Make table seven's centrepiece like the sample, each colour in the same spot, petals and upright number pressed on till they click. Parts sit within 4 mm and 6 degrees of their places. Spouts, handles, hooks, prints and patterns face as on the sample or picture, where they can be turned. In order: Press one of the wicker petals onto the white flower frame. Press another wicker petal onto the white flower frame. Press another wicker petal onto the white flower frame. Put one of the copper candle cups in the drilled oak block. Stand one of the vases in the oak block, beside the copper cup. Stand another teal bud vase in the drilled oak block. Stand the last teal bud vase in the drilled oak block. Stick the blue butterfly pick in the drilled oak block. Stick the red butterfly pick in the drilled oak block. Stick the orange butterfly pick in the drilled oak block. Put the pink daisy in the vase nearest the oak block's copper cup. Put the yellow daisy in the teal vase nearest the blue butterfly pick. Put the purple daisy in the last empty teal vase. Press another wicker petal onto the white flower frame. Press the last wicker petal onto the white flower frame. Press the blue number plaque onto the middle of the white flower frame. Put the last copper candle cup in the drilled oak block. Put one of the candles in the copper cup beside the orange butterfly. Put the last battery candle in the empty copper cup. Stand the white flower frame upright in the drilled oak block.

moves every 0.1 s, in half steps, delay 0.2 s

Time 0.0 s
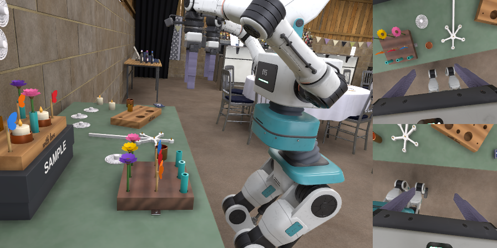C517 R527542575500600500493500600128e581485627 L503538482500600500493500600128e542483419

hold
R500494500 L500494500
R500480500e500482500 L500480500e500482500
R500464500e500464500 L500464500e500464500
R500454500e500456500 L500454500e500456500
R500452500e501456498 L500452500e501456502
R500456500e501458498 L500456500e501458502
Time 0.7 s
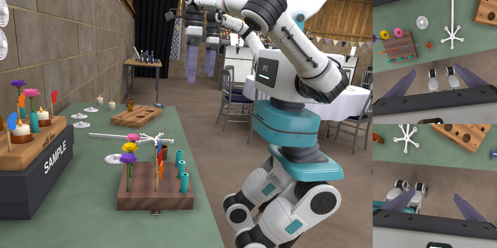C517 R527536575500600500493500600128e581481626 L503532482500600500493500600128e543479419

R500464500e500462500 L500464500e500462500
R500478500e499468504 L500478500e497468497
hold
hold
hold
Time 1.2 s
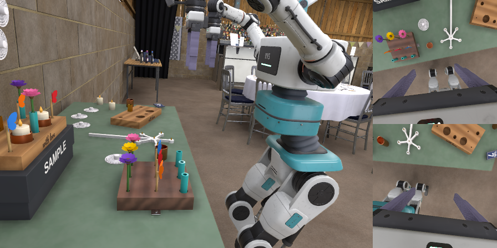C517 R527527575500600500493500600128e581470627 L503523482500600500493500600128e542468419

hold
hold
B501500503
B503500514
B507500529
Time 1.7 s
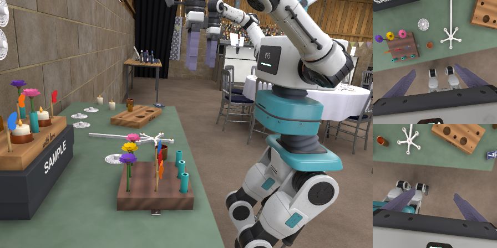C517 R527527574500600500493500600128e580470626 L503523482500600500492500600128e543468419

R499500498 B511500544
R497500497 L499502496 B514501556
B516501564
B517501567
B517501567
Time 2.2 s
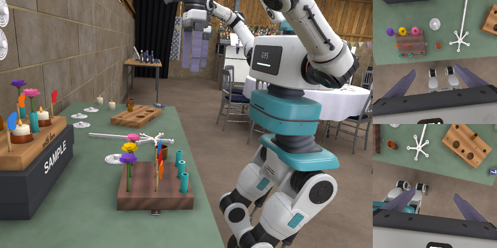C517 R512527560500600500478500597128e561470621 L502523465500600500477500597128e549468410

R500500500 B515501562
B513501554
B510501542
B507500527
R501500502 L499498502 B503500512
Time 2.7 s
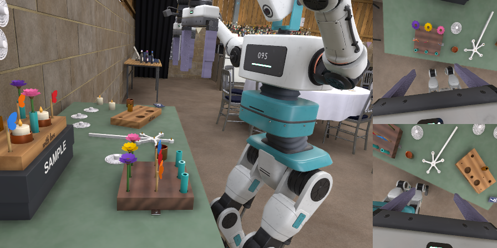C517 R492527532500600500454500589128e521470601 L506523437500600500454500589128e567468395

R501500504 L499498504 B508500507
B522500514
B538501526
B548501533
B551501535
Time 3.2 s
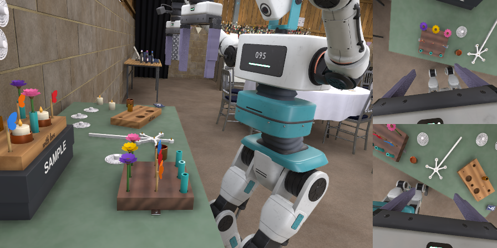C517 R485527524499600500450500587128e513470596 L504522430499600500450500587128e567468392

B546501532
R502500501 L502498501 B536501526
B521501515
R503498503 L503498503
hold
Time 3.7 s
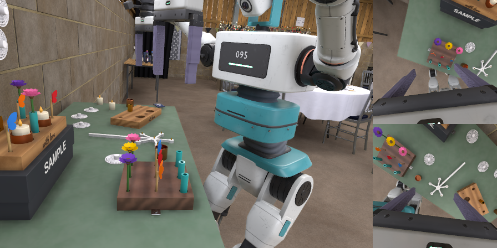C517 R462527497500600500440500580128e480470572 L491523406500600500440500580128e559468376

hold
hold
hold
hold
hold
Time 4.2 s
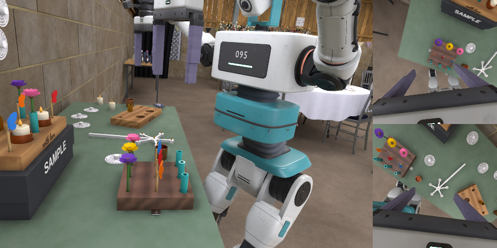C517 R462527497500600500440500580128e479470570 L491523406500600500440500580128e559468375

hold
R503502497499502498500
R510504494495506495500
R517504490492510490500
R523504484489512487500e504506509
R530506475484516481500e506506510
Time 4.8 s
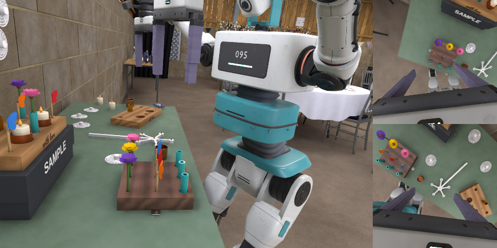C517 R463528497503600498443504582128e478471570 L491523406500600500440500580128e559468375

R537504471482522474500e505512514
R543498464479528469500e504516516
R545492456479532465500e503520519
R549484451476536458500e503522518
R548474447476540452500e503526519
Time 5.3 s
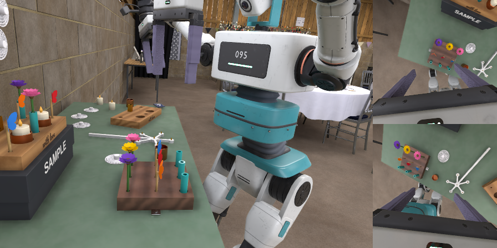C517 R474528487526594476469532590128e480474574 L491523406500600500440500580128e559468375

R545460442476542446500e502528521
R540446436475546439500e500532521
R528432435475550431500e501536519
R514420435478550421500e500540521
R494410438480550414500e497542518
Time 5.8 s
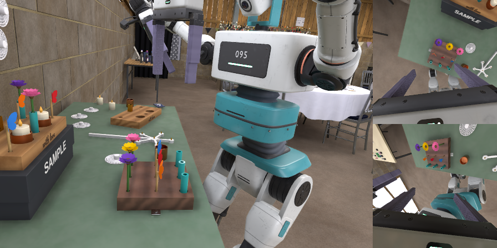C517 R486515470551561440532552580128e480482580 L491523406500600500440500580128e559468375

R474404445482550406500e498544516
R453404454485548398500e496550513
R428412459489544389500e493550511
R405426468491538381500
R389448475493534376500
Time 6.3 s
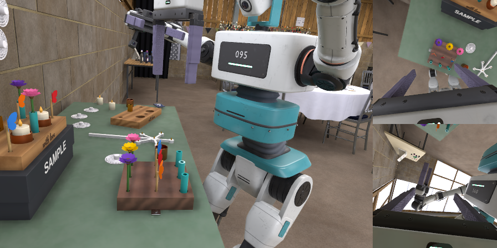C517 R478492457547507412588507548128e480491583 L491523406500600500440500580128e559468375

R377478479496528370500e487552501
R373510479499522367500e484556498
R375546478500518365500e481552493
R385582474504516364500
R405614468511512364500
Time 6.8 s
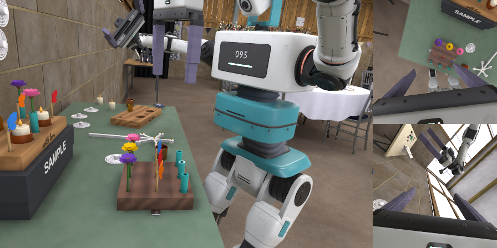C517 R443488450498472404532409526128e476508583 L491523406500600500440500580128e559468375

R435638459517510370500e473544476 Le500500500
R469646456525506387500e471536471
R498644456533502403500e466526464
R514626464539500428500e467518462
R523598477542498452500e469508462
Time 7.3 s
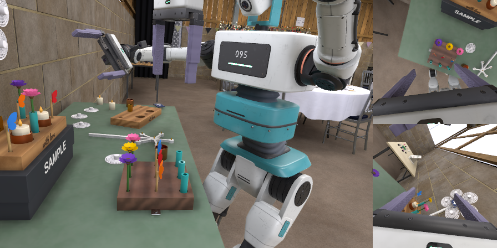C517 R429520440475505403436424513128e470517578 L491523406500600500440500580128e559468375

R531582486546494469500e469498462
R533568494547490480500e468494458
R532556503545488486500e470490459
R533548515546488490500e472480459
R534540526546488492500e474476458
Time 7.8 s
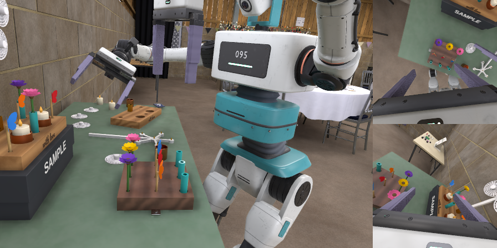C517 R437545435490554416413455481128e460518565 L491523406500600500440500580128e559468375

R532530534545488494500e476472458
R529524539545488496500e479468463
R523516546544490498500e483464464 Le500498500
R521508551542490499500e487460465
R516500554539490500500e490464470
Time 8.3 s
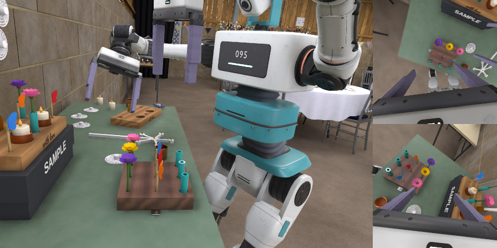C517 R446553445502584446414473456128e454510555 L491523406500600500440500580128e559468375

R512494553537492502500e492466475
R508490552534494503500e494464476
R507486552532496503500e496466476
R505482549531496502500e498468479
R502482544526496503500e499472481
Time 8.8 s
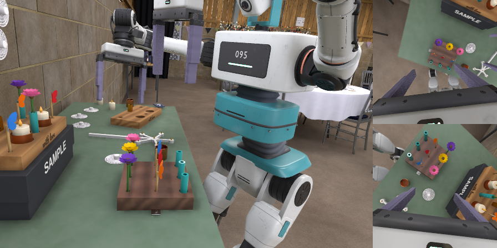C517 R449551460503597477418489444128e452501549 L491523406500600500440500580128e559468375

R502482538522496504500e501474488
R502484532518498503500e501480490
R501486525514500502500e501484490
R499490518510500501500e502486494
R499494510506500502500
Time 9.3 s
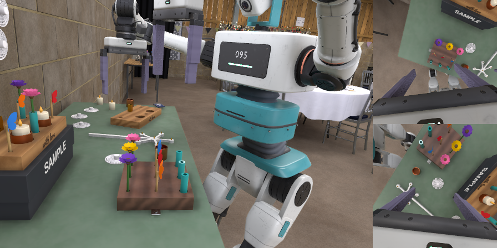C517 R449547469501600496420498441128e452495546 L491523406500600500440500580128e559468375

R501498504504500501500
hold
hold
R492508492500500500460 L510500488
R484520481500500500460 L522500473
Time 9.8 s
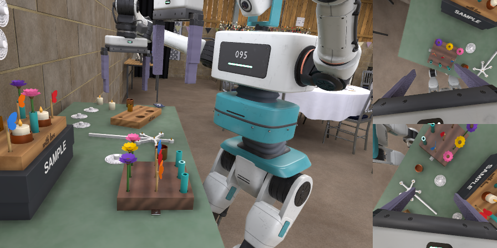C517 R449546471500600500420500440128e452493545 L491523406500600500440500580128e559468375

R480548474500500500460 L540500451
R477576471498502499460 L558500433
R483602479498504499460 L578500420e586514451
R489618487500504500460 L590500413e600518453
R497624495499502502478 L600500416e603526458
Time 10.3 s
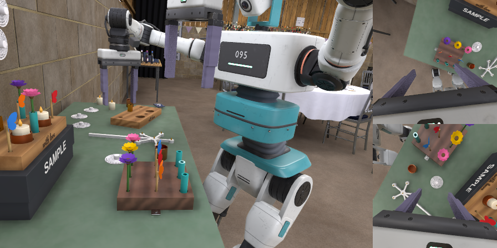C517 R444562465501600500419500442066e450499540 L505523391499600500440500580128e574471365

R499620498498502501500 L605500421e605530465
R500598500 L609500428e607536473
R500574500500502500500 L613500436e606540484
R500548500 L617500443e604546491
R500526500 L615500451e598546500
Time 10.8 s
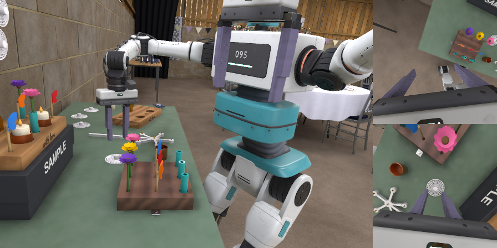C517 R444590464501600500418500443044e449508539 L530523372499600500440499580128e598478356

L599498465
R500502500 L577498476e559526510
L550500485e540510511
L527500493e523502508
hold
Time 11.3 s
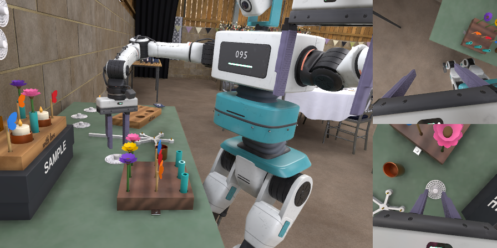C517 R444595464501600500418500443044e448511538 L557523361499600500440499580128e623489357

L502500501
L500500500
hold
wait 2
R498510499
R496524499
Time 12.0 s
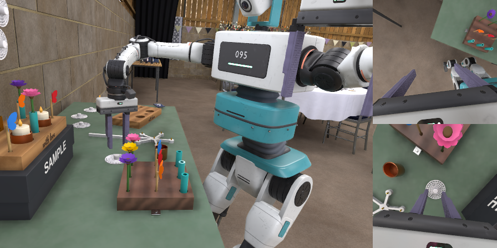C517 R444595464501600500418500443044e448511538 L559523361500600500440500580128e626490358

R498538499
R498544501
R498534499
R500522500
R500510500
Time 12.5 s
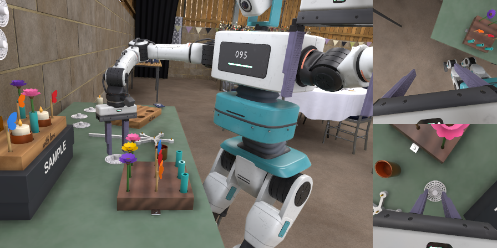C517 R443602464501600500417501444044e448514537 L559523361500600500440500580128e626490358

hold
hold
R500500500499500502460
R500500500499500502460
R500500500500500500460
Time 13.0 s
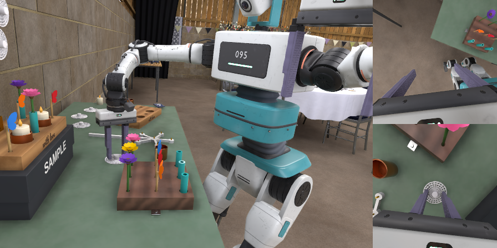C517 R443605464500600500418500443044e448516536 L559523361500600500440500580128e626490358

hold
R500500500500500500469
hold
hold
hold
hold
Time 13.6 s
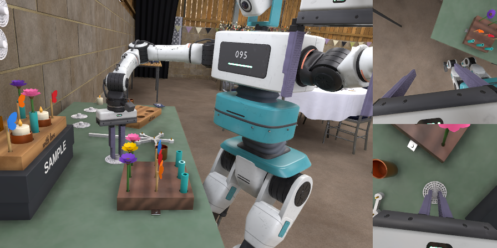C517 R443605464500600500418500443018e448516536 L559523361500600500440500580128e626490358

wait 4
R499486502e499486502
R502472507
R510460532
R518456561
R527462590
R532474610
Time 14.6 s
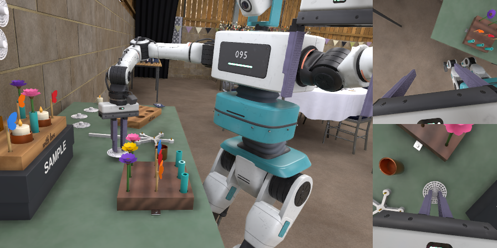C517 R445597471499600499417499444018e450512545 L559523361500600500440500580128e626490358

R535482615
R534488611
R527502590
R520516564
R511522534
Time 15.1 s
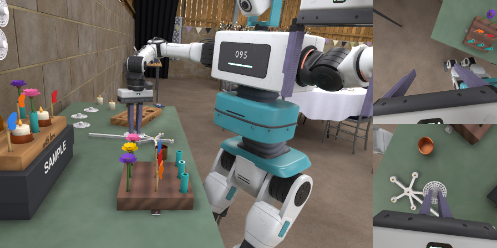C517 R453592498499600499417499444018e463511570 L559523361500600500440500580128e626490358

R503520513
hold
R500502500
hold
hold
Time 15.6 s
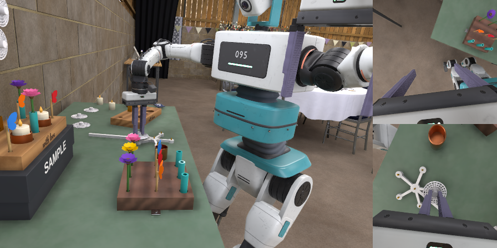C517 R455596505500600500418500443018e469513577 L559523361500600500440500580128e626490358

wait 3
R500506500
R500512500
R500518500
R500524500
R500526500
R500522500
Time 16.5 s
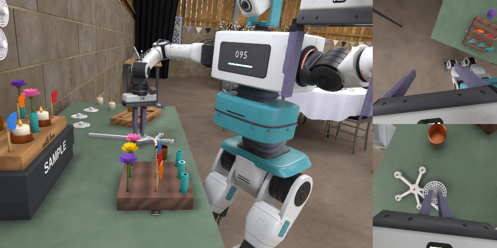C517 R455600505500600500418500443018e468513576 L559523361500600500440500580128e626490358

R500516500
R500518500
hold
hold
R500510500
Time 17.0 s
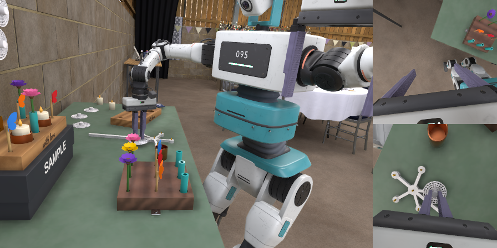C517 R455602505500600500417500443018e468513576 L559523361500600500440500580128e626490358

R500502500501500498516
R500500500
hold
hold
hold
hold
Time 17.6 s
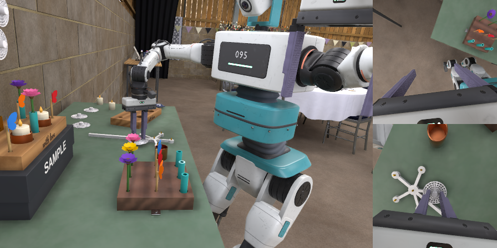C517 R455602505500600500417500443034e468513576 L559523361500600500440500580128e626490358

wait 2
R500486500
R496470501500500500510
R475456514
R448452529501498502500
R418466548503492503500
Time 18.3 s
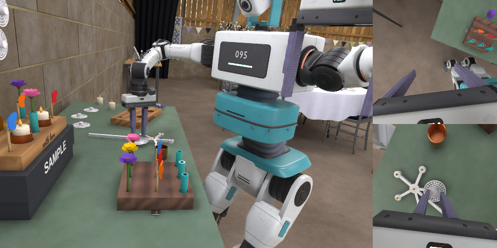C517 R453596506500600500418500443034e470513578 L559523361500600500440500580128e626490358

R394484560505488504500
R384492566505488504500
R384496568507488506500
R384496566506488508500
R384496566507488506500
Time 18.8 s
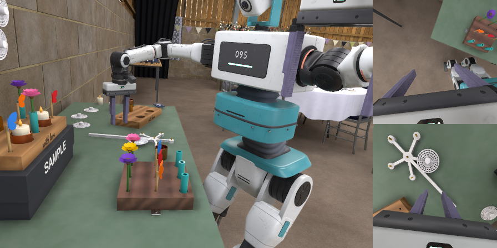C517 R428591520498600503423500437044e472512580 L559523361500600500440500580128e626490358

R382496567507488506500e474492474 Le502500501
R382496567508488508500e470490467
R382496565508488510500e467494460
R390502561506488508500
R410514550505492505500
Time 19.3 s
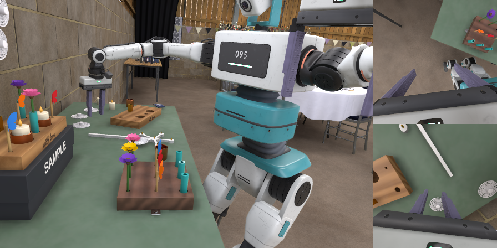C517 R397589538492599508430500428044e466511574 L559523361500600500440500580128e626489358

R434524536503494505500
R461526520
R483522508
R496512501
R498504499
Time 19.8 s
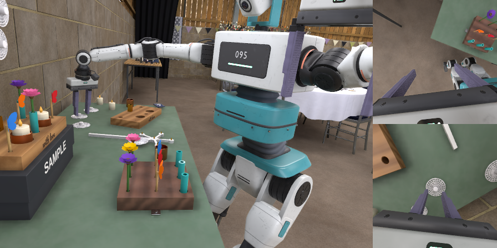C517 R378594549489599509435500424044e457513562 L559523361500600500440500580128e626490358

hold
hold
hold
R498512499
R496524499
R497538497
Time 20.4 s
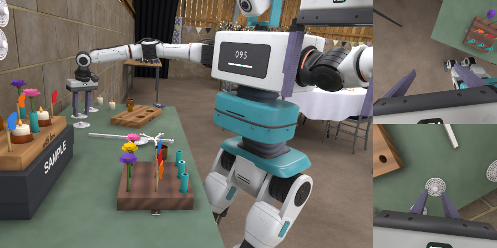C517 R378596549488599510435500424044e457513561 L559523361500600500440500580128e626489358

R498544499
R500536500
R500522500
hold
R500502500
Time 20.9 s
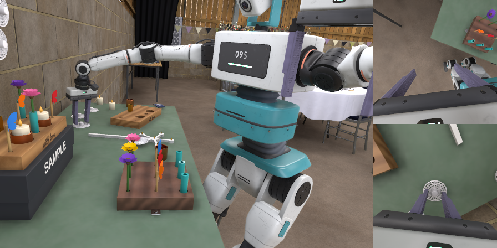C517 R378605549488599510435500424044e456517558 L559523361500600500440500580128e626489358

R500500500502500501460
R500500500502500501460
R501500498500500500460
hold
R500500500500500500477
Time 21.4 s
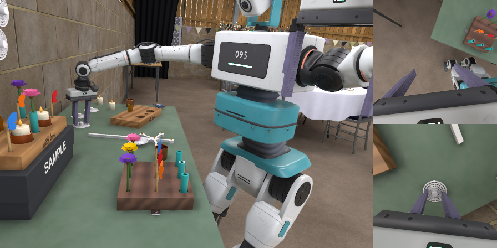C517 R378605549488599510435500424023e456517558 L559523361500600500440500580128e626490358

hold
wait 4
R502488501
R507474498500502500500
R531464492500508500500
R559460483500514500500
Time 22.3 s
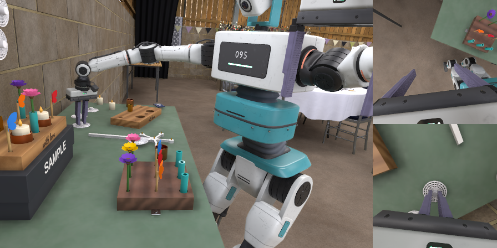C517 R378603549488599510435500424018e456516560 L559523361500600500440500580128e626490358

R587468478498524499500
R607482472499532498500
R617488468501536498500
R619490468501538498500
R619492468499538496500
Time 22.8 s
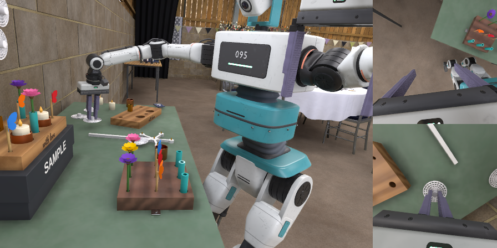C517 R399596543489599513420499440018e469512577 L559523361500600500440500580128e626489358

R619492466499538496500
R621492467499538498500
R619492468499538498500
R616494470499536496500
R610500470501532496500
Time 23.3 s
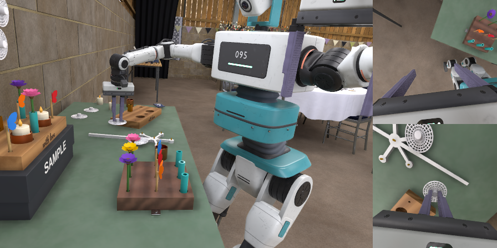C517 R429593535494599515405499468018e477512584 L559523361500600500440500580128e626489358

R585512476501524498500
R561522484499512498500
R534524491499506496500
R511520497
R502512499
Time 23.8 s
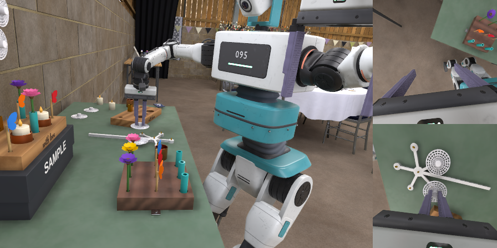C517 R455595528498599516400500492018e480512586 L559523361500600500440500580128e626489358

hold
hold
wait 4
R500504500
R500510500
R500518500
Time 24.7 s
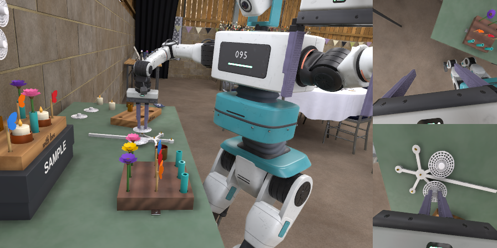C517 R455597527499599516400500493018e479512586 L559523361500600500440500580128e626490358

R500524500
R499526502
R500522500
R500516500
R500518500
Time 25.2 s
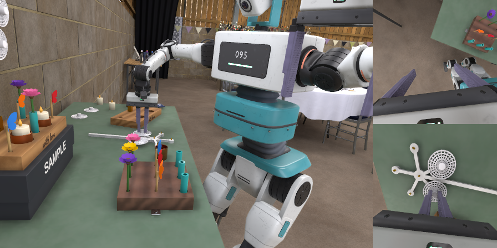C517 R455602527499599516400500493018e478513585 L559523361500600500440500580128e626490358

hold
hold
R500510500
R500502500500498500516
R500500500
hold
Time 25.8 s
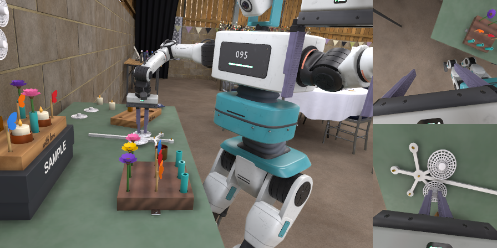C517 R455602527499599516400500493018e478513585 L559523361500600500440500580128e626490358

hold
hold
hold
R500486500
R497470497500500500510
R476458489500496500500
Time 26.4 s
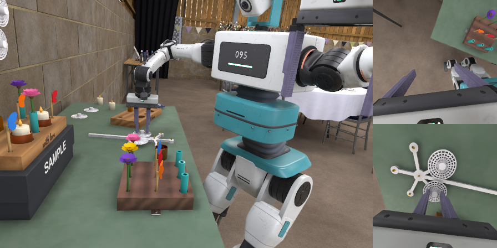C517 R455601527499599516400500492034e478512585 L559523361500600500440500580128e626489358

R451454482502488501500
R417466471506472502500
R390482461510456503500
R379490456512448503500
R377494456511446505500e442500432
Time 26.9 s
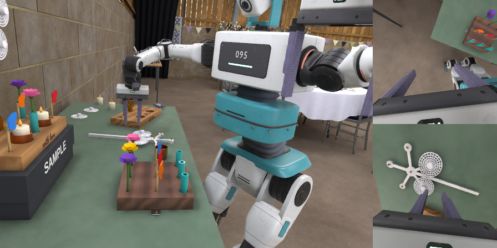C517 R441592522495598518403500477044e473513581 L559523361500600500440500580128e626489358

R377494456511446507500e452498435
R375494455510444509500e457496436
R373496455508444510500
R374494453507444512500
R374494453507444512500
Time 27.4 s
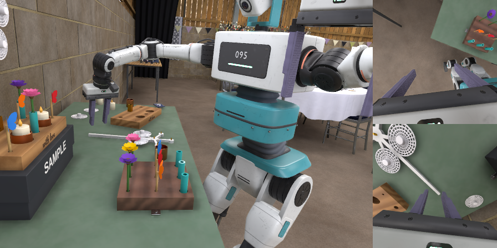C517 R408590510481596522427501432044e457513562 L559523361500600500440500580128e626490358

R374494453505446512500
R378498452503448513500
R384502454503452513500e481506435
R406512464501466511500
R434522476500482506500
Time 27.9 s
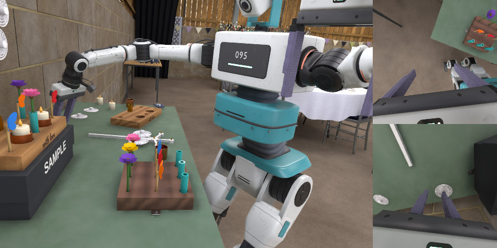C517 R374589497464592512469500405044e450514544 L559523361500600500440500580128e626490358

R464526488501492504500
R485522496
R496512501
R498504499
hold
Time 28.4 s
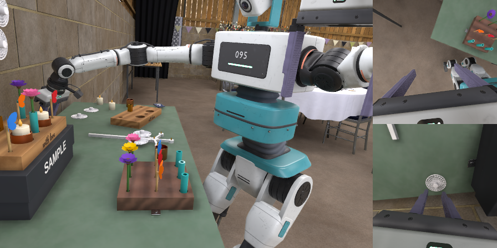C517 R362594492459591508481500402044e448518532 L559523361500600500440500580128e626490358

hold
hold
R499510502
R500524500
R499538498
R499544498
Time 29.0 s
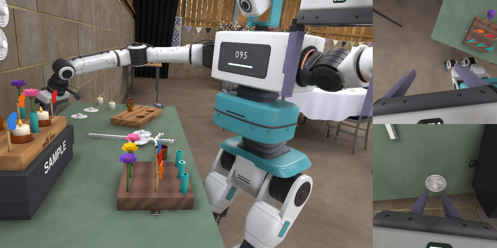C517 R362596492459591508481500402044e448519531 L559523361500600500440500580128e626490358

R500534500
R500522500
hold
hold
R500500500500500500460
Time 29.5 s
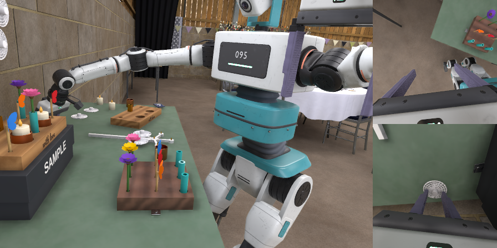C517 R361604492459591508481500402044e448523529 L559523361500600500440500580128e626490358

R500500500500500500460
R500500500500500500460
hold
R500500500500500500474
hold
hold
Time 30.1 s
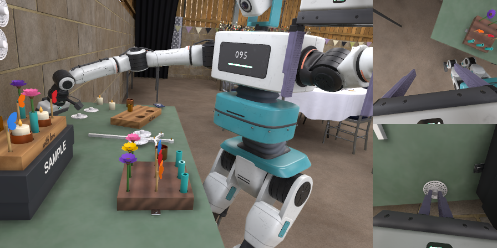C517 R361604492459591508481500402018e448523529 L559523361500600500440500580128e626490358

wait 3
R502486501
R509472505
R537462516500506500500
R567462529500516500500e508466575
R594474543498528499500e518470586
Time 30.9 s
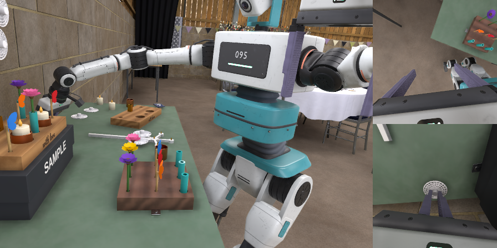C517 R365599493458590509479500402018e448520535 L559523361500600500440500580128e626490358

R615486550499540498500e523482581
R622492552501546498500e522490564
R625496551503548497500e521490553
R627494543501548496500
R630494534501548496500
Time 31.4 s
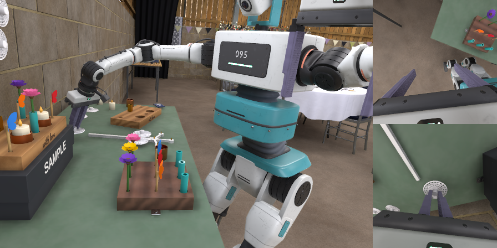C517 R395594506463590522446499416018e454515555 L559523361500600500440500580128e626490358

R633492520501548498500
R634494510501548498500
R635494498501548496500
R634494487501550496500
R634494475503550497500
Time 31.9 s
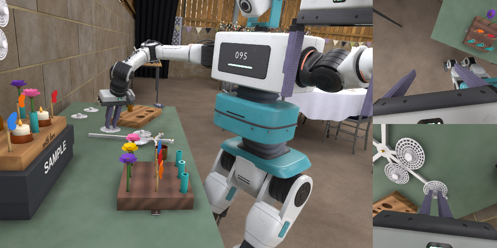C517 R428592511475591534418498443018e457515561 L559523361500600500440500580128e625490358

R631494468501548496500e477508442
R629496463501544498500e476506437
R622500463501538498500e477502433
R599512471501526496500e482500437
R570522478501516496500e488508453
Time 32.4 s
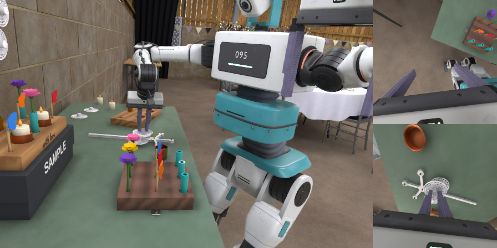C517 R463591503491591541402499482018e452517549 L559523361500600500440500580128e626490358

R541526488
R516522494
R505512497
hold
hold
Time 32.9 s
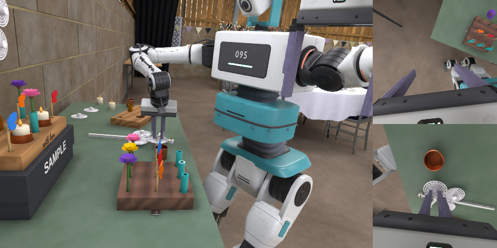C517 R476596499497590542400500492018e449519538 L559523361500600500440500580128e626489358

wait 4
R500504500
R498510501
R498518501
R500524500
R502524501499500502500
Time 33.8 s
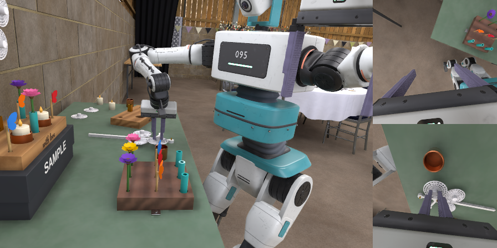C517 R476598499497591542400500493018e449521538 L559523361500600500440500580128e626489358

R499522502
R499516502
R499516504
R499518504498500499500
hold
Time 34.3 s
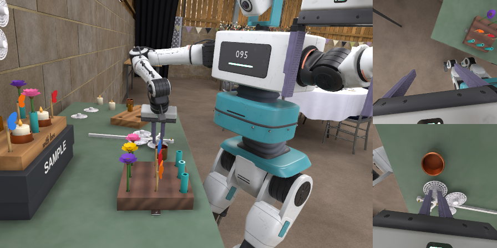C517 R476601499497591542400500493018e449522537 L559523361500600500440500580128e626489358

hold
R499508502
R500502500498500499516
R500500500
hold
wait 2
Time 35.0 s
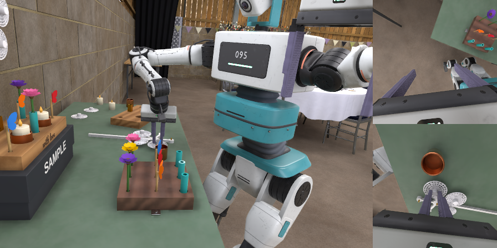C517 R476601499497591542400500493018e449522538 L559523361500600500440500580128e626490358

hold
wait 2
R500488500
R501474496500500500537
R506458479492500500500
R511448453484500500500
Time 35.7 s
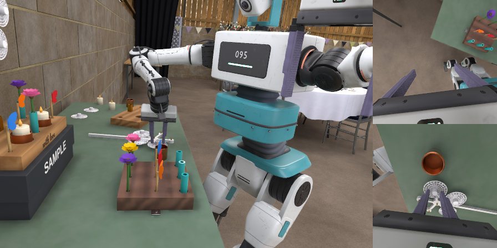C517 R476599499497591542400500492034e449521538 L559523361500600500440500580128e626489358

R518450426476500497500
R521458408470500496500
R521472417472500496500
R516488436480500499500e497492472
R510502463490502499500
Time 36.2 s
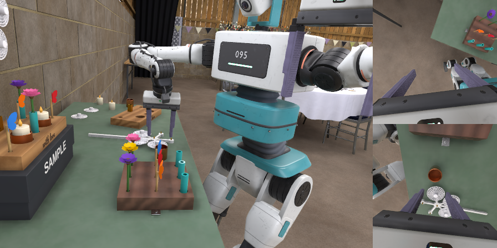C517 R480587481498597522400500492071e448517533 L559523361500600500440500580128e626489358

R504510485
R501508496498500499500
hold
R500500500
hold
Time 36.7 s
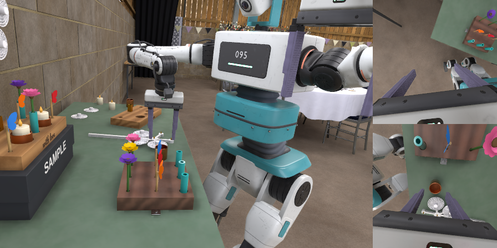C517 R482587474499599515400500493071e448517530 L559523361500600500440500580128e626489358

hold
R500508500
R500516500
R500528500
R501536498
R500538500
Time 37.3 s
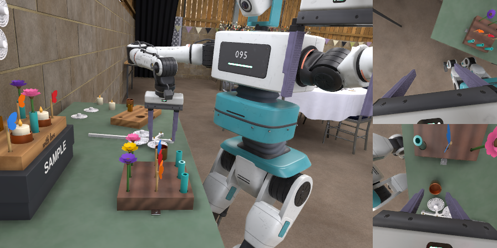C517 R482589474499599515400500493071e448518530 L559523361500600500440500580128e626489358

R500532500
R500522500
R500514500
hold
R500502500
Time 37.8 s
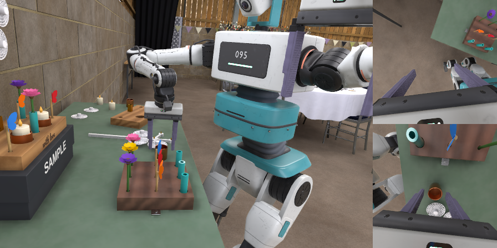C517 R482598474499599515400500493071e448522530 L559523361500600500440500580128e626489358

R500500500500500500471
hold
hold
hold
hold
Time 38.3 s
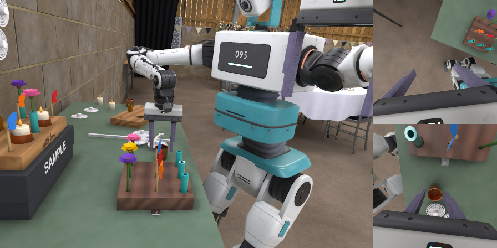C517 R482599474499599515400500493046e448522530 L559523361500600500440500580128e626489358

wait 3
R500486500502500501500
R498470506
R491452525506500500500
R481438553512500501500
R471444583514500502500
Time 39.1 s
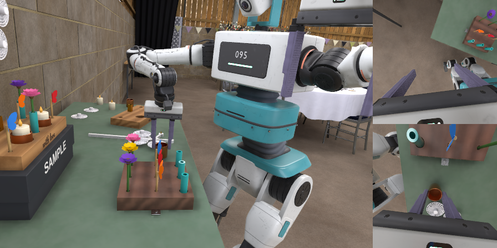C517 R482596475499599516400500493046e448521530 L559523361500600500440500580128e626489358

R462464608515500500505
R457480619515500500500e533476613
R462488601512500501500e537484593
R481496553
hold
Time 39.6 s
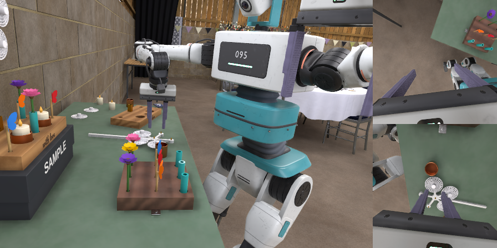C517 R473583501498596528400500493041e455513557 L559523361500600500440500580128e626490358

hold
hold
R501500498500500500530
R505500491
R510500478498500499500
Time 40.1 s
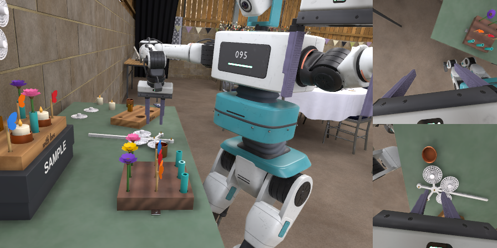C517 R471583505498596529400500493041e455513558 L559523361500600500440500580128e626490358

R519500455494500500500
R528502435490500499500
R534502420486500498500
R537504413484500498500
R532510428488500499500
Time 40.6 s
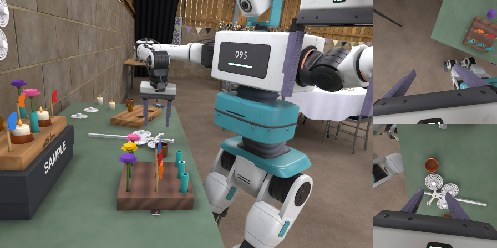C517 R475583496498597525400500493071e452514549 L559523361500600500440500580128e626489358

R524518451492500500500
R512518472
R503514488496500499500e499500496
R501508498
hold
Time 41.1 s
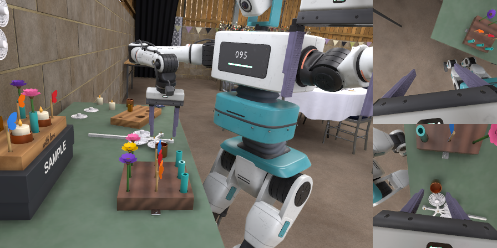C517 R483587479499599516400500493071e448516534 L559523361500600500440500580128e626490358

hold
hold
hold
R498508501
R497516503
R496526505
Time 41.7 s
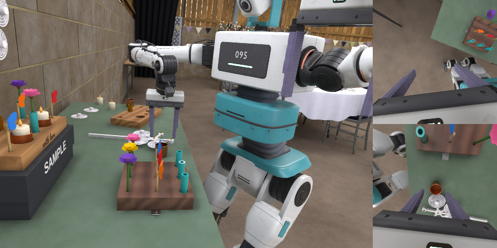C517 R483587479499599515400500493071e448517535 L559523361500600500440500580128e626490358

R497536503
R498538501
R500534500
R500524500
R500514500
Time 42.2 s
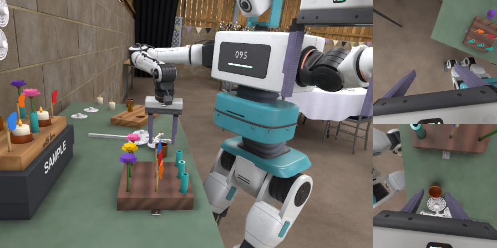C517 R482596480499599516400500493071e449521536 L559523361500600500440500580128e626490358

hold
hold
R500500500500500500468
hold
hold
hold
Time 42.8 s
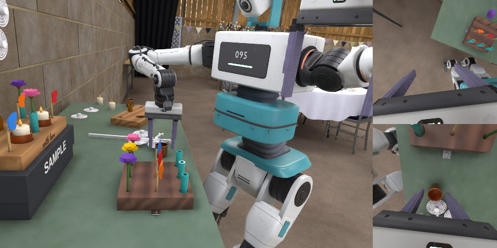C517 R482599480499599515400500493071e449522536 L559523361500600500440500580128e626490358

hold
hold
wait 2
R500486500
R497470503
R484452520
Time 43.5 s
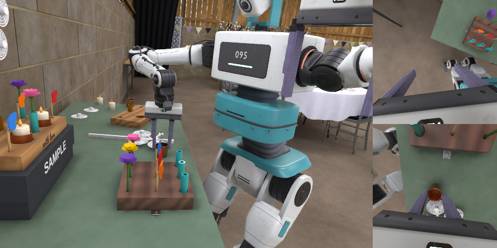C517 R482598480499599516400500493045e449522536 L559523361500600500440500580128e626490358

R467440538
R447446564
R432462583
R424478593
R421488597
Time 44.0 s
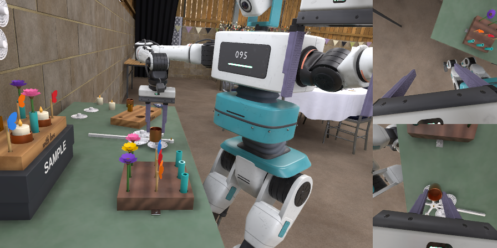C517 R473585491499599515400500493045e452515549 L559523361500600500440500580128e626490358

R427492600
R436494605
R444494611
R452492615
R463492618e585498561
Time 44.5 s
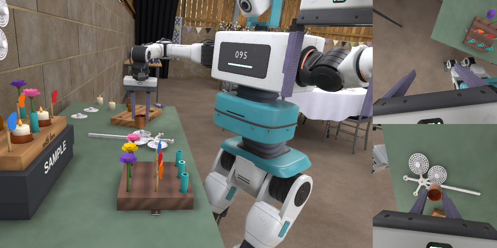C517 R452582522500599515400501493045e476512583 L559523361500600500440500580128e626490358

R473494619e587500553
R483494622e589500545
R489494623e585500536
R494496621e580500526
R496500613e567498519
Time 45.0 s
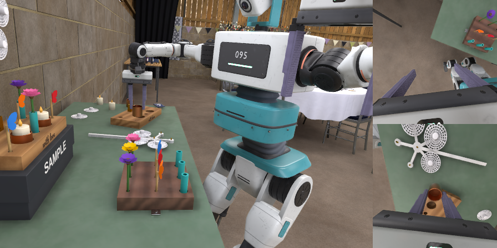C517 R445581555499599515400500493045e501511597 L559523361500600500440500580128e626489358

R496512590e547498511
R497522563
R497524532
R499518510
R501510502
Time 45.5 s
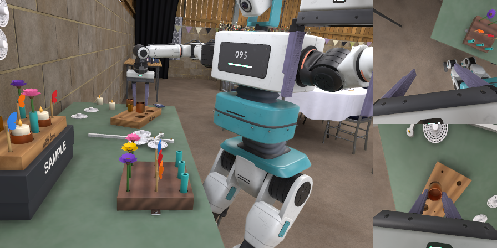C517 R444584576499599515400500493045e512511600 L559523361500600500440500580128e626490358

R500502500
hold
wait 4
R500506500
R501514498
R501524498
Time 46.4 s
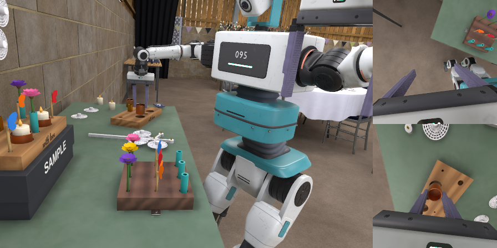C517 R444586577499599515400500493045e512511600 L559523361500600500440500580128e626490358

R500534500
R500536500
R501532498
R500522500
R500512500e499508502
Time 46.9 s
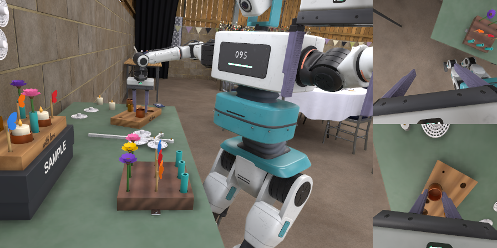C517 R444594577499599515400500493045e510510599 L559523361500600500440500580128e626490358

R500506500
hold
hold
R500500500500500500514
hold
hold
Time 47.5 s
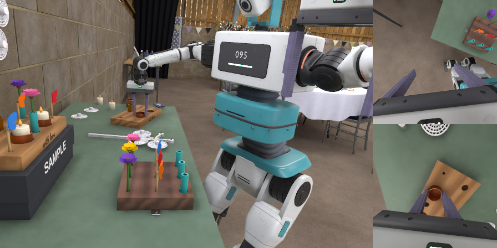C517 R444597577499599515400500493045e510511599 L559523361500600500440500580128e626490358

hold
hold
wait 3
R500486500
R501468498502500501484
R509452484506500502500
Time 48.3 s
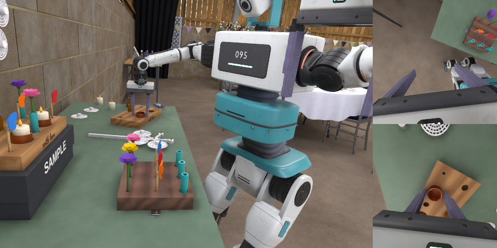C517 R444596577499599515400500493059e510511599 L559523361500600500440500580128e626490358

R519446460512500501500
R530456427518500501500e463498492
R542472400521500500500e429500480
R548482387521502500500e401504468
R551486383519502499500e381508451
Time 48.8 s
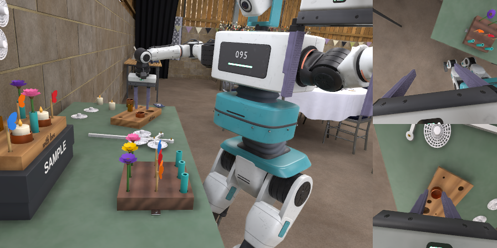C517 R449584565497597526400499492043e503510598 L559523361500600500440500580128e626490358

R549488381515500500500
R550488379511500499500
R551488377509500498500
R551488377e382508372
R551490375e401498363
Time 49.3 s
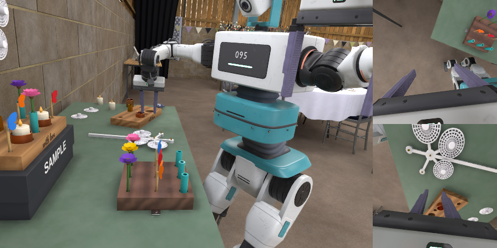C517 R463580532496591540400499493043e468513576 L559523361500600500440500580128e626490358

R552490373497502497500e421482356 Le502500501
R552490371490500497500e444458358
R552488371486500498500e464446366
R552490371482502497500e479464380
R551490369480502497500e492480388
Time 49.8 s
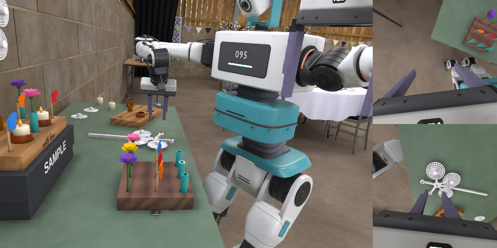C517 R475577502496592539400499492043e450509545 L559523361500600500440500580128e626489358

R551490369476500496500
R553490367472500496500
R551492367470500496500
R548496370470500496500
R540508393474500497500
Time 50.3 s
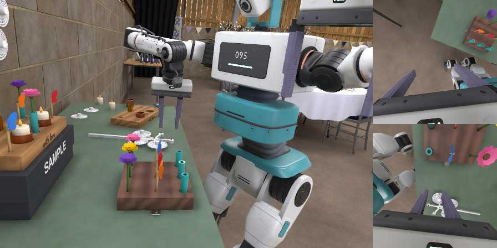C517 R491574463498598519400499493043e449503509 L559523361500600500440500580128e626489358

R531520419480500499500
R517524453486500498500
R505520481490500497500
R500510494
R501504498
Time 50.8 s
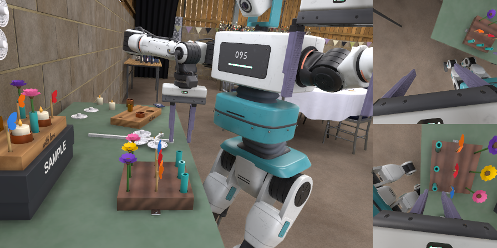C517 R499577442499600503400499493043e451506498 L559523361500600500440500580128e626489358

hold
hold
hold
R498508499
R498518499
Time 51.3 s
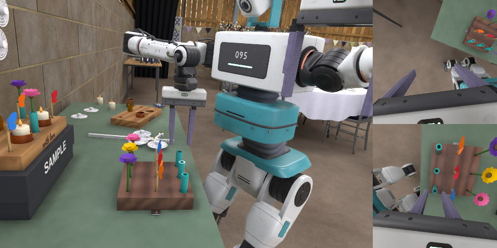C517 R499579441500600500400500493043e451507499 L559523361500600500440500580128e626490358

R500530500
R500540500
R500542500
R500538500
R498528499
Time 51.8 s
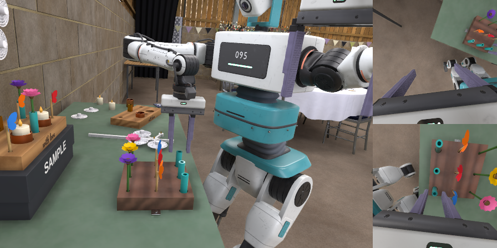C517 R499587441500600500400500493043e451512499 L559523361500600500440500580128e626490358

R500516500
R500506500
R500502500
hold
R500500500500502500469
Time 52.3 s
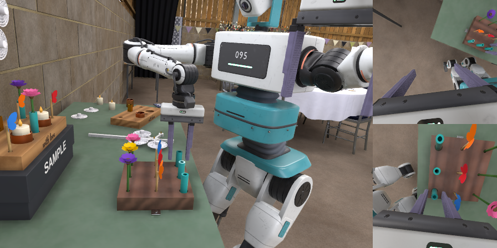C517 R499591441500600500400500492043e451514498 L559523361500600500440500580128e626490358

hold
hold
hold
hold
hold
hold
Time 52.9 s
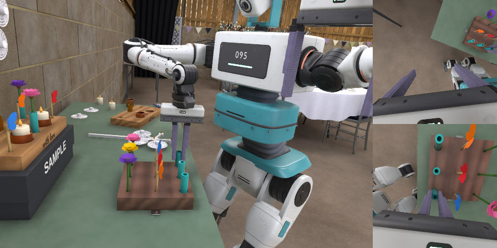C517 R499591441500600500400500493019e451514498 L559523361500600500440500580128e626490358

hold
R500486500
R500468500
R500452500
R496442505
R485442525
R472448548
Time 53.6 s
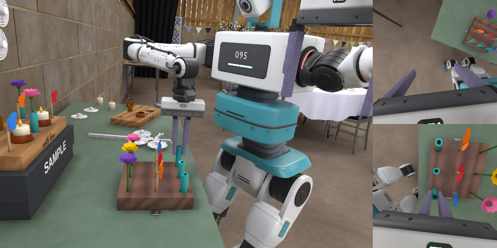C517 R499584441500600500400500493019e451509499 L559523361500600500440500580128e626490358

R453468578
R438488603
R434496612e498498649
R433500614
R433500614
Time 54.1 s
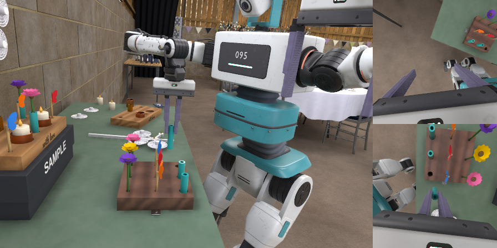C517 R489574458500600499400500493019e447507521 L559523361500600500440500580128e626490358

R433500614
R437500617
R442500621
R448500622
R451500624
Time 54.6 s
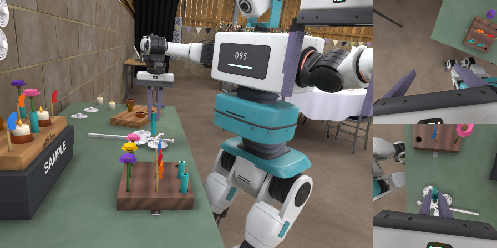C517 R469574493500600499400500493019e464510572 L559523361500600500440500580128e626490358

R455500627
R461502628
R466500630e611512556 Le501500498
R470500631e605516541
R476500630e594510528
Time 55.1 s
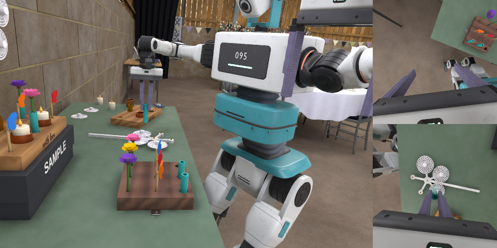C517 R459574524500600499400500493019e490513592 L559523361500600500440500580128e626490358

R482500632e588506520
R484500633e575508512
R484500633e559508506
R485502631e545500504
R486506625e529496502
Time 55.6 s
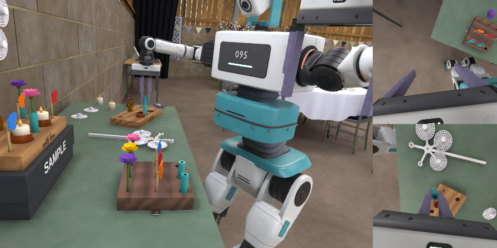C517 R453574563500600499400500493019e519516600 L559523361500600500440500580128e626489358

R488514603e516502500
R490524574e506500500
R493528542e504506499
R496520515e504504499
R499512504
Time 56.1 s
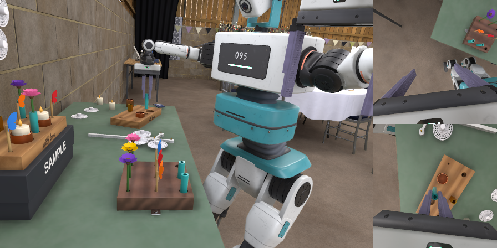C517 R450578590500600499400500493019e524517600 L559523361500600500440500580128e626490358

hold
hold
hold
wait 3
R500506500
R500514500500498500500
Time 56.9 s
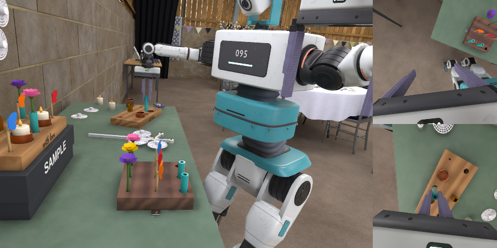C517 R450580591500600500400500493019e524517600 L559523361500600500440500580128e626489357

R500524500
R498534501
R499536502
R500532500
R501522498
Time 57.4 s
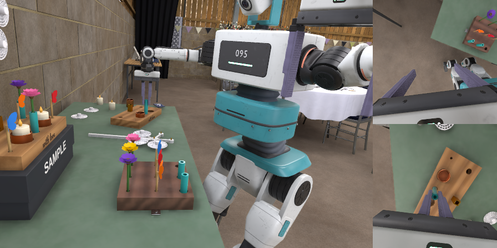C517 R449586591500600500400500492019e524517600 L559523361500600500440500580128e626489357

R501514498
R500506500
hold
hold
R500500500500500500515
hold
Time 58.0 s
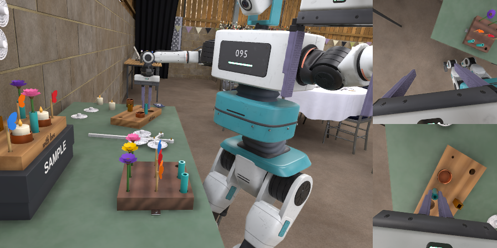C517 R449591591500600500400500492019e524518600 L559523361500600500440500580128e626489357

hold
hold
hold
hold
hold
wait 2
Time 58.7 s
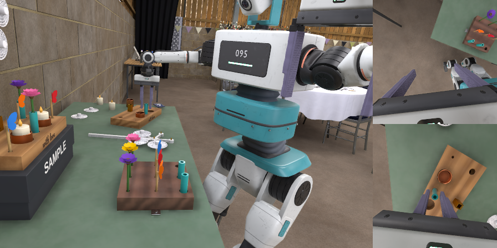C517 R449591591500600500400500492034e524518600 L559523361500600500440500580128e626489357

R500486500
R500470500500500500510e502502501
R501452498e502500501
R501438488e496490501
R504434455e494488500
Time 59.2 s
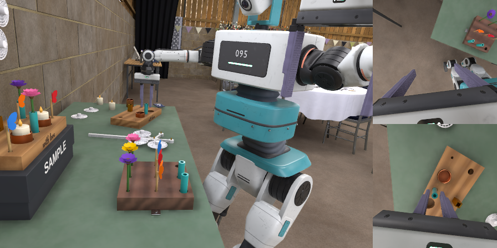C517 R449587591500600500400500492034e524518600 L559523361500600500440500580128e626490358

R508440417e485496500
R509458391
R513480377
R513492371e449496496
R515500369e432498490
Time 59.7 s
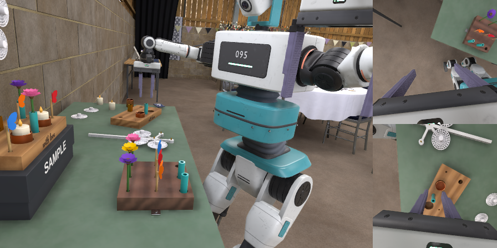C517 R451572572499600501400499492044e519515600 L559523361500600500440500580128e626490358

R516502367e419494484
R516502367e407488476
R518502368e397490466
R522502367
R526502368
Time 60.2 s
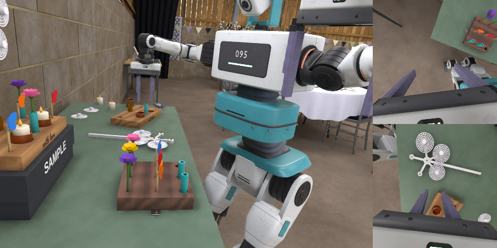C517 R456571536500600501400500493044e496513595 L559523361500600500440500580128e626490358

R531502372
R536502371
R539502372
R543502375e407482377
R547502376
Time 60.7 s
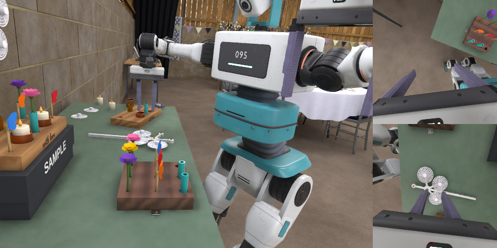C517 R463571504499600501400499492044e470510578 L559523361500600500440500580128e626490358

R551500377
R556502381
R558502381
R560502382e486494355
R562500382e501492359
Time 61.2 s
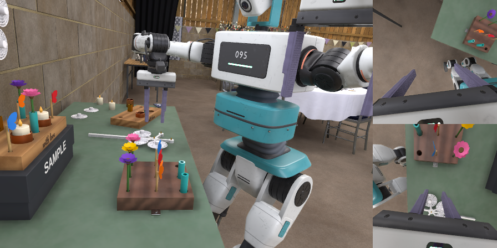C517 R478572467499600501400500492044e448507531 L559523361500600500440500580128e625490358

R562502382e517492364
R561504384e530498369
R558506389e539500382
R546516409
R531526434
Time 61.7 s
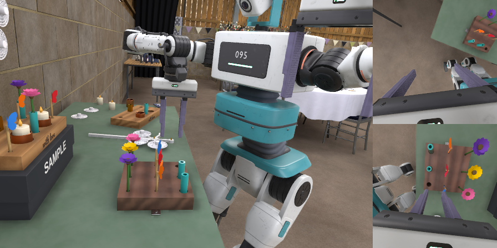C517 R493572438500600501400500492044e451505499 L559523361500600500440500580128e626490358

R514528463
R504522485
R499512496
hold
hold
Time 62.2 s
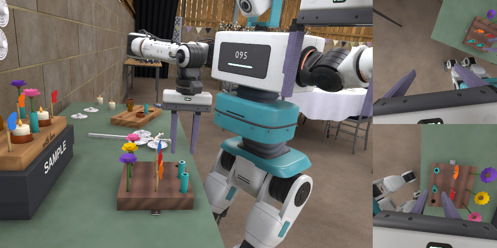C517 R501578423500600501400500492044e458508484 L559523361500600500440500580128e625490358

R500500500
hold
hold
R500508500
R499518502
R499530502
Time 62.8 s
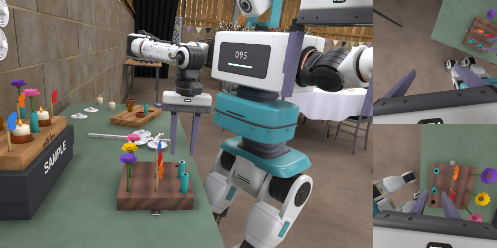C517 R501579423500600500400500492044e458509484 L559523361500600500440500580128e625490358

R498540499
R498542499
R500538500
R500528500
R500518500
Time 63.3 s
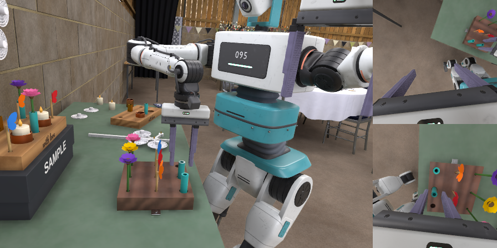C517 R501589423500600500400500492044e458514484 L559523361500600500440500580128e625490358

hold
hold
R500500500500502500469
hold
hold
hold
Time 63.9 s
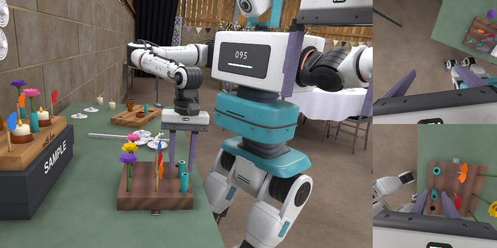C517 R501591423500600500400500493044e458516484 L559523361500600500440500580128e625490358

hold
hold
hold
hold
R500484500
R500468500
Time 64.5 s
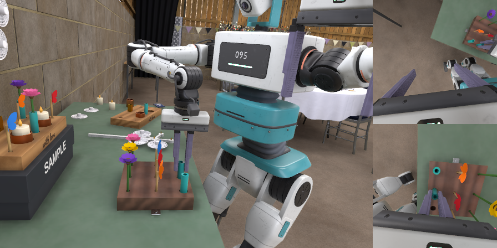C517 R501592423500600500400500493019e458516484 L559523361500600500440500580128e625490358

R500454500e498470501
R498442499e499462502 Le500498500
R496426507
R490414520
R476414549
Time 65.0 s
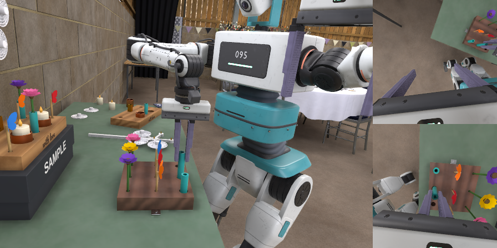C517 R501582423500600500400500493019e457510484 L559523361500600500440500580128e626490358

R462422577
R451440596
R443460609e469484618
R441478615e476494630
R441490615e488506636
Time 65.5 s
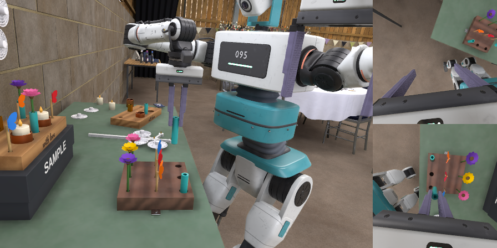C517 R493560439500600499400500493019e451500501 L559523361500600500440500580128e626490358

R441498615e499516639
R441504616e515520643
R443508617e530520645
R445510618
R447508618
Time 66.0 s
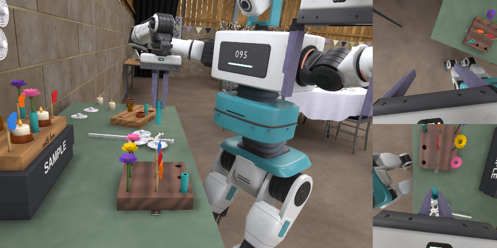C517 R477557470500600499400500493019e449502540 L559523361500600500440500580128e626490358

R448510621
R450510621
R454510622
R456510623
R458508623
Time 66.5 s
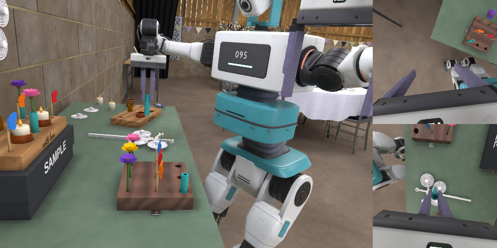C517 R461560506500600499400500493019e474510582 L559523361500600500440500580128e626490358

R461508626e597518556 Le500500500
R463510627e590520543
R465510625e582508533
R469510626e576488527
R473510629e569472519 Le502500501
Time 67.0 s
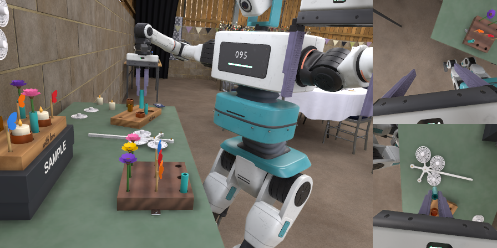C517 R452562536500600499400500493019e496513595 L559523361500600500440500580128e626490358

R473508629e558478514
R475506630e543492508
R478510631
R480510632
R478508631
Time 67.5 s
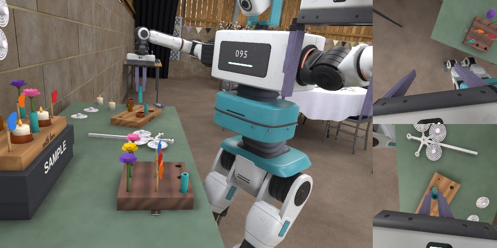C517 R445564571500600499400500493019e513510600 L559523361500600500440500580128e626489358

R478512631
R481516630e478502498
R480526625
R481538615
R486550587
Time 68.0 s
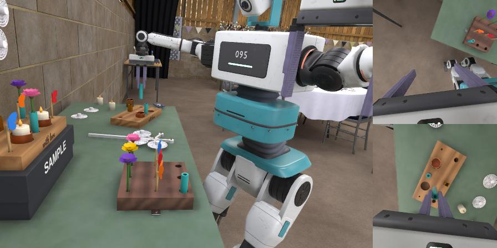C517 R439567610500600498400500493019e512509599 L559523361500600500440500580128e626490358

R491554556
R494542528
R497524510
R499510502
hold
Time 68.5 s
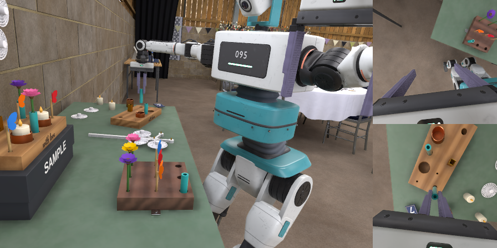C517 R436579626500600500400500493019e506511598 L559523361500600500440500580128e626490358

R499500502
hold
hold
hold
hold
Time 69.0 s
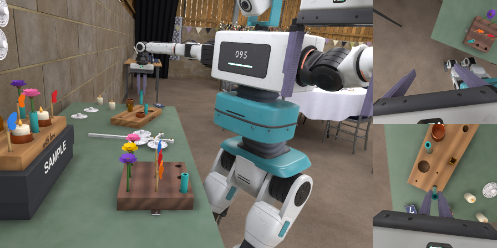C517 R436580627500600500400500493019e506511598 L559523361500600500440500580128e626490358

R500506500
R500514500
R498526501
R499534502
R500536500
R500532500
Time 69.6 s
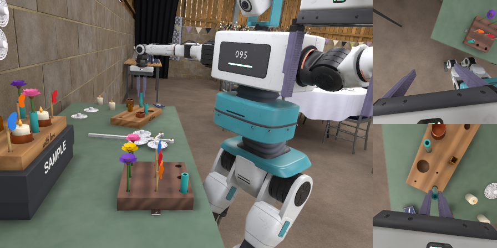C517 R436586627500600500400500493019e505512598 L559523361500600500440500580128e626490358

R500522500
R502514501
hold
hold
hold
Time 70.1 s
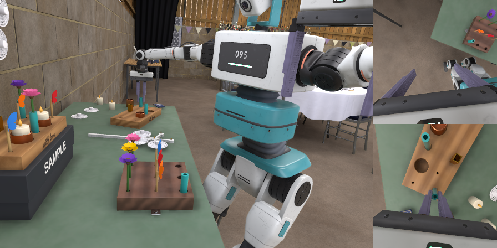C517 R436591627500600500400500493019e505514598 L559523361500600500440500580128e626490358

R500502500500498500515
hold
hold
hold
hold
hold
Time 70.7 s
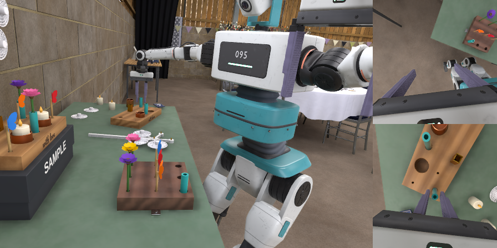C517 R436591627500600500400500492034e505514598 L559523361500600500440500580128e626490358

R500484500
R500468500500500500510
R501452498
R501438488
R506434456
R511440422e535496508
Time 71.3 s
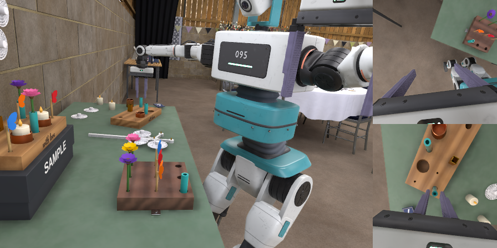C517 R436583626500600500400500492043e506512598 L559523361500600500440500580128e626490358

R516458397
R517478378
R519492370
R520500368
R520502368
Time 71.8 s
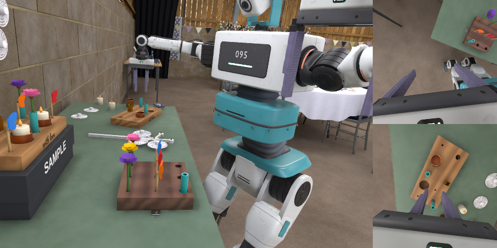C517 R440571597499600501400499492044e516510600 L559523361500600500440500580128e626489358

R520502368e480504497
R520502368e470510496
R520502367e458506493
R522502367e449500490
R524502368e436500484
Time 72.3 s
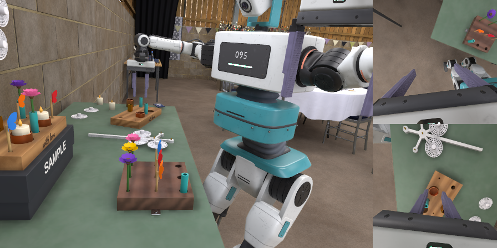C517 R445571566499600501400499492044e513510600 L559523361500600500440500580128e626490358

R525502370e423502477
R529502371e415502468
R533502372e406502456
R533502372
R535502373
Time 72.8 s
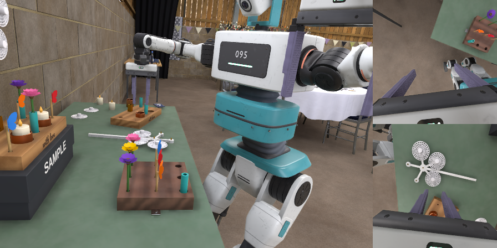C517 R453571527499600501400499492044e489510592 L559523361500600500440500580128e626490358

R539502374
R541502374
R543500375
R544500377e418500376
R548500378e431496367
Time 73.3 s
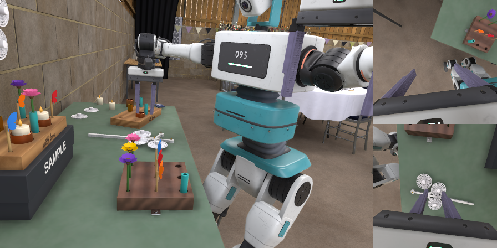C517 R463572495499600501400499492044e465511573 L559523361500600500440500580128e626490358

R550500379e447498361
R552502379e464500359
R553500382e481498360
R555500382e497496360
R556500381e508500365
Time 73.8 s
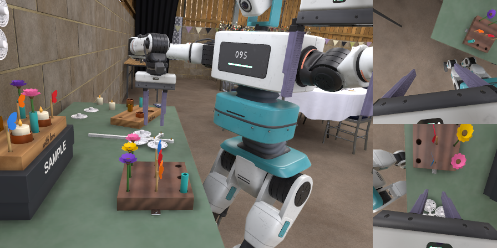C517 R478572459500600501400500492044e447511526 L559523361500600500440500580128e626489358

R556500381e521500371
R555502382e533496379
R553502382e545496384
R553502384e553500392
R551504390e558500404
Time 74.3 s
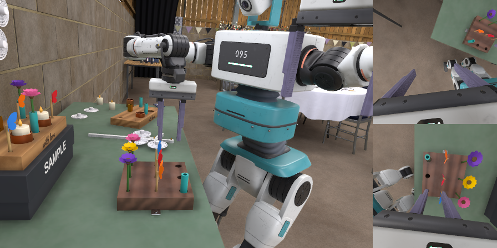C517 R494572426500600501400500493044e455510489 L559523361500600500440500580128e626490358

R541516410e552508425
R528528435e541514449
R512530464e521512475
R502520486
R499510496
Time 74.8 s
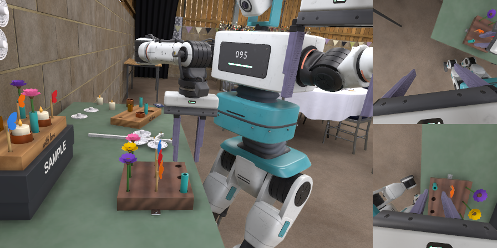C517 R504577405500600501400500492044e468512470 L559523361500600500440500580128e626490358

hold
hold
hold
hold
R498508499
R498518499
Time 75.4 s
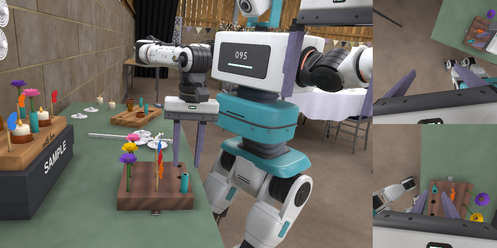C517 R504578405500600500400500492044e468513470 L559523361500600500440500580128e626490358

R499532502
R500540500
R500542500
R500538500
R500528500
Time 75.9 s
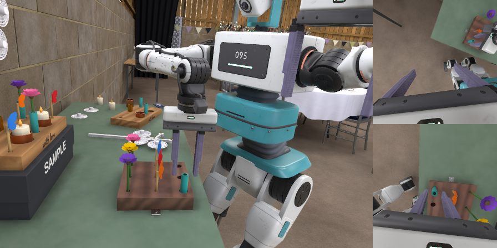C517 R504587405500600500400500492044e468517470 L559523361500600500440500580128e626490358

R500516500
R502508501
hold
hold
R500500500501500498469
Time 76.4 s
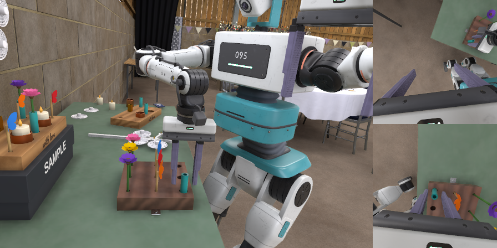C517 R504591405500600500400500492044e468520471 L559523361500600500440500580128e626490358

hold
hold
hold
hold
hold
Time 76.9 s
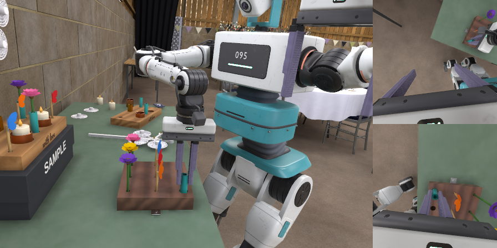C517 R504592405501600500400501492019e468520471 L559523361500600500440500580128e626490358

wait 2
R500484500
R500468500
R500454500
R499444504
R493440525502500501500e486466513
R486448552506502502500e474466528
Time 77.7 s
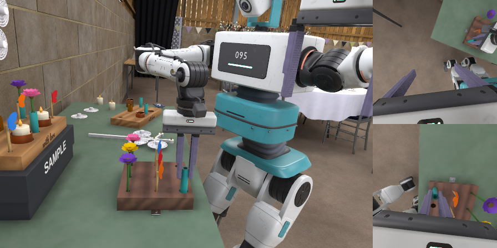C517 R504585405501600500400501492019e468517471 L559523361500600500440500580128e626490358

R478468587508502500500e457482552
R471486614510500501500e448492575
R467496626512500501500
R466500630513500499500
R467500628513500499500
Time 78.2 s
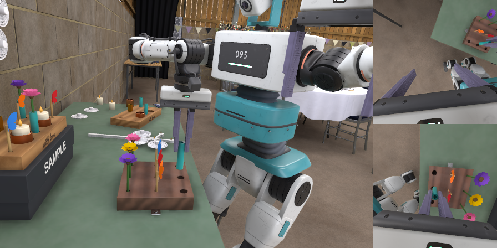C517 R498574426499600505400499493019e456511487 L559523361500600500440500580128e626489358

R466500630511500499500
R464502629510500501500
R463502627508500500500e482496619
R460500624508500500500e493492629
R453500624
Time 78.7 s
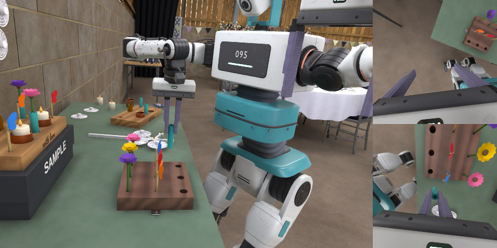C517 R489574461499599513400500493019e447511518 L559523361500600500440500580128e626489358

R449500623506500500500
R446500620
R441500616
R438500613
R434500612500500500500
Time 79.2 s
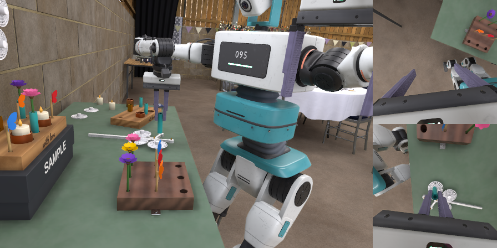C517 R477574492499599517400500493019e452511551 L559523361500600500440500580128e626490358

R430500611498500501500
R425500608498498501500
R421500605496498501500
R418502602494500500500e577500552
R416502601494500500500e557504534
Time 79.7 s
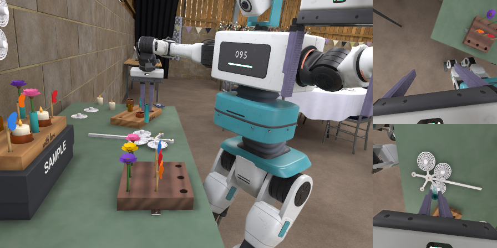C517 R457574525500599514400501493019e483510588 L559523361500600500440500580128e626490358

R415500599493500502500e542504522
R415500599493500502500e529502514
R417502597493500502500e513502506
R421506592491500502500e500500500
R436518576493500502500e492500498
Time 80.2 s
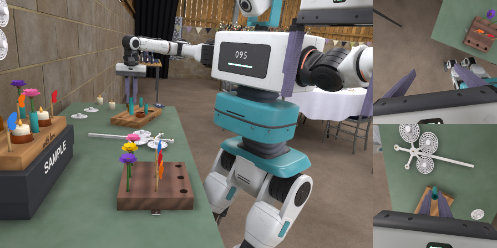C517 R434574552500600506400501493019e493511594 L559523361500600500440500580128e626490358

R454528556496500501500
R473528530
R489520511499500502500
R495510503
hold
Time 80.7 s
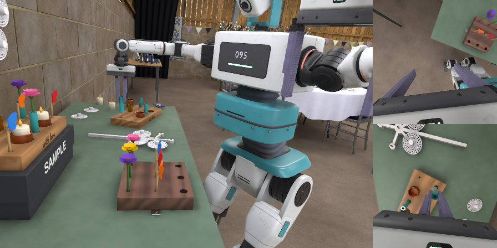C517 R422579567501600500400501493019e492511593 L559523361500600500440500580128e626490358

hold
hold
R500500500
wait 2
R500506500
R500514500
R500526500
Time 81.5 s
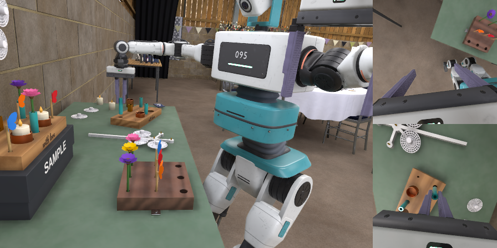C517 R421580567500600500400500493019e492511593 L559523361500600500440500580128e626490358

R500534500
R498536499
R500534500
R501524498
R501512498
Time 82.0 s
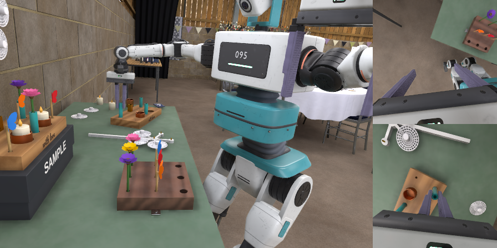C517 R421589567500600500400500493019e491511593 L559523361500600500440500580128e626490358

R500504500
hold
hold
R500502500500500500515
hold
hold
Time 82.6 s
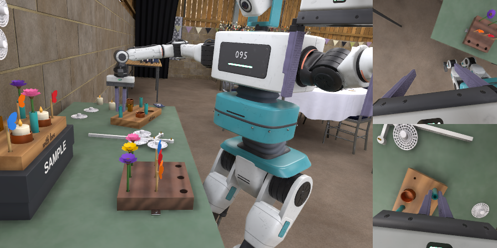C517 R421591567500600500400500493019e491511593 L559523361500600500440500580128e626490358

hold
hold
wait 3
R500486500
R500472500500500500508
R502456499
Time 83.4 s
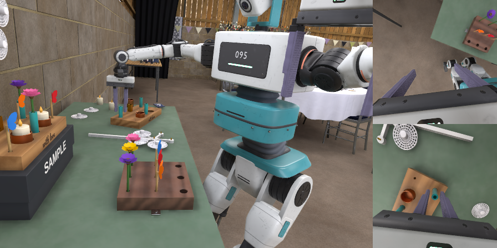C517 R421590567500600500400500493034e491511593 L559523361500600500440500580128e626490358

R505446489501502498500
R517448459501506498500
R532458428502514501500e496504501
R543472406502526501500e489506495
R548484393502534499500e475504487
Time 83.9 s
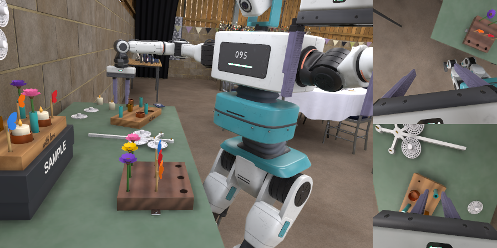C517 R425577558500600501400500498042e491511593 L559523361500600500440500580128e626490358

R550490387503540497500
R550490387503544497500
R552492388503544497500
R552492388503544497500
R552490386503544497500
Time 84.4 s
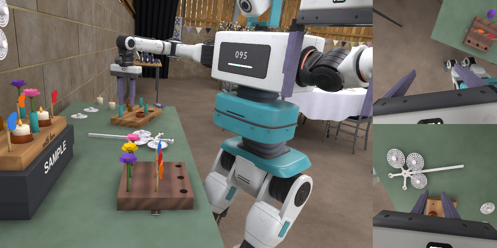C517 R437574531501600504405500531042e483511589 L559523361500600500440500580128e626490358

R552490386503544497500
R552490388503544497500e428494422 Le498500499
R552490388501544496500e433492413
R552490388501544496500e441488407
R554492388501544496500e446494396
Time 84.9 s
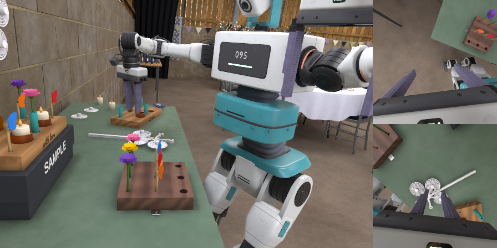C517 R453571496506600507428499570042e460510566 L559523361500600500440500580128e625490358

R552490386501544496500e455492394
R552490386502544494500
R550488385499544496500
R552490386499544496500
R551492390499538496500
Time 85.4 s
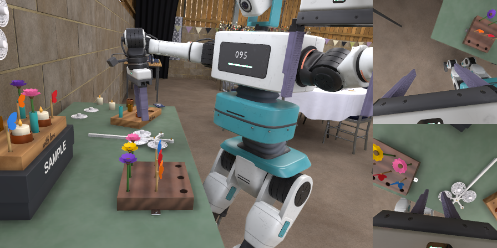C517 R467568465512599506463499593042e448508535 L559523361500600500440500580128e626490358

R548496395499530498500
R536510415499520498500e506498419
R525522440498510499500e506500448
R512524470e504510472
R503518488e502512494
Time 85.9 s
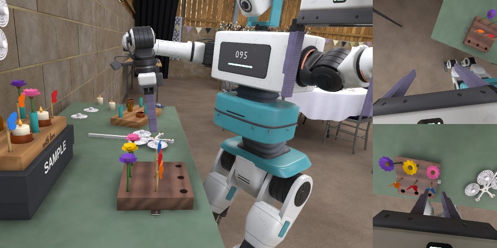C517 R479569440516599503486499599042e448507510 L559523361500600500440500580128e626490358

R499510498498500499500e499506502
Re499504502
hold
hold
hold
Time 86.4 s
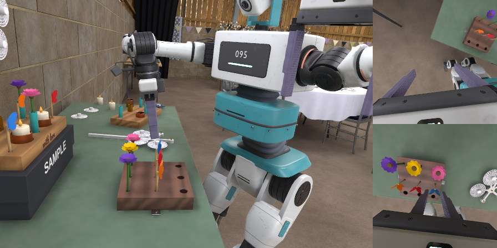C517 R479572439516599502487500599042e448509509 L559523361500600500440500580128e626489358

R500500500
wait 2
R502510501
R502520501
R502534501
R500548500
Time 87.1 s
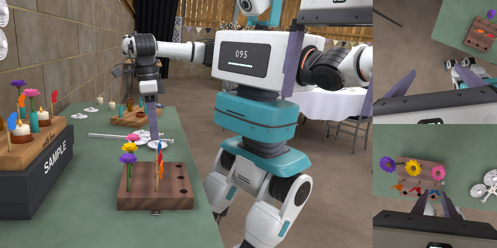C517 R480573439516599502486500599042e448509509 L559523361500600500440500580128e626490358

R500554500
R500552500
R500548500
R500544500e501512498
R500532500e501506498
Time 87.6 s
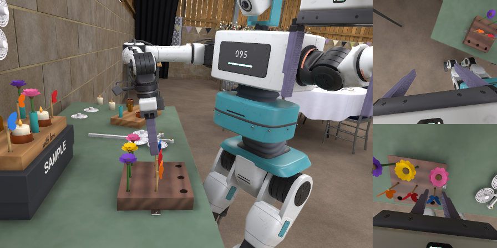C517 R480587439516599502486500599042e448516509 L559523361500600500440500580128e626489358

R500518500e500506500
R500508500e501508502
Re500502500
hold
R500500500500500500460
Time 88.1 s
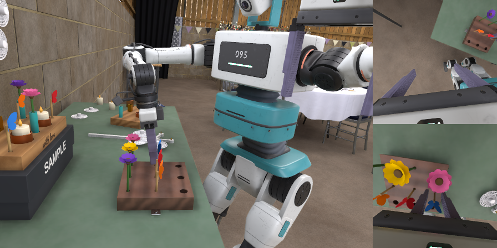C517 R480593439516599502486500599042e449518509 L559523361500600500440500580128e626490358

R500498500500500500460
R500500500500500500460
hold
R500500500500500500466
hold
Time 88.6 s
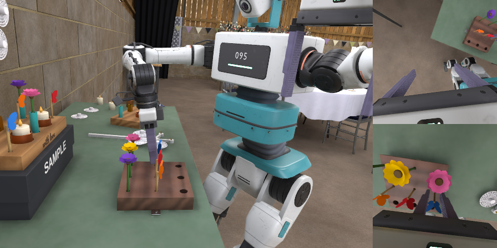C517 R480593439516599502486500599012e449518509 L559523361500600500440500580128e625490358

hold
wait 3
R502486501
R502470501
R502452501
R499440502
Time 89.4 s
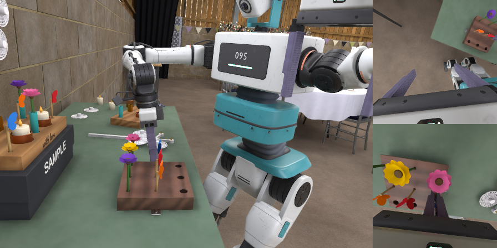C517 R480591439515599502487500599004e448517509 L559523361500600500440500580128e625490358

R495438519501502498500
R486444542
R473464576500504500500
R464484606500508500500
R460496622502512499500e508496635
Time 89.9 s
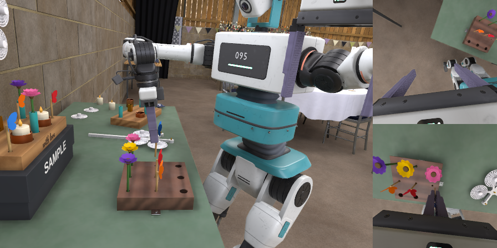C517 R478576445516599501488501599004e447511520 L559523361500600500440500580128e625490358

R460500624502512499500e522496631
R460502624502512501500e537500630
R459504626502512501500e551502630
R460502624502512499500
R458500623502512499500
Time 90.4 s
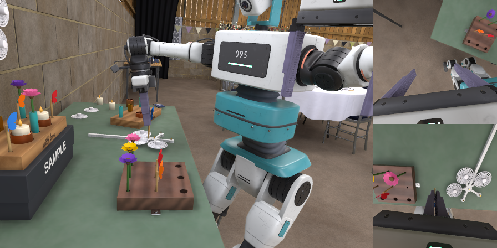C517 R467575479515599499499501600004e455511558 L559523361500600500440500580128e626490358

R459502626502512501500
R460502624502514501500
R458500623502514501500
R458500623502512501500
R458502623502512501500
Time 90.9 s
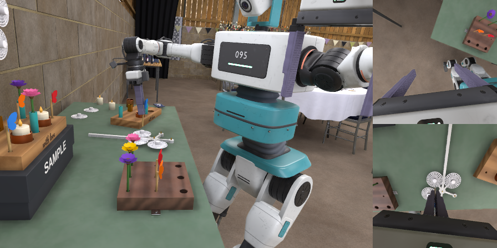C517 R457575509516599497510501599004e473511581 L559523361500600500440500580128e626490358

R457502625502512501500e565504536
R458502623502512501500e553506527
R462506616502510501500e540502519
R468518595504506501500e525498513
R478528566e511498505
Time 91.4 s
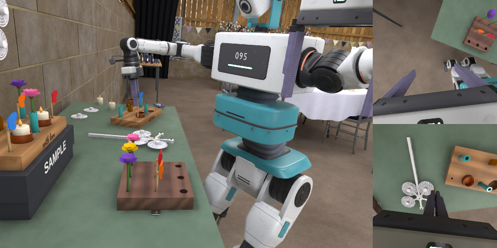C517 R444575547516599495523501597004e495511595 L559523361500600500440500580128e625490358

R486528536e505500504
R494522513
R497512503
hold
hold
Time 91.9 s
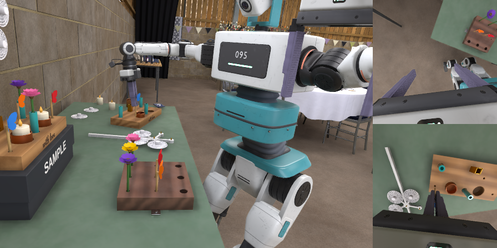C517 R440581560516599496524500597004e497511596 L559523361500600500440500580128e626490358

hold
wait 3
R501506498500504500500
R501514498
R502526501500502500500
R500534500
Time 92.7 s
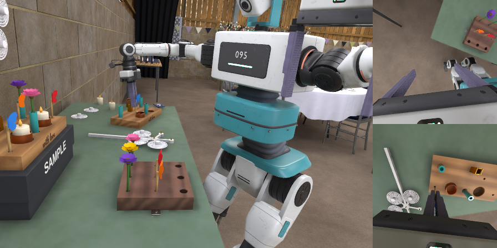C517 R440582560515599496526500597004e497511595 L559523361500600500440500580128e626490358

R500536500
R502532501500502500500
R502524501
R502514501
hold
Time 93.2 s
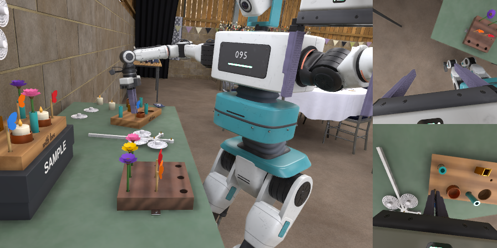C517 R440591559515599496527500596004e496511595 L559523361500600500440500580128e626490358

hold
hold
R502502501500500500525
hold
hold
hold
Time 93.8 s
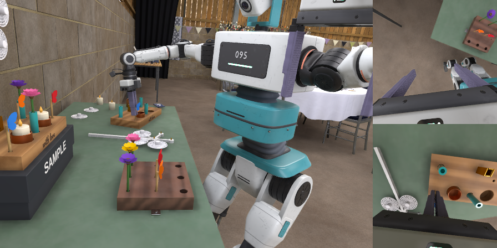C517 R440592559515599496527500596004e496511595 L559523361500600500440500580128e626490358

hold
hold
hold
hold
R498484499
R498468499
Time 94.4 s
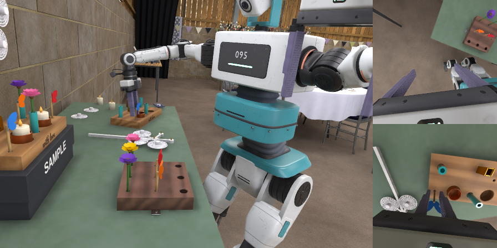C517 R441593560515599496527500596029e496511595 L559523361500600500440500580128e626490358

R501452498
R501442498e503506503
R500438500e502508501
R501438496500500500513
R509442475501498498500
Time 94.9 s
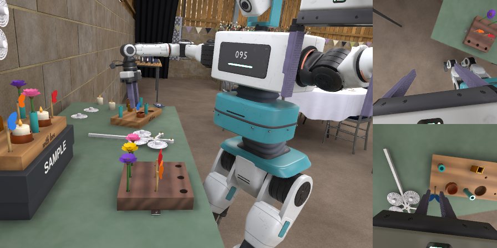C517 R440581559515599496527500596029e498511596 L559523361500600500440500580128e626490358

R517448447
R524466411500494500500
R533486387498492499500
R538496376499490498500
R539498374499488498500
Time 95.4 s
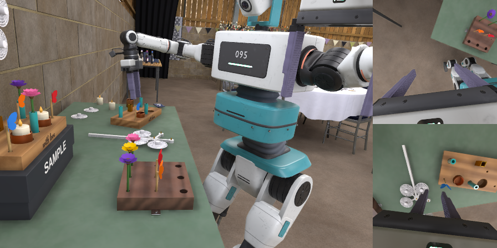C517 R446568541515599497523500597042e491511593 L559523361500600500440500580128e626490358

R538498371498488499500
R538498371498488499500
R539498374498488499500
R537500373498488499500e416496413 Le500502500
R537498373498488499500
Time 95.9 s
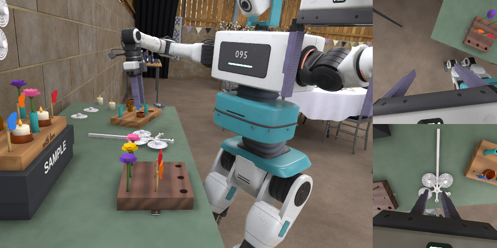C517 R456567506515599499512500599042e470511578 L559523361500600500440500580128e626490358

R537496373498490499500
R539498374498490499500
R536498375498488499500
R537498373498488499500
R537498373498488499500e476488369
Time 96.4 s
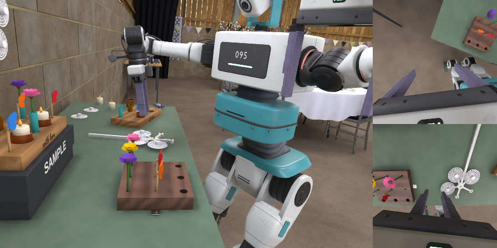C517 R466567475516599501502499600042e453509553 L559523361500600500440500580128e625490358

R537498373498488499500
R535498375498488501500
R535500375498490501500
R533504380498492499500
R527516404498494499500
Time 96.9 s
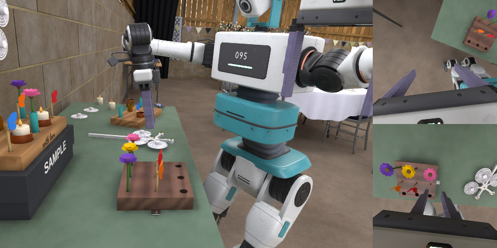C517 R477566437516599503490499599042e449507508 L559523361500600500440500580128e625490358

R519526431
R509526461496498501500
R500522484
R497512497
hold
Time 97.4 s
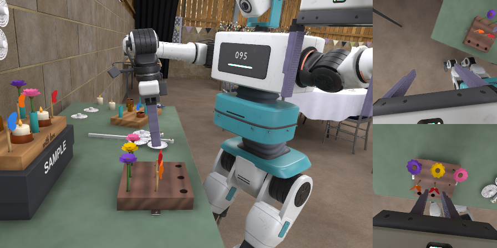C517 R482571420516599503486500599042e454509492 L559523361500600500440500580128e625490358

hold
hold
hold
R500510500e501494498
R500520500e498504499
R499534502e498514499
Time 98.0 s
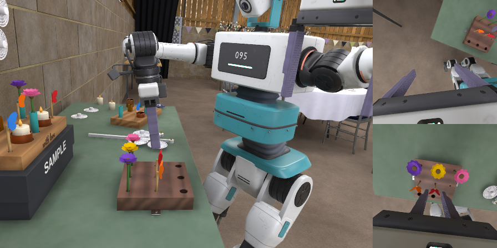C517 R482572420516599502486500599042e454510492 L559523361500600500440500580128e625490358

R499548502
R500554500
R501552498
R500550500
R500544500
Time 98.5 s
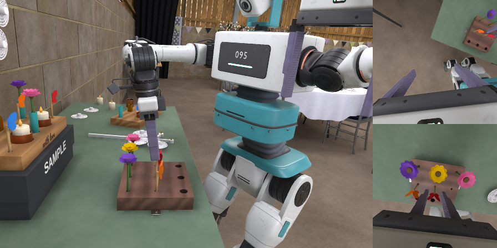C517 R482582420516599502486500599042e453514492 L559523361500600500440500580128e626490358

R500532500
R500518500
R500508500
hold
hold
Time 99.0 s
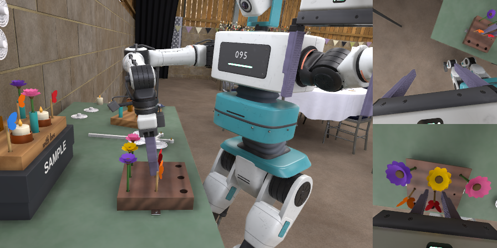C517 R482592420516599502486500599042e454520492 L559523361500600500440500580128e626490358

R500500500500502500464
hold
hold
hold
hold
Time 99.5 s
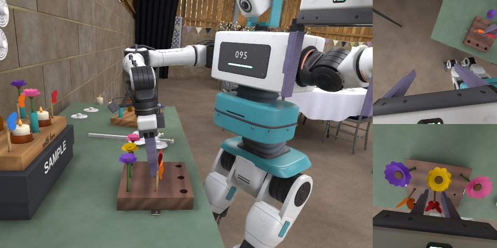C517 R482593420516599502487500599032e454520492 L559523361500600500440500580128e626490358

hold
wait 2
R500486500
R500470500
R500454500
R499444502
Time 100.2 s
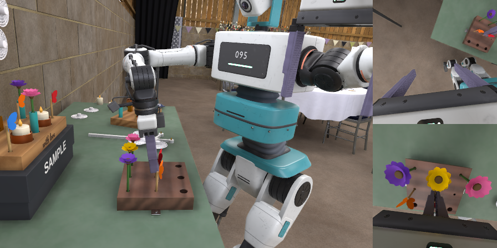C517 R482592420516599502487500599005e454519492 L559523361500600500440500580128e626490358

R498440516
R496444536e485466531
R491462570
R486482604502502501500
R485494620502506499500
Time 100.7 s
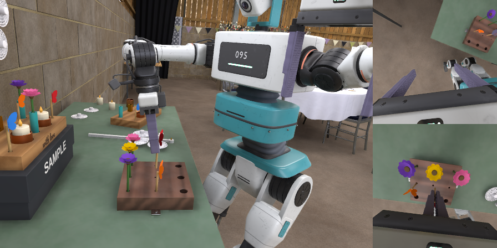C517 R482577424516599501487501599005e452512496 L559523361500600500440500580128e626490358

R484498624501506498500
R484502626501508498500
R484502626502508499500e508498631
R486502627502508499500e524496631
R484502626502508501500e538498635
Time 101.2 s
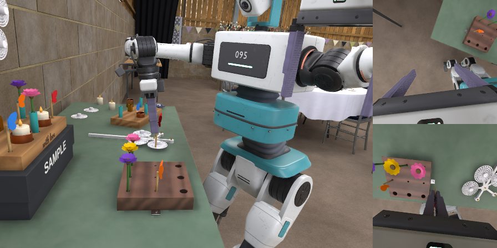C517 R477574459516599500493501600005e448511536 L559523361500600500440500580128e626490358

R484502626502508501500e555500633
R484500626502508499500
R484500626502508499500
R484502626502508499500
R484502626502508499500
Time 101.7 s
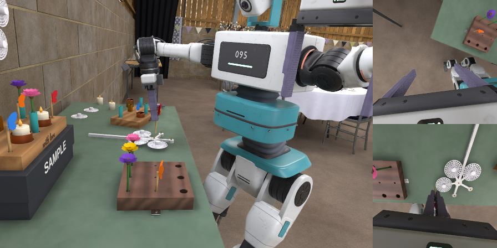C517 R473574494516599499501501600005e466511573 L559523361500600500440500580128e626490358

R484502626502508501500
R483500628502508501500e623500573
R481500628502508501500e618506555
R482502626502508501500e608504538
R483502628502508499500e597500525
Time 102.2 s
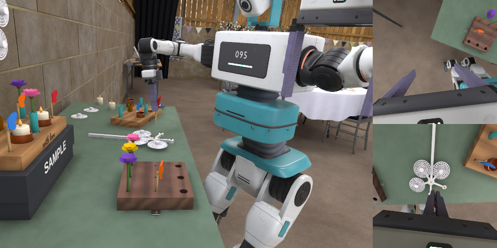C517 R469575525516599498508501600005e493511594 L559523361500600500440500580128e626490358

R483500628502508499500e583500517
R483500628502508501500e570498509
R481502628504508501500e555496505
R483502628504508501500e539492502
R481500628502508501500e529470500
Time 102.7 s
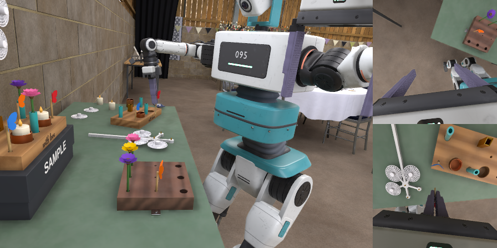C517 R465575560516599496516501599005e519511600 L559523361500600500440500580128e626490358

R481500628502508501500e513470499
R481500628504508501500e498492499
R481502628502508501500
R482504626502506501500
R484506620
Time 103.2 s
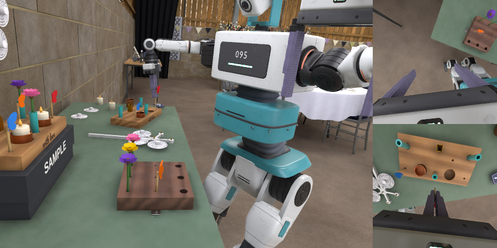C517 R460575598516599495525501597005e524507600 L559523361500600500440500580128e626490358

R486518596504502501500
R490528568
R492528537
R494520515
R499510504
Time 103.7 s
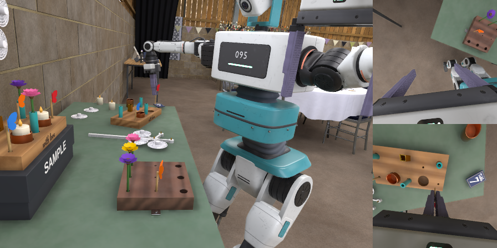C517 R457579623515599495527501596005e517508600 L559523361500600500440500580128e626490358

hold
hold
hold
hold
hold
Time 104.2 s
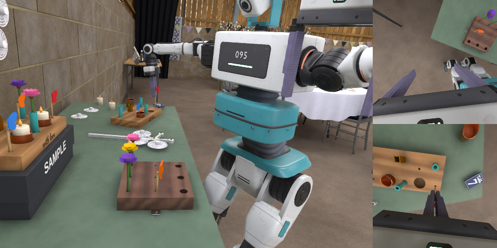C517 R457581624515599496527500596005e517508600 L559523361500600500440500580128e626490358

hold
R499506502500498500500
R499514502500496500500
R499526502500496500500
R500534500
R500536500
R502534501
R502524501
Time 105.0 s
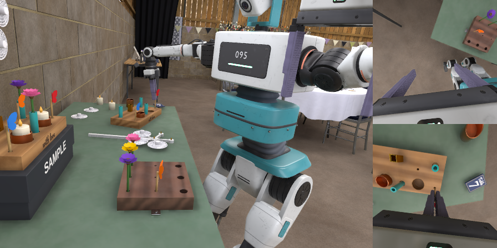C517 R457587624515599496525500597005e516510600 L559523361500600500440500580128e626490358

R502514501
hold
R502502501
hold
hold
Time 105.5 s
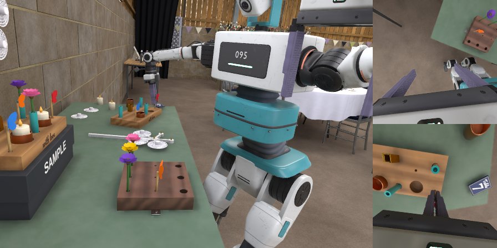C517 R457592624515599496525500597005e516511600 L559523361500600500440500580128e626490358

R502500501501506498500
R502500501501510498524
R502500501500508500500
hold
hold
hold
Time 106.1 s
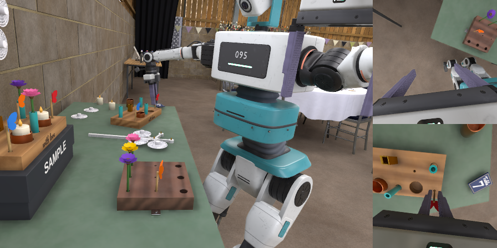C517 R457592624515599495530500595029e516511600 L559523361500600500440500580128e626490358

hold
hold
R500486500
R500472500
R500456500
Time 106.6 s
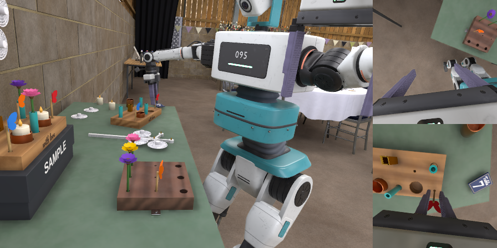C517 R457591624515599495530500595029e516511600 L559523361500600500440500580128e626490358

R498444499
R500438500e502486501
R501440496500500500513e499490502
R504442478
R506446454
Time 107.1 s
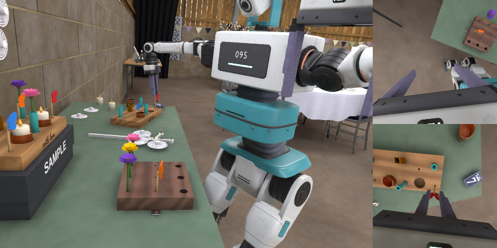C517 R457576624515599495530500595029e517507600 L559523361500600500440500580128e626490358

R510464420501498498500e525468499
R514484390499496498500e530470498
R516496376498494499500
R515498371498494499500
R515500371498494499500
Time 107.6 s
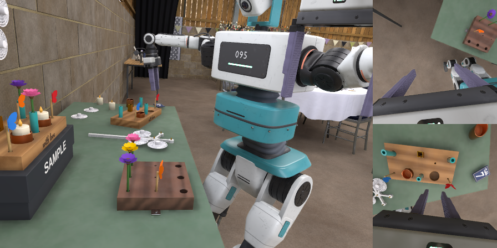C517 R460568604515599497528499596042e523502600 L559523361500600500440500580128e626490358

R515500371496492499500e496504501
R517500372496492499500e479508500
R515500371498492499500e465508501
R513500371498492499500e449504498
R513500369496492499500e437508497
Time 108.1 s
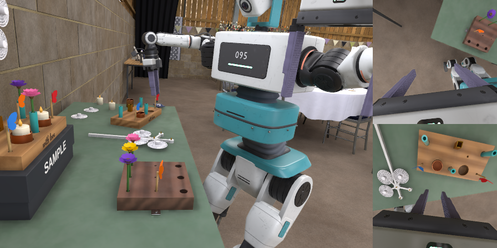C517 R465567565516599498520498598042e521501600 L559523361500600500440500580128e625490358

R515500369496492499500e422512491
R515498371498492499500e403516482
R515498369498492499500e385522466
R513498369496492499500
R513500369496492499500
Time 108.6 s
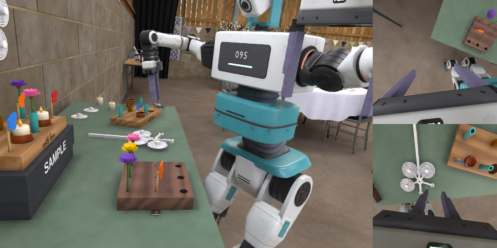C517 R468567534516599499513498599042e503504597 L559523361500600500440500580128e626490358

R515500369498492499500
R515500369498492499500
R515498371496492499500e393526383
R517498372496492501500e411516372
R517498372498492501500e426514363
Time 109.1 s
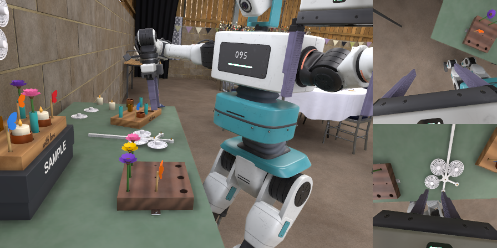C517 R473567498516599500505499600042e468513576 L559523361500600500440500580128e625490358

R515498371498492499500e443512362
R514500373498492499500
R514500373498492499500
R515498371498492501500
R514498373498492501500
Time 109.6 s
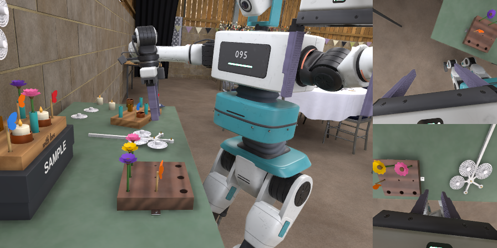C517 R477566463516599501497499600042e449517537 L559523361500600500440500580128e626490358

R514500373498492501500
R512500373498492499500
R513500371498492499500
R512500373496494501500e545484388
R510504380495496503500e550484400
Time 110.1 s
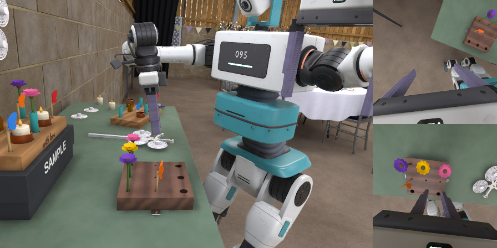C517 R482566428517599503490499599042e450516501 L559523361500600500440500580128e626490358

R508516405e547492422
R504528433e535502449
R498526462498500501500
R495522486
R495512496
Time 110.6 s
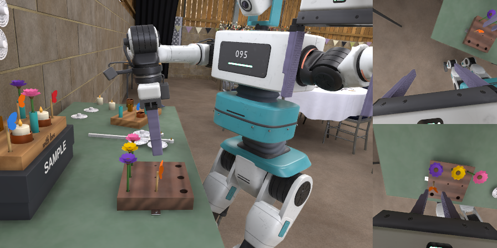C517 R485570402516599503487499599042e464514474 L559523361500600500440500580128e626490358

hold
hold
R500500500
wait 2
R500510500
R502520501
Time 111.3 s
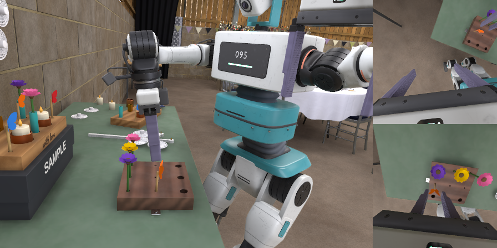C517 R485572402515599502487500599042e464515474 L559523361500600500440500580128e626490358

R502534501
R500546500
R498554499
R500554500
R500550500
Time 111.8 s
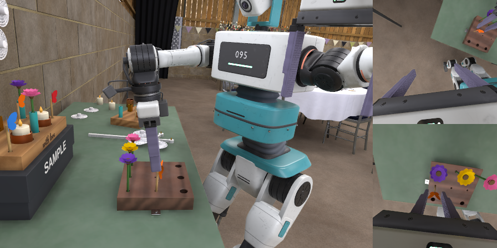C517 R485582402516599502487500599042e464520475 L559523361500600500440500580128e626490358

R500542500
R501532498
R500520500
hold
R500502500
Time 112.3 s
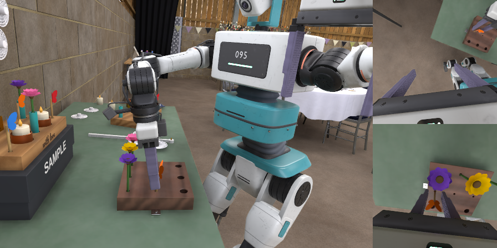C517 R485593402516599502487500599042e465526475 L559523361500600500440500580128e626490358

hold
R500500500500500500464
hold
hold
hold
hold
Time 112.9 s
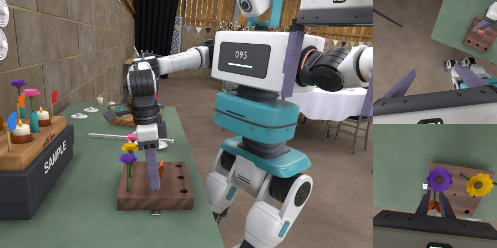C517 R485593402515599502487500599006e465526475 L559523361500600500440500580128e626490358

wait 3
R500486500
R500470500
R500454500
R501444502e494466500
R500438516
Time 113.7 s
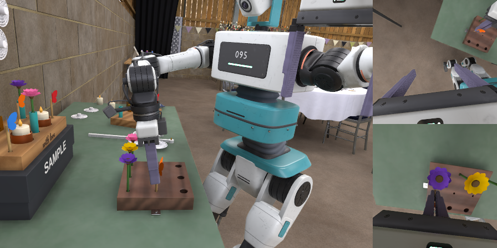C517 R485588402515599502487500599005e465523475 L559523361500600500440500580128e626490358

R498442539
R496458574501502498500
R494476606
R493488625501504498500
R496492628502506499500e455500616
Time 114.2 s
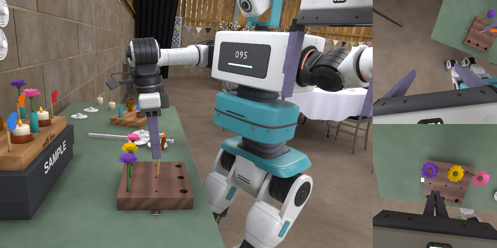C517 R484575411515599502487500599005e459518483 L559523361500600500440500580128e626490358

R496494628502506499500e468500616
R495494629502506499500e479504621
R493496629502506499500e488502627
R493496629502508499500e499498631
R492494628502508499500e513492634
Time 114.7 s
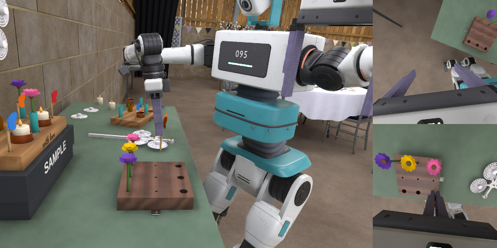C517 R483572446515599500493501600005e448519515 L559523361500600500440500580128e626489357

R490494628502506499500
R488494627502506499500
R483494628502508499500
R479494627502508499500
R478494627502506499500
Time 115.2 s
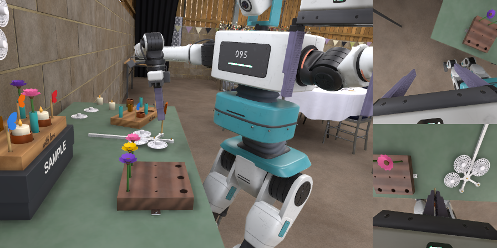C517 R480570481515599499499501600005e454517554 L559523361500600500440500580128e626490358

R474494626502506499500
R472494625502506499500e624472601
R467494626502508501500e625474574
R464494625502508501500e618476555
R460492624502506501500e603482539
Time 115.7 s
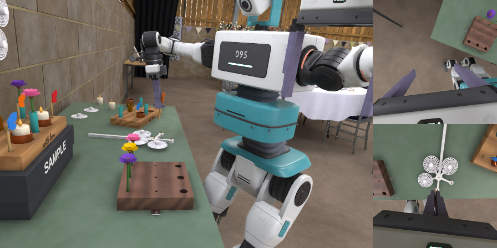C517 R474568515516599498506501600005e483508589 L559523361500600500440500580128e626490358

R456492623502506501500e584488525
R454494622502508501500e561490513
R450494621502508501500e543492508
R448494621502506501500e524494503
R448494622504506501500e510494501
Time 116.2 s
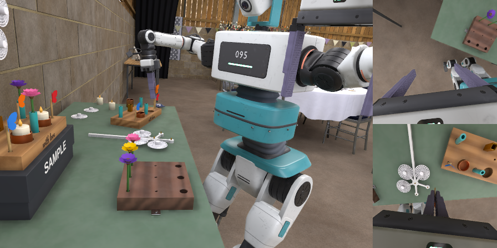C517 R463566549516599497514501599005e510504599 L559523361500600500440500580128e626490358

R446496622504508501500e496498499
R446498622502508501500e484500498
R446506620502506501500e470504496
R447516618504506501500
R450534613504504501500
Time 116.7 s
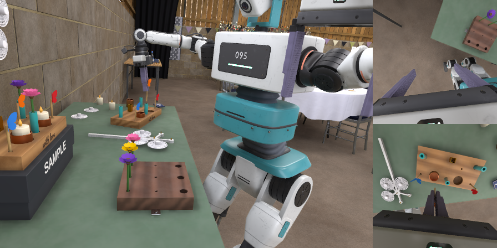C517 R449565581516599495521501598005e512503599 L559523361500600500440500580128e625490358

R455550602502502501500
R468558572504502501500
R480560542
R490546522
R495526509
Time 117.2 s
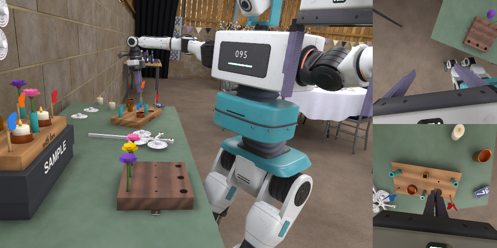C517 R438575608516599495524501597005e500505596 L559523361500600500440500580128e626490358

R498512501
hold
hold
hold
hold
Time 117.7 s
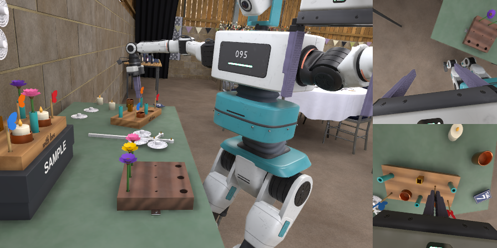C517 R436582610516599496524500597005e498506596 L559523361500600500440500580128e626490358

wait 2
R501506502500502500500
R501514502500504500500
R500526500
R500534500
R500536500
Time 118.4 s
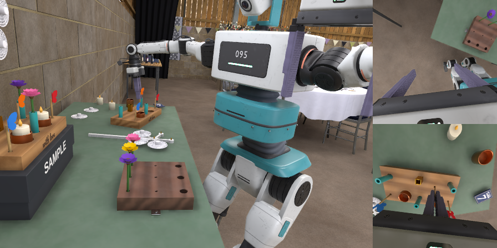C517 R437585611516599496526500597005e498506596 L559523361500600500440500580128e626490358

R500532500
R500524500
R502514501
R500506500
hold
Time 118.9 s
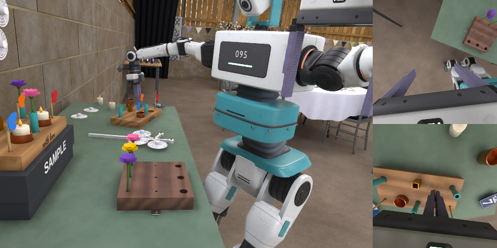C517 R437592611516599496526500597005e497507595 L559523361500600500440500580128e626490358

hold
R502500501500500500524
hold
hold
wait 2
R498500499
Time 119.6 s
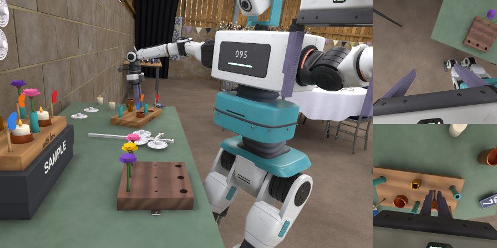C517 R437592611515599496526500597026e497507595 L559523361500600500440500580128e626490358

hold
hold
hold
R500488500
R500472500
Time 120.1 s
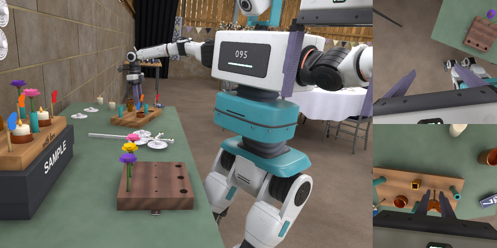C517 R437592611515599496526500597029e497507595 L559523361500600500440500580128e626490358

R500456500
R502444501
R502440501e512500503
R501440498500500500536e508500502
R503442482
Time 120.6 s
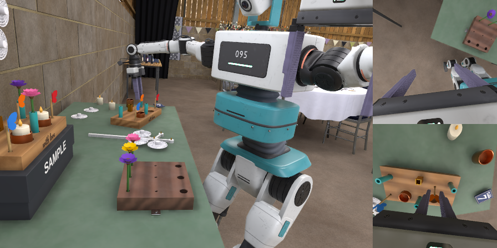C517 R437580611515599496526500597029e499506596 L559523361500600500440500580128e626490358

R507446458
R512460425499502502500
R514478396
R516488380499504504500
R518494376500504506500
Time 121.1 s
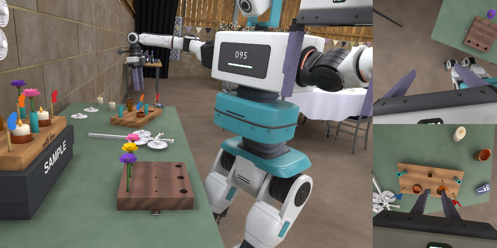C517 R439568598514599497527500596054e504504597 L559523361500600500440500580128e625490358

R518496374500504506500
R520496375500504506500e494510500
R518496374500504506500
R516496374498506506500
R517496372498506506500
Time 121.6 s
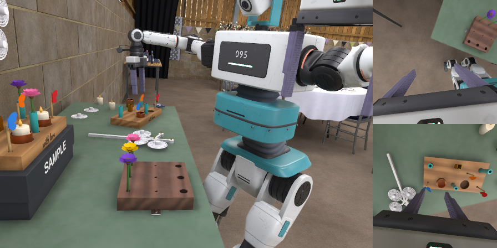C517 R444566565507600499530499595065e507504598 L559523361500600500440500580128e626489358

R519494372498504506500
R518496374500504506500
R518496374500504506500e410522457
R518494374501504504500
R518494376500504506500
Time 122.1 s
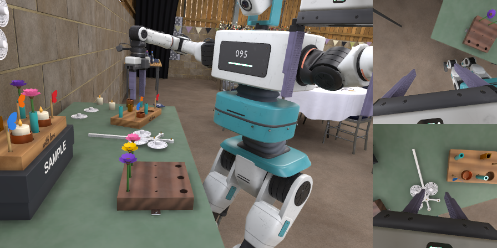C517 R449564530501600500535499594065e492506593 L559523361500600500440500580128e626489357

R518496376500504506500
R518494376500504506500
R518494376500504506500
R519494377500504506500e424510371
R519494377503504505500e437486367
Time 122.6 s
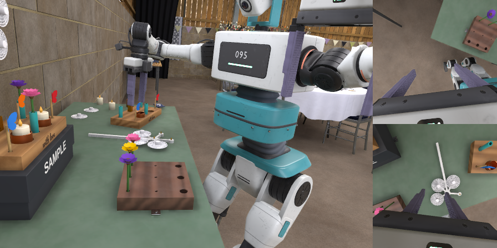C517 R454563493494600503538500592065e459514564 L559523361500600500440500580128e626490358

R519494377502504507500e456460367 Le498500499
R519494377500504506500e472446374
R518494376500504506500e487444374
R517496378500504506500e499458375
R517500384e509478384
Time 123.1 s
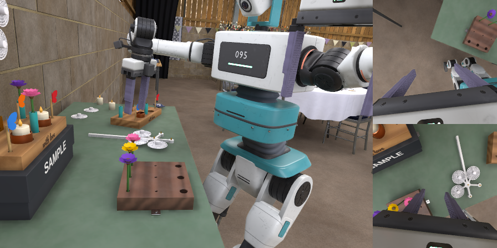C517 R459561462489599506542499591065e448507534 L559523361500600500440500580128e625490357

R515512409498500501500e512496412
R509524436498500501500
R506526464
R504522487
R501512498
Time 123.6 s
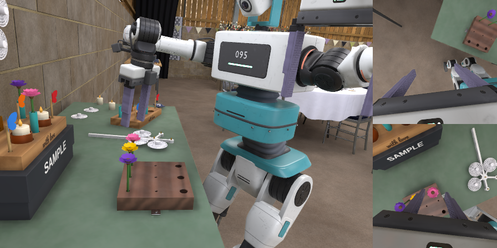C517 R462564438486599507544500590065e450502505 L559523361500600500440500580128e625490357

hold
hold
hold
hold
R498510499
R496522499
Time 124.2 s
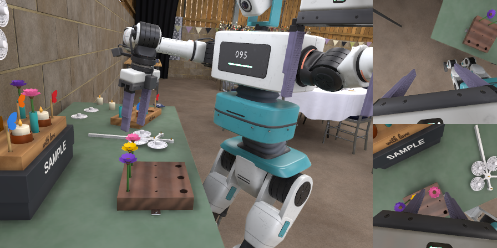C517 R462566437486599507544500590065e450503504 L559523361500600500440500580128e625490357

R496536499
R498544499
R500536500
R500522500
R500508500
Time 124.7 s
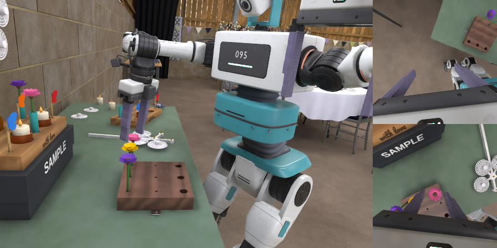C517 R462575437486599507544500590065e449508504 L559523361500600500440500580128e625490357

hold
R500500500500500500471
hold
hold
hold
hold
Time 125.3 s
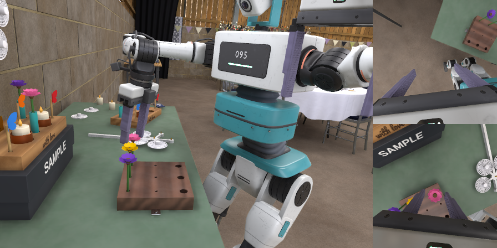C517 R462576437486599507544500590059e449509504 L559523361500600500440500580128e625490357

hold
hold
hold
hold
R500486500
R500468500
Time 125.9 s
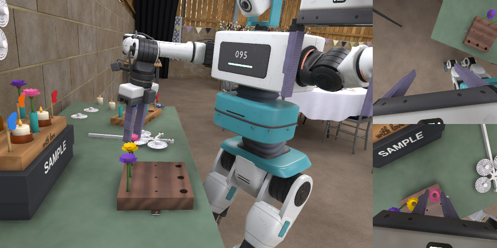C517 R462576437486599507544500590037e449509504 L559523361500600500440500580128e625490357

R500452500
R499442504
R500436515499500498500e500464515
R499438533497500495500
R495452569498502493500
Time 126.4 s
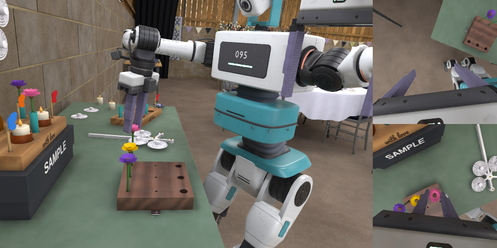C517 R462566437486599506544500590037e450504504 L559523361500600500440500580128e625490357

R492468604496504491500
R491480622495506488500
R491486630497506489500
R493488631498506491500
R493488631498508491500
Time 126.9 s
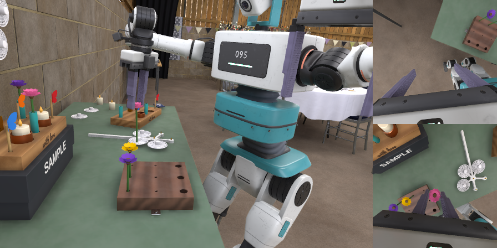C517 R460554462494600502547501588037e449502536 L559523361500600500440500580128e626490357

R491488630498508491500
R491488632500508494500
R491488632499506496500
R489488632501506496500
R489488632502508499500
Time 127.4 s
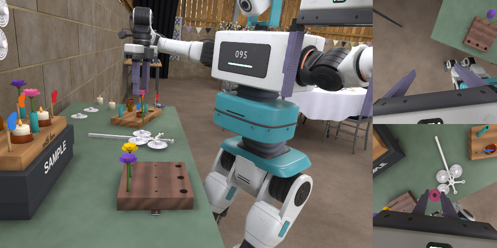C517 R458551494500600499552501585037e461506566 L559523361500600500440500580128e626490357

R489488632502508501500e593524577
R489488632504508501500
R486488633505508504500e593510553
R486486635507506506500e599494546
R488488636507506506500e604474537 Le504498501
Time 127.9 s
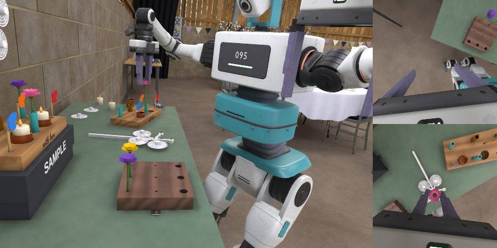C517 R455547533500600499559501581037e492512594 L559523361500600500440500580128e625490357

R486488635507508506500e607454527
R486486635508508508500e600436513
R484486633510506509500e593426503
R484490626510506509500e576430494
R487504606510504509500e552460493
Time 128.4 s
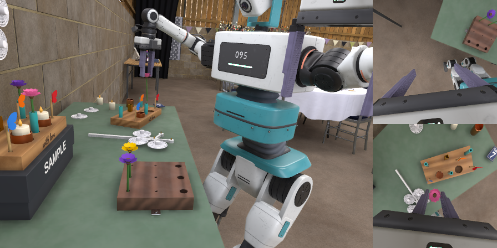C517 R451543570495600504564501577037e520499600 L559523361500600500440500580128e626490358

R490518580508502508500e534490497
R492524545
R497520518503500503500
R499512504
hold
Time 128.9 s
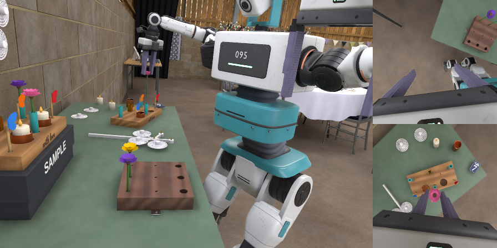C517 R449546591489599509566500576037e529495599 L559523361500600500440500580128e626490358

hold
hold
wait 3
R500506500
R500516500
R500530500
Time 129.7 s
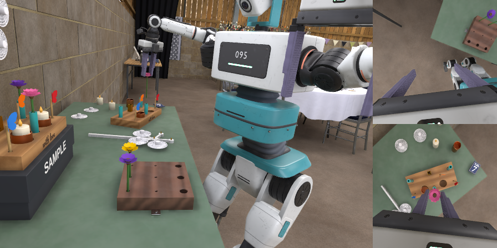C517 R449547592488599510565500576037e529495599 L559523361500600500440500580128e626490358

R500544500
R500554500
R500558500
R500558500
R499556502
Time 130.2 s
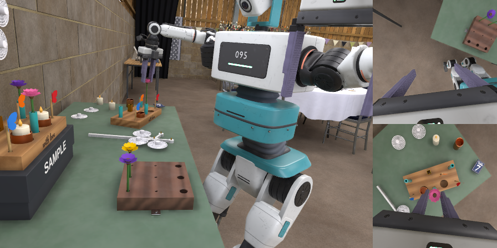C517 R449559592489599510565500576037e530497599 L559523361500600500440500580128e626490358

R499548502e503514503
R500538500e501514502
R500526500
R500516500
R500508500
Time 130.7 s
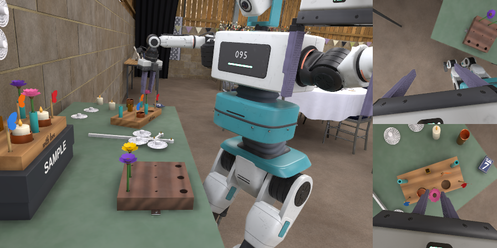C517 R449572592488599510565500576037e530500600 L559523361500600500440500580128e626490358

hold
hold
R500500500500500500517
hold
hold
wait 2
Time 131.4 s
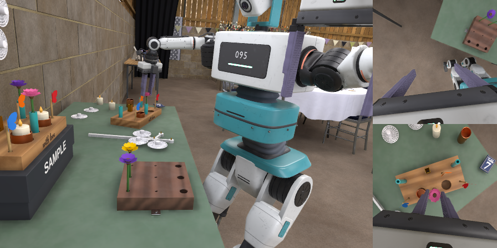C517 R449573592488599510565500576037e530500600 L559523361500600500440500580128e626490358

hold
hold
hold
hold
R500488500
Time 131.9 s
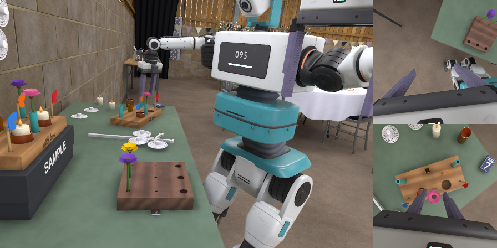C517 R449573592488599510565500576054e530500600 L559523361500600500440500580128e626490358

R499472498500500500511
R501456488
R502448469
R506460433500498500500
R509478401e477500502
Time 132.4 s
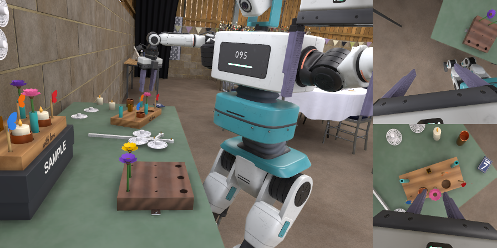C517 R449566590488599510566500576054e530499599 L559523361500600500440500580128e626490358

R512492383500496500500e460504501
R511498378500494500500e446502500
R509500376498494499500e427502494
R510500374498494499500e411506490
R512500375498494499500e397512482
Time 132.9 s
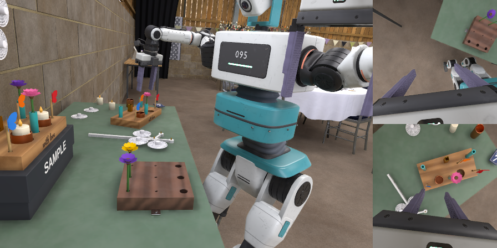C517 R452561558487599510562500578065e517498599 L559523361500600500440500580128e626490358

R512500375498494499500e381524471
R512500375498494499500e369534456
R510500374498494499500e358548434
R510500374499494498500e359558409
R510498374498494499500e369560387
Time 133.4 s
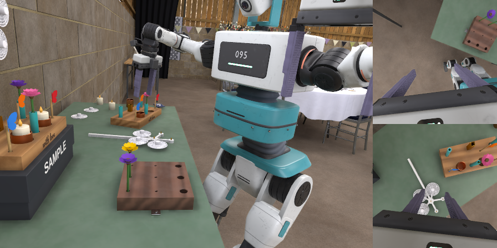C517 R455561526487599510558500581065e491503592 L559523361500600500440500580128e626490358

R512500375498494499500e386552371
R514500373498494499500e408522369
R512498373498492499500e428488368
R512498375500492500500e447462377 Le500500500
R512500375498492499500e464446382 Le500498500
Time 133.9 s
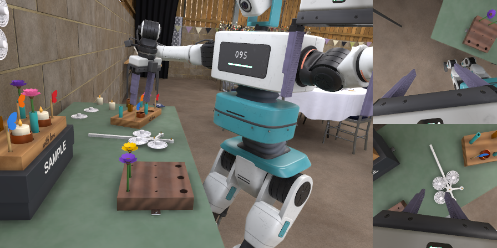C517 R458561488487599509553499585065e453515553 L559523361500600500440500580128e626490358

R512500375498494501500e478436384
R510500374498494501500e490444387
R510498374498492499500e499470382
R512500375496492499500e507492384
R512502373496494499500e517496386
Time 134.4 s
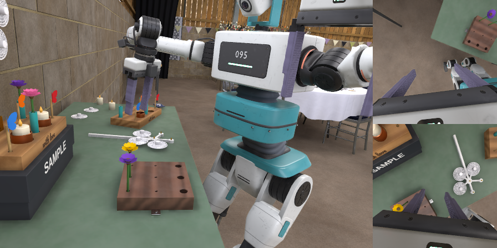C517 R461560454486599509548499588065e448501519 L559523361500600500440500580128e626490358

R511502377496494499500e526496389
R510506382e532502399
R507516407e530506421
R505528435498498501500
R501528465
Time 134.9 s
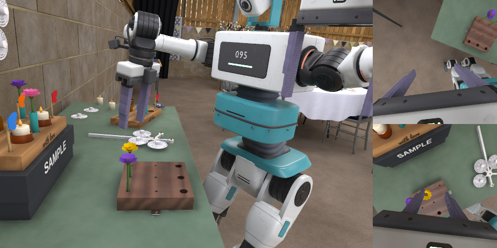C517 R464562423486599508545499589065e455501490 L559523361500600500440500580128e626490358

R500522485498498499500
R499512496
hold
hold
hold
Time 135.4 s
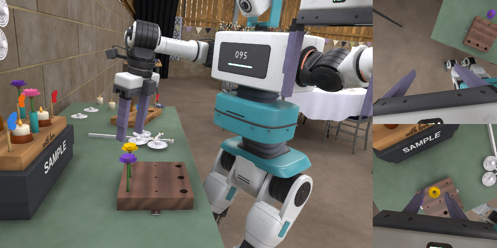C517 R464566418486599507544500590065e457503486 L559523361500600500440500580128e626490358

hold
R500510500
R500522500
R499536502
R502542501
R500534500
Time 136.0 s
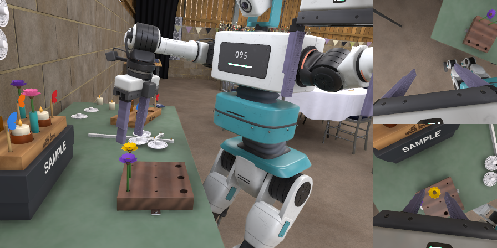C517 R464569418486599507543500590065e456505486 L559523361500600500440500580128e626490358

R500522500
R500510500
hold
hold
R500500500500500500470
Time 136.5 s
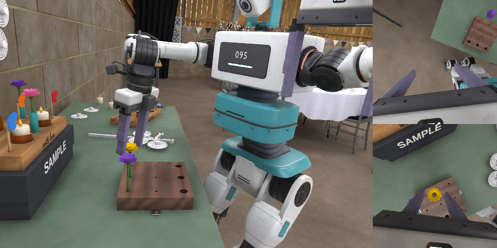C517 R464576418486599507543500590065e456509487 L559523361500600500440500580128e626490358

hold
hold
hold
hold
hold
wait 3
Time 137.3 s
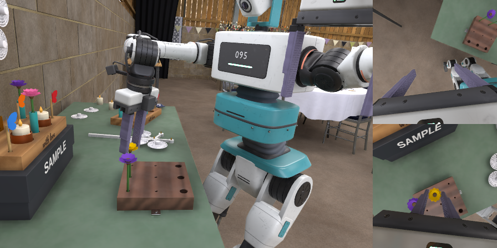C517 R464576418486599507544500590038e456509487 L559523361500600500440500580128e626490358

hold
R500484500
R500468500
R500452500
R499442502e501468504
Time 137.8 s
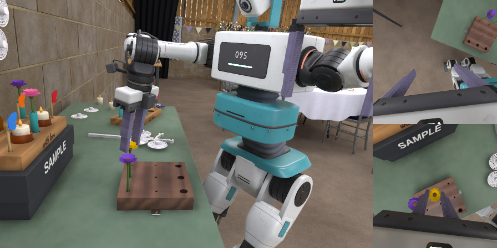C517 R464573418486599507543500590037e456507487 L559523361500600500440500580128e626490358

R496436513e498460514
R491438533
R479454567
R468468601e466476601
R465480621e469474620
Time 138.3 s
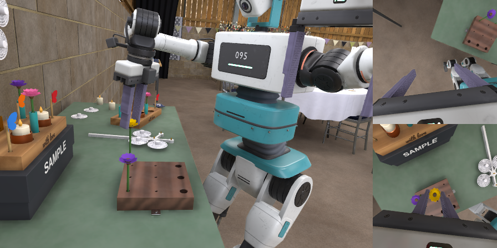C517 R462557426486599507543500590037e454499494 L559523361500600500440500580128e626490358

R464484625e478486627
R463488627e487500629
R463488627e498508628
R463486627e510508629
R463488627
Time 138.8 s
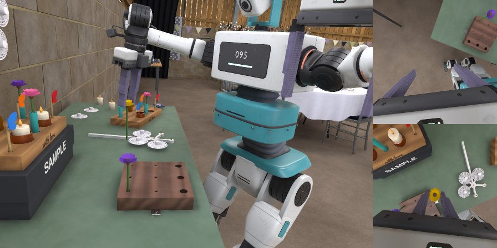C517 R452553460486599506543501590037e449496529 L559523361500600500440500580128e626490358

R463488627
R462488629
R461488626
R461488626
R461488626
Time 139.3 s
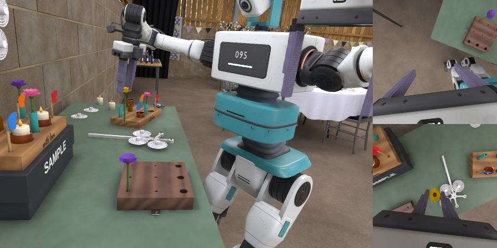C517 R442549495486599506543501590037e459502563 L559523361500600500440500580128e626490358

R461486626
R463486627
R462486629
R461488628
R461488626
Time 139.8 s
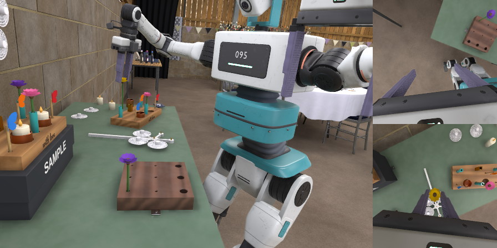C517 R433546526486599506543500590037e473509581 L559523361500600500440500580128e626490358

R462488624
R463492620
R468506599
R475520574
R486524542
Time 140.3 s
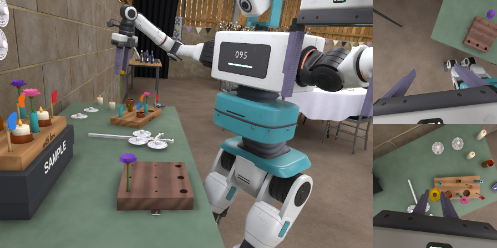C517 R423543560486599506543501590037e486513590 L559523361500600500440500580128e626490358

R494520515
R499510504
hold
hold
hold
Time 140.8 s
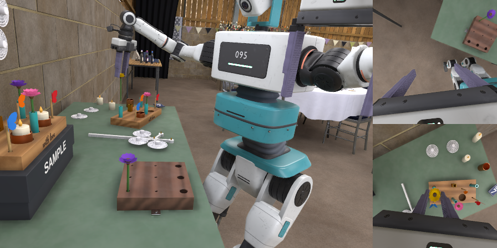C517 R420548567486599507543500590037e490514593 L559523361500600500440500580128e626490358

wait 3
R498508499
R498518499
R500530500
R500542500
R500554500
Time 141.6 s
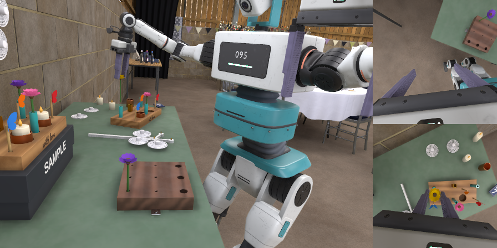C517 R420550567486599507543500590037e491514593 L559523361500600500440500580128e626490358

R500558500
R500558500
R500556500e515506506
R500550500e510512503
R502540501e506508502
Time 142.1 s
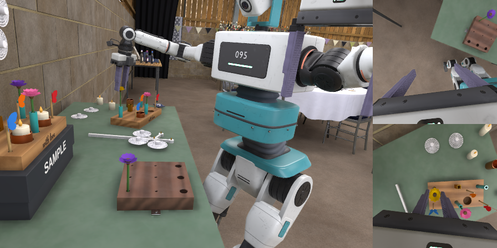C517 R420565567486599507543500590037e495514595 L559523361500600500440500580128e626490358

R500526500e504500501
R500516500e502500501
Re500500500
hold
hold
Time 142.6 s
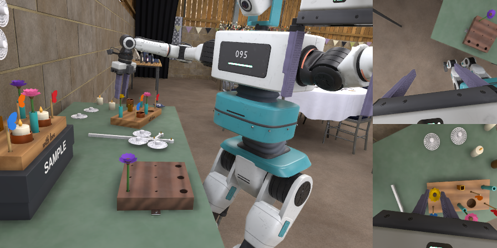C517 R420573567486599507544500590037e497516595 L559523361500600500440500580128e626489358

hold
R500502500498500499517
hold
hold
hold
hold
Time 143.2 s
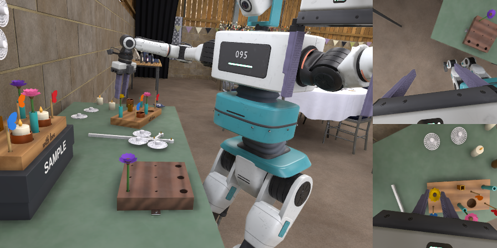C517 R420573567486599507544500590037e497516595 L559523361500600500440500580128e626490358

hold
hold
hold
hold
hold
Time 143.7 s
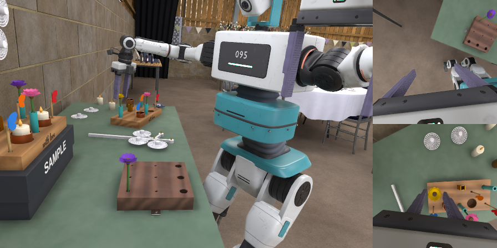C517 R420574567486599506544500590054e497516595 L559523361500600500440500580128e626490358

hold
hold
hold
hold
hold
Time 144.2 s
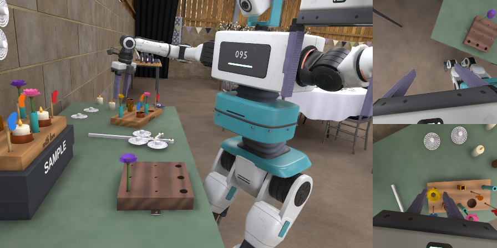C517 R420574567486599506544500590054e497516595 L559523361500600500440500580128e626489358

hold
hold
hold
hold
R500488500
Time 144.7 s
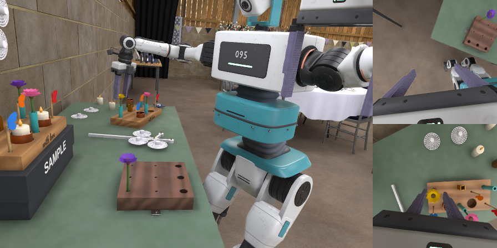C517 R420574567486599506544500590054e497516595 L559523361500600500440500580128e626490358

R501472498500500500511
R504456487
R508448471
R517460438
R526476406
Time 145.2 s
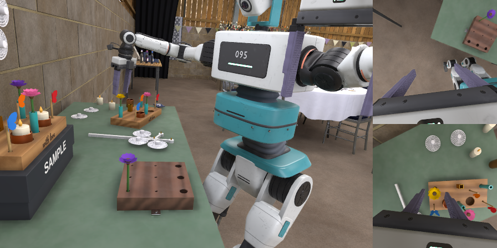C517 R421566565486599506544501590065e496515595 L559523361500600500440500580128e626490358

R531490386
R533498380
R533500380
R533498380
R533498380
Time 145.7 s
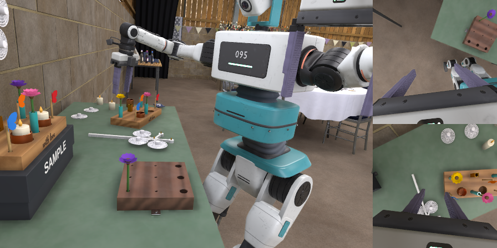C517 R429562537486599507544500590065e486513590 L559523361500600500440500580128e626489358

R533500380
R533500380
R533498379e430476414
R533498379
R532496382
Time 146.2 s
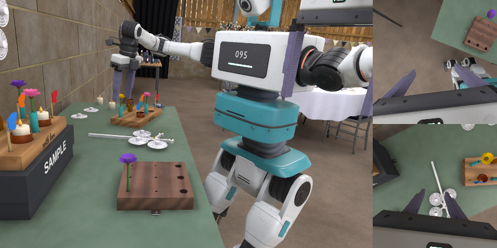C517 R439561501486599507544500590065e462507569 L559523361500600500440500580128e626490358

R533500380
R533500380
R533498379
R533498379e480486376
R533498380e492484378
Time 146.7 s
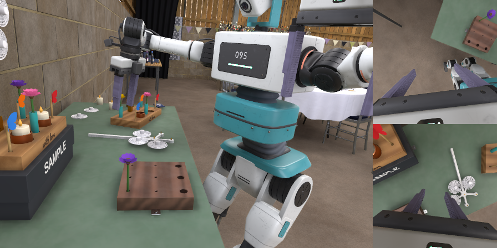C517 R448561468486599507544500590065e449502537 L559523361500600500440500580128e625490358

R533500380e503486383
R533498380
R533498380
R531498380
R531498380
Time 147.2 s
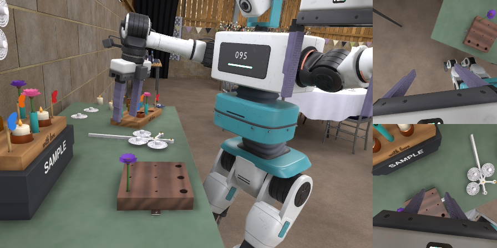C517 R456560438486599507544499590065e449499509 L559523361500600500440500580128e626490358

R530500384
R528506390e561498401
R522516413
R515524440
R505526468
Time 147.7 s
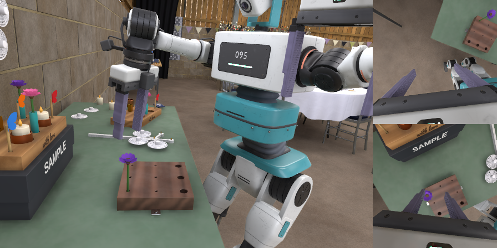C517 R466562404487599508544499590065e466500474 L559523361500600500440500580128e626490358

R499520487
hold
R498504499
hold
hold
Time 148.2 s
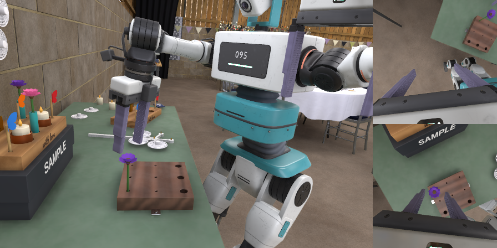C517 R467566400486599507544500590065e468503470 L559523361500600500440500580128e626490358

hold
R498508499
R499520498
R501536498
R500544500
R500536500
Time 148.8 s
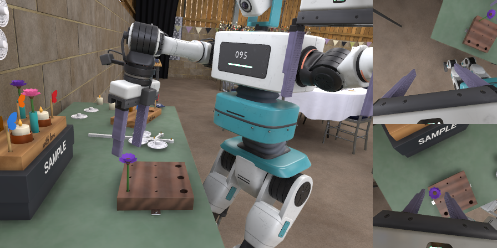C517 R466571400486599506544500590065e468505470 L559523361500600500440500580128e626490358

R500520500
R500508500
R500502500
hold
R500500500500500500471
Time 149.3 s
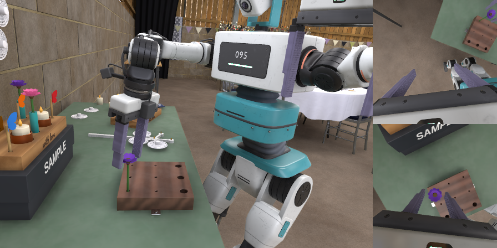C517 R466576400486599506544500590065e468508470 L559523361500600500440500580128e626490358

hold
hold
hold
hold
hold
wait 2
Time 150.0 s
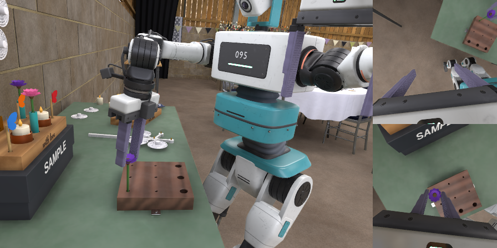C517 R466576400486599506544500590039e468508470 L559523361500600500440500580128e626490358

hold
R500486500
R500470500
R500454500
R499444502e505464497
R498436506
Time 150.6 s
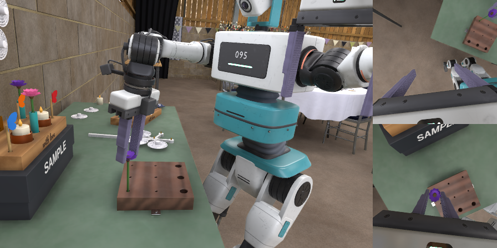C517 R466573400486599506544500590037e468506470 L559523361500600500440500580128e626490358

R495432517
R486434550
R475442584
R466460607e442474598
R465478619e446470612
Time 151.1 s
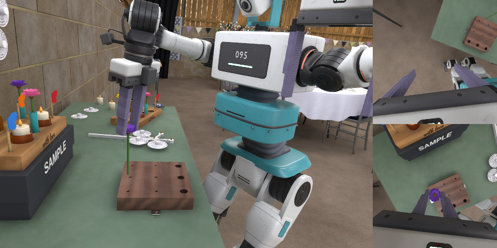C517 R465556405486599506543501590037e465497475 L559523361500600500440500580128e626490358

R464488623e455476618
R464494625e463492618
R464498625e473502619
R465498625
R465496625
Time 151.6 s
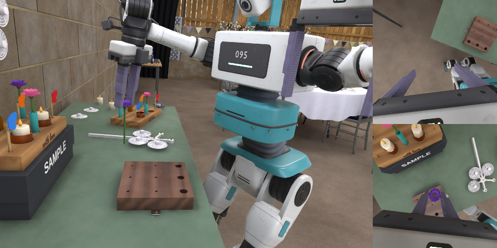C517 R455549437485599505543501590037e451491506 L559523361500600500440500580128e626490358

R465494625
R466496623
R468496624
R471496627
R473496627
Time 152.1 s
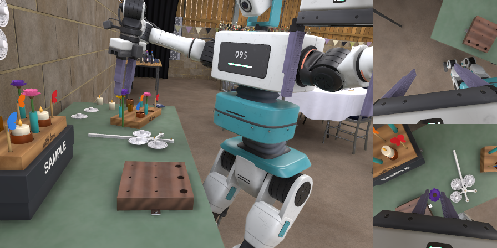C517 R446547471486599505543501590037e451495541 L559523361500600500440500580128e626490358

R476496626
R479496627
R482496626
R484494626
R483494628
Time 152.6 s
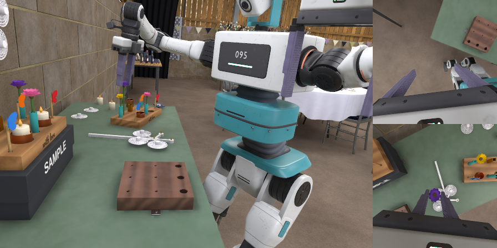C517 R439546505486599506543501590037e464504571 L559523361500600500440500580128e626490358

R488496627
R490496628e574522554
R492494626e575510545
R494494627e576500540
R498496628e582484535 Le502500501
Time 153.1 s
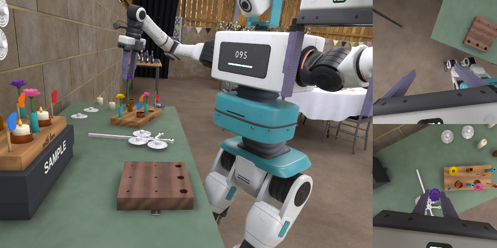C517 R435544544486599506543501590037e489513592 L559523361500600500440500580128e626490358

R500496629e586466528
R500494627e580446520
R501494625e572438511
R501492625e559444504
R500492627
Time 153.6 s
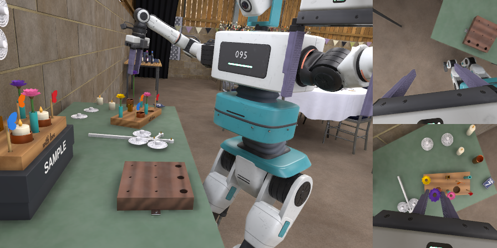C517 R435543576487599506544501590037e508506599 L559523361500600500440500580128e626490358

R500494627
R501500625
R502504619
R501514594
R498526566
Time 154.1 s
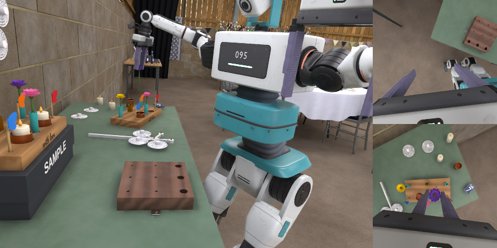C517 R435541611486599506544501590037e516498599 L559523361500600500440500580128e626490358

R499528535
R499522512
R499512502
hold
hold
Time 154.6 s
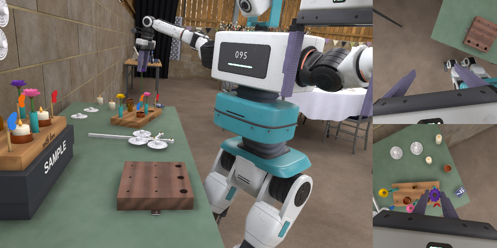C517 R436547627486599506543501590037e514500599 L559523361500600500440500580128e626490358

hold
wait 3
R501506498
R502516499
R502530499
R502544499
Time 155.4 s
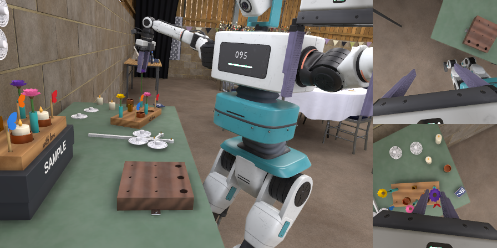C517 R436548627486599506544500590037e514500599 L559523361500600500440500580128e626490358

R501554498
R500558500
R501570502501500498500
R498588506
R498592506
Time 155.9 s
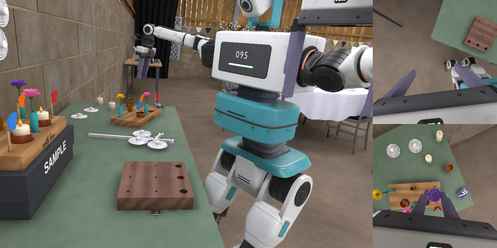C517 R436556626484598507544501590041e517503600 L559523360500600500440500580128e626489358

R505586505
R498560506
R500514500
R502500499
hold
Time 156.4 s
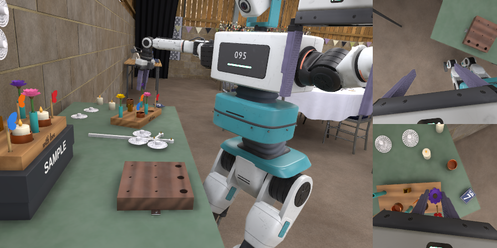C517 R436573627486599507544500590038e517507600 L558523361500600500440500580128e626490358

hold
hold
hold
hold
R500486500
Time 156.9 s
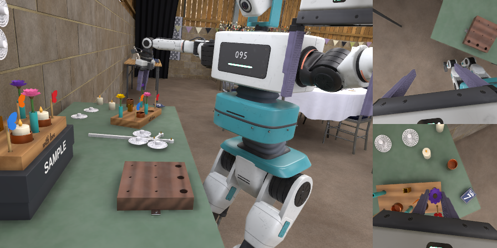C517 R436573627486599507544500590037e517507600 L559523361500600500440500580128e626490358

R500470500
R500454500
R500444500
R498442499503500505500
R496446501506500514500
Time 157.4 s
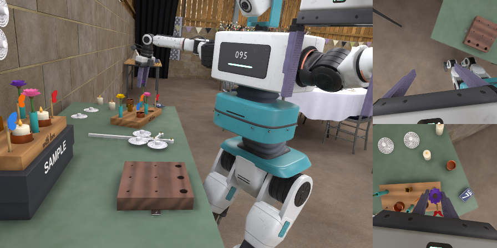C517 R436565627486599507544500590037e517504600 L559523361500600500440500580128e626490358

R496456499511500522500
R495466496512500524500
R496478493507500519500
R496488493504500509500
R497496495501500504500
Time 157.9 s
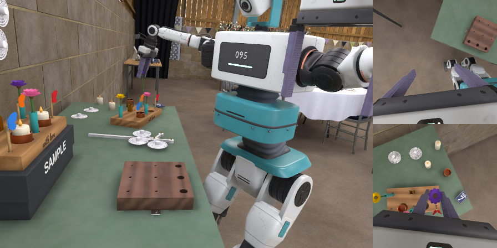C517 R435553626470594515544500590037e528504600 L559523361500600500440500580128e626490358

hold
R502500501500500500500
hold
hold
hold
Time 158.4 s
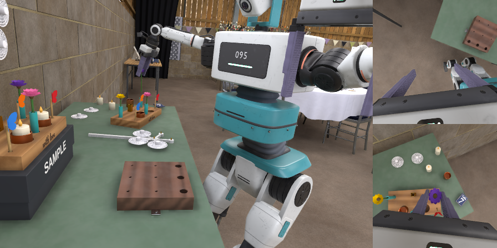C517 R435552625467593516544500590037e529504600 L559523361500600500440500580128e626490358

hold
R498508499
R497518497
R497532497e499518502
R498544499
R499554502
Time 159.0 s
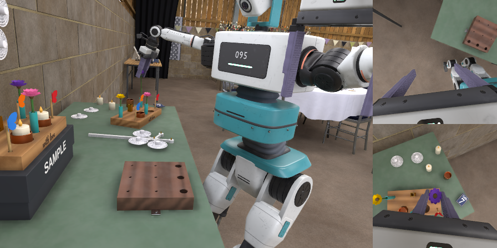C517 R434555625468593516544500590037e529505600 L559523361500600500440500580128e626490358

R503558505
R505558505
R506556508
R505550505
R501540502
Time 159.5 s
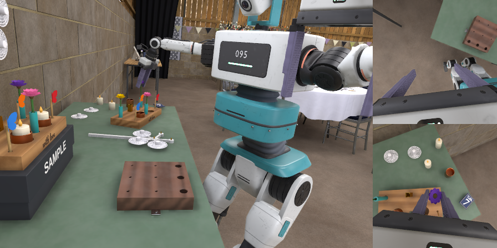C517 R435571626467593516544500590037e530511600 L559523361500600500440500580128e626489358

R501526502
R501514502
R502506501
R500502500
hold
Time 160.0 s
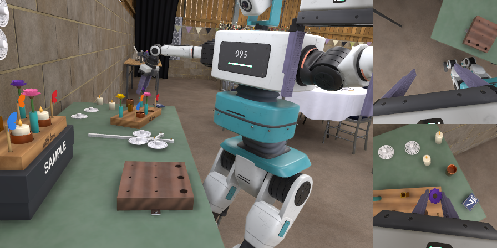C517 R435578627467593515544501590037e531513600 L559523361500600500440500580128e626489358

hold
R500500500501500498517
hold
hold
hold
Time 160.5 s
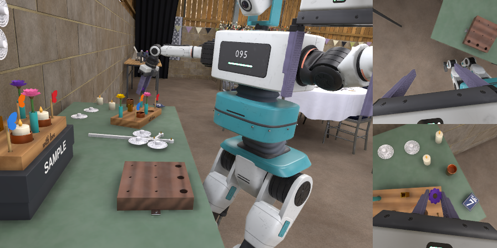C517 R435578626468593515544500590037e530512600 L559523361500600500440500580128e626489358

hold
R500500500
hold
hold
hold
R500484500
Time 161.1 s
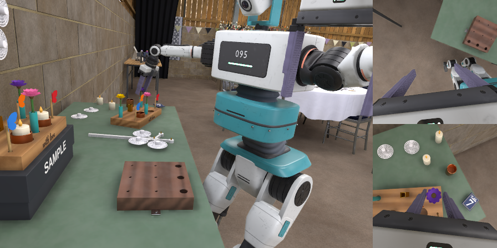C517 R435578627468593516544500590054e530512600 L559523361500600500440500580128e626489358

R500468500
R501452498
R502438492
R503424466e509480498
R507416438e509482498
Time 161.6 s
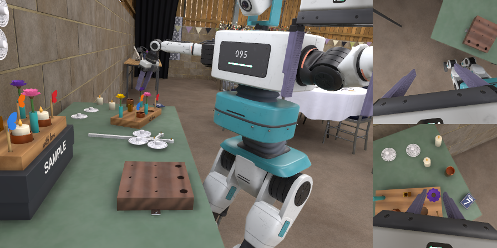C517 R435570626468593516544500590054e530510600 L559523361500600500440500580128e626489358

R509414415
R511414406500500500500
R511414399
R511412399
R511414399
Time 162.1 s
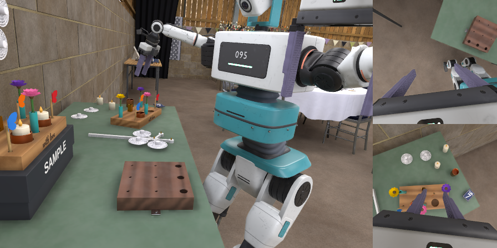C517 R437546606467593516544500590054e532504600 L559523361500600500440500580128e626489358

R510418403
R508430417
R507446436e471472494
R503466457e486468492
R503482476e498474493
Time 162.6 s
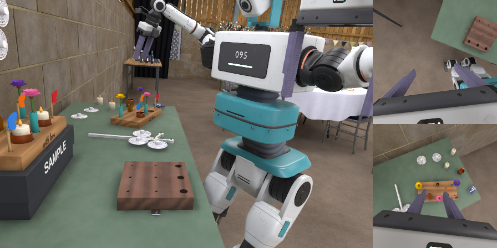C517 R440524581468593516544499590054e525495599 L559523361500600500440500580128e626489358

R501492490
hold
hold
hold
B500500502
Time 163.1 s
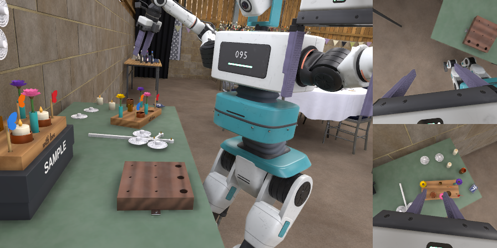C517 R441521577468593516544500590054e523490598 L559523361500600500440500580128e626489358

B500500509
B500500518
B500500528
R499500498 B500500537
L502500501 B500500546
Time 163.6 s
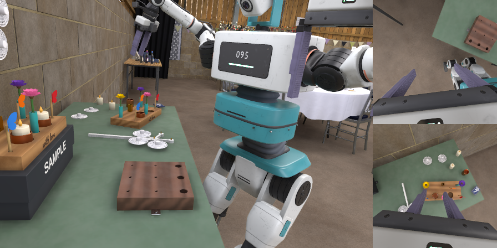C517 R436521570467593514539500592054e517490595 L565523360500600500436500577128e632489361

B500500553
B500500560
B500500566
R501500498 L502500499 B500500571
B500500574
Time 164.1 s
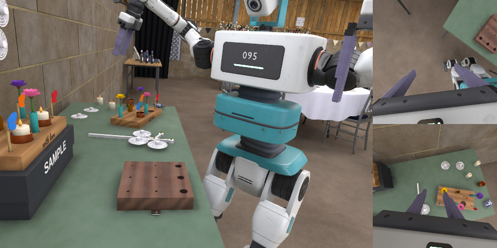C517 R420521539465593507518500598054e494490581 L591523362500600500421500561128e657490377

B500500577
B500500579
B500500579
B500500578
B500500576
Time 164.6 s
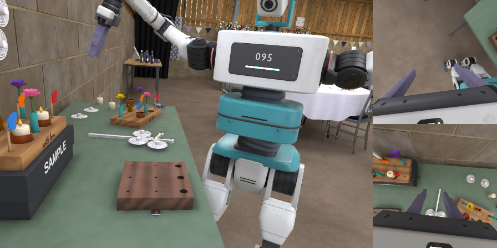C517 R411521497464593497492500600054e473490560 L623523372500600500408500538128e679490400

B500500573
B500500569
B500500563
B500500557
L498500499 B500500550
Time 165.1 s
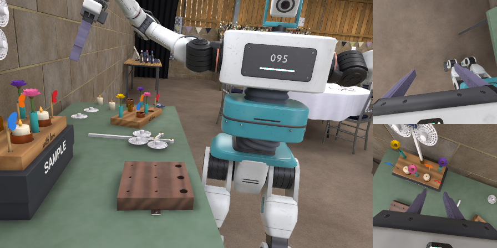C517 R414521448467593487462500593054e453490523 L654523393500600500400500508128e701490441

B500500542
R498500501 B500500532
B500500523
B500500514
R499500502 L499500498
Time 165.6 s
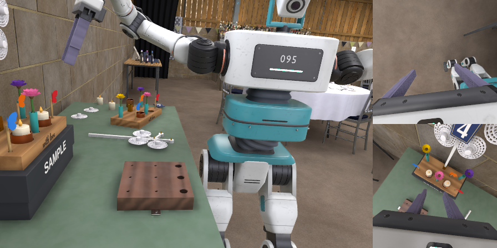C517 R421521425469593482449500586054e448490505 L666523406500600500400500494128e705490460

B495500500
B487500499
B478500499
B470500499
B463500499
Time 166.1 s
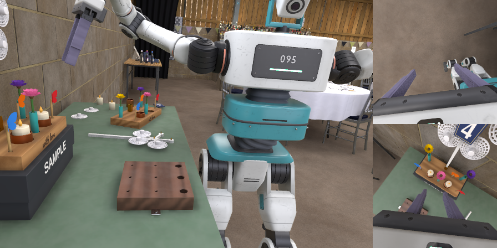C517 R421521427469593482448500585054e448490507 L666523410500600500400500493128e705489463

B456500498
B449500498
B444500497
B440500497
B436500497
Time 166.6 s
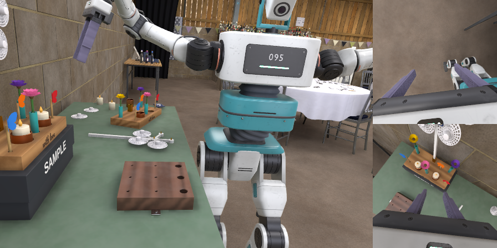C517 R418521456469593482449500586054e446490536 L664523436500600500400500494128e703489490

B433500497
B432501497
B432501497
B432500497
B433500497
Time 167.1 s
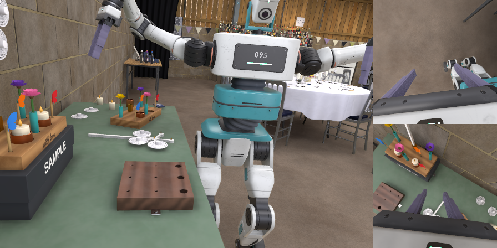C517 R416521495469593482450500586054e444490574 L661523472500600500400500495128e701489526

B436500497
L500500500 B440500497
B445500497
B451500498
B457500498
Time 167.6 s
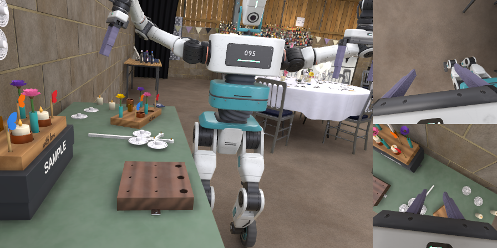C517 R414521528469593482451500587054e443490604 L658523503500600500400500496128e699489553

B464500498
B471500499
B479500499
B487500499
hold
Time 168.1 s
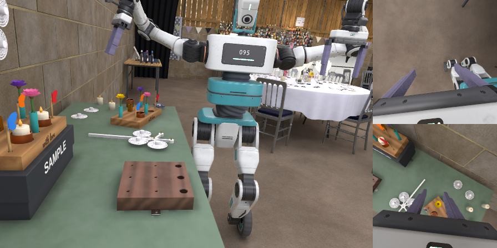C517 R412521551469593482451500587054e442490630 L657523524500600500400500497128e698489577

B500500494
B501500485
B500500475
R499500504 B500500465
L498500499 B500500456
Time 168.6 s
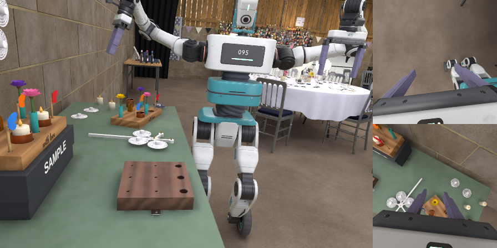C517 R411521556468593484454500589054e443490634 L654523522500600500400500500128e697490575

R499500502 B499500448
B499500441
B500500435
B500500430
R500500500 L499500498 B500500426
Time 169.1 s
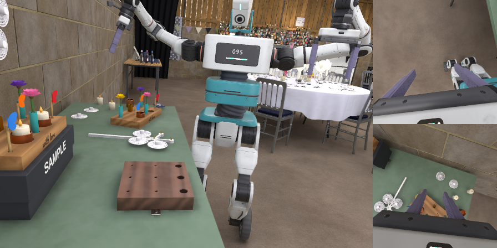C517 R404521592465593491475500597054e453490661 L634523504500600500402500522128e687489545

B500500423
B500500421
B500500421
B500500423
B500500426
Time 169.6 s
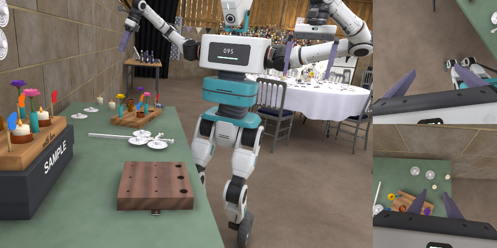C517 R408521640464593501504500600054e475490692 L601523488500600500413500549128e664489512

B500500429
B500500434
B500500440
B500500447
L502500501 B500500455
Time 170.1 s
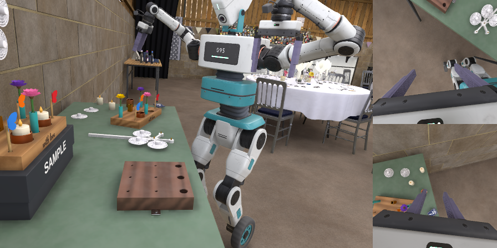C517 R422521680466593511530500595054e501490712 L569523483500600500429500571128e636489489

R499500498 B500500464
B500500474
B500500484
R499500498 L502500499 B500500493
hold
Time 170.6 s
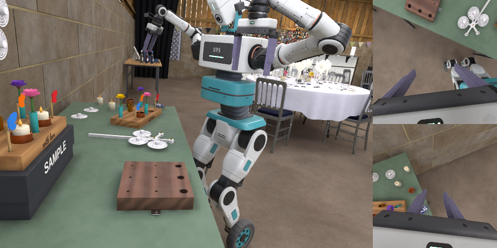C517 R433521697467593515542500591054e515490719 L554523483500600500439500579128e621489481

hold
hold
hold
R492508490500500500490
R481518478
R464536459500498500500
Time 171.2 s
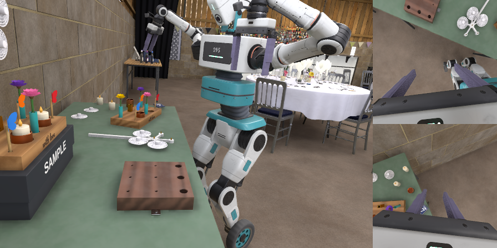C517 R433521697468593515542500591054e515490719 L554523483500600500439500579128e621489481

R448552440500496500500
R435562426499494498500
R429568418499492498500
R428572416498492499500
R428572414498492499500
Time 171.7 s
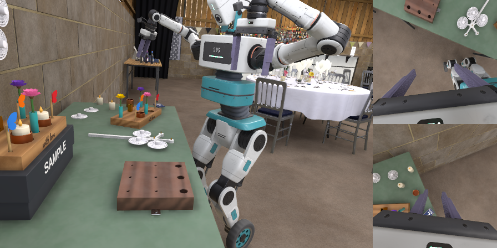C517 R422532684468594514540500592044e501490717 L554523483500600500439500579128e621489481

R426570413498490499500
R426570415498490499500
R426572415500490500500
R426572415500492500500
R426570415498492499500e427584420
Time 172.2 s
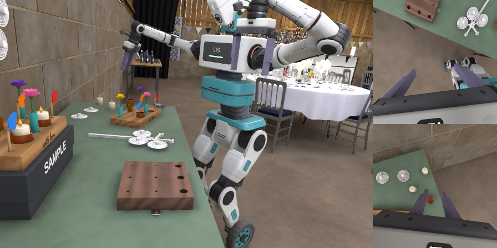C517 R402552660470595510532500595044e472504707 L554523483500600500439500579128e621489481

R426568415498490499500
R426568415500490500500
R426570415500492500500
R425570417499492502500
R430570423499492502500
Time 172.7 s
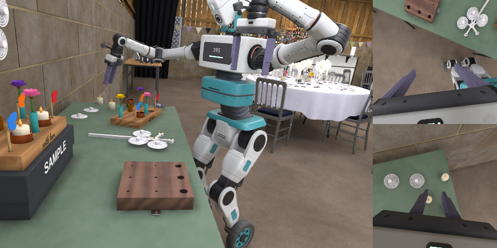C517 R382572637472596507524500597044e452526684 L554523483500600500439500579128e621490481

R446566441
R463556461501496502500
R478538482
R489522495
R496510501
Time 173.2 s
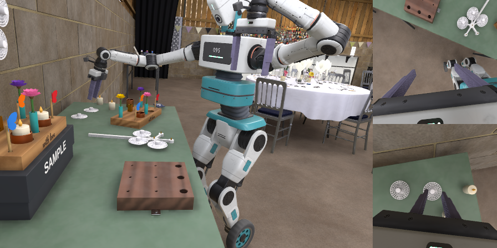C517 R366592618472596506519499598044e445535658 L554523483500600500439500579128e621490481

hold
hold
hold
hold
R500512500
R500524500
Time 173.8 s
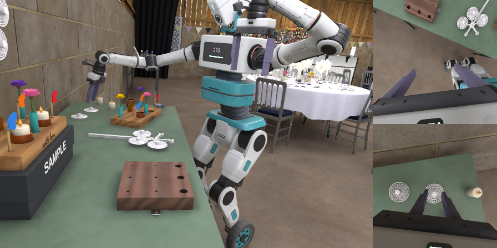C517 R365594618471596506519500598044e445536658 L554523483500600500439500579128e621490481

R500536500
R500542500
R500536500
R501522498
R500510500
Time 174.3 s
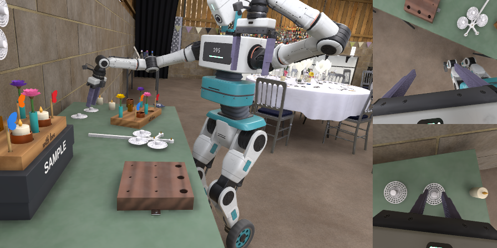C517 R365602618471596506519500598044e446538657 L554523483500600500439500579128e621490481

hold
hold
R500498500500500500460
R500500500500500500460
R498500499500500500460
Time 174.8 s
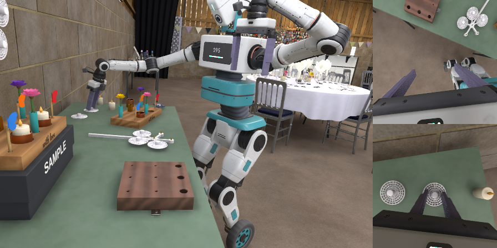C517 R365605618471596506519500598044e446540657 L554523483500600500439500579128e621490481

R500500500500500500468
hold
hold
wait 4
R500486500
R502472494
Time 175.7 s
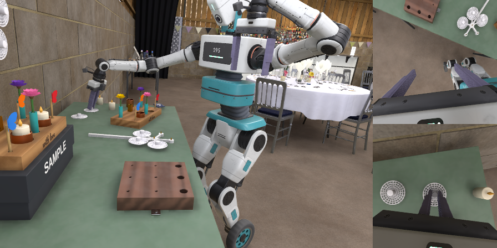C517 R365605618471596506519500598018e446540657 L554523483500600500439500579128e621490481

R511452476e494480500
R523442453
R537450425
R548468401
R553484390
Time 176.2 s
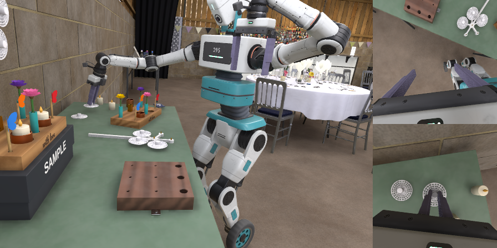C517 R368594610471595506519500598019e445536654 L554523483500600500439500579128e621490481

R556494389
R556498389
R559500390498500499500e505500429
R564500395
R571498399
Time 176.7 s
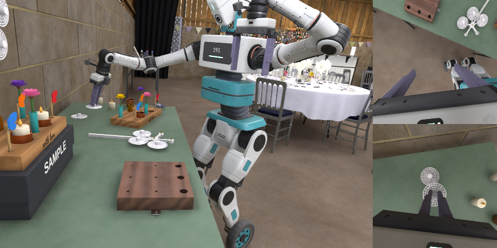C517 R383590580471596506519500598018e445538635 L554523483500600500439500579128e621489481

R582500406
R590500415
R597500425
R603500435
R610500445e523514461
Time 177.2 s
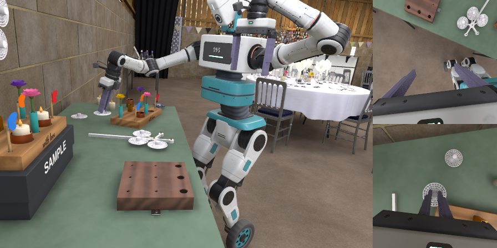C517 R406590554471596505519500598018e450541619 L554523483500600500439500579128e621489481

R614500455e524516465
R618500464e526518468
R620500471e519504470
R621498475e506480471
R620500477e503468468
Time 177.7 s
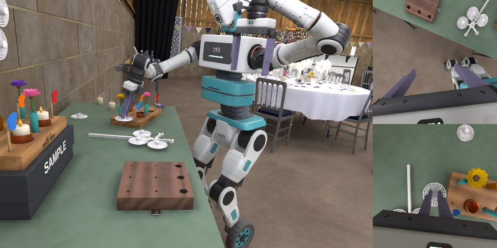C517 R437590541471595505519501598018e457545609 L554523483500600500439500579128e621489481

R617502481e505458460
R613506481e510454455
R590518483e513462460
R561526488e512474470
R531526494e507484483
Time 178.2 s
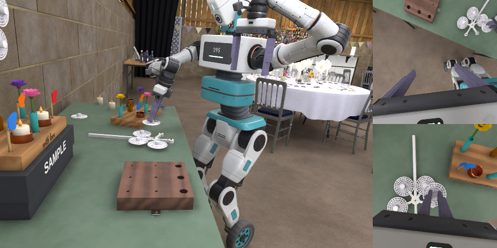C517 R467591535470595505519501598018e458536601 L554523483500600500439500579128e621489481

R511520499e502492492
R502510499e498494499
hold
hold
hold
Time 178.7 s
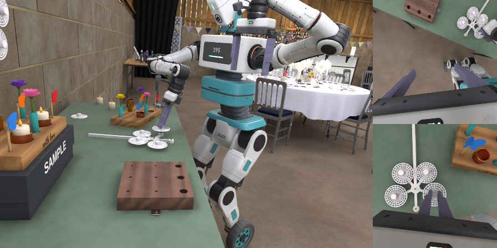C517 R475596534471596505519500598018e460532597 L554523483500600500439500579128e621489481

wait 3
R500504500
R500510500
R500518500
R500524500
R500526500
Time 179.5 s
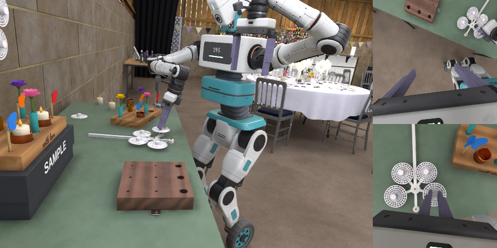C517 R475598534471596505519500598018e460533597 L554523483500600500439500579128e621489481

R500522500
R500516500
R498516499500500500500
hold
hold
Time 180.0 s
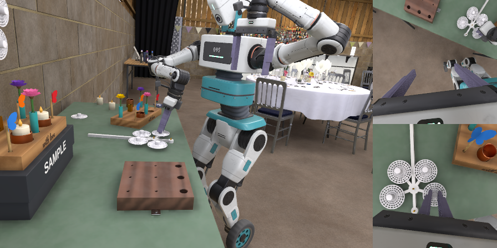C517 R475602534471595506519500598018e461535597 L554523483500600500439500579128e621489481

R498508499
R498500499500500500515
hold
hold
hold
hold
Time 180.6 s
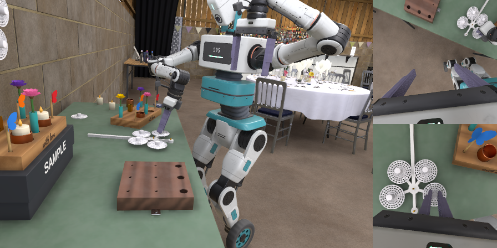C517 R475602534471595506519500598020e461535597 L554523483500600500439500579128e621490481

hold
R502498501
hold
R500500500
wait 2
R500486500
R498466499500500500510
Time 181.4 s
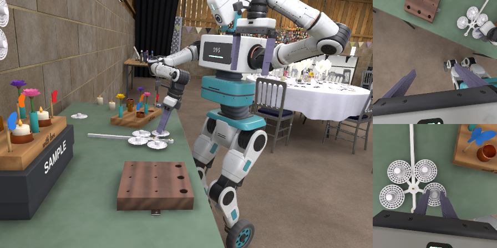C517 R475602534471595506519500598033e461535597 L554523483500600500439500579128e621489481

R485438502e485462502
R465420505500496500500e473432507
R429426509499492502500e464434525
R397444513501488502500e461454545
R377470516501484502500e460468555
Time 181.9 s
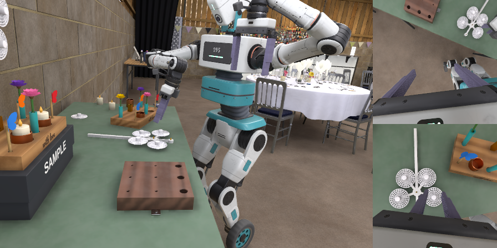C517 R469587534470595505516500599043e457526598 L554523483500600500439500579128e621489481

R369490518501484504500
R368500522500484506500
R369504524500484506500
R373510531501482504500
R375512538498482506500
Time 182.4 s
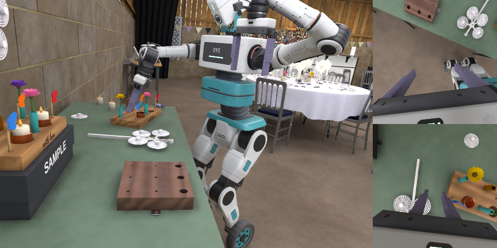C517 R431582540466594500500500600043e446518615 L554523483500600500439500579128e621490481

R377510547498484506500
R381508556498484506500
R385508562498482506500
R390510569500482506500
R394508575500484506500e493502556
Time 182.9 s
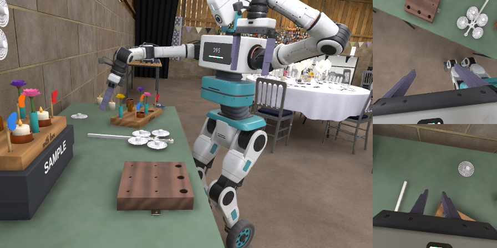C517 R398585554463593494484500599043e441520631 L554523483500600500439500579128e621490481

R397508580499484504500e495500555
R399510582499484504500e497502547
R404514577499486504500e501504535
R423522562499490504500
R446530545
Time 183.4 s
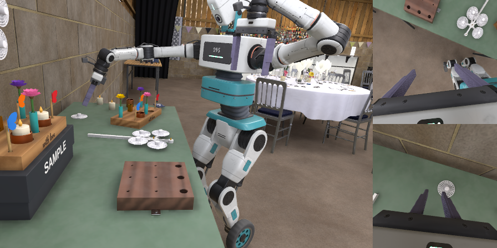C517 R369588576461591487469500595043e440521645 L554523483500600500439500579128e621490481

R471530523
R490522508
R498510499
hold
hold
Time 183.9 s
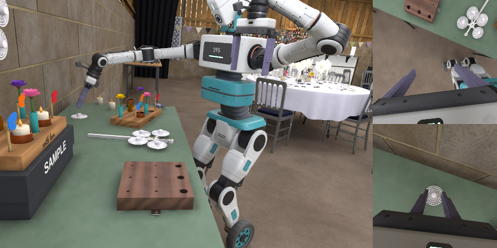C517 R361594582460591486467500595043e441524644 L554523483500600500439500579128e621490481

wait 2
R501512502
R501524502
R502536501
R501542498
R500536500
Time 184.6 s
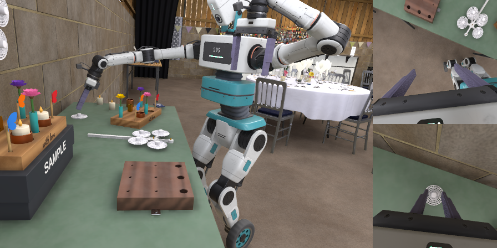C517 R362597583460591486468500595043e441525644 L554523483500600500439500579128e621490481

R500522500
hold
hold
R501500498500500500460
R500500500500500500460
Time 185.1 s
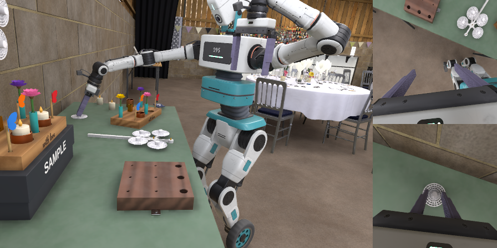C517 R362604583460591486468500595043e442528643 L554523483500600500439500579128e621489481

R500500500500500500460
hold
R500500500500500500471
hold
hold
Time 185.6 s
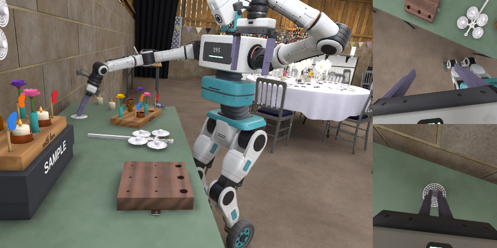C517 R362604583460591486468500595018e442528643 L554523483500600500439500579128e621490481

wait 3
R502486499
R508472494
R530464475500498500500
R555464451e496478507
R575474431500496500500e497484495
R591486419501494498500e500494484
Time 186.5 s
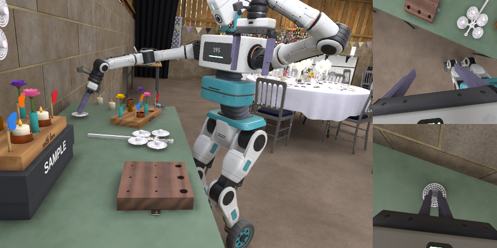C517 R366598578460591486467500594018e441525645 L554523483500600500439500579128e621490481

R596494414501492498500e500500469
R596494414500492500500e502500463
R600494416500492500500e503500457
R601494418500492500500e505500452
R604494423501492498500e508502450
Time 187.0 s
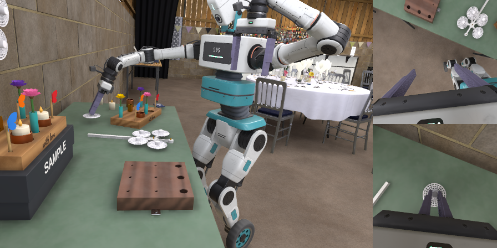C517 R389595558461590484462500592018e441524639 L554523483500600500439500579128e621489481

R607494428501492498500e510500449
R609494435500492500500
R614494440498492499500
R619496446499492498500
R619494452501492498500e520500443
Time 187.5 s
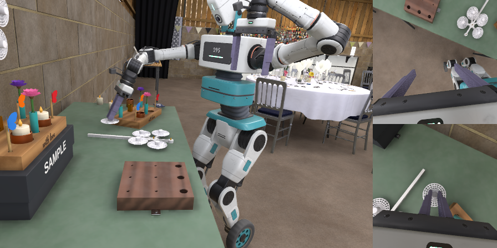C517 R418593538462590481455499589018e444524625 L554523483500600500439500579128e621489481

R620494456500492500500e525500439
R623494461500492500500e529502440
R624494466501492498500
R623494468501494498500
R623496469500494500500
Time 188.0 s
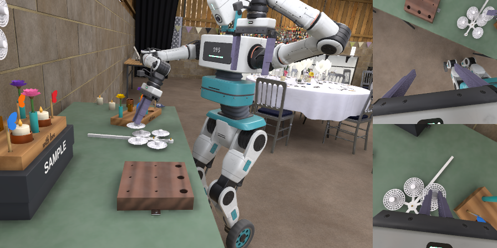C517 R455591524464591478448500585018e452526606 L554523483500600500439500579128e621489481

R618500470500494500500
R594512476e545508448
R567524483500498500500e537512464
R536526491e521512483
R513520497
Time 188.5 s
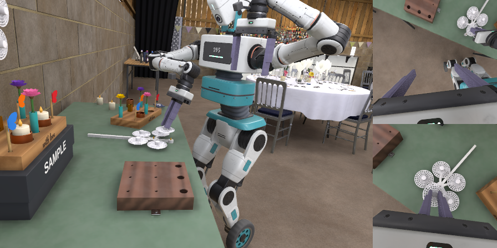C517 R485592516464591477444499583018e464529591 L554523483500600500439500579128e621490481

R502512499
R500504500
hold
hold
hold
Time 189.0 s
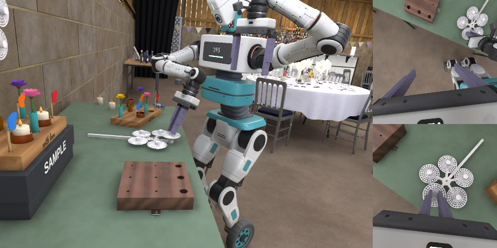C517 R488596515465591476444500583018e466530590 L554523483500600500439500579128e621489481

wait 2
R498504499
R498510499
R499518502
R499524502
R500526500
R499522498
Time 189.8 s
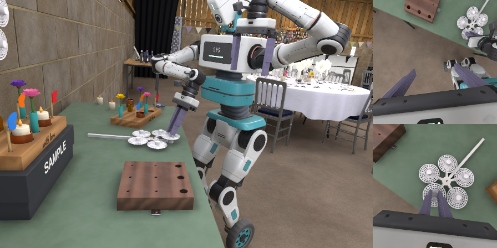C517 R488598515465591477444500583018e466531590 L554523483500600500439500579128e621489481

R499516498
R498516499
R498518499
hold
hold
R500510500
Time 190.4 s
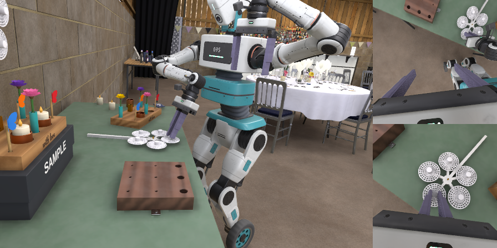C517 R488601515464590476444500583018e466533591 L554523483500600500439500579128e621489481

R500502500501500498516
R500500500
hold
hold
hold
hold
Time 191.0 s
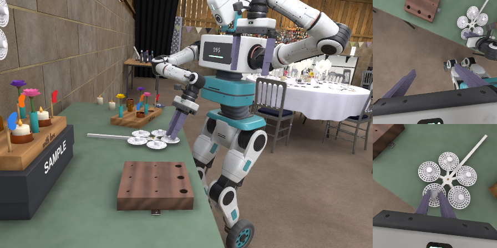C517 R488601515465590476444500583034e466533591 L554523483500600500439500579128e621489481

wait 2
R500486500
R499470502500500500540
R499442504500498500540e488466499
R498418508501494498540e481452503
R490400522502490499537
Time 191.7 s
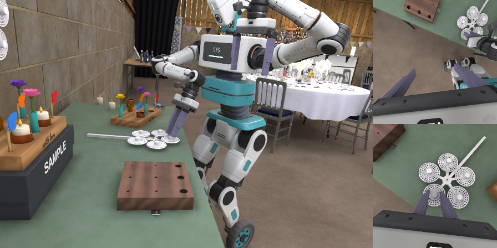C517 R488596515465591476444500583034e465529591 L554523483500600500439500579128e621490481

R483394541502484499500
R475404561503478497500
R466420580505472495500
R457442596505470495500
R454462606505470497500e440482620
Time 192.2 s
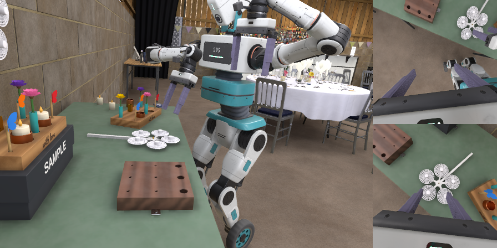C517 R484572524470591473434500575077e455519599 L554523483500600500439500579128e621490481

R453480611507470498500
R452490613507468496500
R454498616507468496500
R457502619507470496500
R463502620509470498500
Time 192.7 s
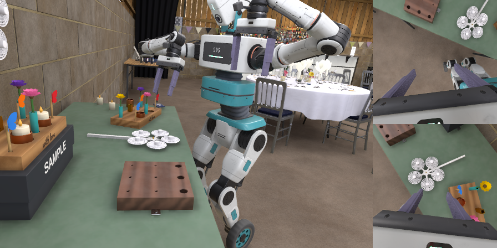C517 R471561556483594469413501550077e440516641 L554523483500600500439500579128e621490481

R467500621509468498500
R470500623507468498500
R476500624507470498500
R482500626509470498500
R486500625508470500500
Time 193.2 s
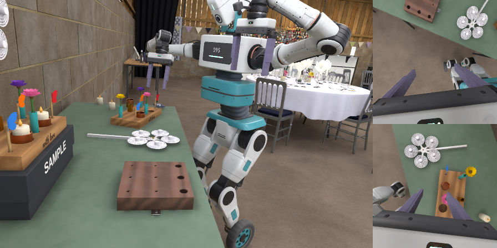C517 R461561589494595471402500522077e451515684 L554523483500600500439500579128e621490481

R490500626508468500500
R494500627508468500500
R496500628506470500500e623476580
R500506629508470500500
R503516625508468502500
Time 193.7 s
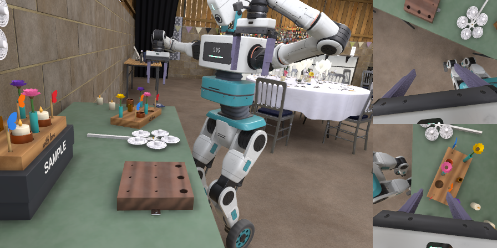C517 R458561624502597476400500492077e482506713 L554523483500600500439500579128e621489481

R503532623508468502500
R502552613508470502500
R501572600508470502500e570496511
R500592577506476502500e542500505
R500600554506482502500e516496502
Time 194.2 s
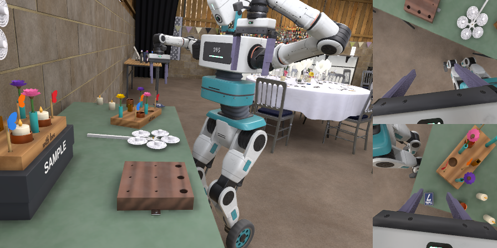C517 R459568654506598482406500467077e507503721 L554523483500600500439500579128e621489481

R502588532503488503500e497498497
R500570515503494503500e488502499
R499546504
R498524501
R499510502500500500500
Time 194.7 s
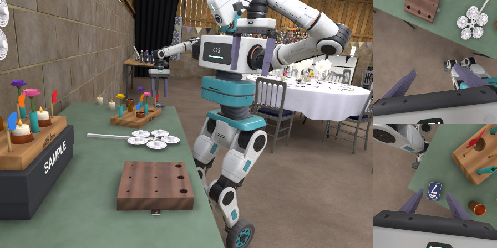C517 R460593667508599486412500453077e510503721 L554523483500600500439500579128e621489481

hold
hold
R501500498
hold
hold
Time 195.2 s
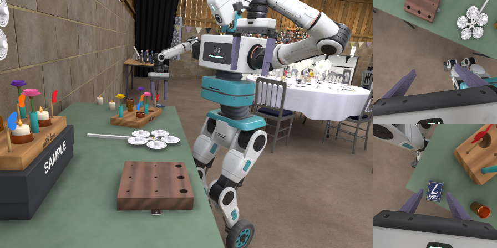C517 R459595668507599486412500453077e510503721 L554523483500600500439500579128e621490481

hold
R500510500500502500500
R501522498500504500500
R502534499500504500500
R500542500
R500534500500502500500
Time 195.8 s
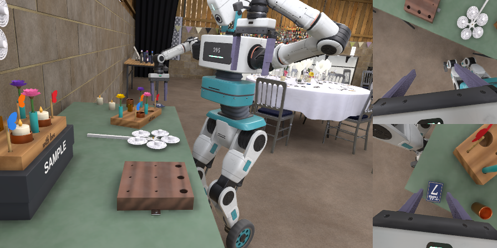C517 R460598667507599486411500454077e509503721 L554523483500600500439500579128e621490481

R500520500
R500508500
hold
hold
R500500500500500500460
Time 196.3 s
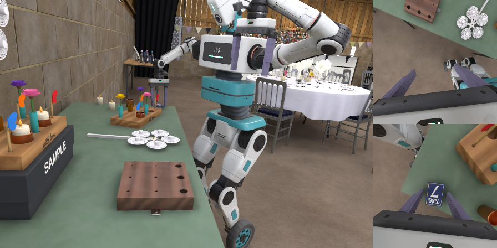C517 R460605667507599486411500455077e505504721 L554523483500600500439500579128e621490481

R500500500500500500460
R500500500500500500460
hold
R500500500500500500475
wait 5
R500486500e512502503
R501468498e518502503
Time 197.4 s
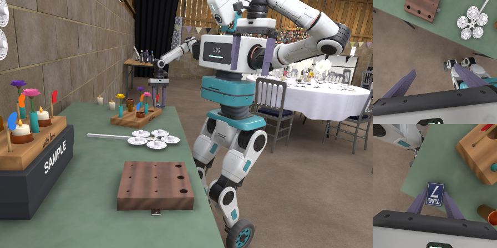C517 R460605667507599486411500455054e505504721 L554523483500600500439500579128e621490481

R499440496500504500500e526498503
R498414491500508500500e529494502
R498394479500516500500e524496503
R495384465500526500500e504502499
R490388445499534498500
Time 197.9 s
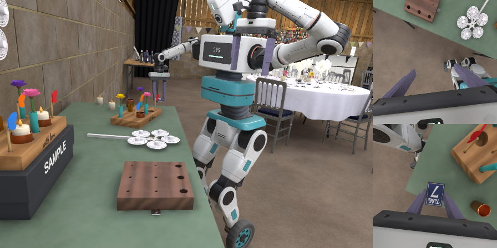C517 R459592666506599486409500458054e511503721 L554523483500600500439500579128e621489481

R488402424499538498500
R483422404498542499500
R481442389498542499500
R482464379499542498500
R481484372498544499500
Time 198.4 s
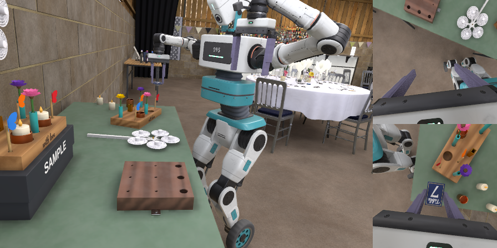C517 R456563647500599485400499493054e493504718 L554523483500600500439500579128e621489481

R482496370498544499500
R484500371498542499500
R489502373498542499500e384534372
R496502372498544501500
R500502371499544502500
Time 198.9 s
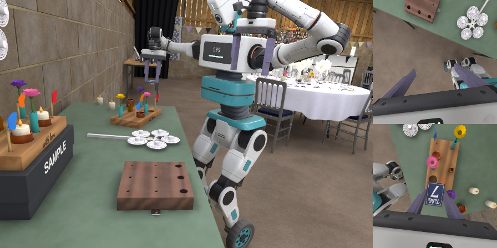C517 R451560612495599486406500533054e455513690 L554523483500600500439500579128e621490481

R507504371500542500500
R512502373498542499500
R518502374498542501500e478486361
R524502376498542501500e491470367
R528502377498544501500e505472369
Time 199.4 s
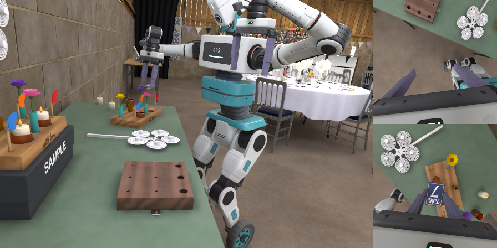C517 R452560580490599489424500565054e441517657 L554523483500600500439500579128e621490481

R532504378498544499500e519468372 Le502496501
R535508379496542499500e532470376
R537520382496542501500
R536532383498542501500
R534552393498540499500
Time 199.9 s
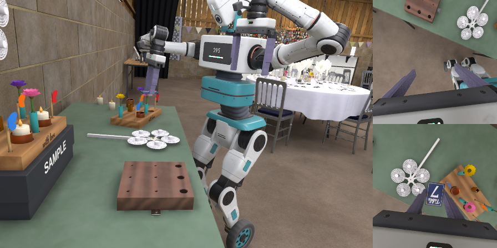C517 R461562543486599495461499592054e447508613 L554523483500600500439500579128e620490481

R528576406496538499500
R520596427496532501500
R514606450498524501500e543548458
R508596471498514499500e529546479
R504578487496506499500e514544494
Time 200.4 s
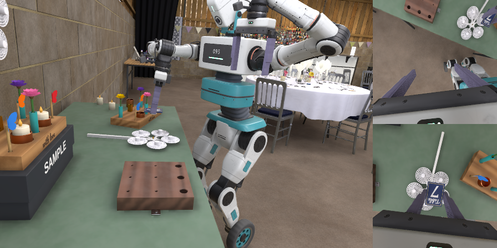C517 R468581518484599500495499600054e463518590 L554523483500600500439500579128e621490481

R501554496e504534501
R500528500e502518499
R500512500
hold
hold
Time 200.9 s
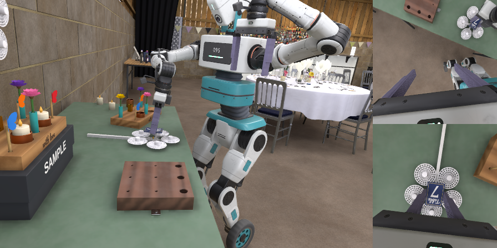C517 R469596515484599500499500600054e465525589 L554523483500600500439500579128e621489481

hold
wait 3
R500504500
R500512500
R500520500
R500524500
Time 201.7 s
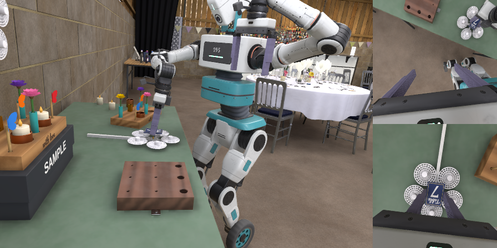C517 R469597515484599500499500600054e465525589 L554523483500600500439500579128e621489481

R500526500
R500524500
R500518500
R498520501
R498522501
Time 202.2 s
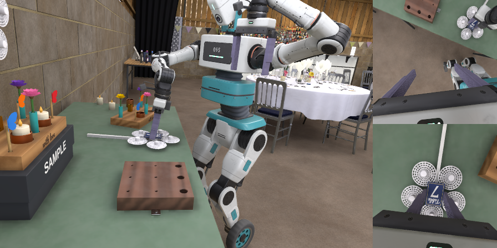C517 R469602515484599500499500600054e466528589 L554523483500600500439500579128e621489481

R498522501500502500500
hold
hold
R500510500
R500502500500500500513
R500500500
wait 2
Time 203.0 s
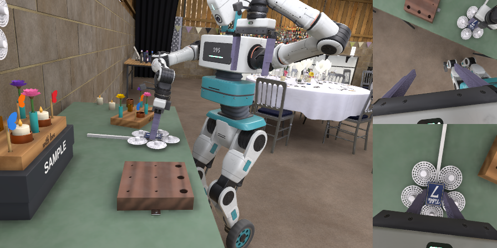C517 R469602515484599500499500600054e466528589 L554523483500600500439500579128e621489481

hold
hold
R500484500
R499466502500500500504
R497438503
R493414511501498498500
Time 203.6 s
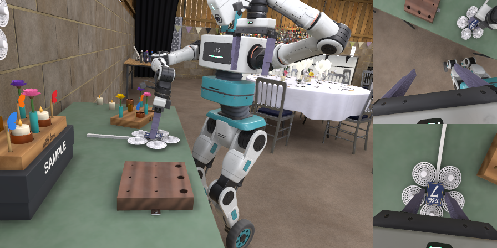C517 R469598515484599500499500600071e465527589 L554523483500600500439500579128e621489481

R482398526501494498500e466446524
R469396543501492498500e456442540
R455412566501488496500
R443436586502486494500
R434464598501486496500
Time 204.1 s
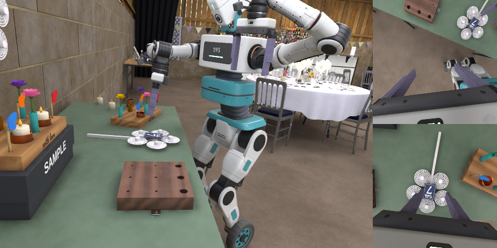C517 R463573525486599498493501600071e455514599 L554523483500600500439500579128e621489481

R428486603501486496500
R430502605504486495500e458502607
R429512607504486495500
R433516608503486497500
R438516612503486497500
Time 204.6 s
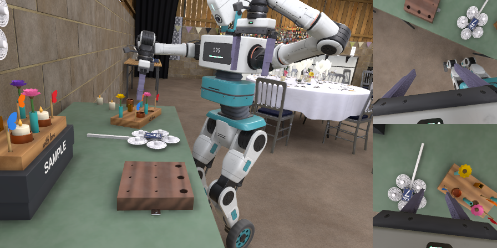C517 R445568550490599497480501598071e443514622 L554523483500600500439500579128e621490481

R444516613503486497500
R447516616503486497500e506500614
R453516618504486495500
R459516619503486497500
R465516621503486497500
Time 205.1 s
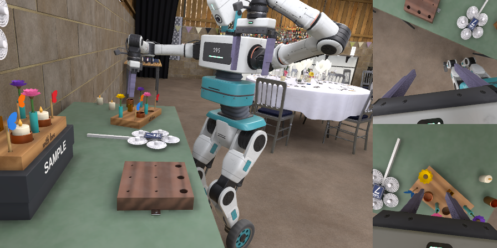C517 R428573585494600497466500594071e442516661 L554523483500600500439500579128e621489481

R468514622503486497500
R472514625503486497500
R478516627503486497500
R480516625503486497500
R480514625503486497500
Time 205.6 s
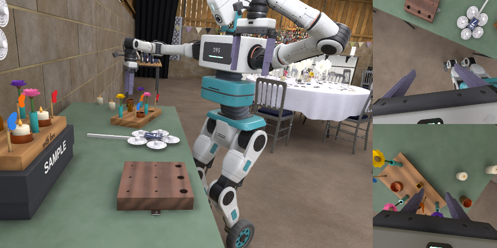C517 R420577619497600498453500588071e454515689 L554523483500600500439500579128e621489481

R481516623503488497500
R485520616502490499500
R487528594502494499500
R490534566
R493530533
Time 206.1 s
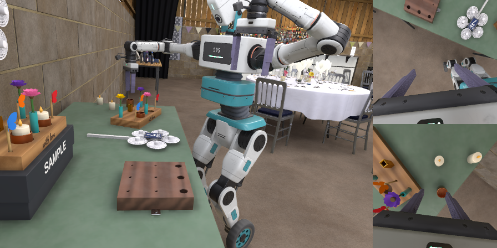C517 R415583651500600500444500583071e468511705 L554523483500600500439500579128e621489481

R497522512
R499510502
hold
hold
R500500500500498500500
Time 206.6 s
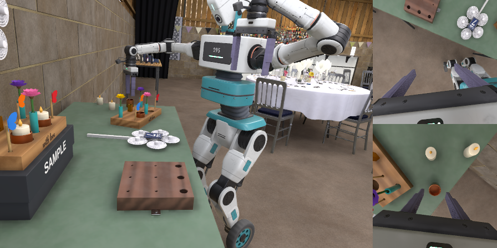C517 R414588656500600500444500583071e470510706 L554523483500600500439500579128e621489481

hold
hold
R500508500
R500516500
R500528500
R500536500
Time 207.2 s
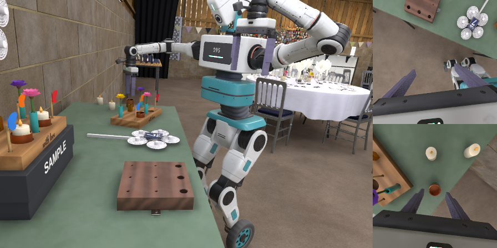C517 R414589656500600500444500583071e470511706 L554523483500600500439500579128e621489481

R500536500
R500532500
R500524500
R500514500
R500506500
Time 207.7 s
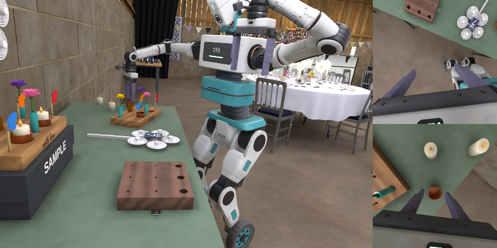C517 R415598656500600500444500583071e468512705 L554523483500600500439500579128e621489481

R500502500
hold
R500500500500500500469
hold
hold
hold
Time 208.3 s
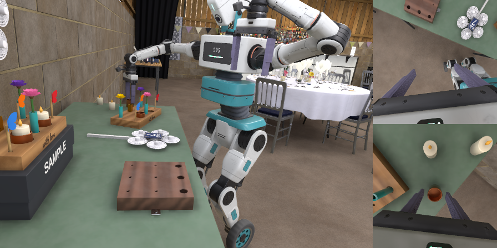C517 R414599656500600500444500583071e468512704 L554523483500600500439500579128e621489481

hold
hold
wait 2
R500486500
R500466500
R501436496
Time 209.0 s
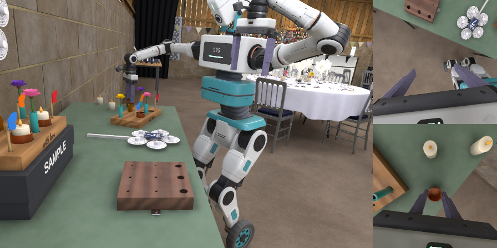C517 R415598656500600500444500583046e468512705 L554523483500600500439500579128e621489481

R506410493
R510390486
R519380476
R532384461
R545398444
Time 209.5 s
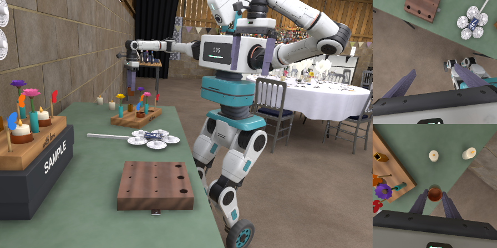C517 R416576654500600500444500583046e470510706 L554523483500600500439500579128e621489481

R558422427
R568448411
R575476402e456498457 Le498500499
R578500399
R578520397
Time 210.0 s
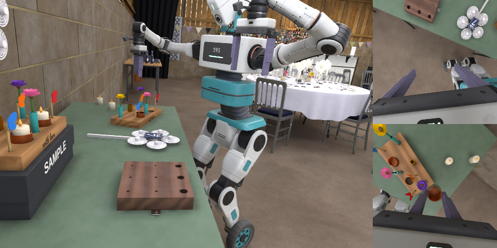C517 R433554632500600501444499583046e461510697 L554523483500600500439500579128e621489481

R577542403
R562566419
R548586440
R528586466
R510576486
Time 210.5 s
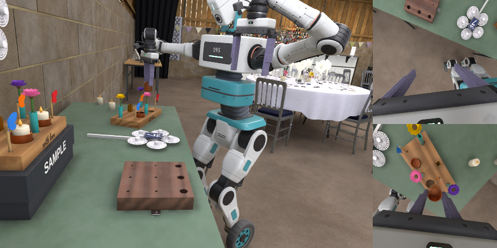C517 R451568609500600501444499583046e450514682 L554523483500600500439500579128e621489481

R503566497
R500558500
R500542500
R500524500
R500510500
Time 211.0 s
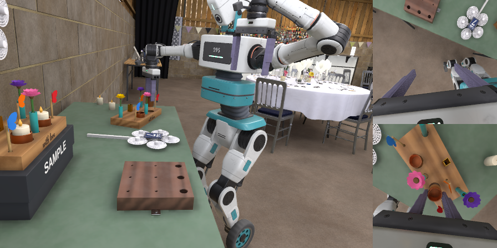C517 R452585607500600500444500583046e450519682 L554523483500600500439500579128e621490481

R500504500
hold
hold
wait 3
R502504501
R502512501
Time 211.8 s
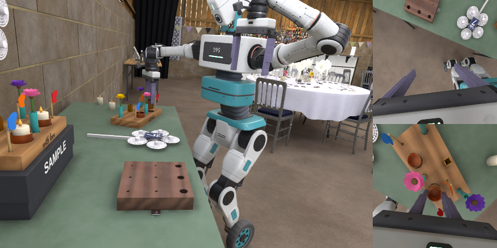C517 R452586607500600500444500583046e450520682 L554523483500600500439500579128e621490481

R500526500
R500534500
R500536500
R500532500e499502496
R500522500
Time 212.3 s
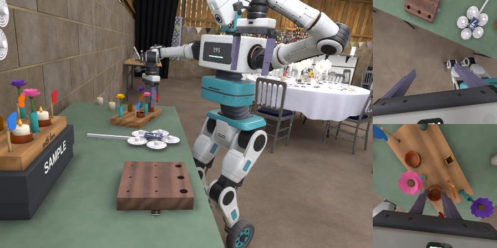C517 R453593607500600500444500583046e451521682 L554523483500600500439500579128e621490481

R498512499
hold
hold
R502500501
hold
hold
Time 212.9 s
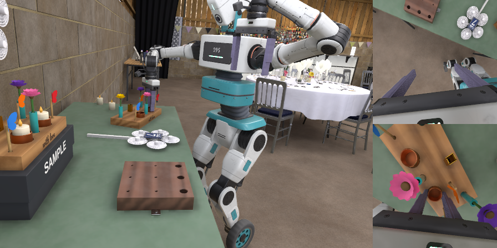C517 R452597607500600500444500583046e450522682 L554523483500600500439500579128e621490481

hold
R500500500500502500513
hold
R500500500500500500500
hold
hold
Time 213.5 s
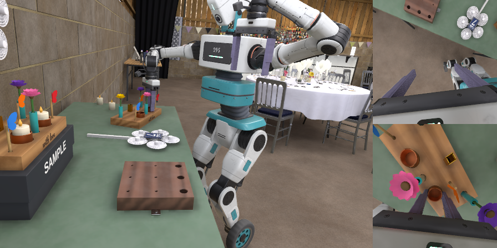C517 R453597607500600500444500583046e451522682 L554523483500600500439500579128e621490481

hold
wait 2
R500486500
R500470500500500500503
R500454500
R500444500
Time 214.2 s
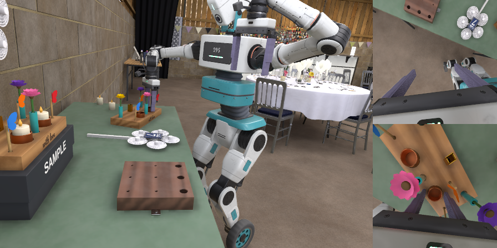C517 R453595607500600500444500583059e451521682 L554523483500600500439500579128e621490481

R500438500
R500438500
R500438500
R500438500
R498438499
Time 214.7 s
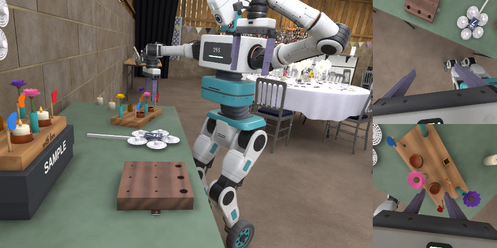C517 R453581607500600500444500583062e450518683 L554523483500600500439500579128e621490481

R493440502
R465454513
R432470527
R404490538
R388508544
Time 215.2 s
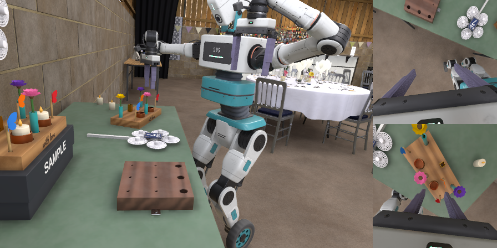C517 R447564609500600500444500583062e450513683 L554523483500600500439500579128e621490481

R381518546
R381522548e503500505
R381528546e495496495
R384536545
R394556539
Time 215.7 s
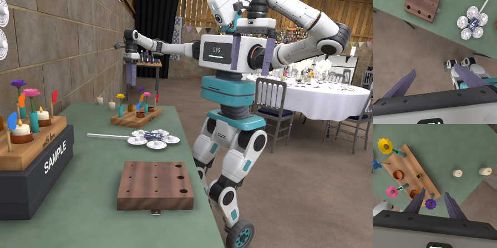C517 R420566620501600500444501583062e452514686 L554523483500600500439500579128e621489481

R409572535
R437574524
R465568513
R484550506
R494530500
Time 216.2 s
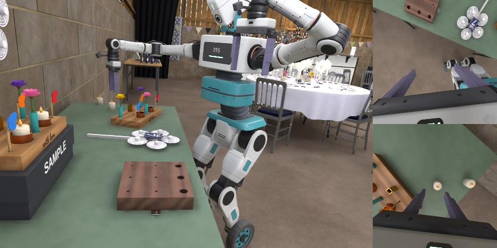C517 R393583631501600500444501583062e449518680 L554523483500600500439500579128e621490481

hold
R500504500
hold
hold
hold
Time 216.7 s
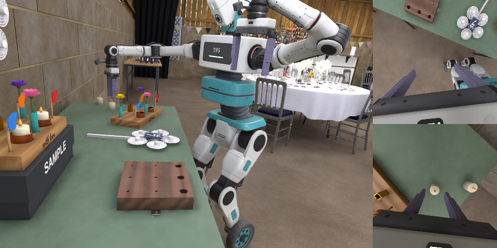C517 R392589631500600500444500583062e449519680 L554523483500600500439500579128e621490481

R500506500
R500514500
R500526500
R500536500
R502538501
R500534500
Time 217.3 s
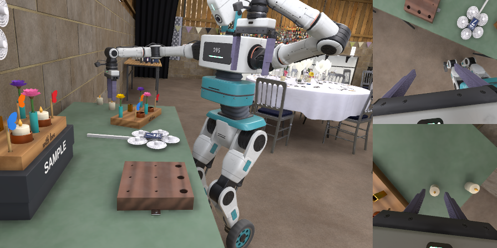C517 R392594631500600500444500583062e449521680 L554523483500600500439500579128e621490481

R500524500
R500514500
hold
hold
R500500500500500500468
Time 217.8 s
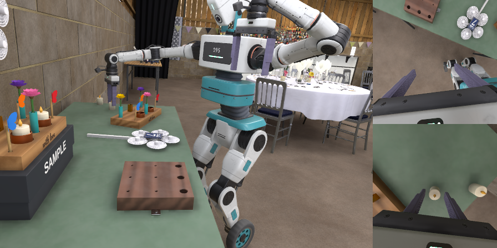C517 R392600631500600500444500583062e449522679 L554523483500600500439500579128e621490481

hold
hold
hold
hold
hold
hold
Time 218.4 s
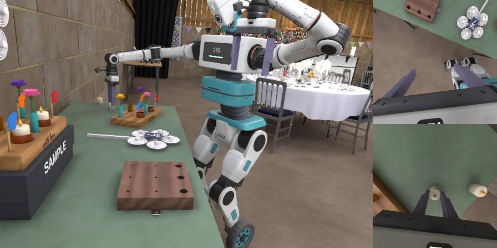C517 R392600631500600500444500583036e449522679 L554523483500600500439500579128e621490481

hold
R500486500
R503468497
R512444485
R525426470
R544420446
R561428428e493482488
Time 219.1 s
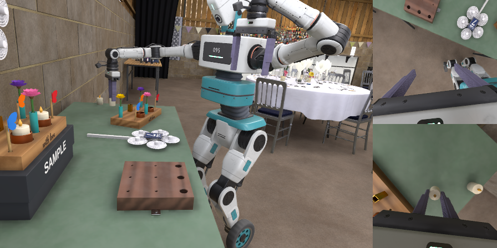C517 R394591629500600500444500583036e449521680 L554523483500600500439500579128e621490481

R576440419e490482483
R586446422
R596448437
R605448456
R614450478
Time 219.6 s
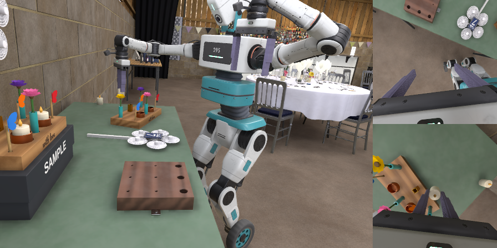C517 R414573609499600500444499583036e447516677 L554523483500600500439500579128e621490481

R618456495
R612478508
R601506511
R575544508
R544576506e510514517
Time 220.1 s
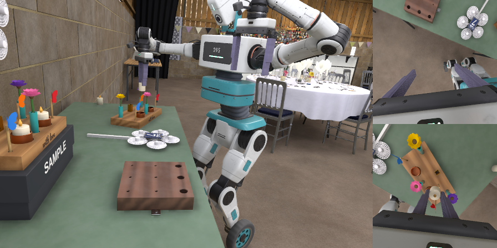C517 R446563607499600500444499583036e448514679 L554523483500600500439500579128e621490481

R518578503e508514515
R504564501
R502542501
R500524500
R500512500
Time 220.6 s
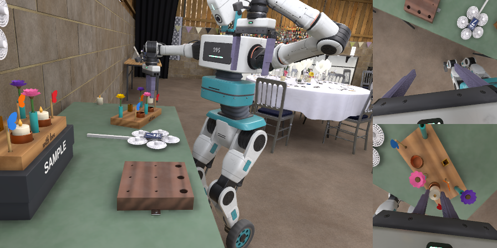C517 R452580607501600501444500583036e450517682 L554523483500600500439500579128e621490481

hold
hold
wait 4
R500506500
R500514500
R500524500
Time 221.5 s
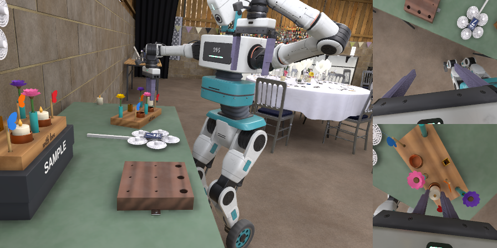C517 R452582607500600500444500583036e450518682 L554523483500600500439500579128e621490481

R500532500
R502534501
R500532500
R501522498
R500512500
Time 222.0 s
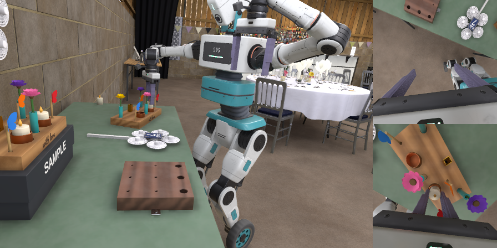C517 R453589608500600500444500583036e450520683 L554523483500600500439500579128e621490481

R500506500
hold
hold
R500500500500500500515
hold
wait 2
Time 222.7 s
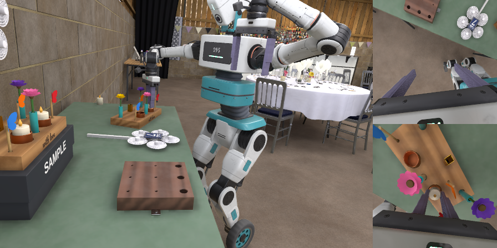C517 R453592607500600500444500583036e451521682 L554523483500600500439500579128e621490481

hold
hold
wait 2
R500486500
R500470500500500500510
R500454500
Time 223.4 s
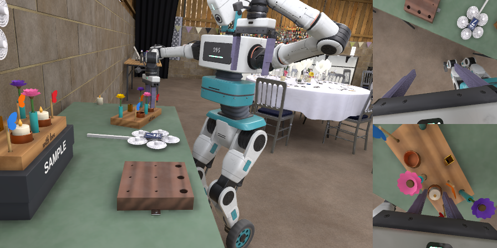C517 R453591607500600500444500583051e450521682 L554523483500600500439500579128e621490481

R500442500
R500436500
R500436500
R500438500
R495440503
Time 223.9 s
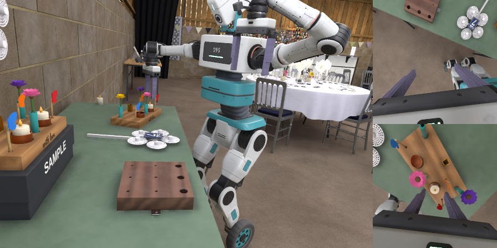C517 R452577608500600500444500583061e450518682 L554523483500600500439500579128e621490481

R470450517500500500500
R441464534499502502500
R411488550497506503500
R392508560497510503500
R385516564498510506500
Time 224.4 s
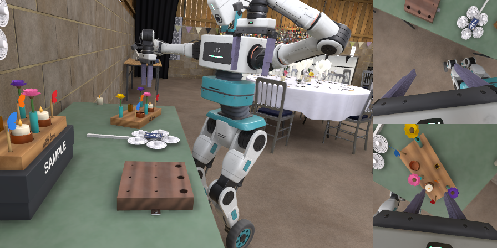C517 R440564614499600499446500584061e453514687 L554523483500600500439500579128e621490481

R385518564498510508500
R385518564498512508500
R383520563498512508500e504494509
R382520565498510508500
R382518565497510510500
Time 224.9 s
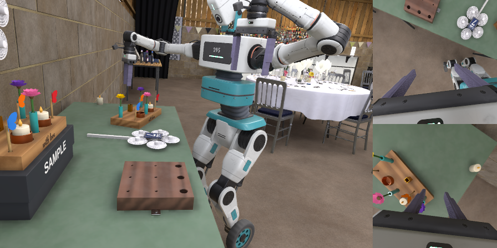C517 R409569632495600497455501589061e457513693 L554523483500600500439500579128e621489481

R383520563497510510500
R384524561498510508500
R388536560500512508500
R398548555500510508500
R422556541500506508500
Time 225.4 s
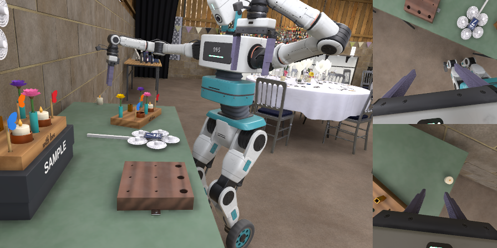C517 R378575649489599494464501593061e452515686 L554523483500600500439500579128e621489481

R449556525500504506500
R474544512
R489528501
R496512499
hold
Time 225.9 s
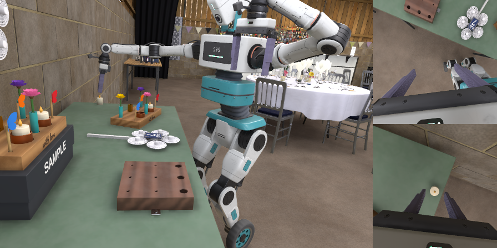C517 R366587656486599494467501594061e448519679 L554523483500600500439500579128e621489481

hold
hold
hold
R500508500
R500516500
R501526498
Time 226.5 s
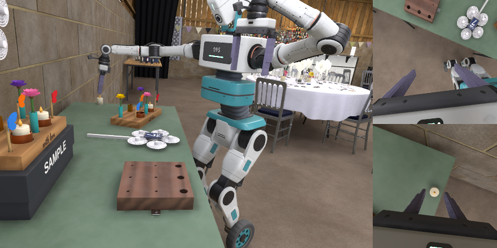C517 R365588656485599495467500594061e448520678 L554523483500600500439500579128e621489481

R501536498
R500538500
R500534500e495504495
R500524500
R500512500
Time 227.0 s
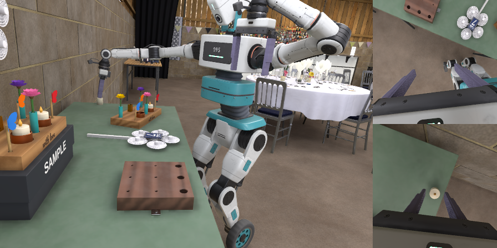C517 R365597656485599495467500594061e448522677 L554523483500600500439500579128e621490481

hold
hold
R500500500500500500469
hold
hold
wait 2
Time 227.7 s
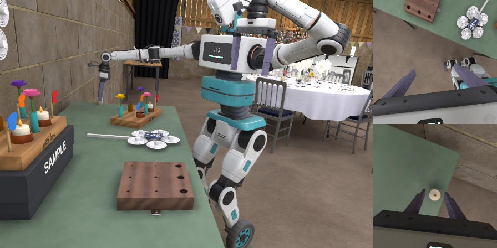C517 R365599656485599495467500594061e448522677 L554523483500600500439500579128e621490481

hold
hold
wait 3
R501486498
R506472493
R525458476500498500500
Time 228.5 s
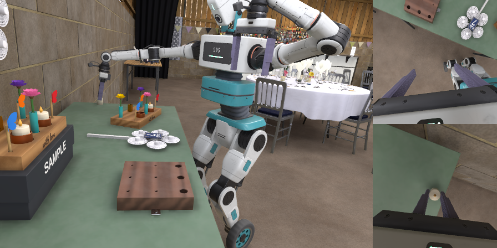C517 R365599656485599495467500594036e448522677 L554523483500600500439500579128e621490481

R548452453500494500500
R569458430500488500500
R582468415501484498500
R587474410501482498500
R590476409499482498500
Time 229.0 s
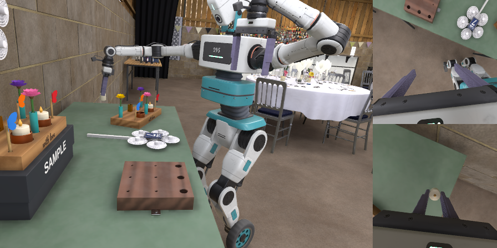C517 R377588644484599494461499592036e453518687 L554523483500600500439500579128e621490481

R591476409499480498500
R590476409499480498500e494494492
R590476409499482498500e488494482
R590476409499482498500
R590476409499480498500
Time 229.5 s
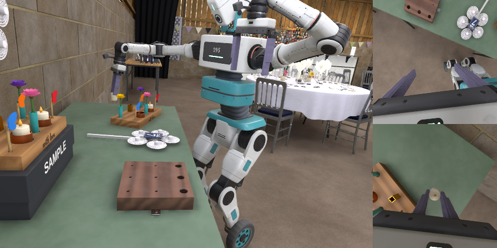C517 R399582621485599492447499585036e453517688 L554523483500600500439500579128e621490481

R590474409501480498500
R590476409501482498500
R588480408499482498500e471502432
R587490410498482499500e474500430
R583504417500484500500
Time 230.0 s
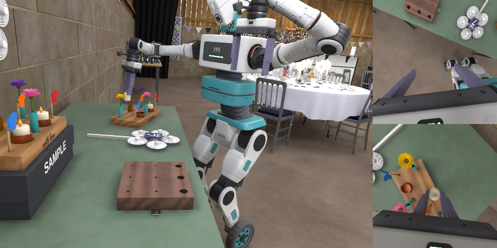C517 R424575596488599490433499574036e447518676 L554523483500600500439500579128e621489481

R563524437500490500500
R540540459499494498500
R520538481
R506524493
R500512500500500500500
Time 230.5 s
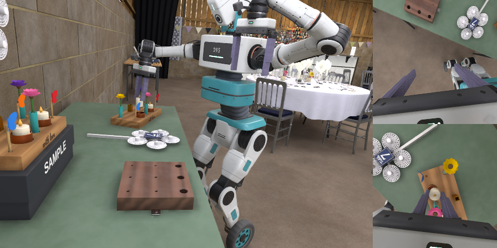C517 R443578577489599488424500566036e442521659 L554523483500600500439500579128e621490481

hold
R500500500
hold
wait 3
R500506500
R500512500
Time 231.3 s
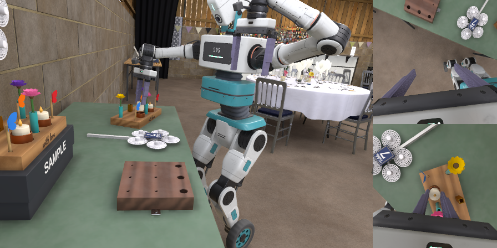C517 R444582576490599488424500565036e442523658 L554523483500600500439500579128e621490481

R502524501
R502534501
R500536500
R500530500
R499522502
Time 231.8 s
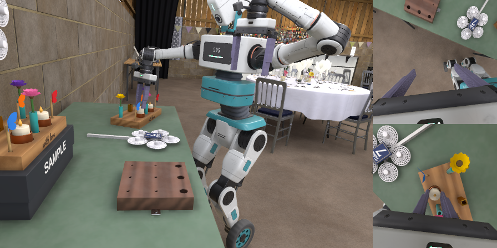C517 R444588576490599488424500565036e442525658 L554523483500600500439500579128e621490481

R500514500
R500506500
hold
hold
R500502500500500500516
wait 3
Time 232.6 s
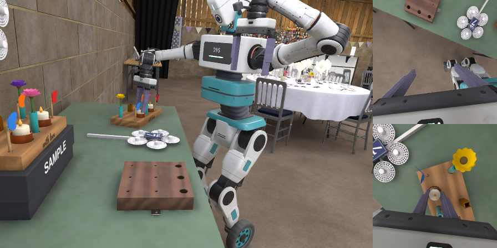C517 R444592576490599488424500565036e443527659 L554523483500600500439500579128e621490481

hold
hold
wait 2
R500486500
R500468500500498500482
R501446496502490499500
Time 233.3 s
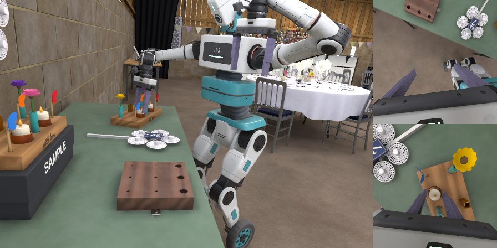C517 R444592576490599488424500565052e443527659 L554523483500600500439500579128e621490481

R502432492508478494500
R502434484515464492500e489466458
R504444476519452491500e489462435
R503456466521446491500e493474419
R501468459523446492500e499474406
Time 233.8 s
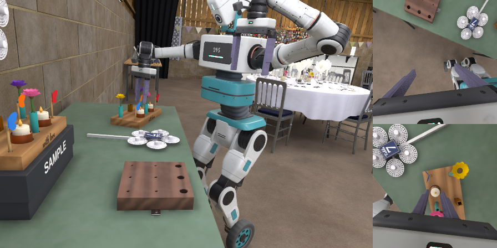C517 R445576573496600494412500548034e440519650 L554523483500600500439500579128e621489481

R501480452522446496500e506460404 Le498500499
R500492448521446498500e514452404 Le500498500
R496500447523446500500e523456401
R493508448522444504500e530464405
R493512448521444506500e538472409
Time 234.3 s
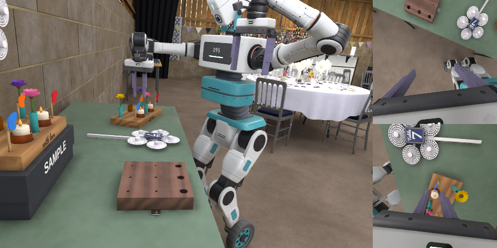C517 R445570562501599513400500502034e442511628 L554523483500600500439500579128e621489481

R492514448521446508500e543490412
R490516445518446511500e545498419
R490518445517444513500
R488518445517444515500
R488520445517446515500
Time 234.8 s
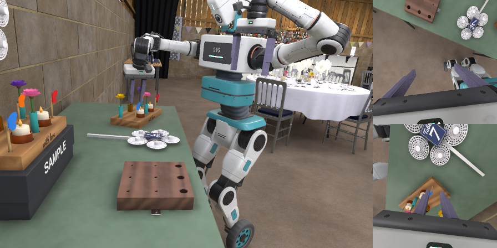C517 R443573548484594530412501452034e453505602 L554523483500600500439500579128e621489481

R489522443514446516500
R489524443511444520500
R491526443509444521500
R491528443509446521500
R491532443507446521500
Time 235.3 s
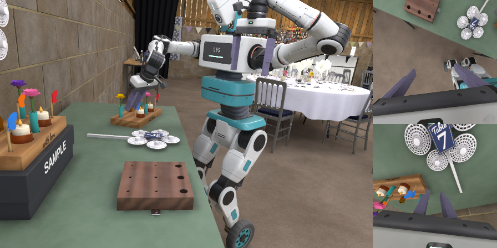C517 R440579531451583526453500412034e467509586 L554523483500600500439500579128e621489481

R492538446503448519500
R494546455500460516500
R497550466499472512500
R499540481500486506500
R500522494
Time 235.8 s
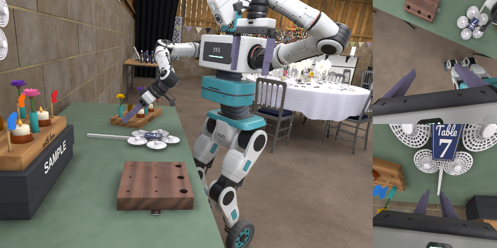C517 R438589518431572505494500400034e469514584 L554523483500600500439500579128e621489481

R500510500
hold
hold
hold
hold
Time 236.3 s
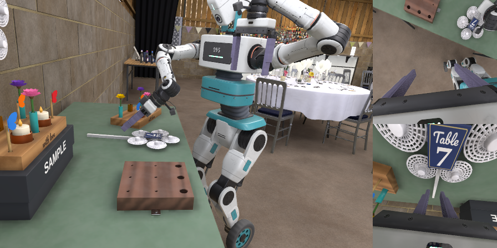C517 R438595515429570500500500400034e471518583 L554523483500600500439500579128e621489481

R500510500500498500500
R500522500
R500536500
R501544498
R502536499
R502522501
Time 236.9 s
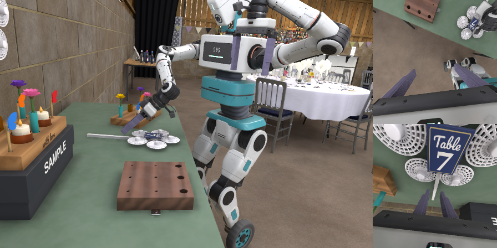C517 R437601515429570500500500400034e473523582 L554523483500600500439500579128e621489481

R500510500
hold
hold
R500500500500500500466
hold
hold
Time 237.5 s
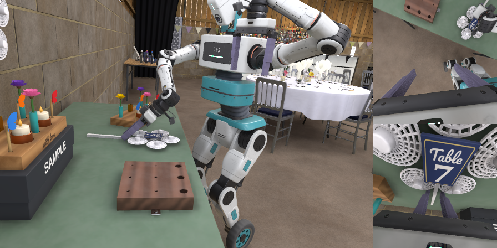C517 R438605515429570500501500400034e474525582 L554523483500600500439500579128e621489481

hold
hold
hold
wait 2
R500486500
R500472500
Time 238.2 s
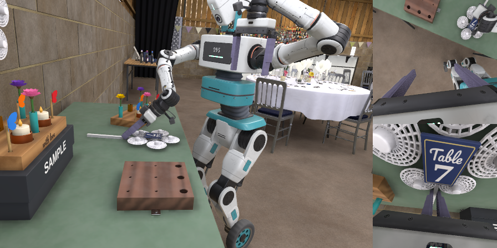C517 R438605515429570500501500400010e474525582 L554523483500600500439500579128e621489481

R500468500
R500474500
R500486500
Re500490500
hold
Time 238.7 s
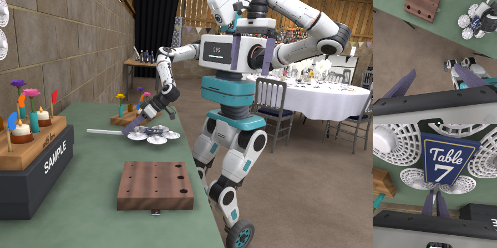C517 R438599515429570500501500400010e472521583 L554523483500600500439500579128e621489481

R502500501499500498500
R502500501
hold
hold
R502492501501502496500
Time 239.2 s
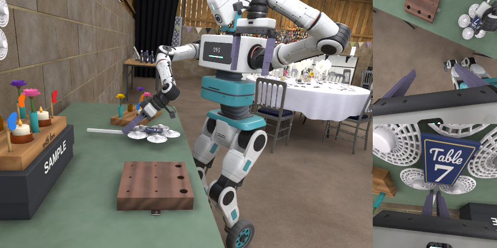C517 R438599515429571499501500400010e471520583 L554523483500600500439500579128e621489481

R505484504500506492500
R506468508500514485500
R509456513500520479500
R514440518497526472500
R517428521494532467500
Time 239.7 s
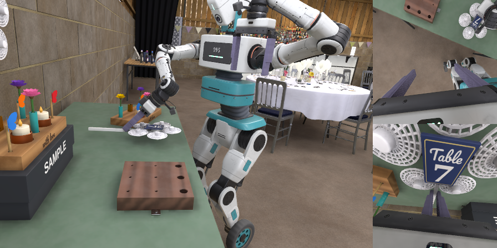C517 R439593516435576504493500400010e470516583 L554523483500600500439500579128e621489481

R516420523493536467500
R516420523493538467500
R514420525490538468500e482456520
R514420525487538472500
R510420525485540473500
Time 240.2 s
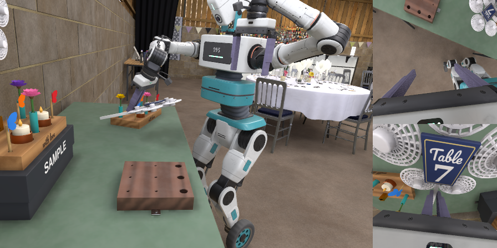C517 R443575522461591514465500406010e466508587 L554523483500600500439500579128e621489481

R507422527484542475500
R503426528484542477500
R501428527483542479500
R496432528482544483500
R493438531481546486500e465476559
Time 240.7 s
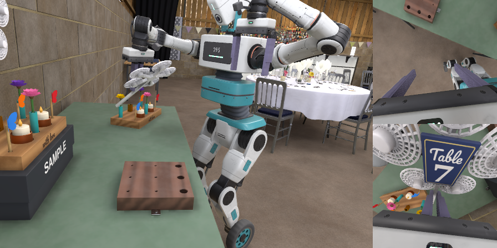C517 R445551529492599508429500429010e456497600 L554523483500600500439500579128e621489481

R489446532482546489500e468482564
R485452533484546489500e472488565
R482462535486548492500
R480468536487548496500
R479478538486548498500
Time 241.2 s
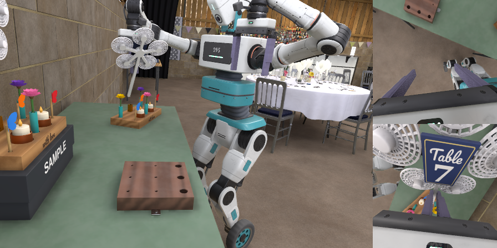C517 R442536538503600491406500467010e447493617 L554523483500600500439500579128e621489481

R479486538488550499500
R477494537488550499500
R477500537490548499500
R479504540489548501500e492502560
R481506540489550503500
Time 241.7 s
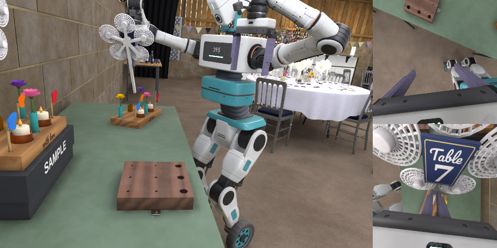C517 R436532549497598478401500514010e442494635 L554523483500600500439500579128e621489481

R483508541488550505500
R483512541488548505500
R484514541490548506500
R486514542490548508500
R488512542490548512500
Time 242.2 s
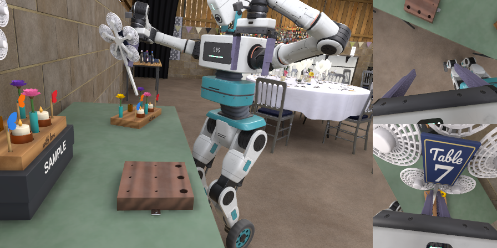C517 R432534559483595473416500554010e442496648 L554523483500600500439500579128e621489481

R488512544490548512500
R489512547490548512500e507494529
R491512547492548514500e504496522
R495510548493548517500e502500509
R496512551496548515500e501496502
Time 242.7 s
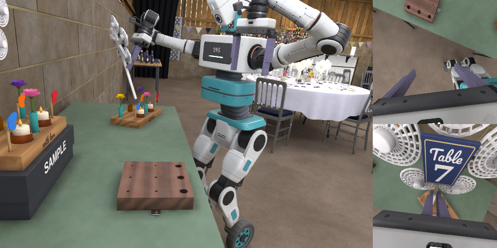C517 R428538572459588478453500588010e443497660 L554523483500600500439500579128e621489481

R496510553497548518500e500496494
R498510553497546518500e501488488
R500512552499546518500e502474484
R501510550502544517500e504464478
R502510544503536513500e504470478
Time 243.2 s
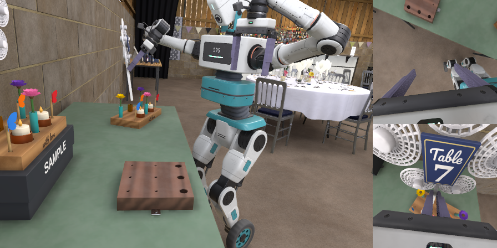C517 R427541585440580495492500600010e443496659 L554523483500600500439500579128e621489481

R503510536503528511500e503476482
R504512524502518507500e504480485
R503510513501510504500e503488490
R501506504e501494496
hold
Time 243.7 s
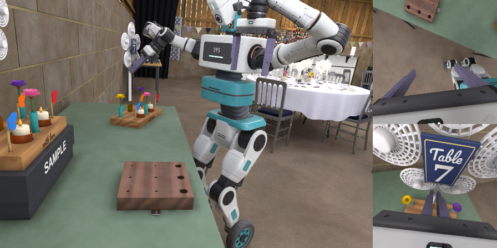C517 R427544596432572516523500597010e444488654 L554523483500600500439500579128e621490481

R500500500
hold
hold
R500506500
R502514501500502500500e501494496
R502522501e504486493
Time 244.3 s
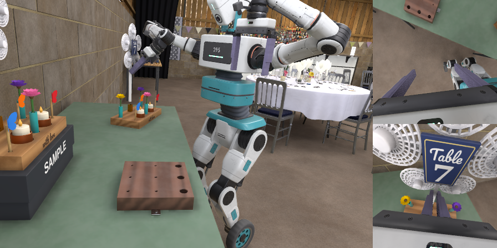C517 R427545597432571517524500597010e444488654 L554523483500600500439500579128e621489481

R501524498e504484493
R500520500e504486495
R500512500e503488497
R500506500e502494499
hold
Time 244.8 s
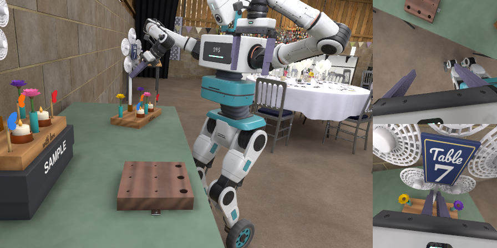C517 R428551597432571517525500597010e445484652 L554523483500600500439500579128e621489481

hold
hold
R500506500
R500516500
R500526500501500498500
R500532500
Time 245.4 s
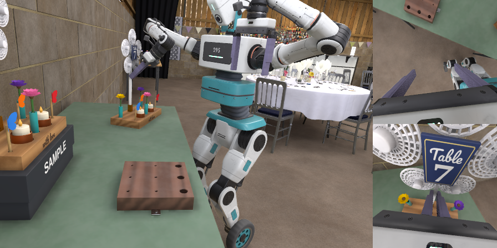C517 R428552597432571518525500597010e445485652 L554523483500600500439500579128e621490481

R500526500499500498500
R500516500
R502508501
hold
hold
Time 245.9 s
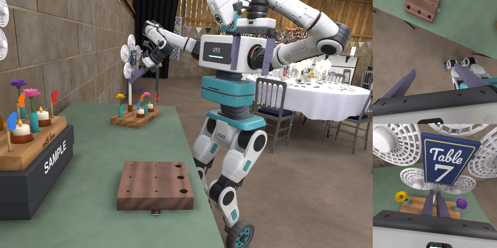C517 R427559597433572517525500597010e444488651 L554523483500600500439500579128e621490481

hold
R502500499
R502500499501500498525
R502500499
hold
hold
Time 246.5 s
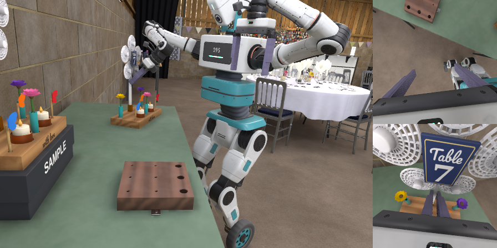C517 R428559597433572518525500597010e444488651 L554523483500600500439500579128e621490481

hold
hold
hold
hold
hold
R511488497
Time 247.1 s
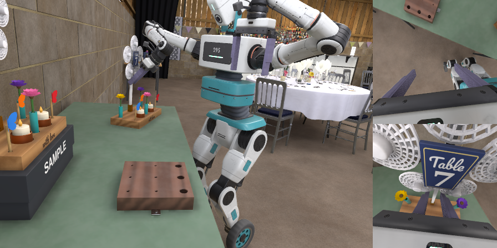C517 R428559597433572517525500597035e444488651 L554523483500600500439500579128e621490481

R522474494e505478491
R534450491e519446484
R542426491499500502465e533420484
R539410492e543412493
R529406493e551414502
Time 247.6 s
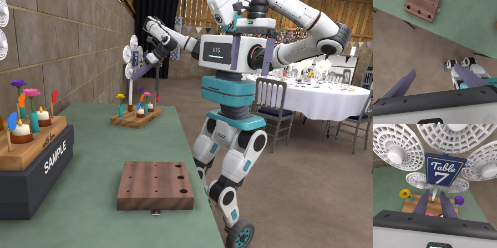C517 R433551595433572517525500597035e446482649 L554523483500600500439500579128e621490481

R514414495502500501500e549430511
R504426499501500502500e541448516
R498448499e532464513
R496470501e521478508
R491488504e509492507
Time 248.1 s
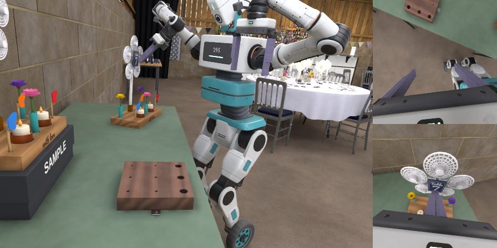C517 R439527594432571517525500597000e460460651 L554523483500600500439500579128e621489481

R484496504
R482500503
R482500503
R484500504
R484500504
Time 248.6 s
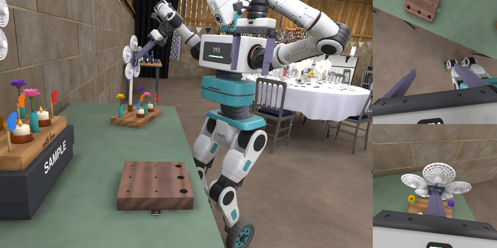C517 R436525595432571517525500597000e460459653 L554523483500600500439500579128e621489481

R487500503
R491500502
R496500501
R498500501
R499502502
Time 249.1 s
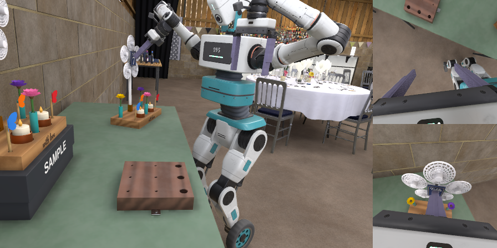C517 R432525596432571517525500597000e459461655 L554523483500600500439500579128e621489481

R502502501
R504500499
R507500498
R507500498
R507500498
R506500500
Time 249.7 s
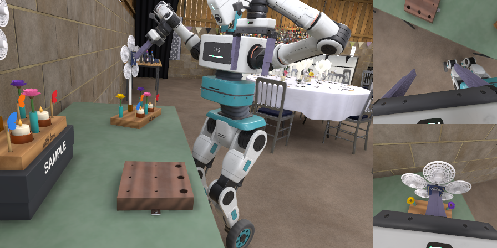C517 R433525596432571517525500597000e459461655 L554523483500600500439500579128e621489481

R504500499
R504500499
R507500498
R509500496
R511500497
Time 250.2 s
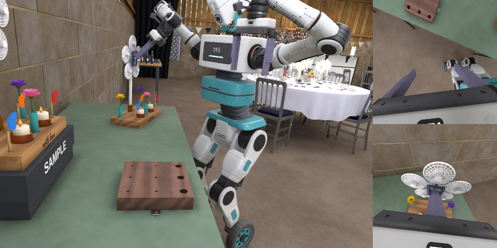C517 R435525595432571517525500597000e460460654 L554523483500600500439500579128e621489481

R513500497
R514500495
R509500496
hold
hold
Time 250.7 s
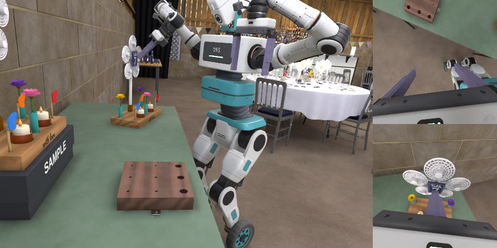C517 R438525594432571517525500597000e461459651 L554523483500600500439500579128e621489481

R508492500500500500536
R518480497
R536464491
R549454487
R561472484e533468470
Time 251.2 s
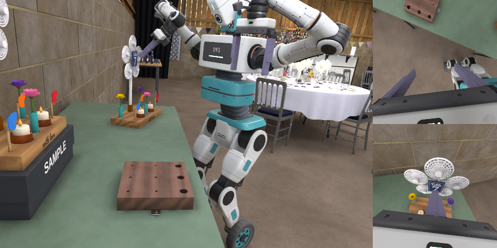C517 R440523594432571517525500597001e462458651 L554523483500600500439500579128e621489481

R564502485e530472459
R549528487e517486459
R529542491
R514536495
R507522498
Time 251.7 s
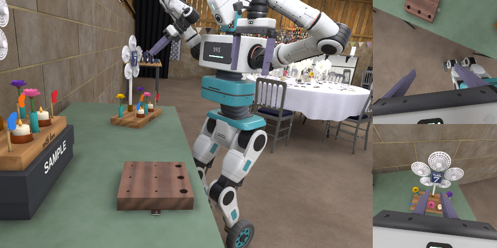C517 R456521590431571517525500597036e469451641 L554523483500600500439500579128e621490481

R504510501
hold
hold
hold
hold
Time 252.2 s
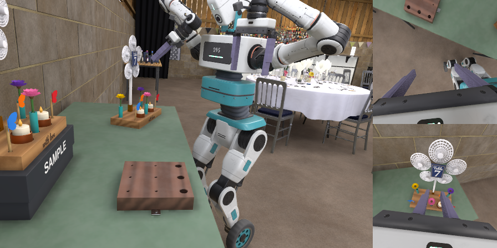C517 R458525590432571517525500597036e468452639 L554523483500600500439500579128e621489481

hold
hold
hold
hold
hold
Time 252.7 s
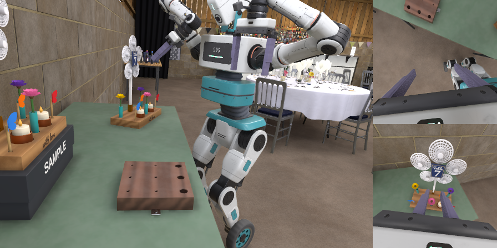C517 R458525590432571517525500597036e468452639 L554523483500600500439500579128e621489481

hold
hold
hold
hold
hold
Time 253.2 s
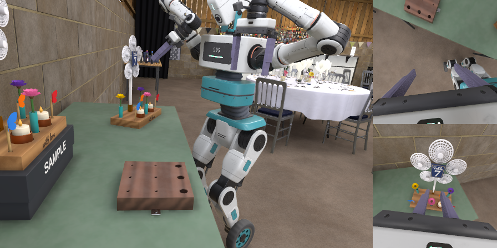C517 R458525589432571517525500597036e468452639 L554523483500600500439500579128e621489481

done
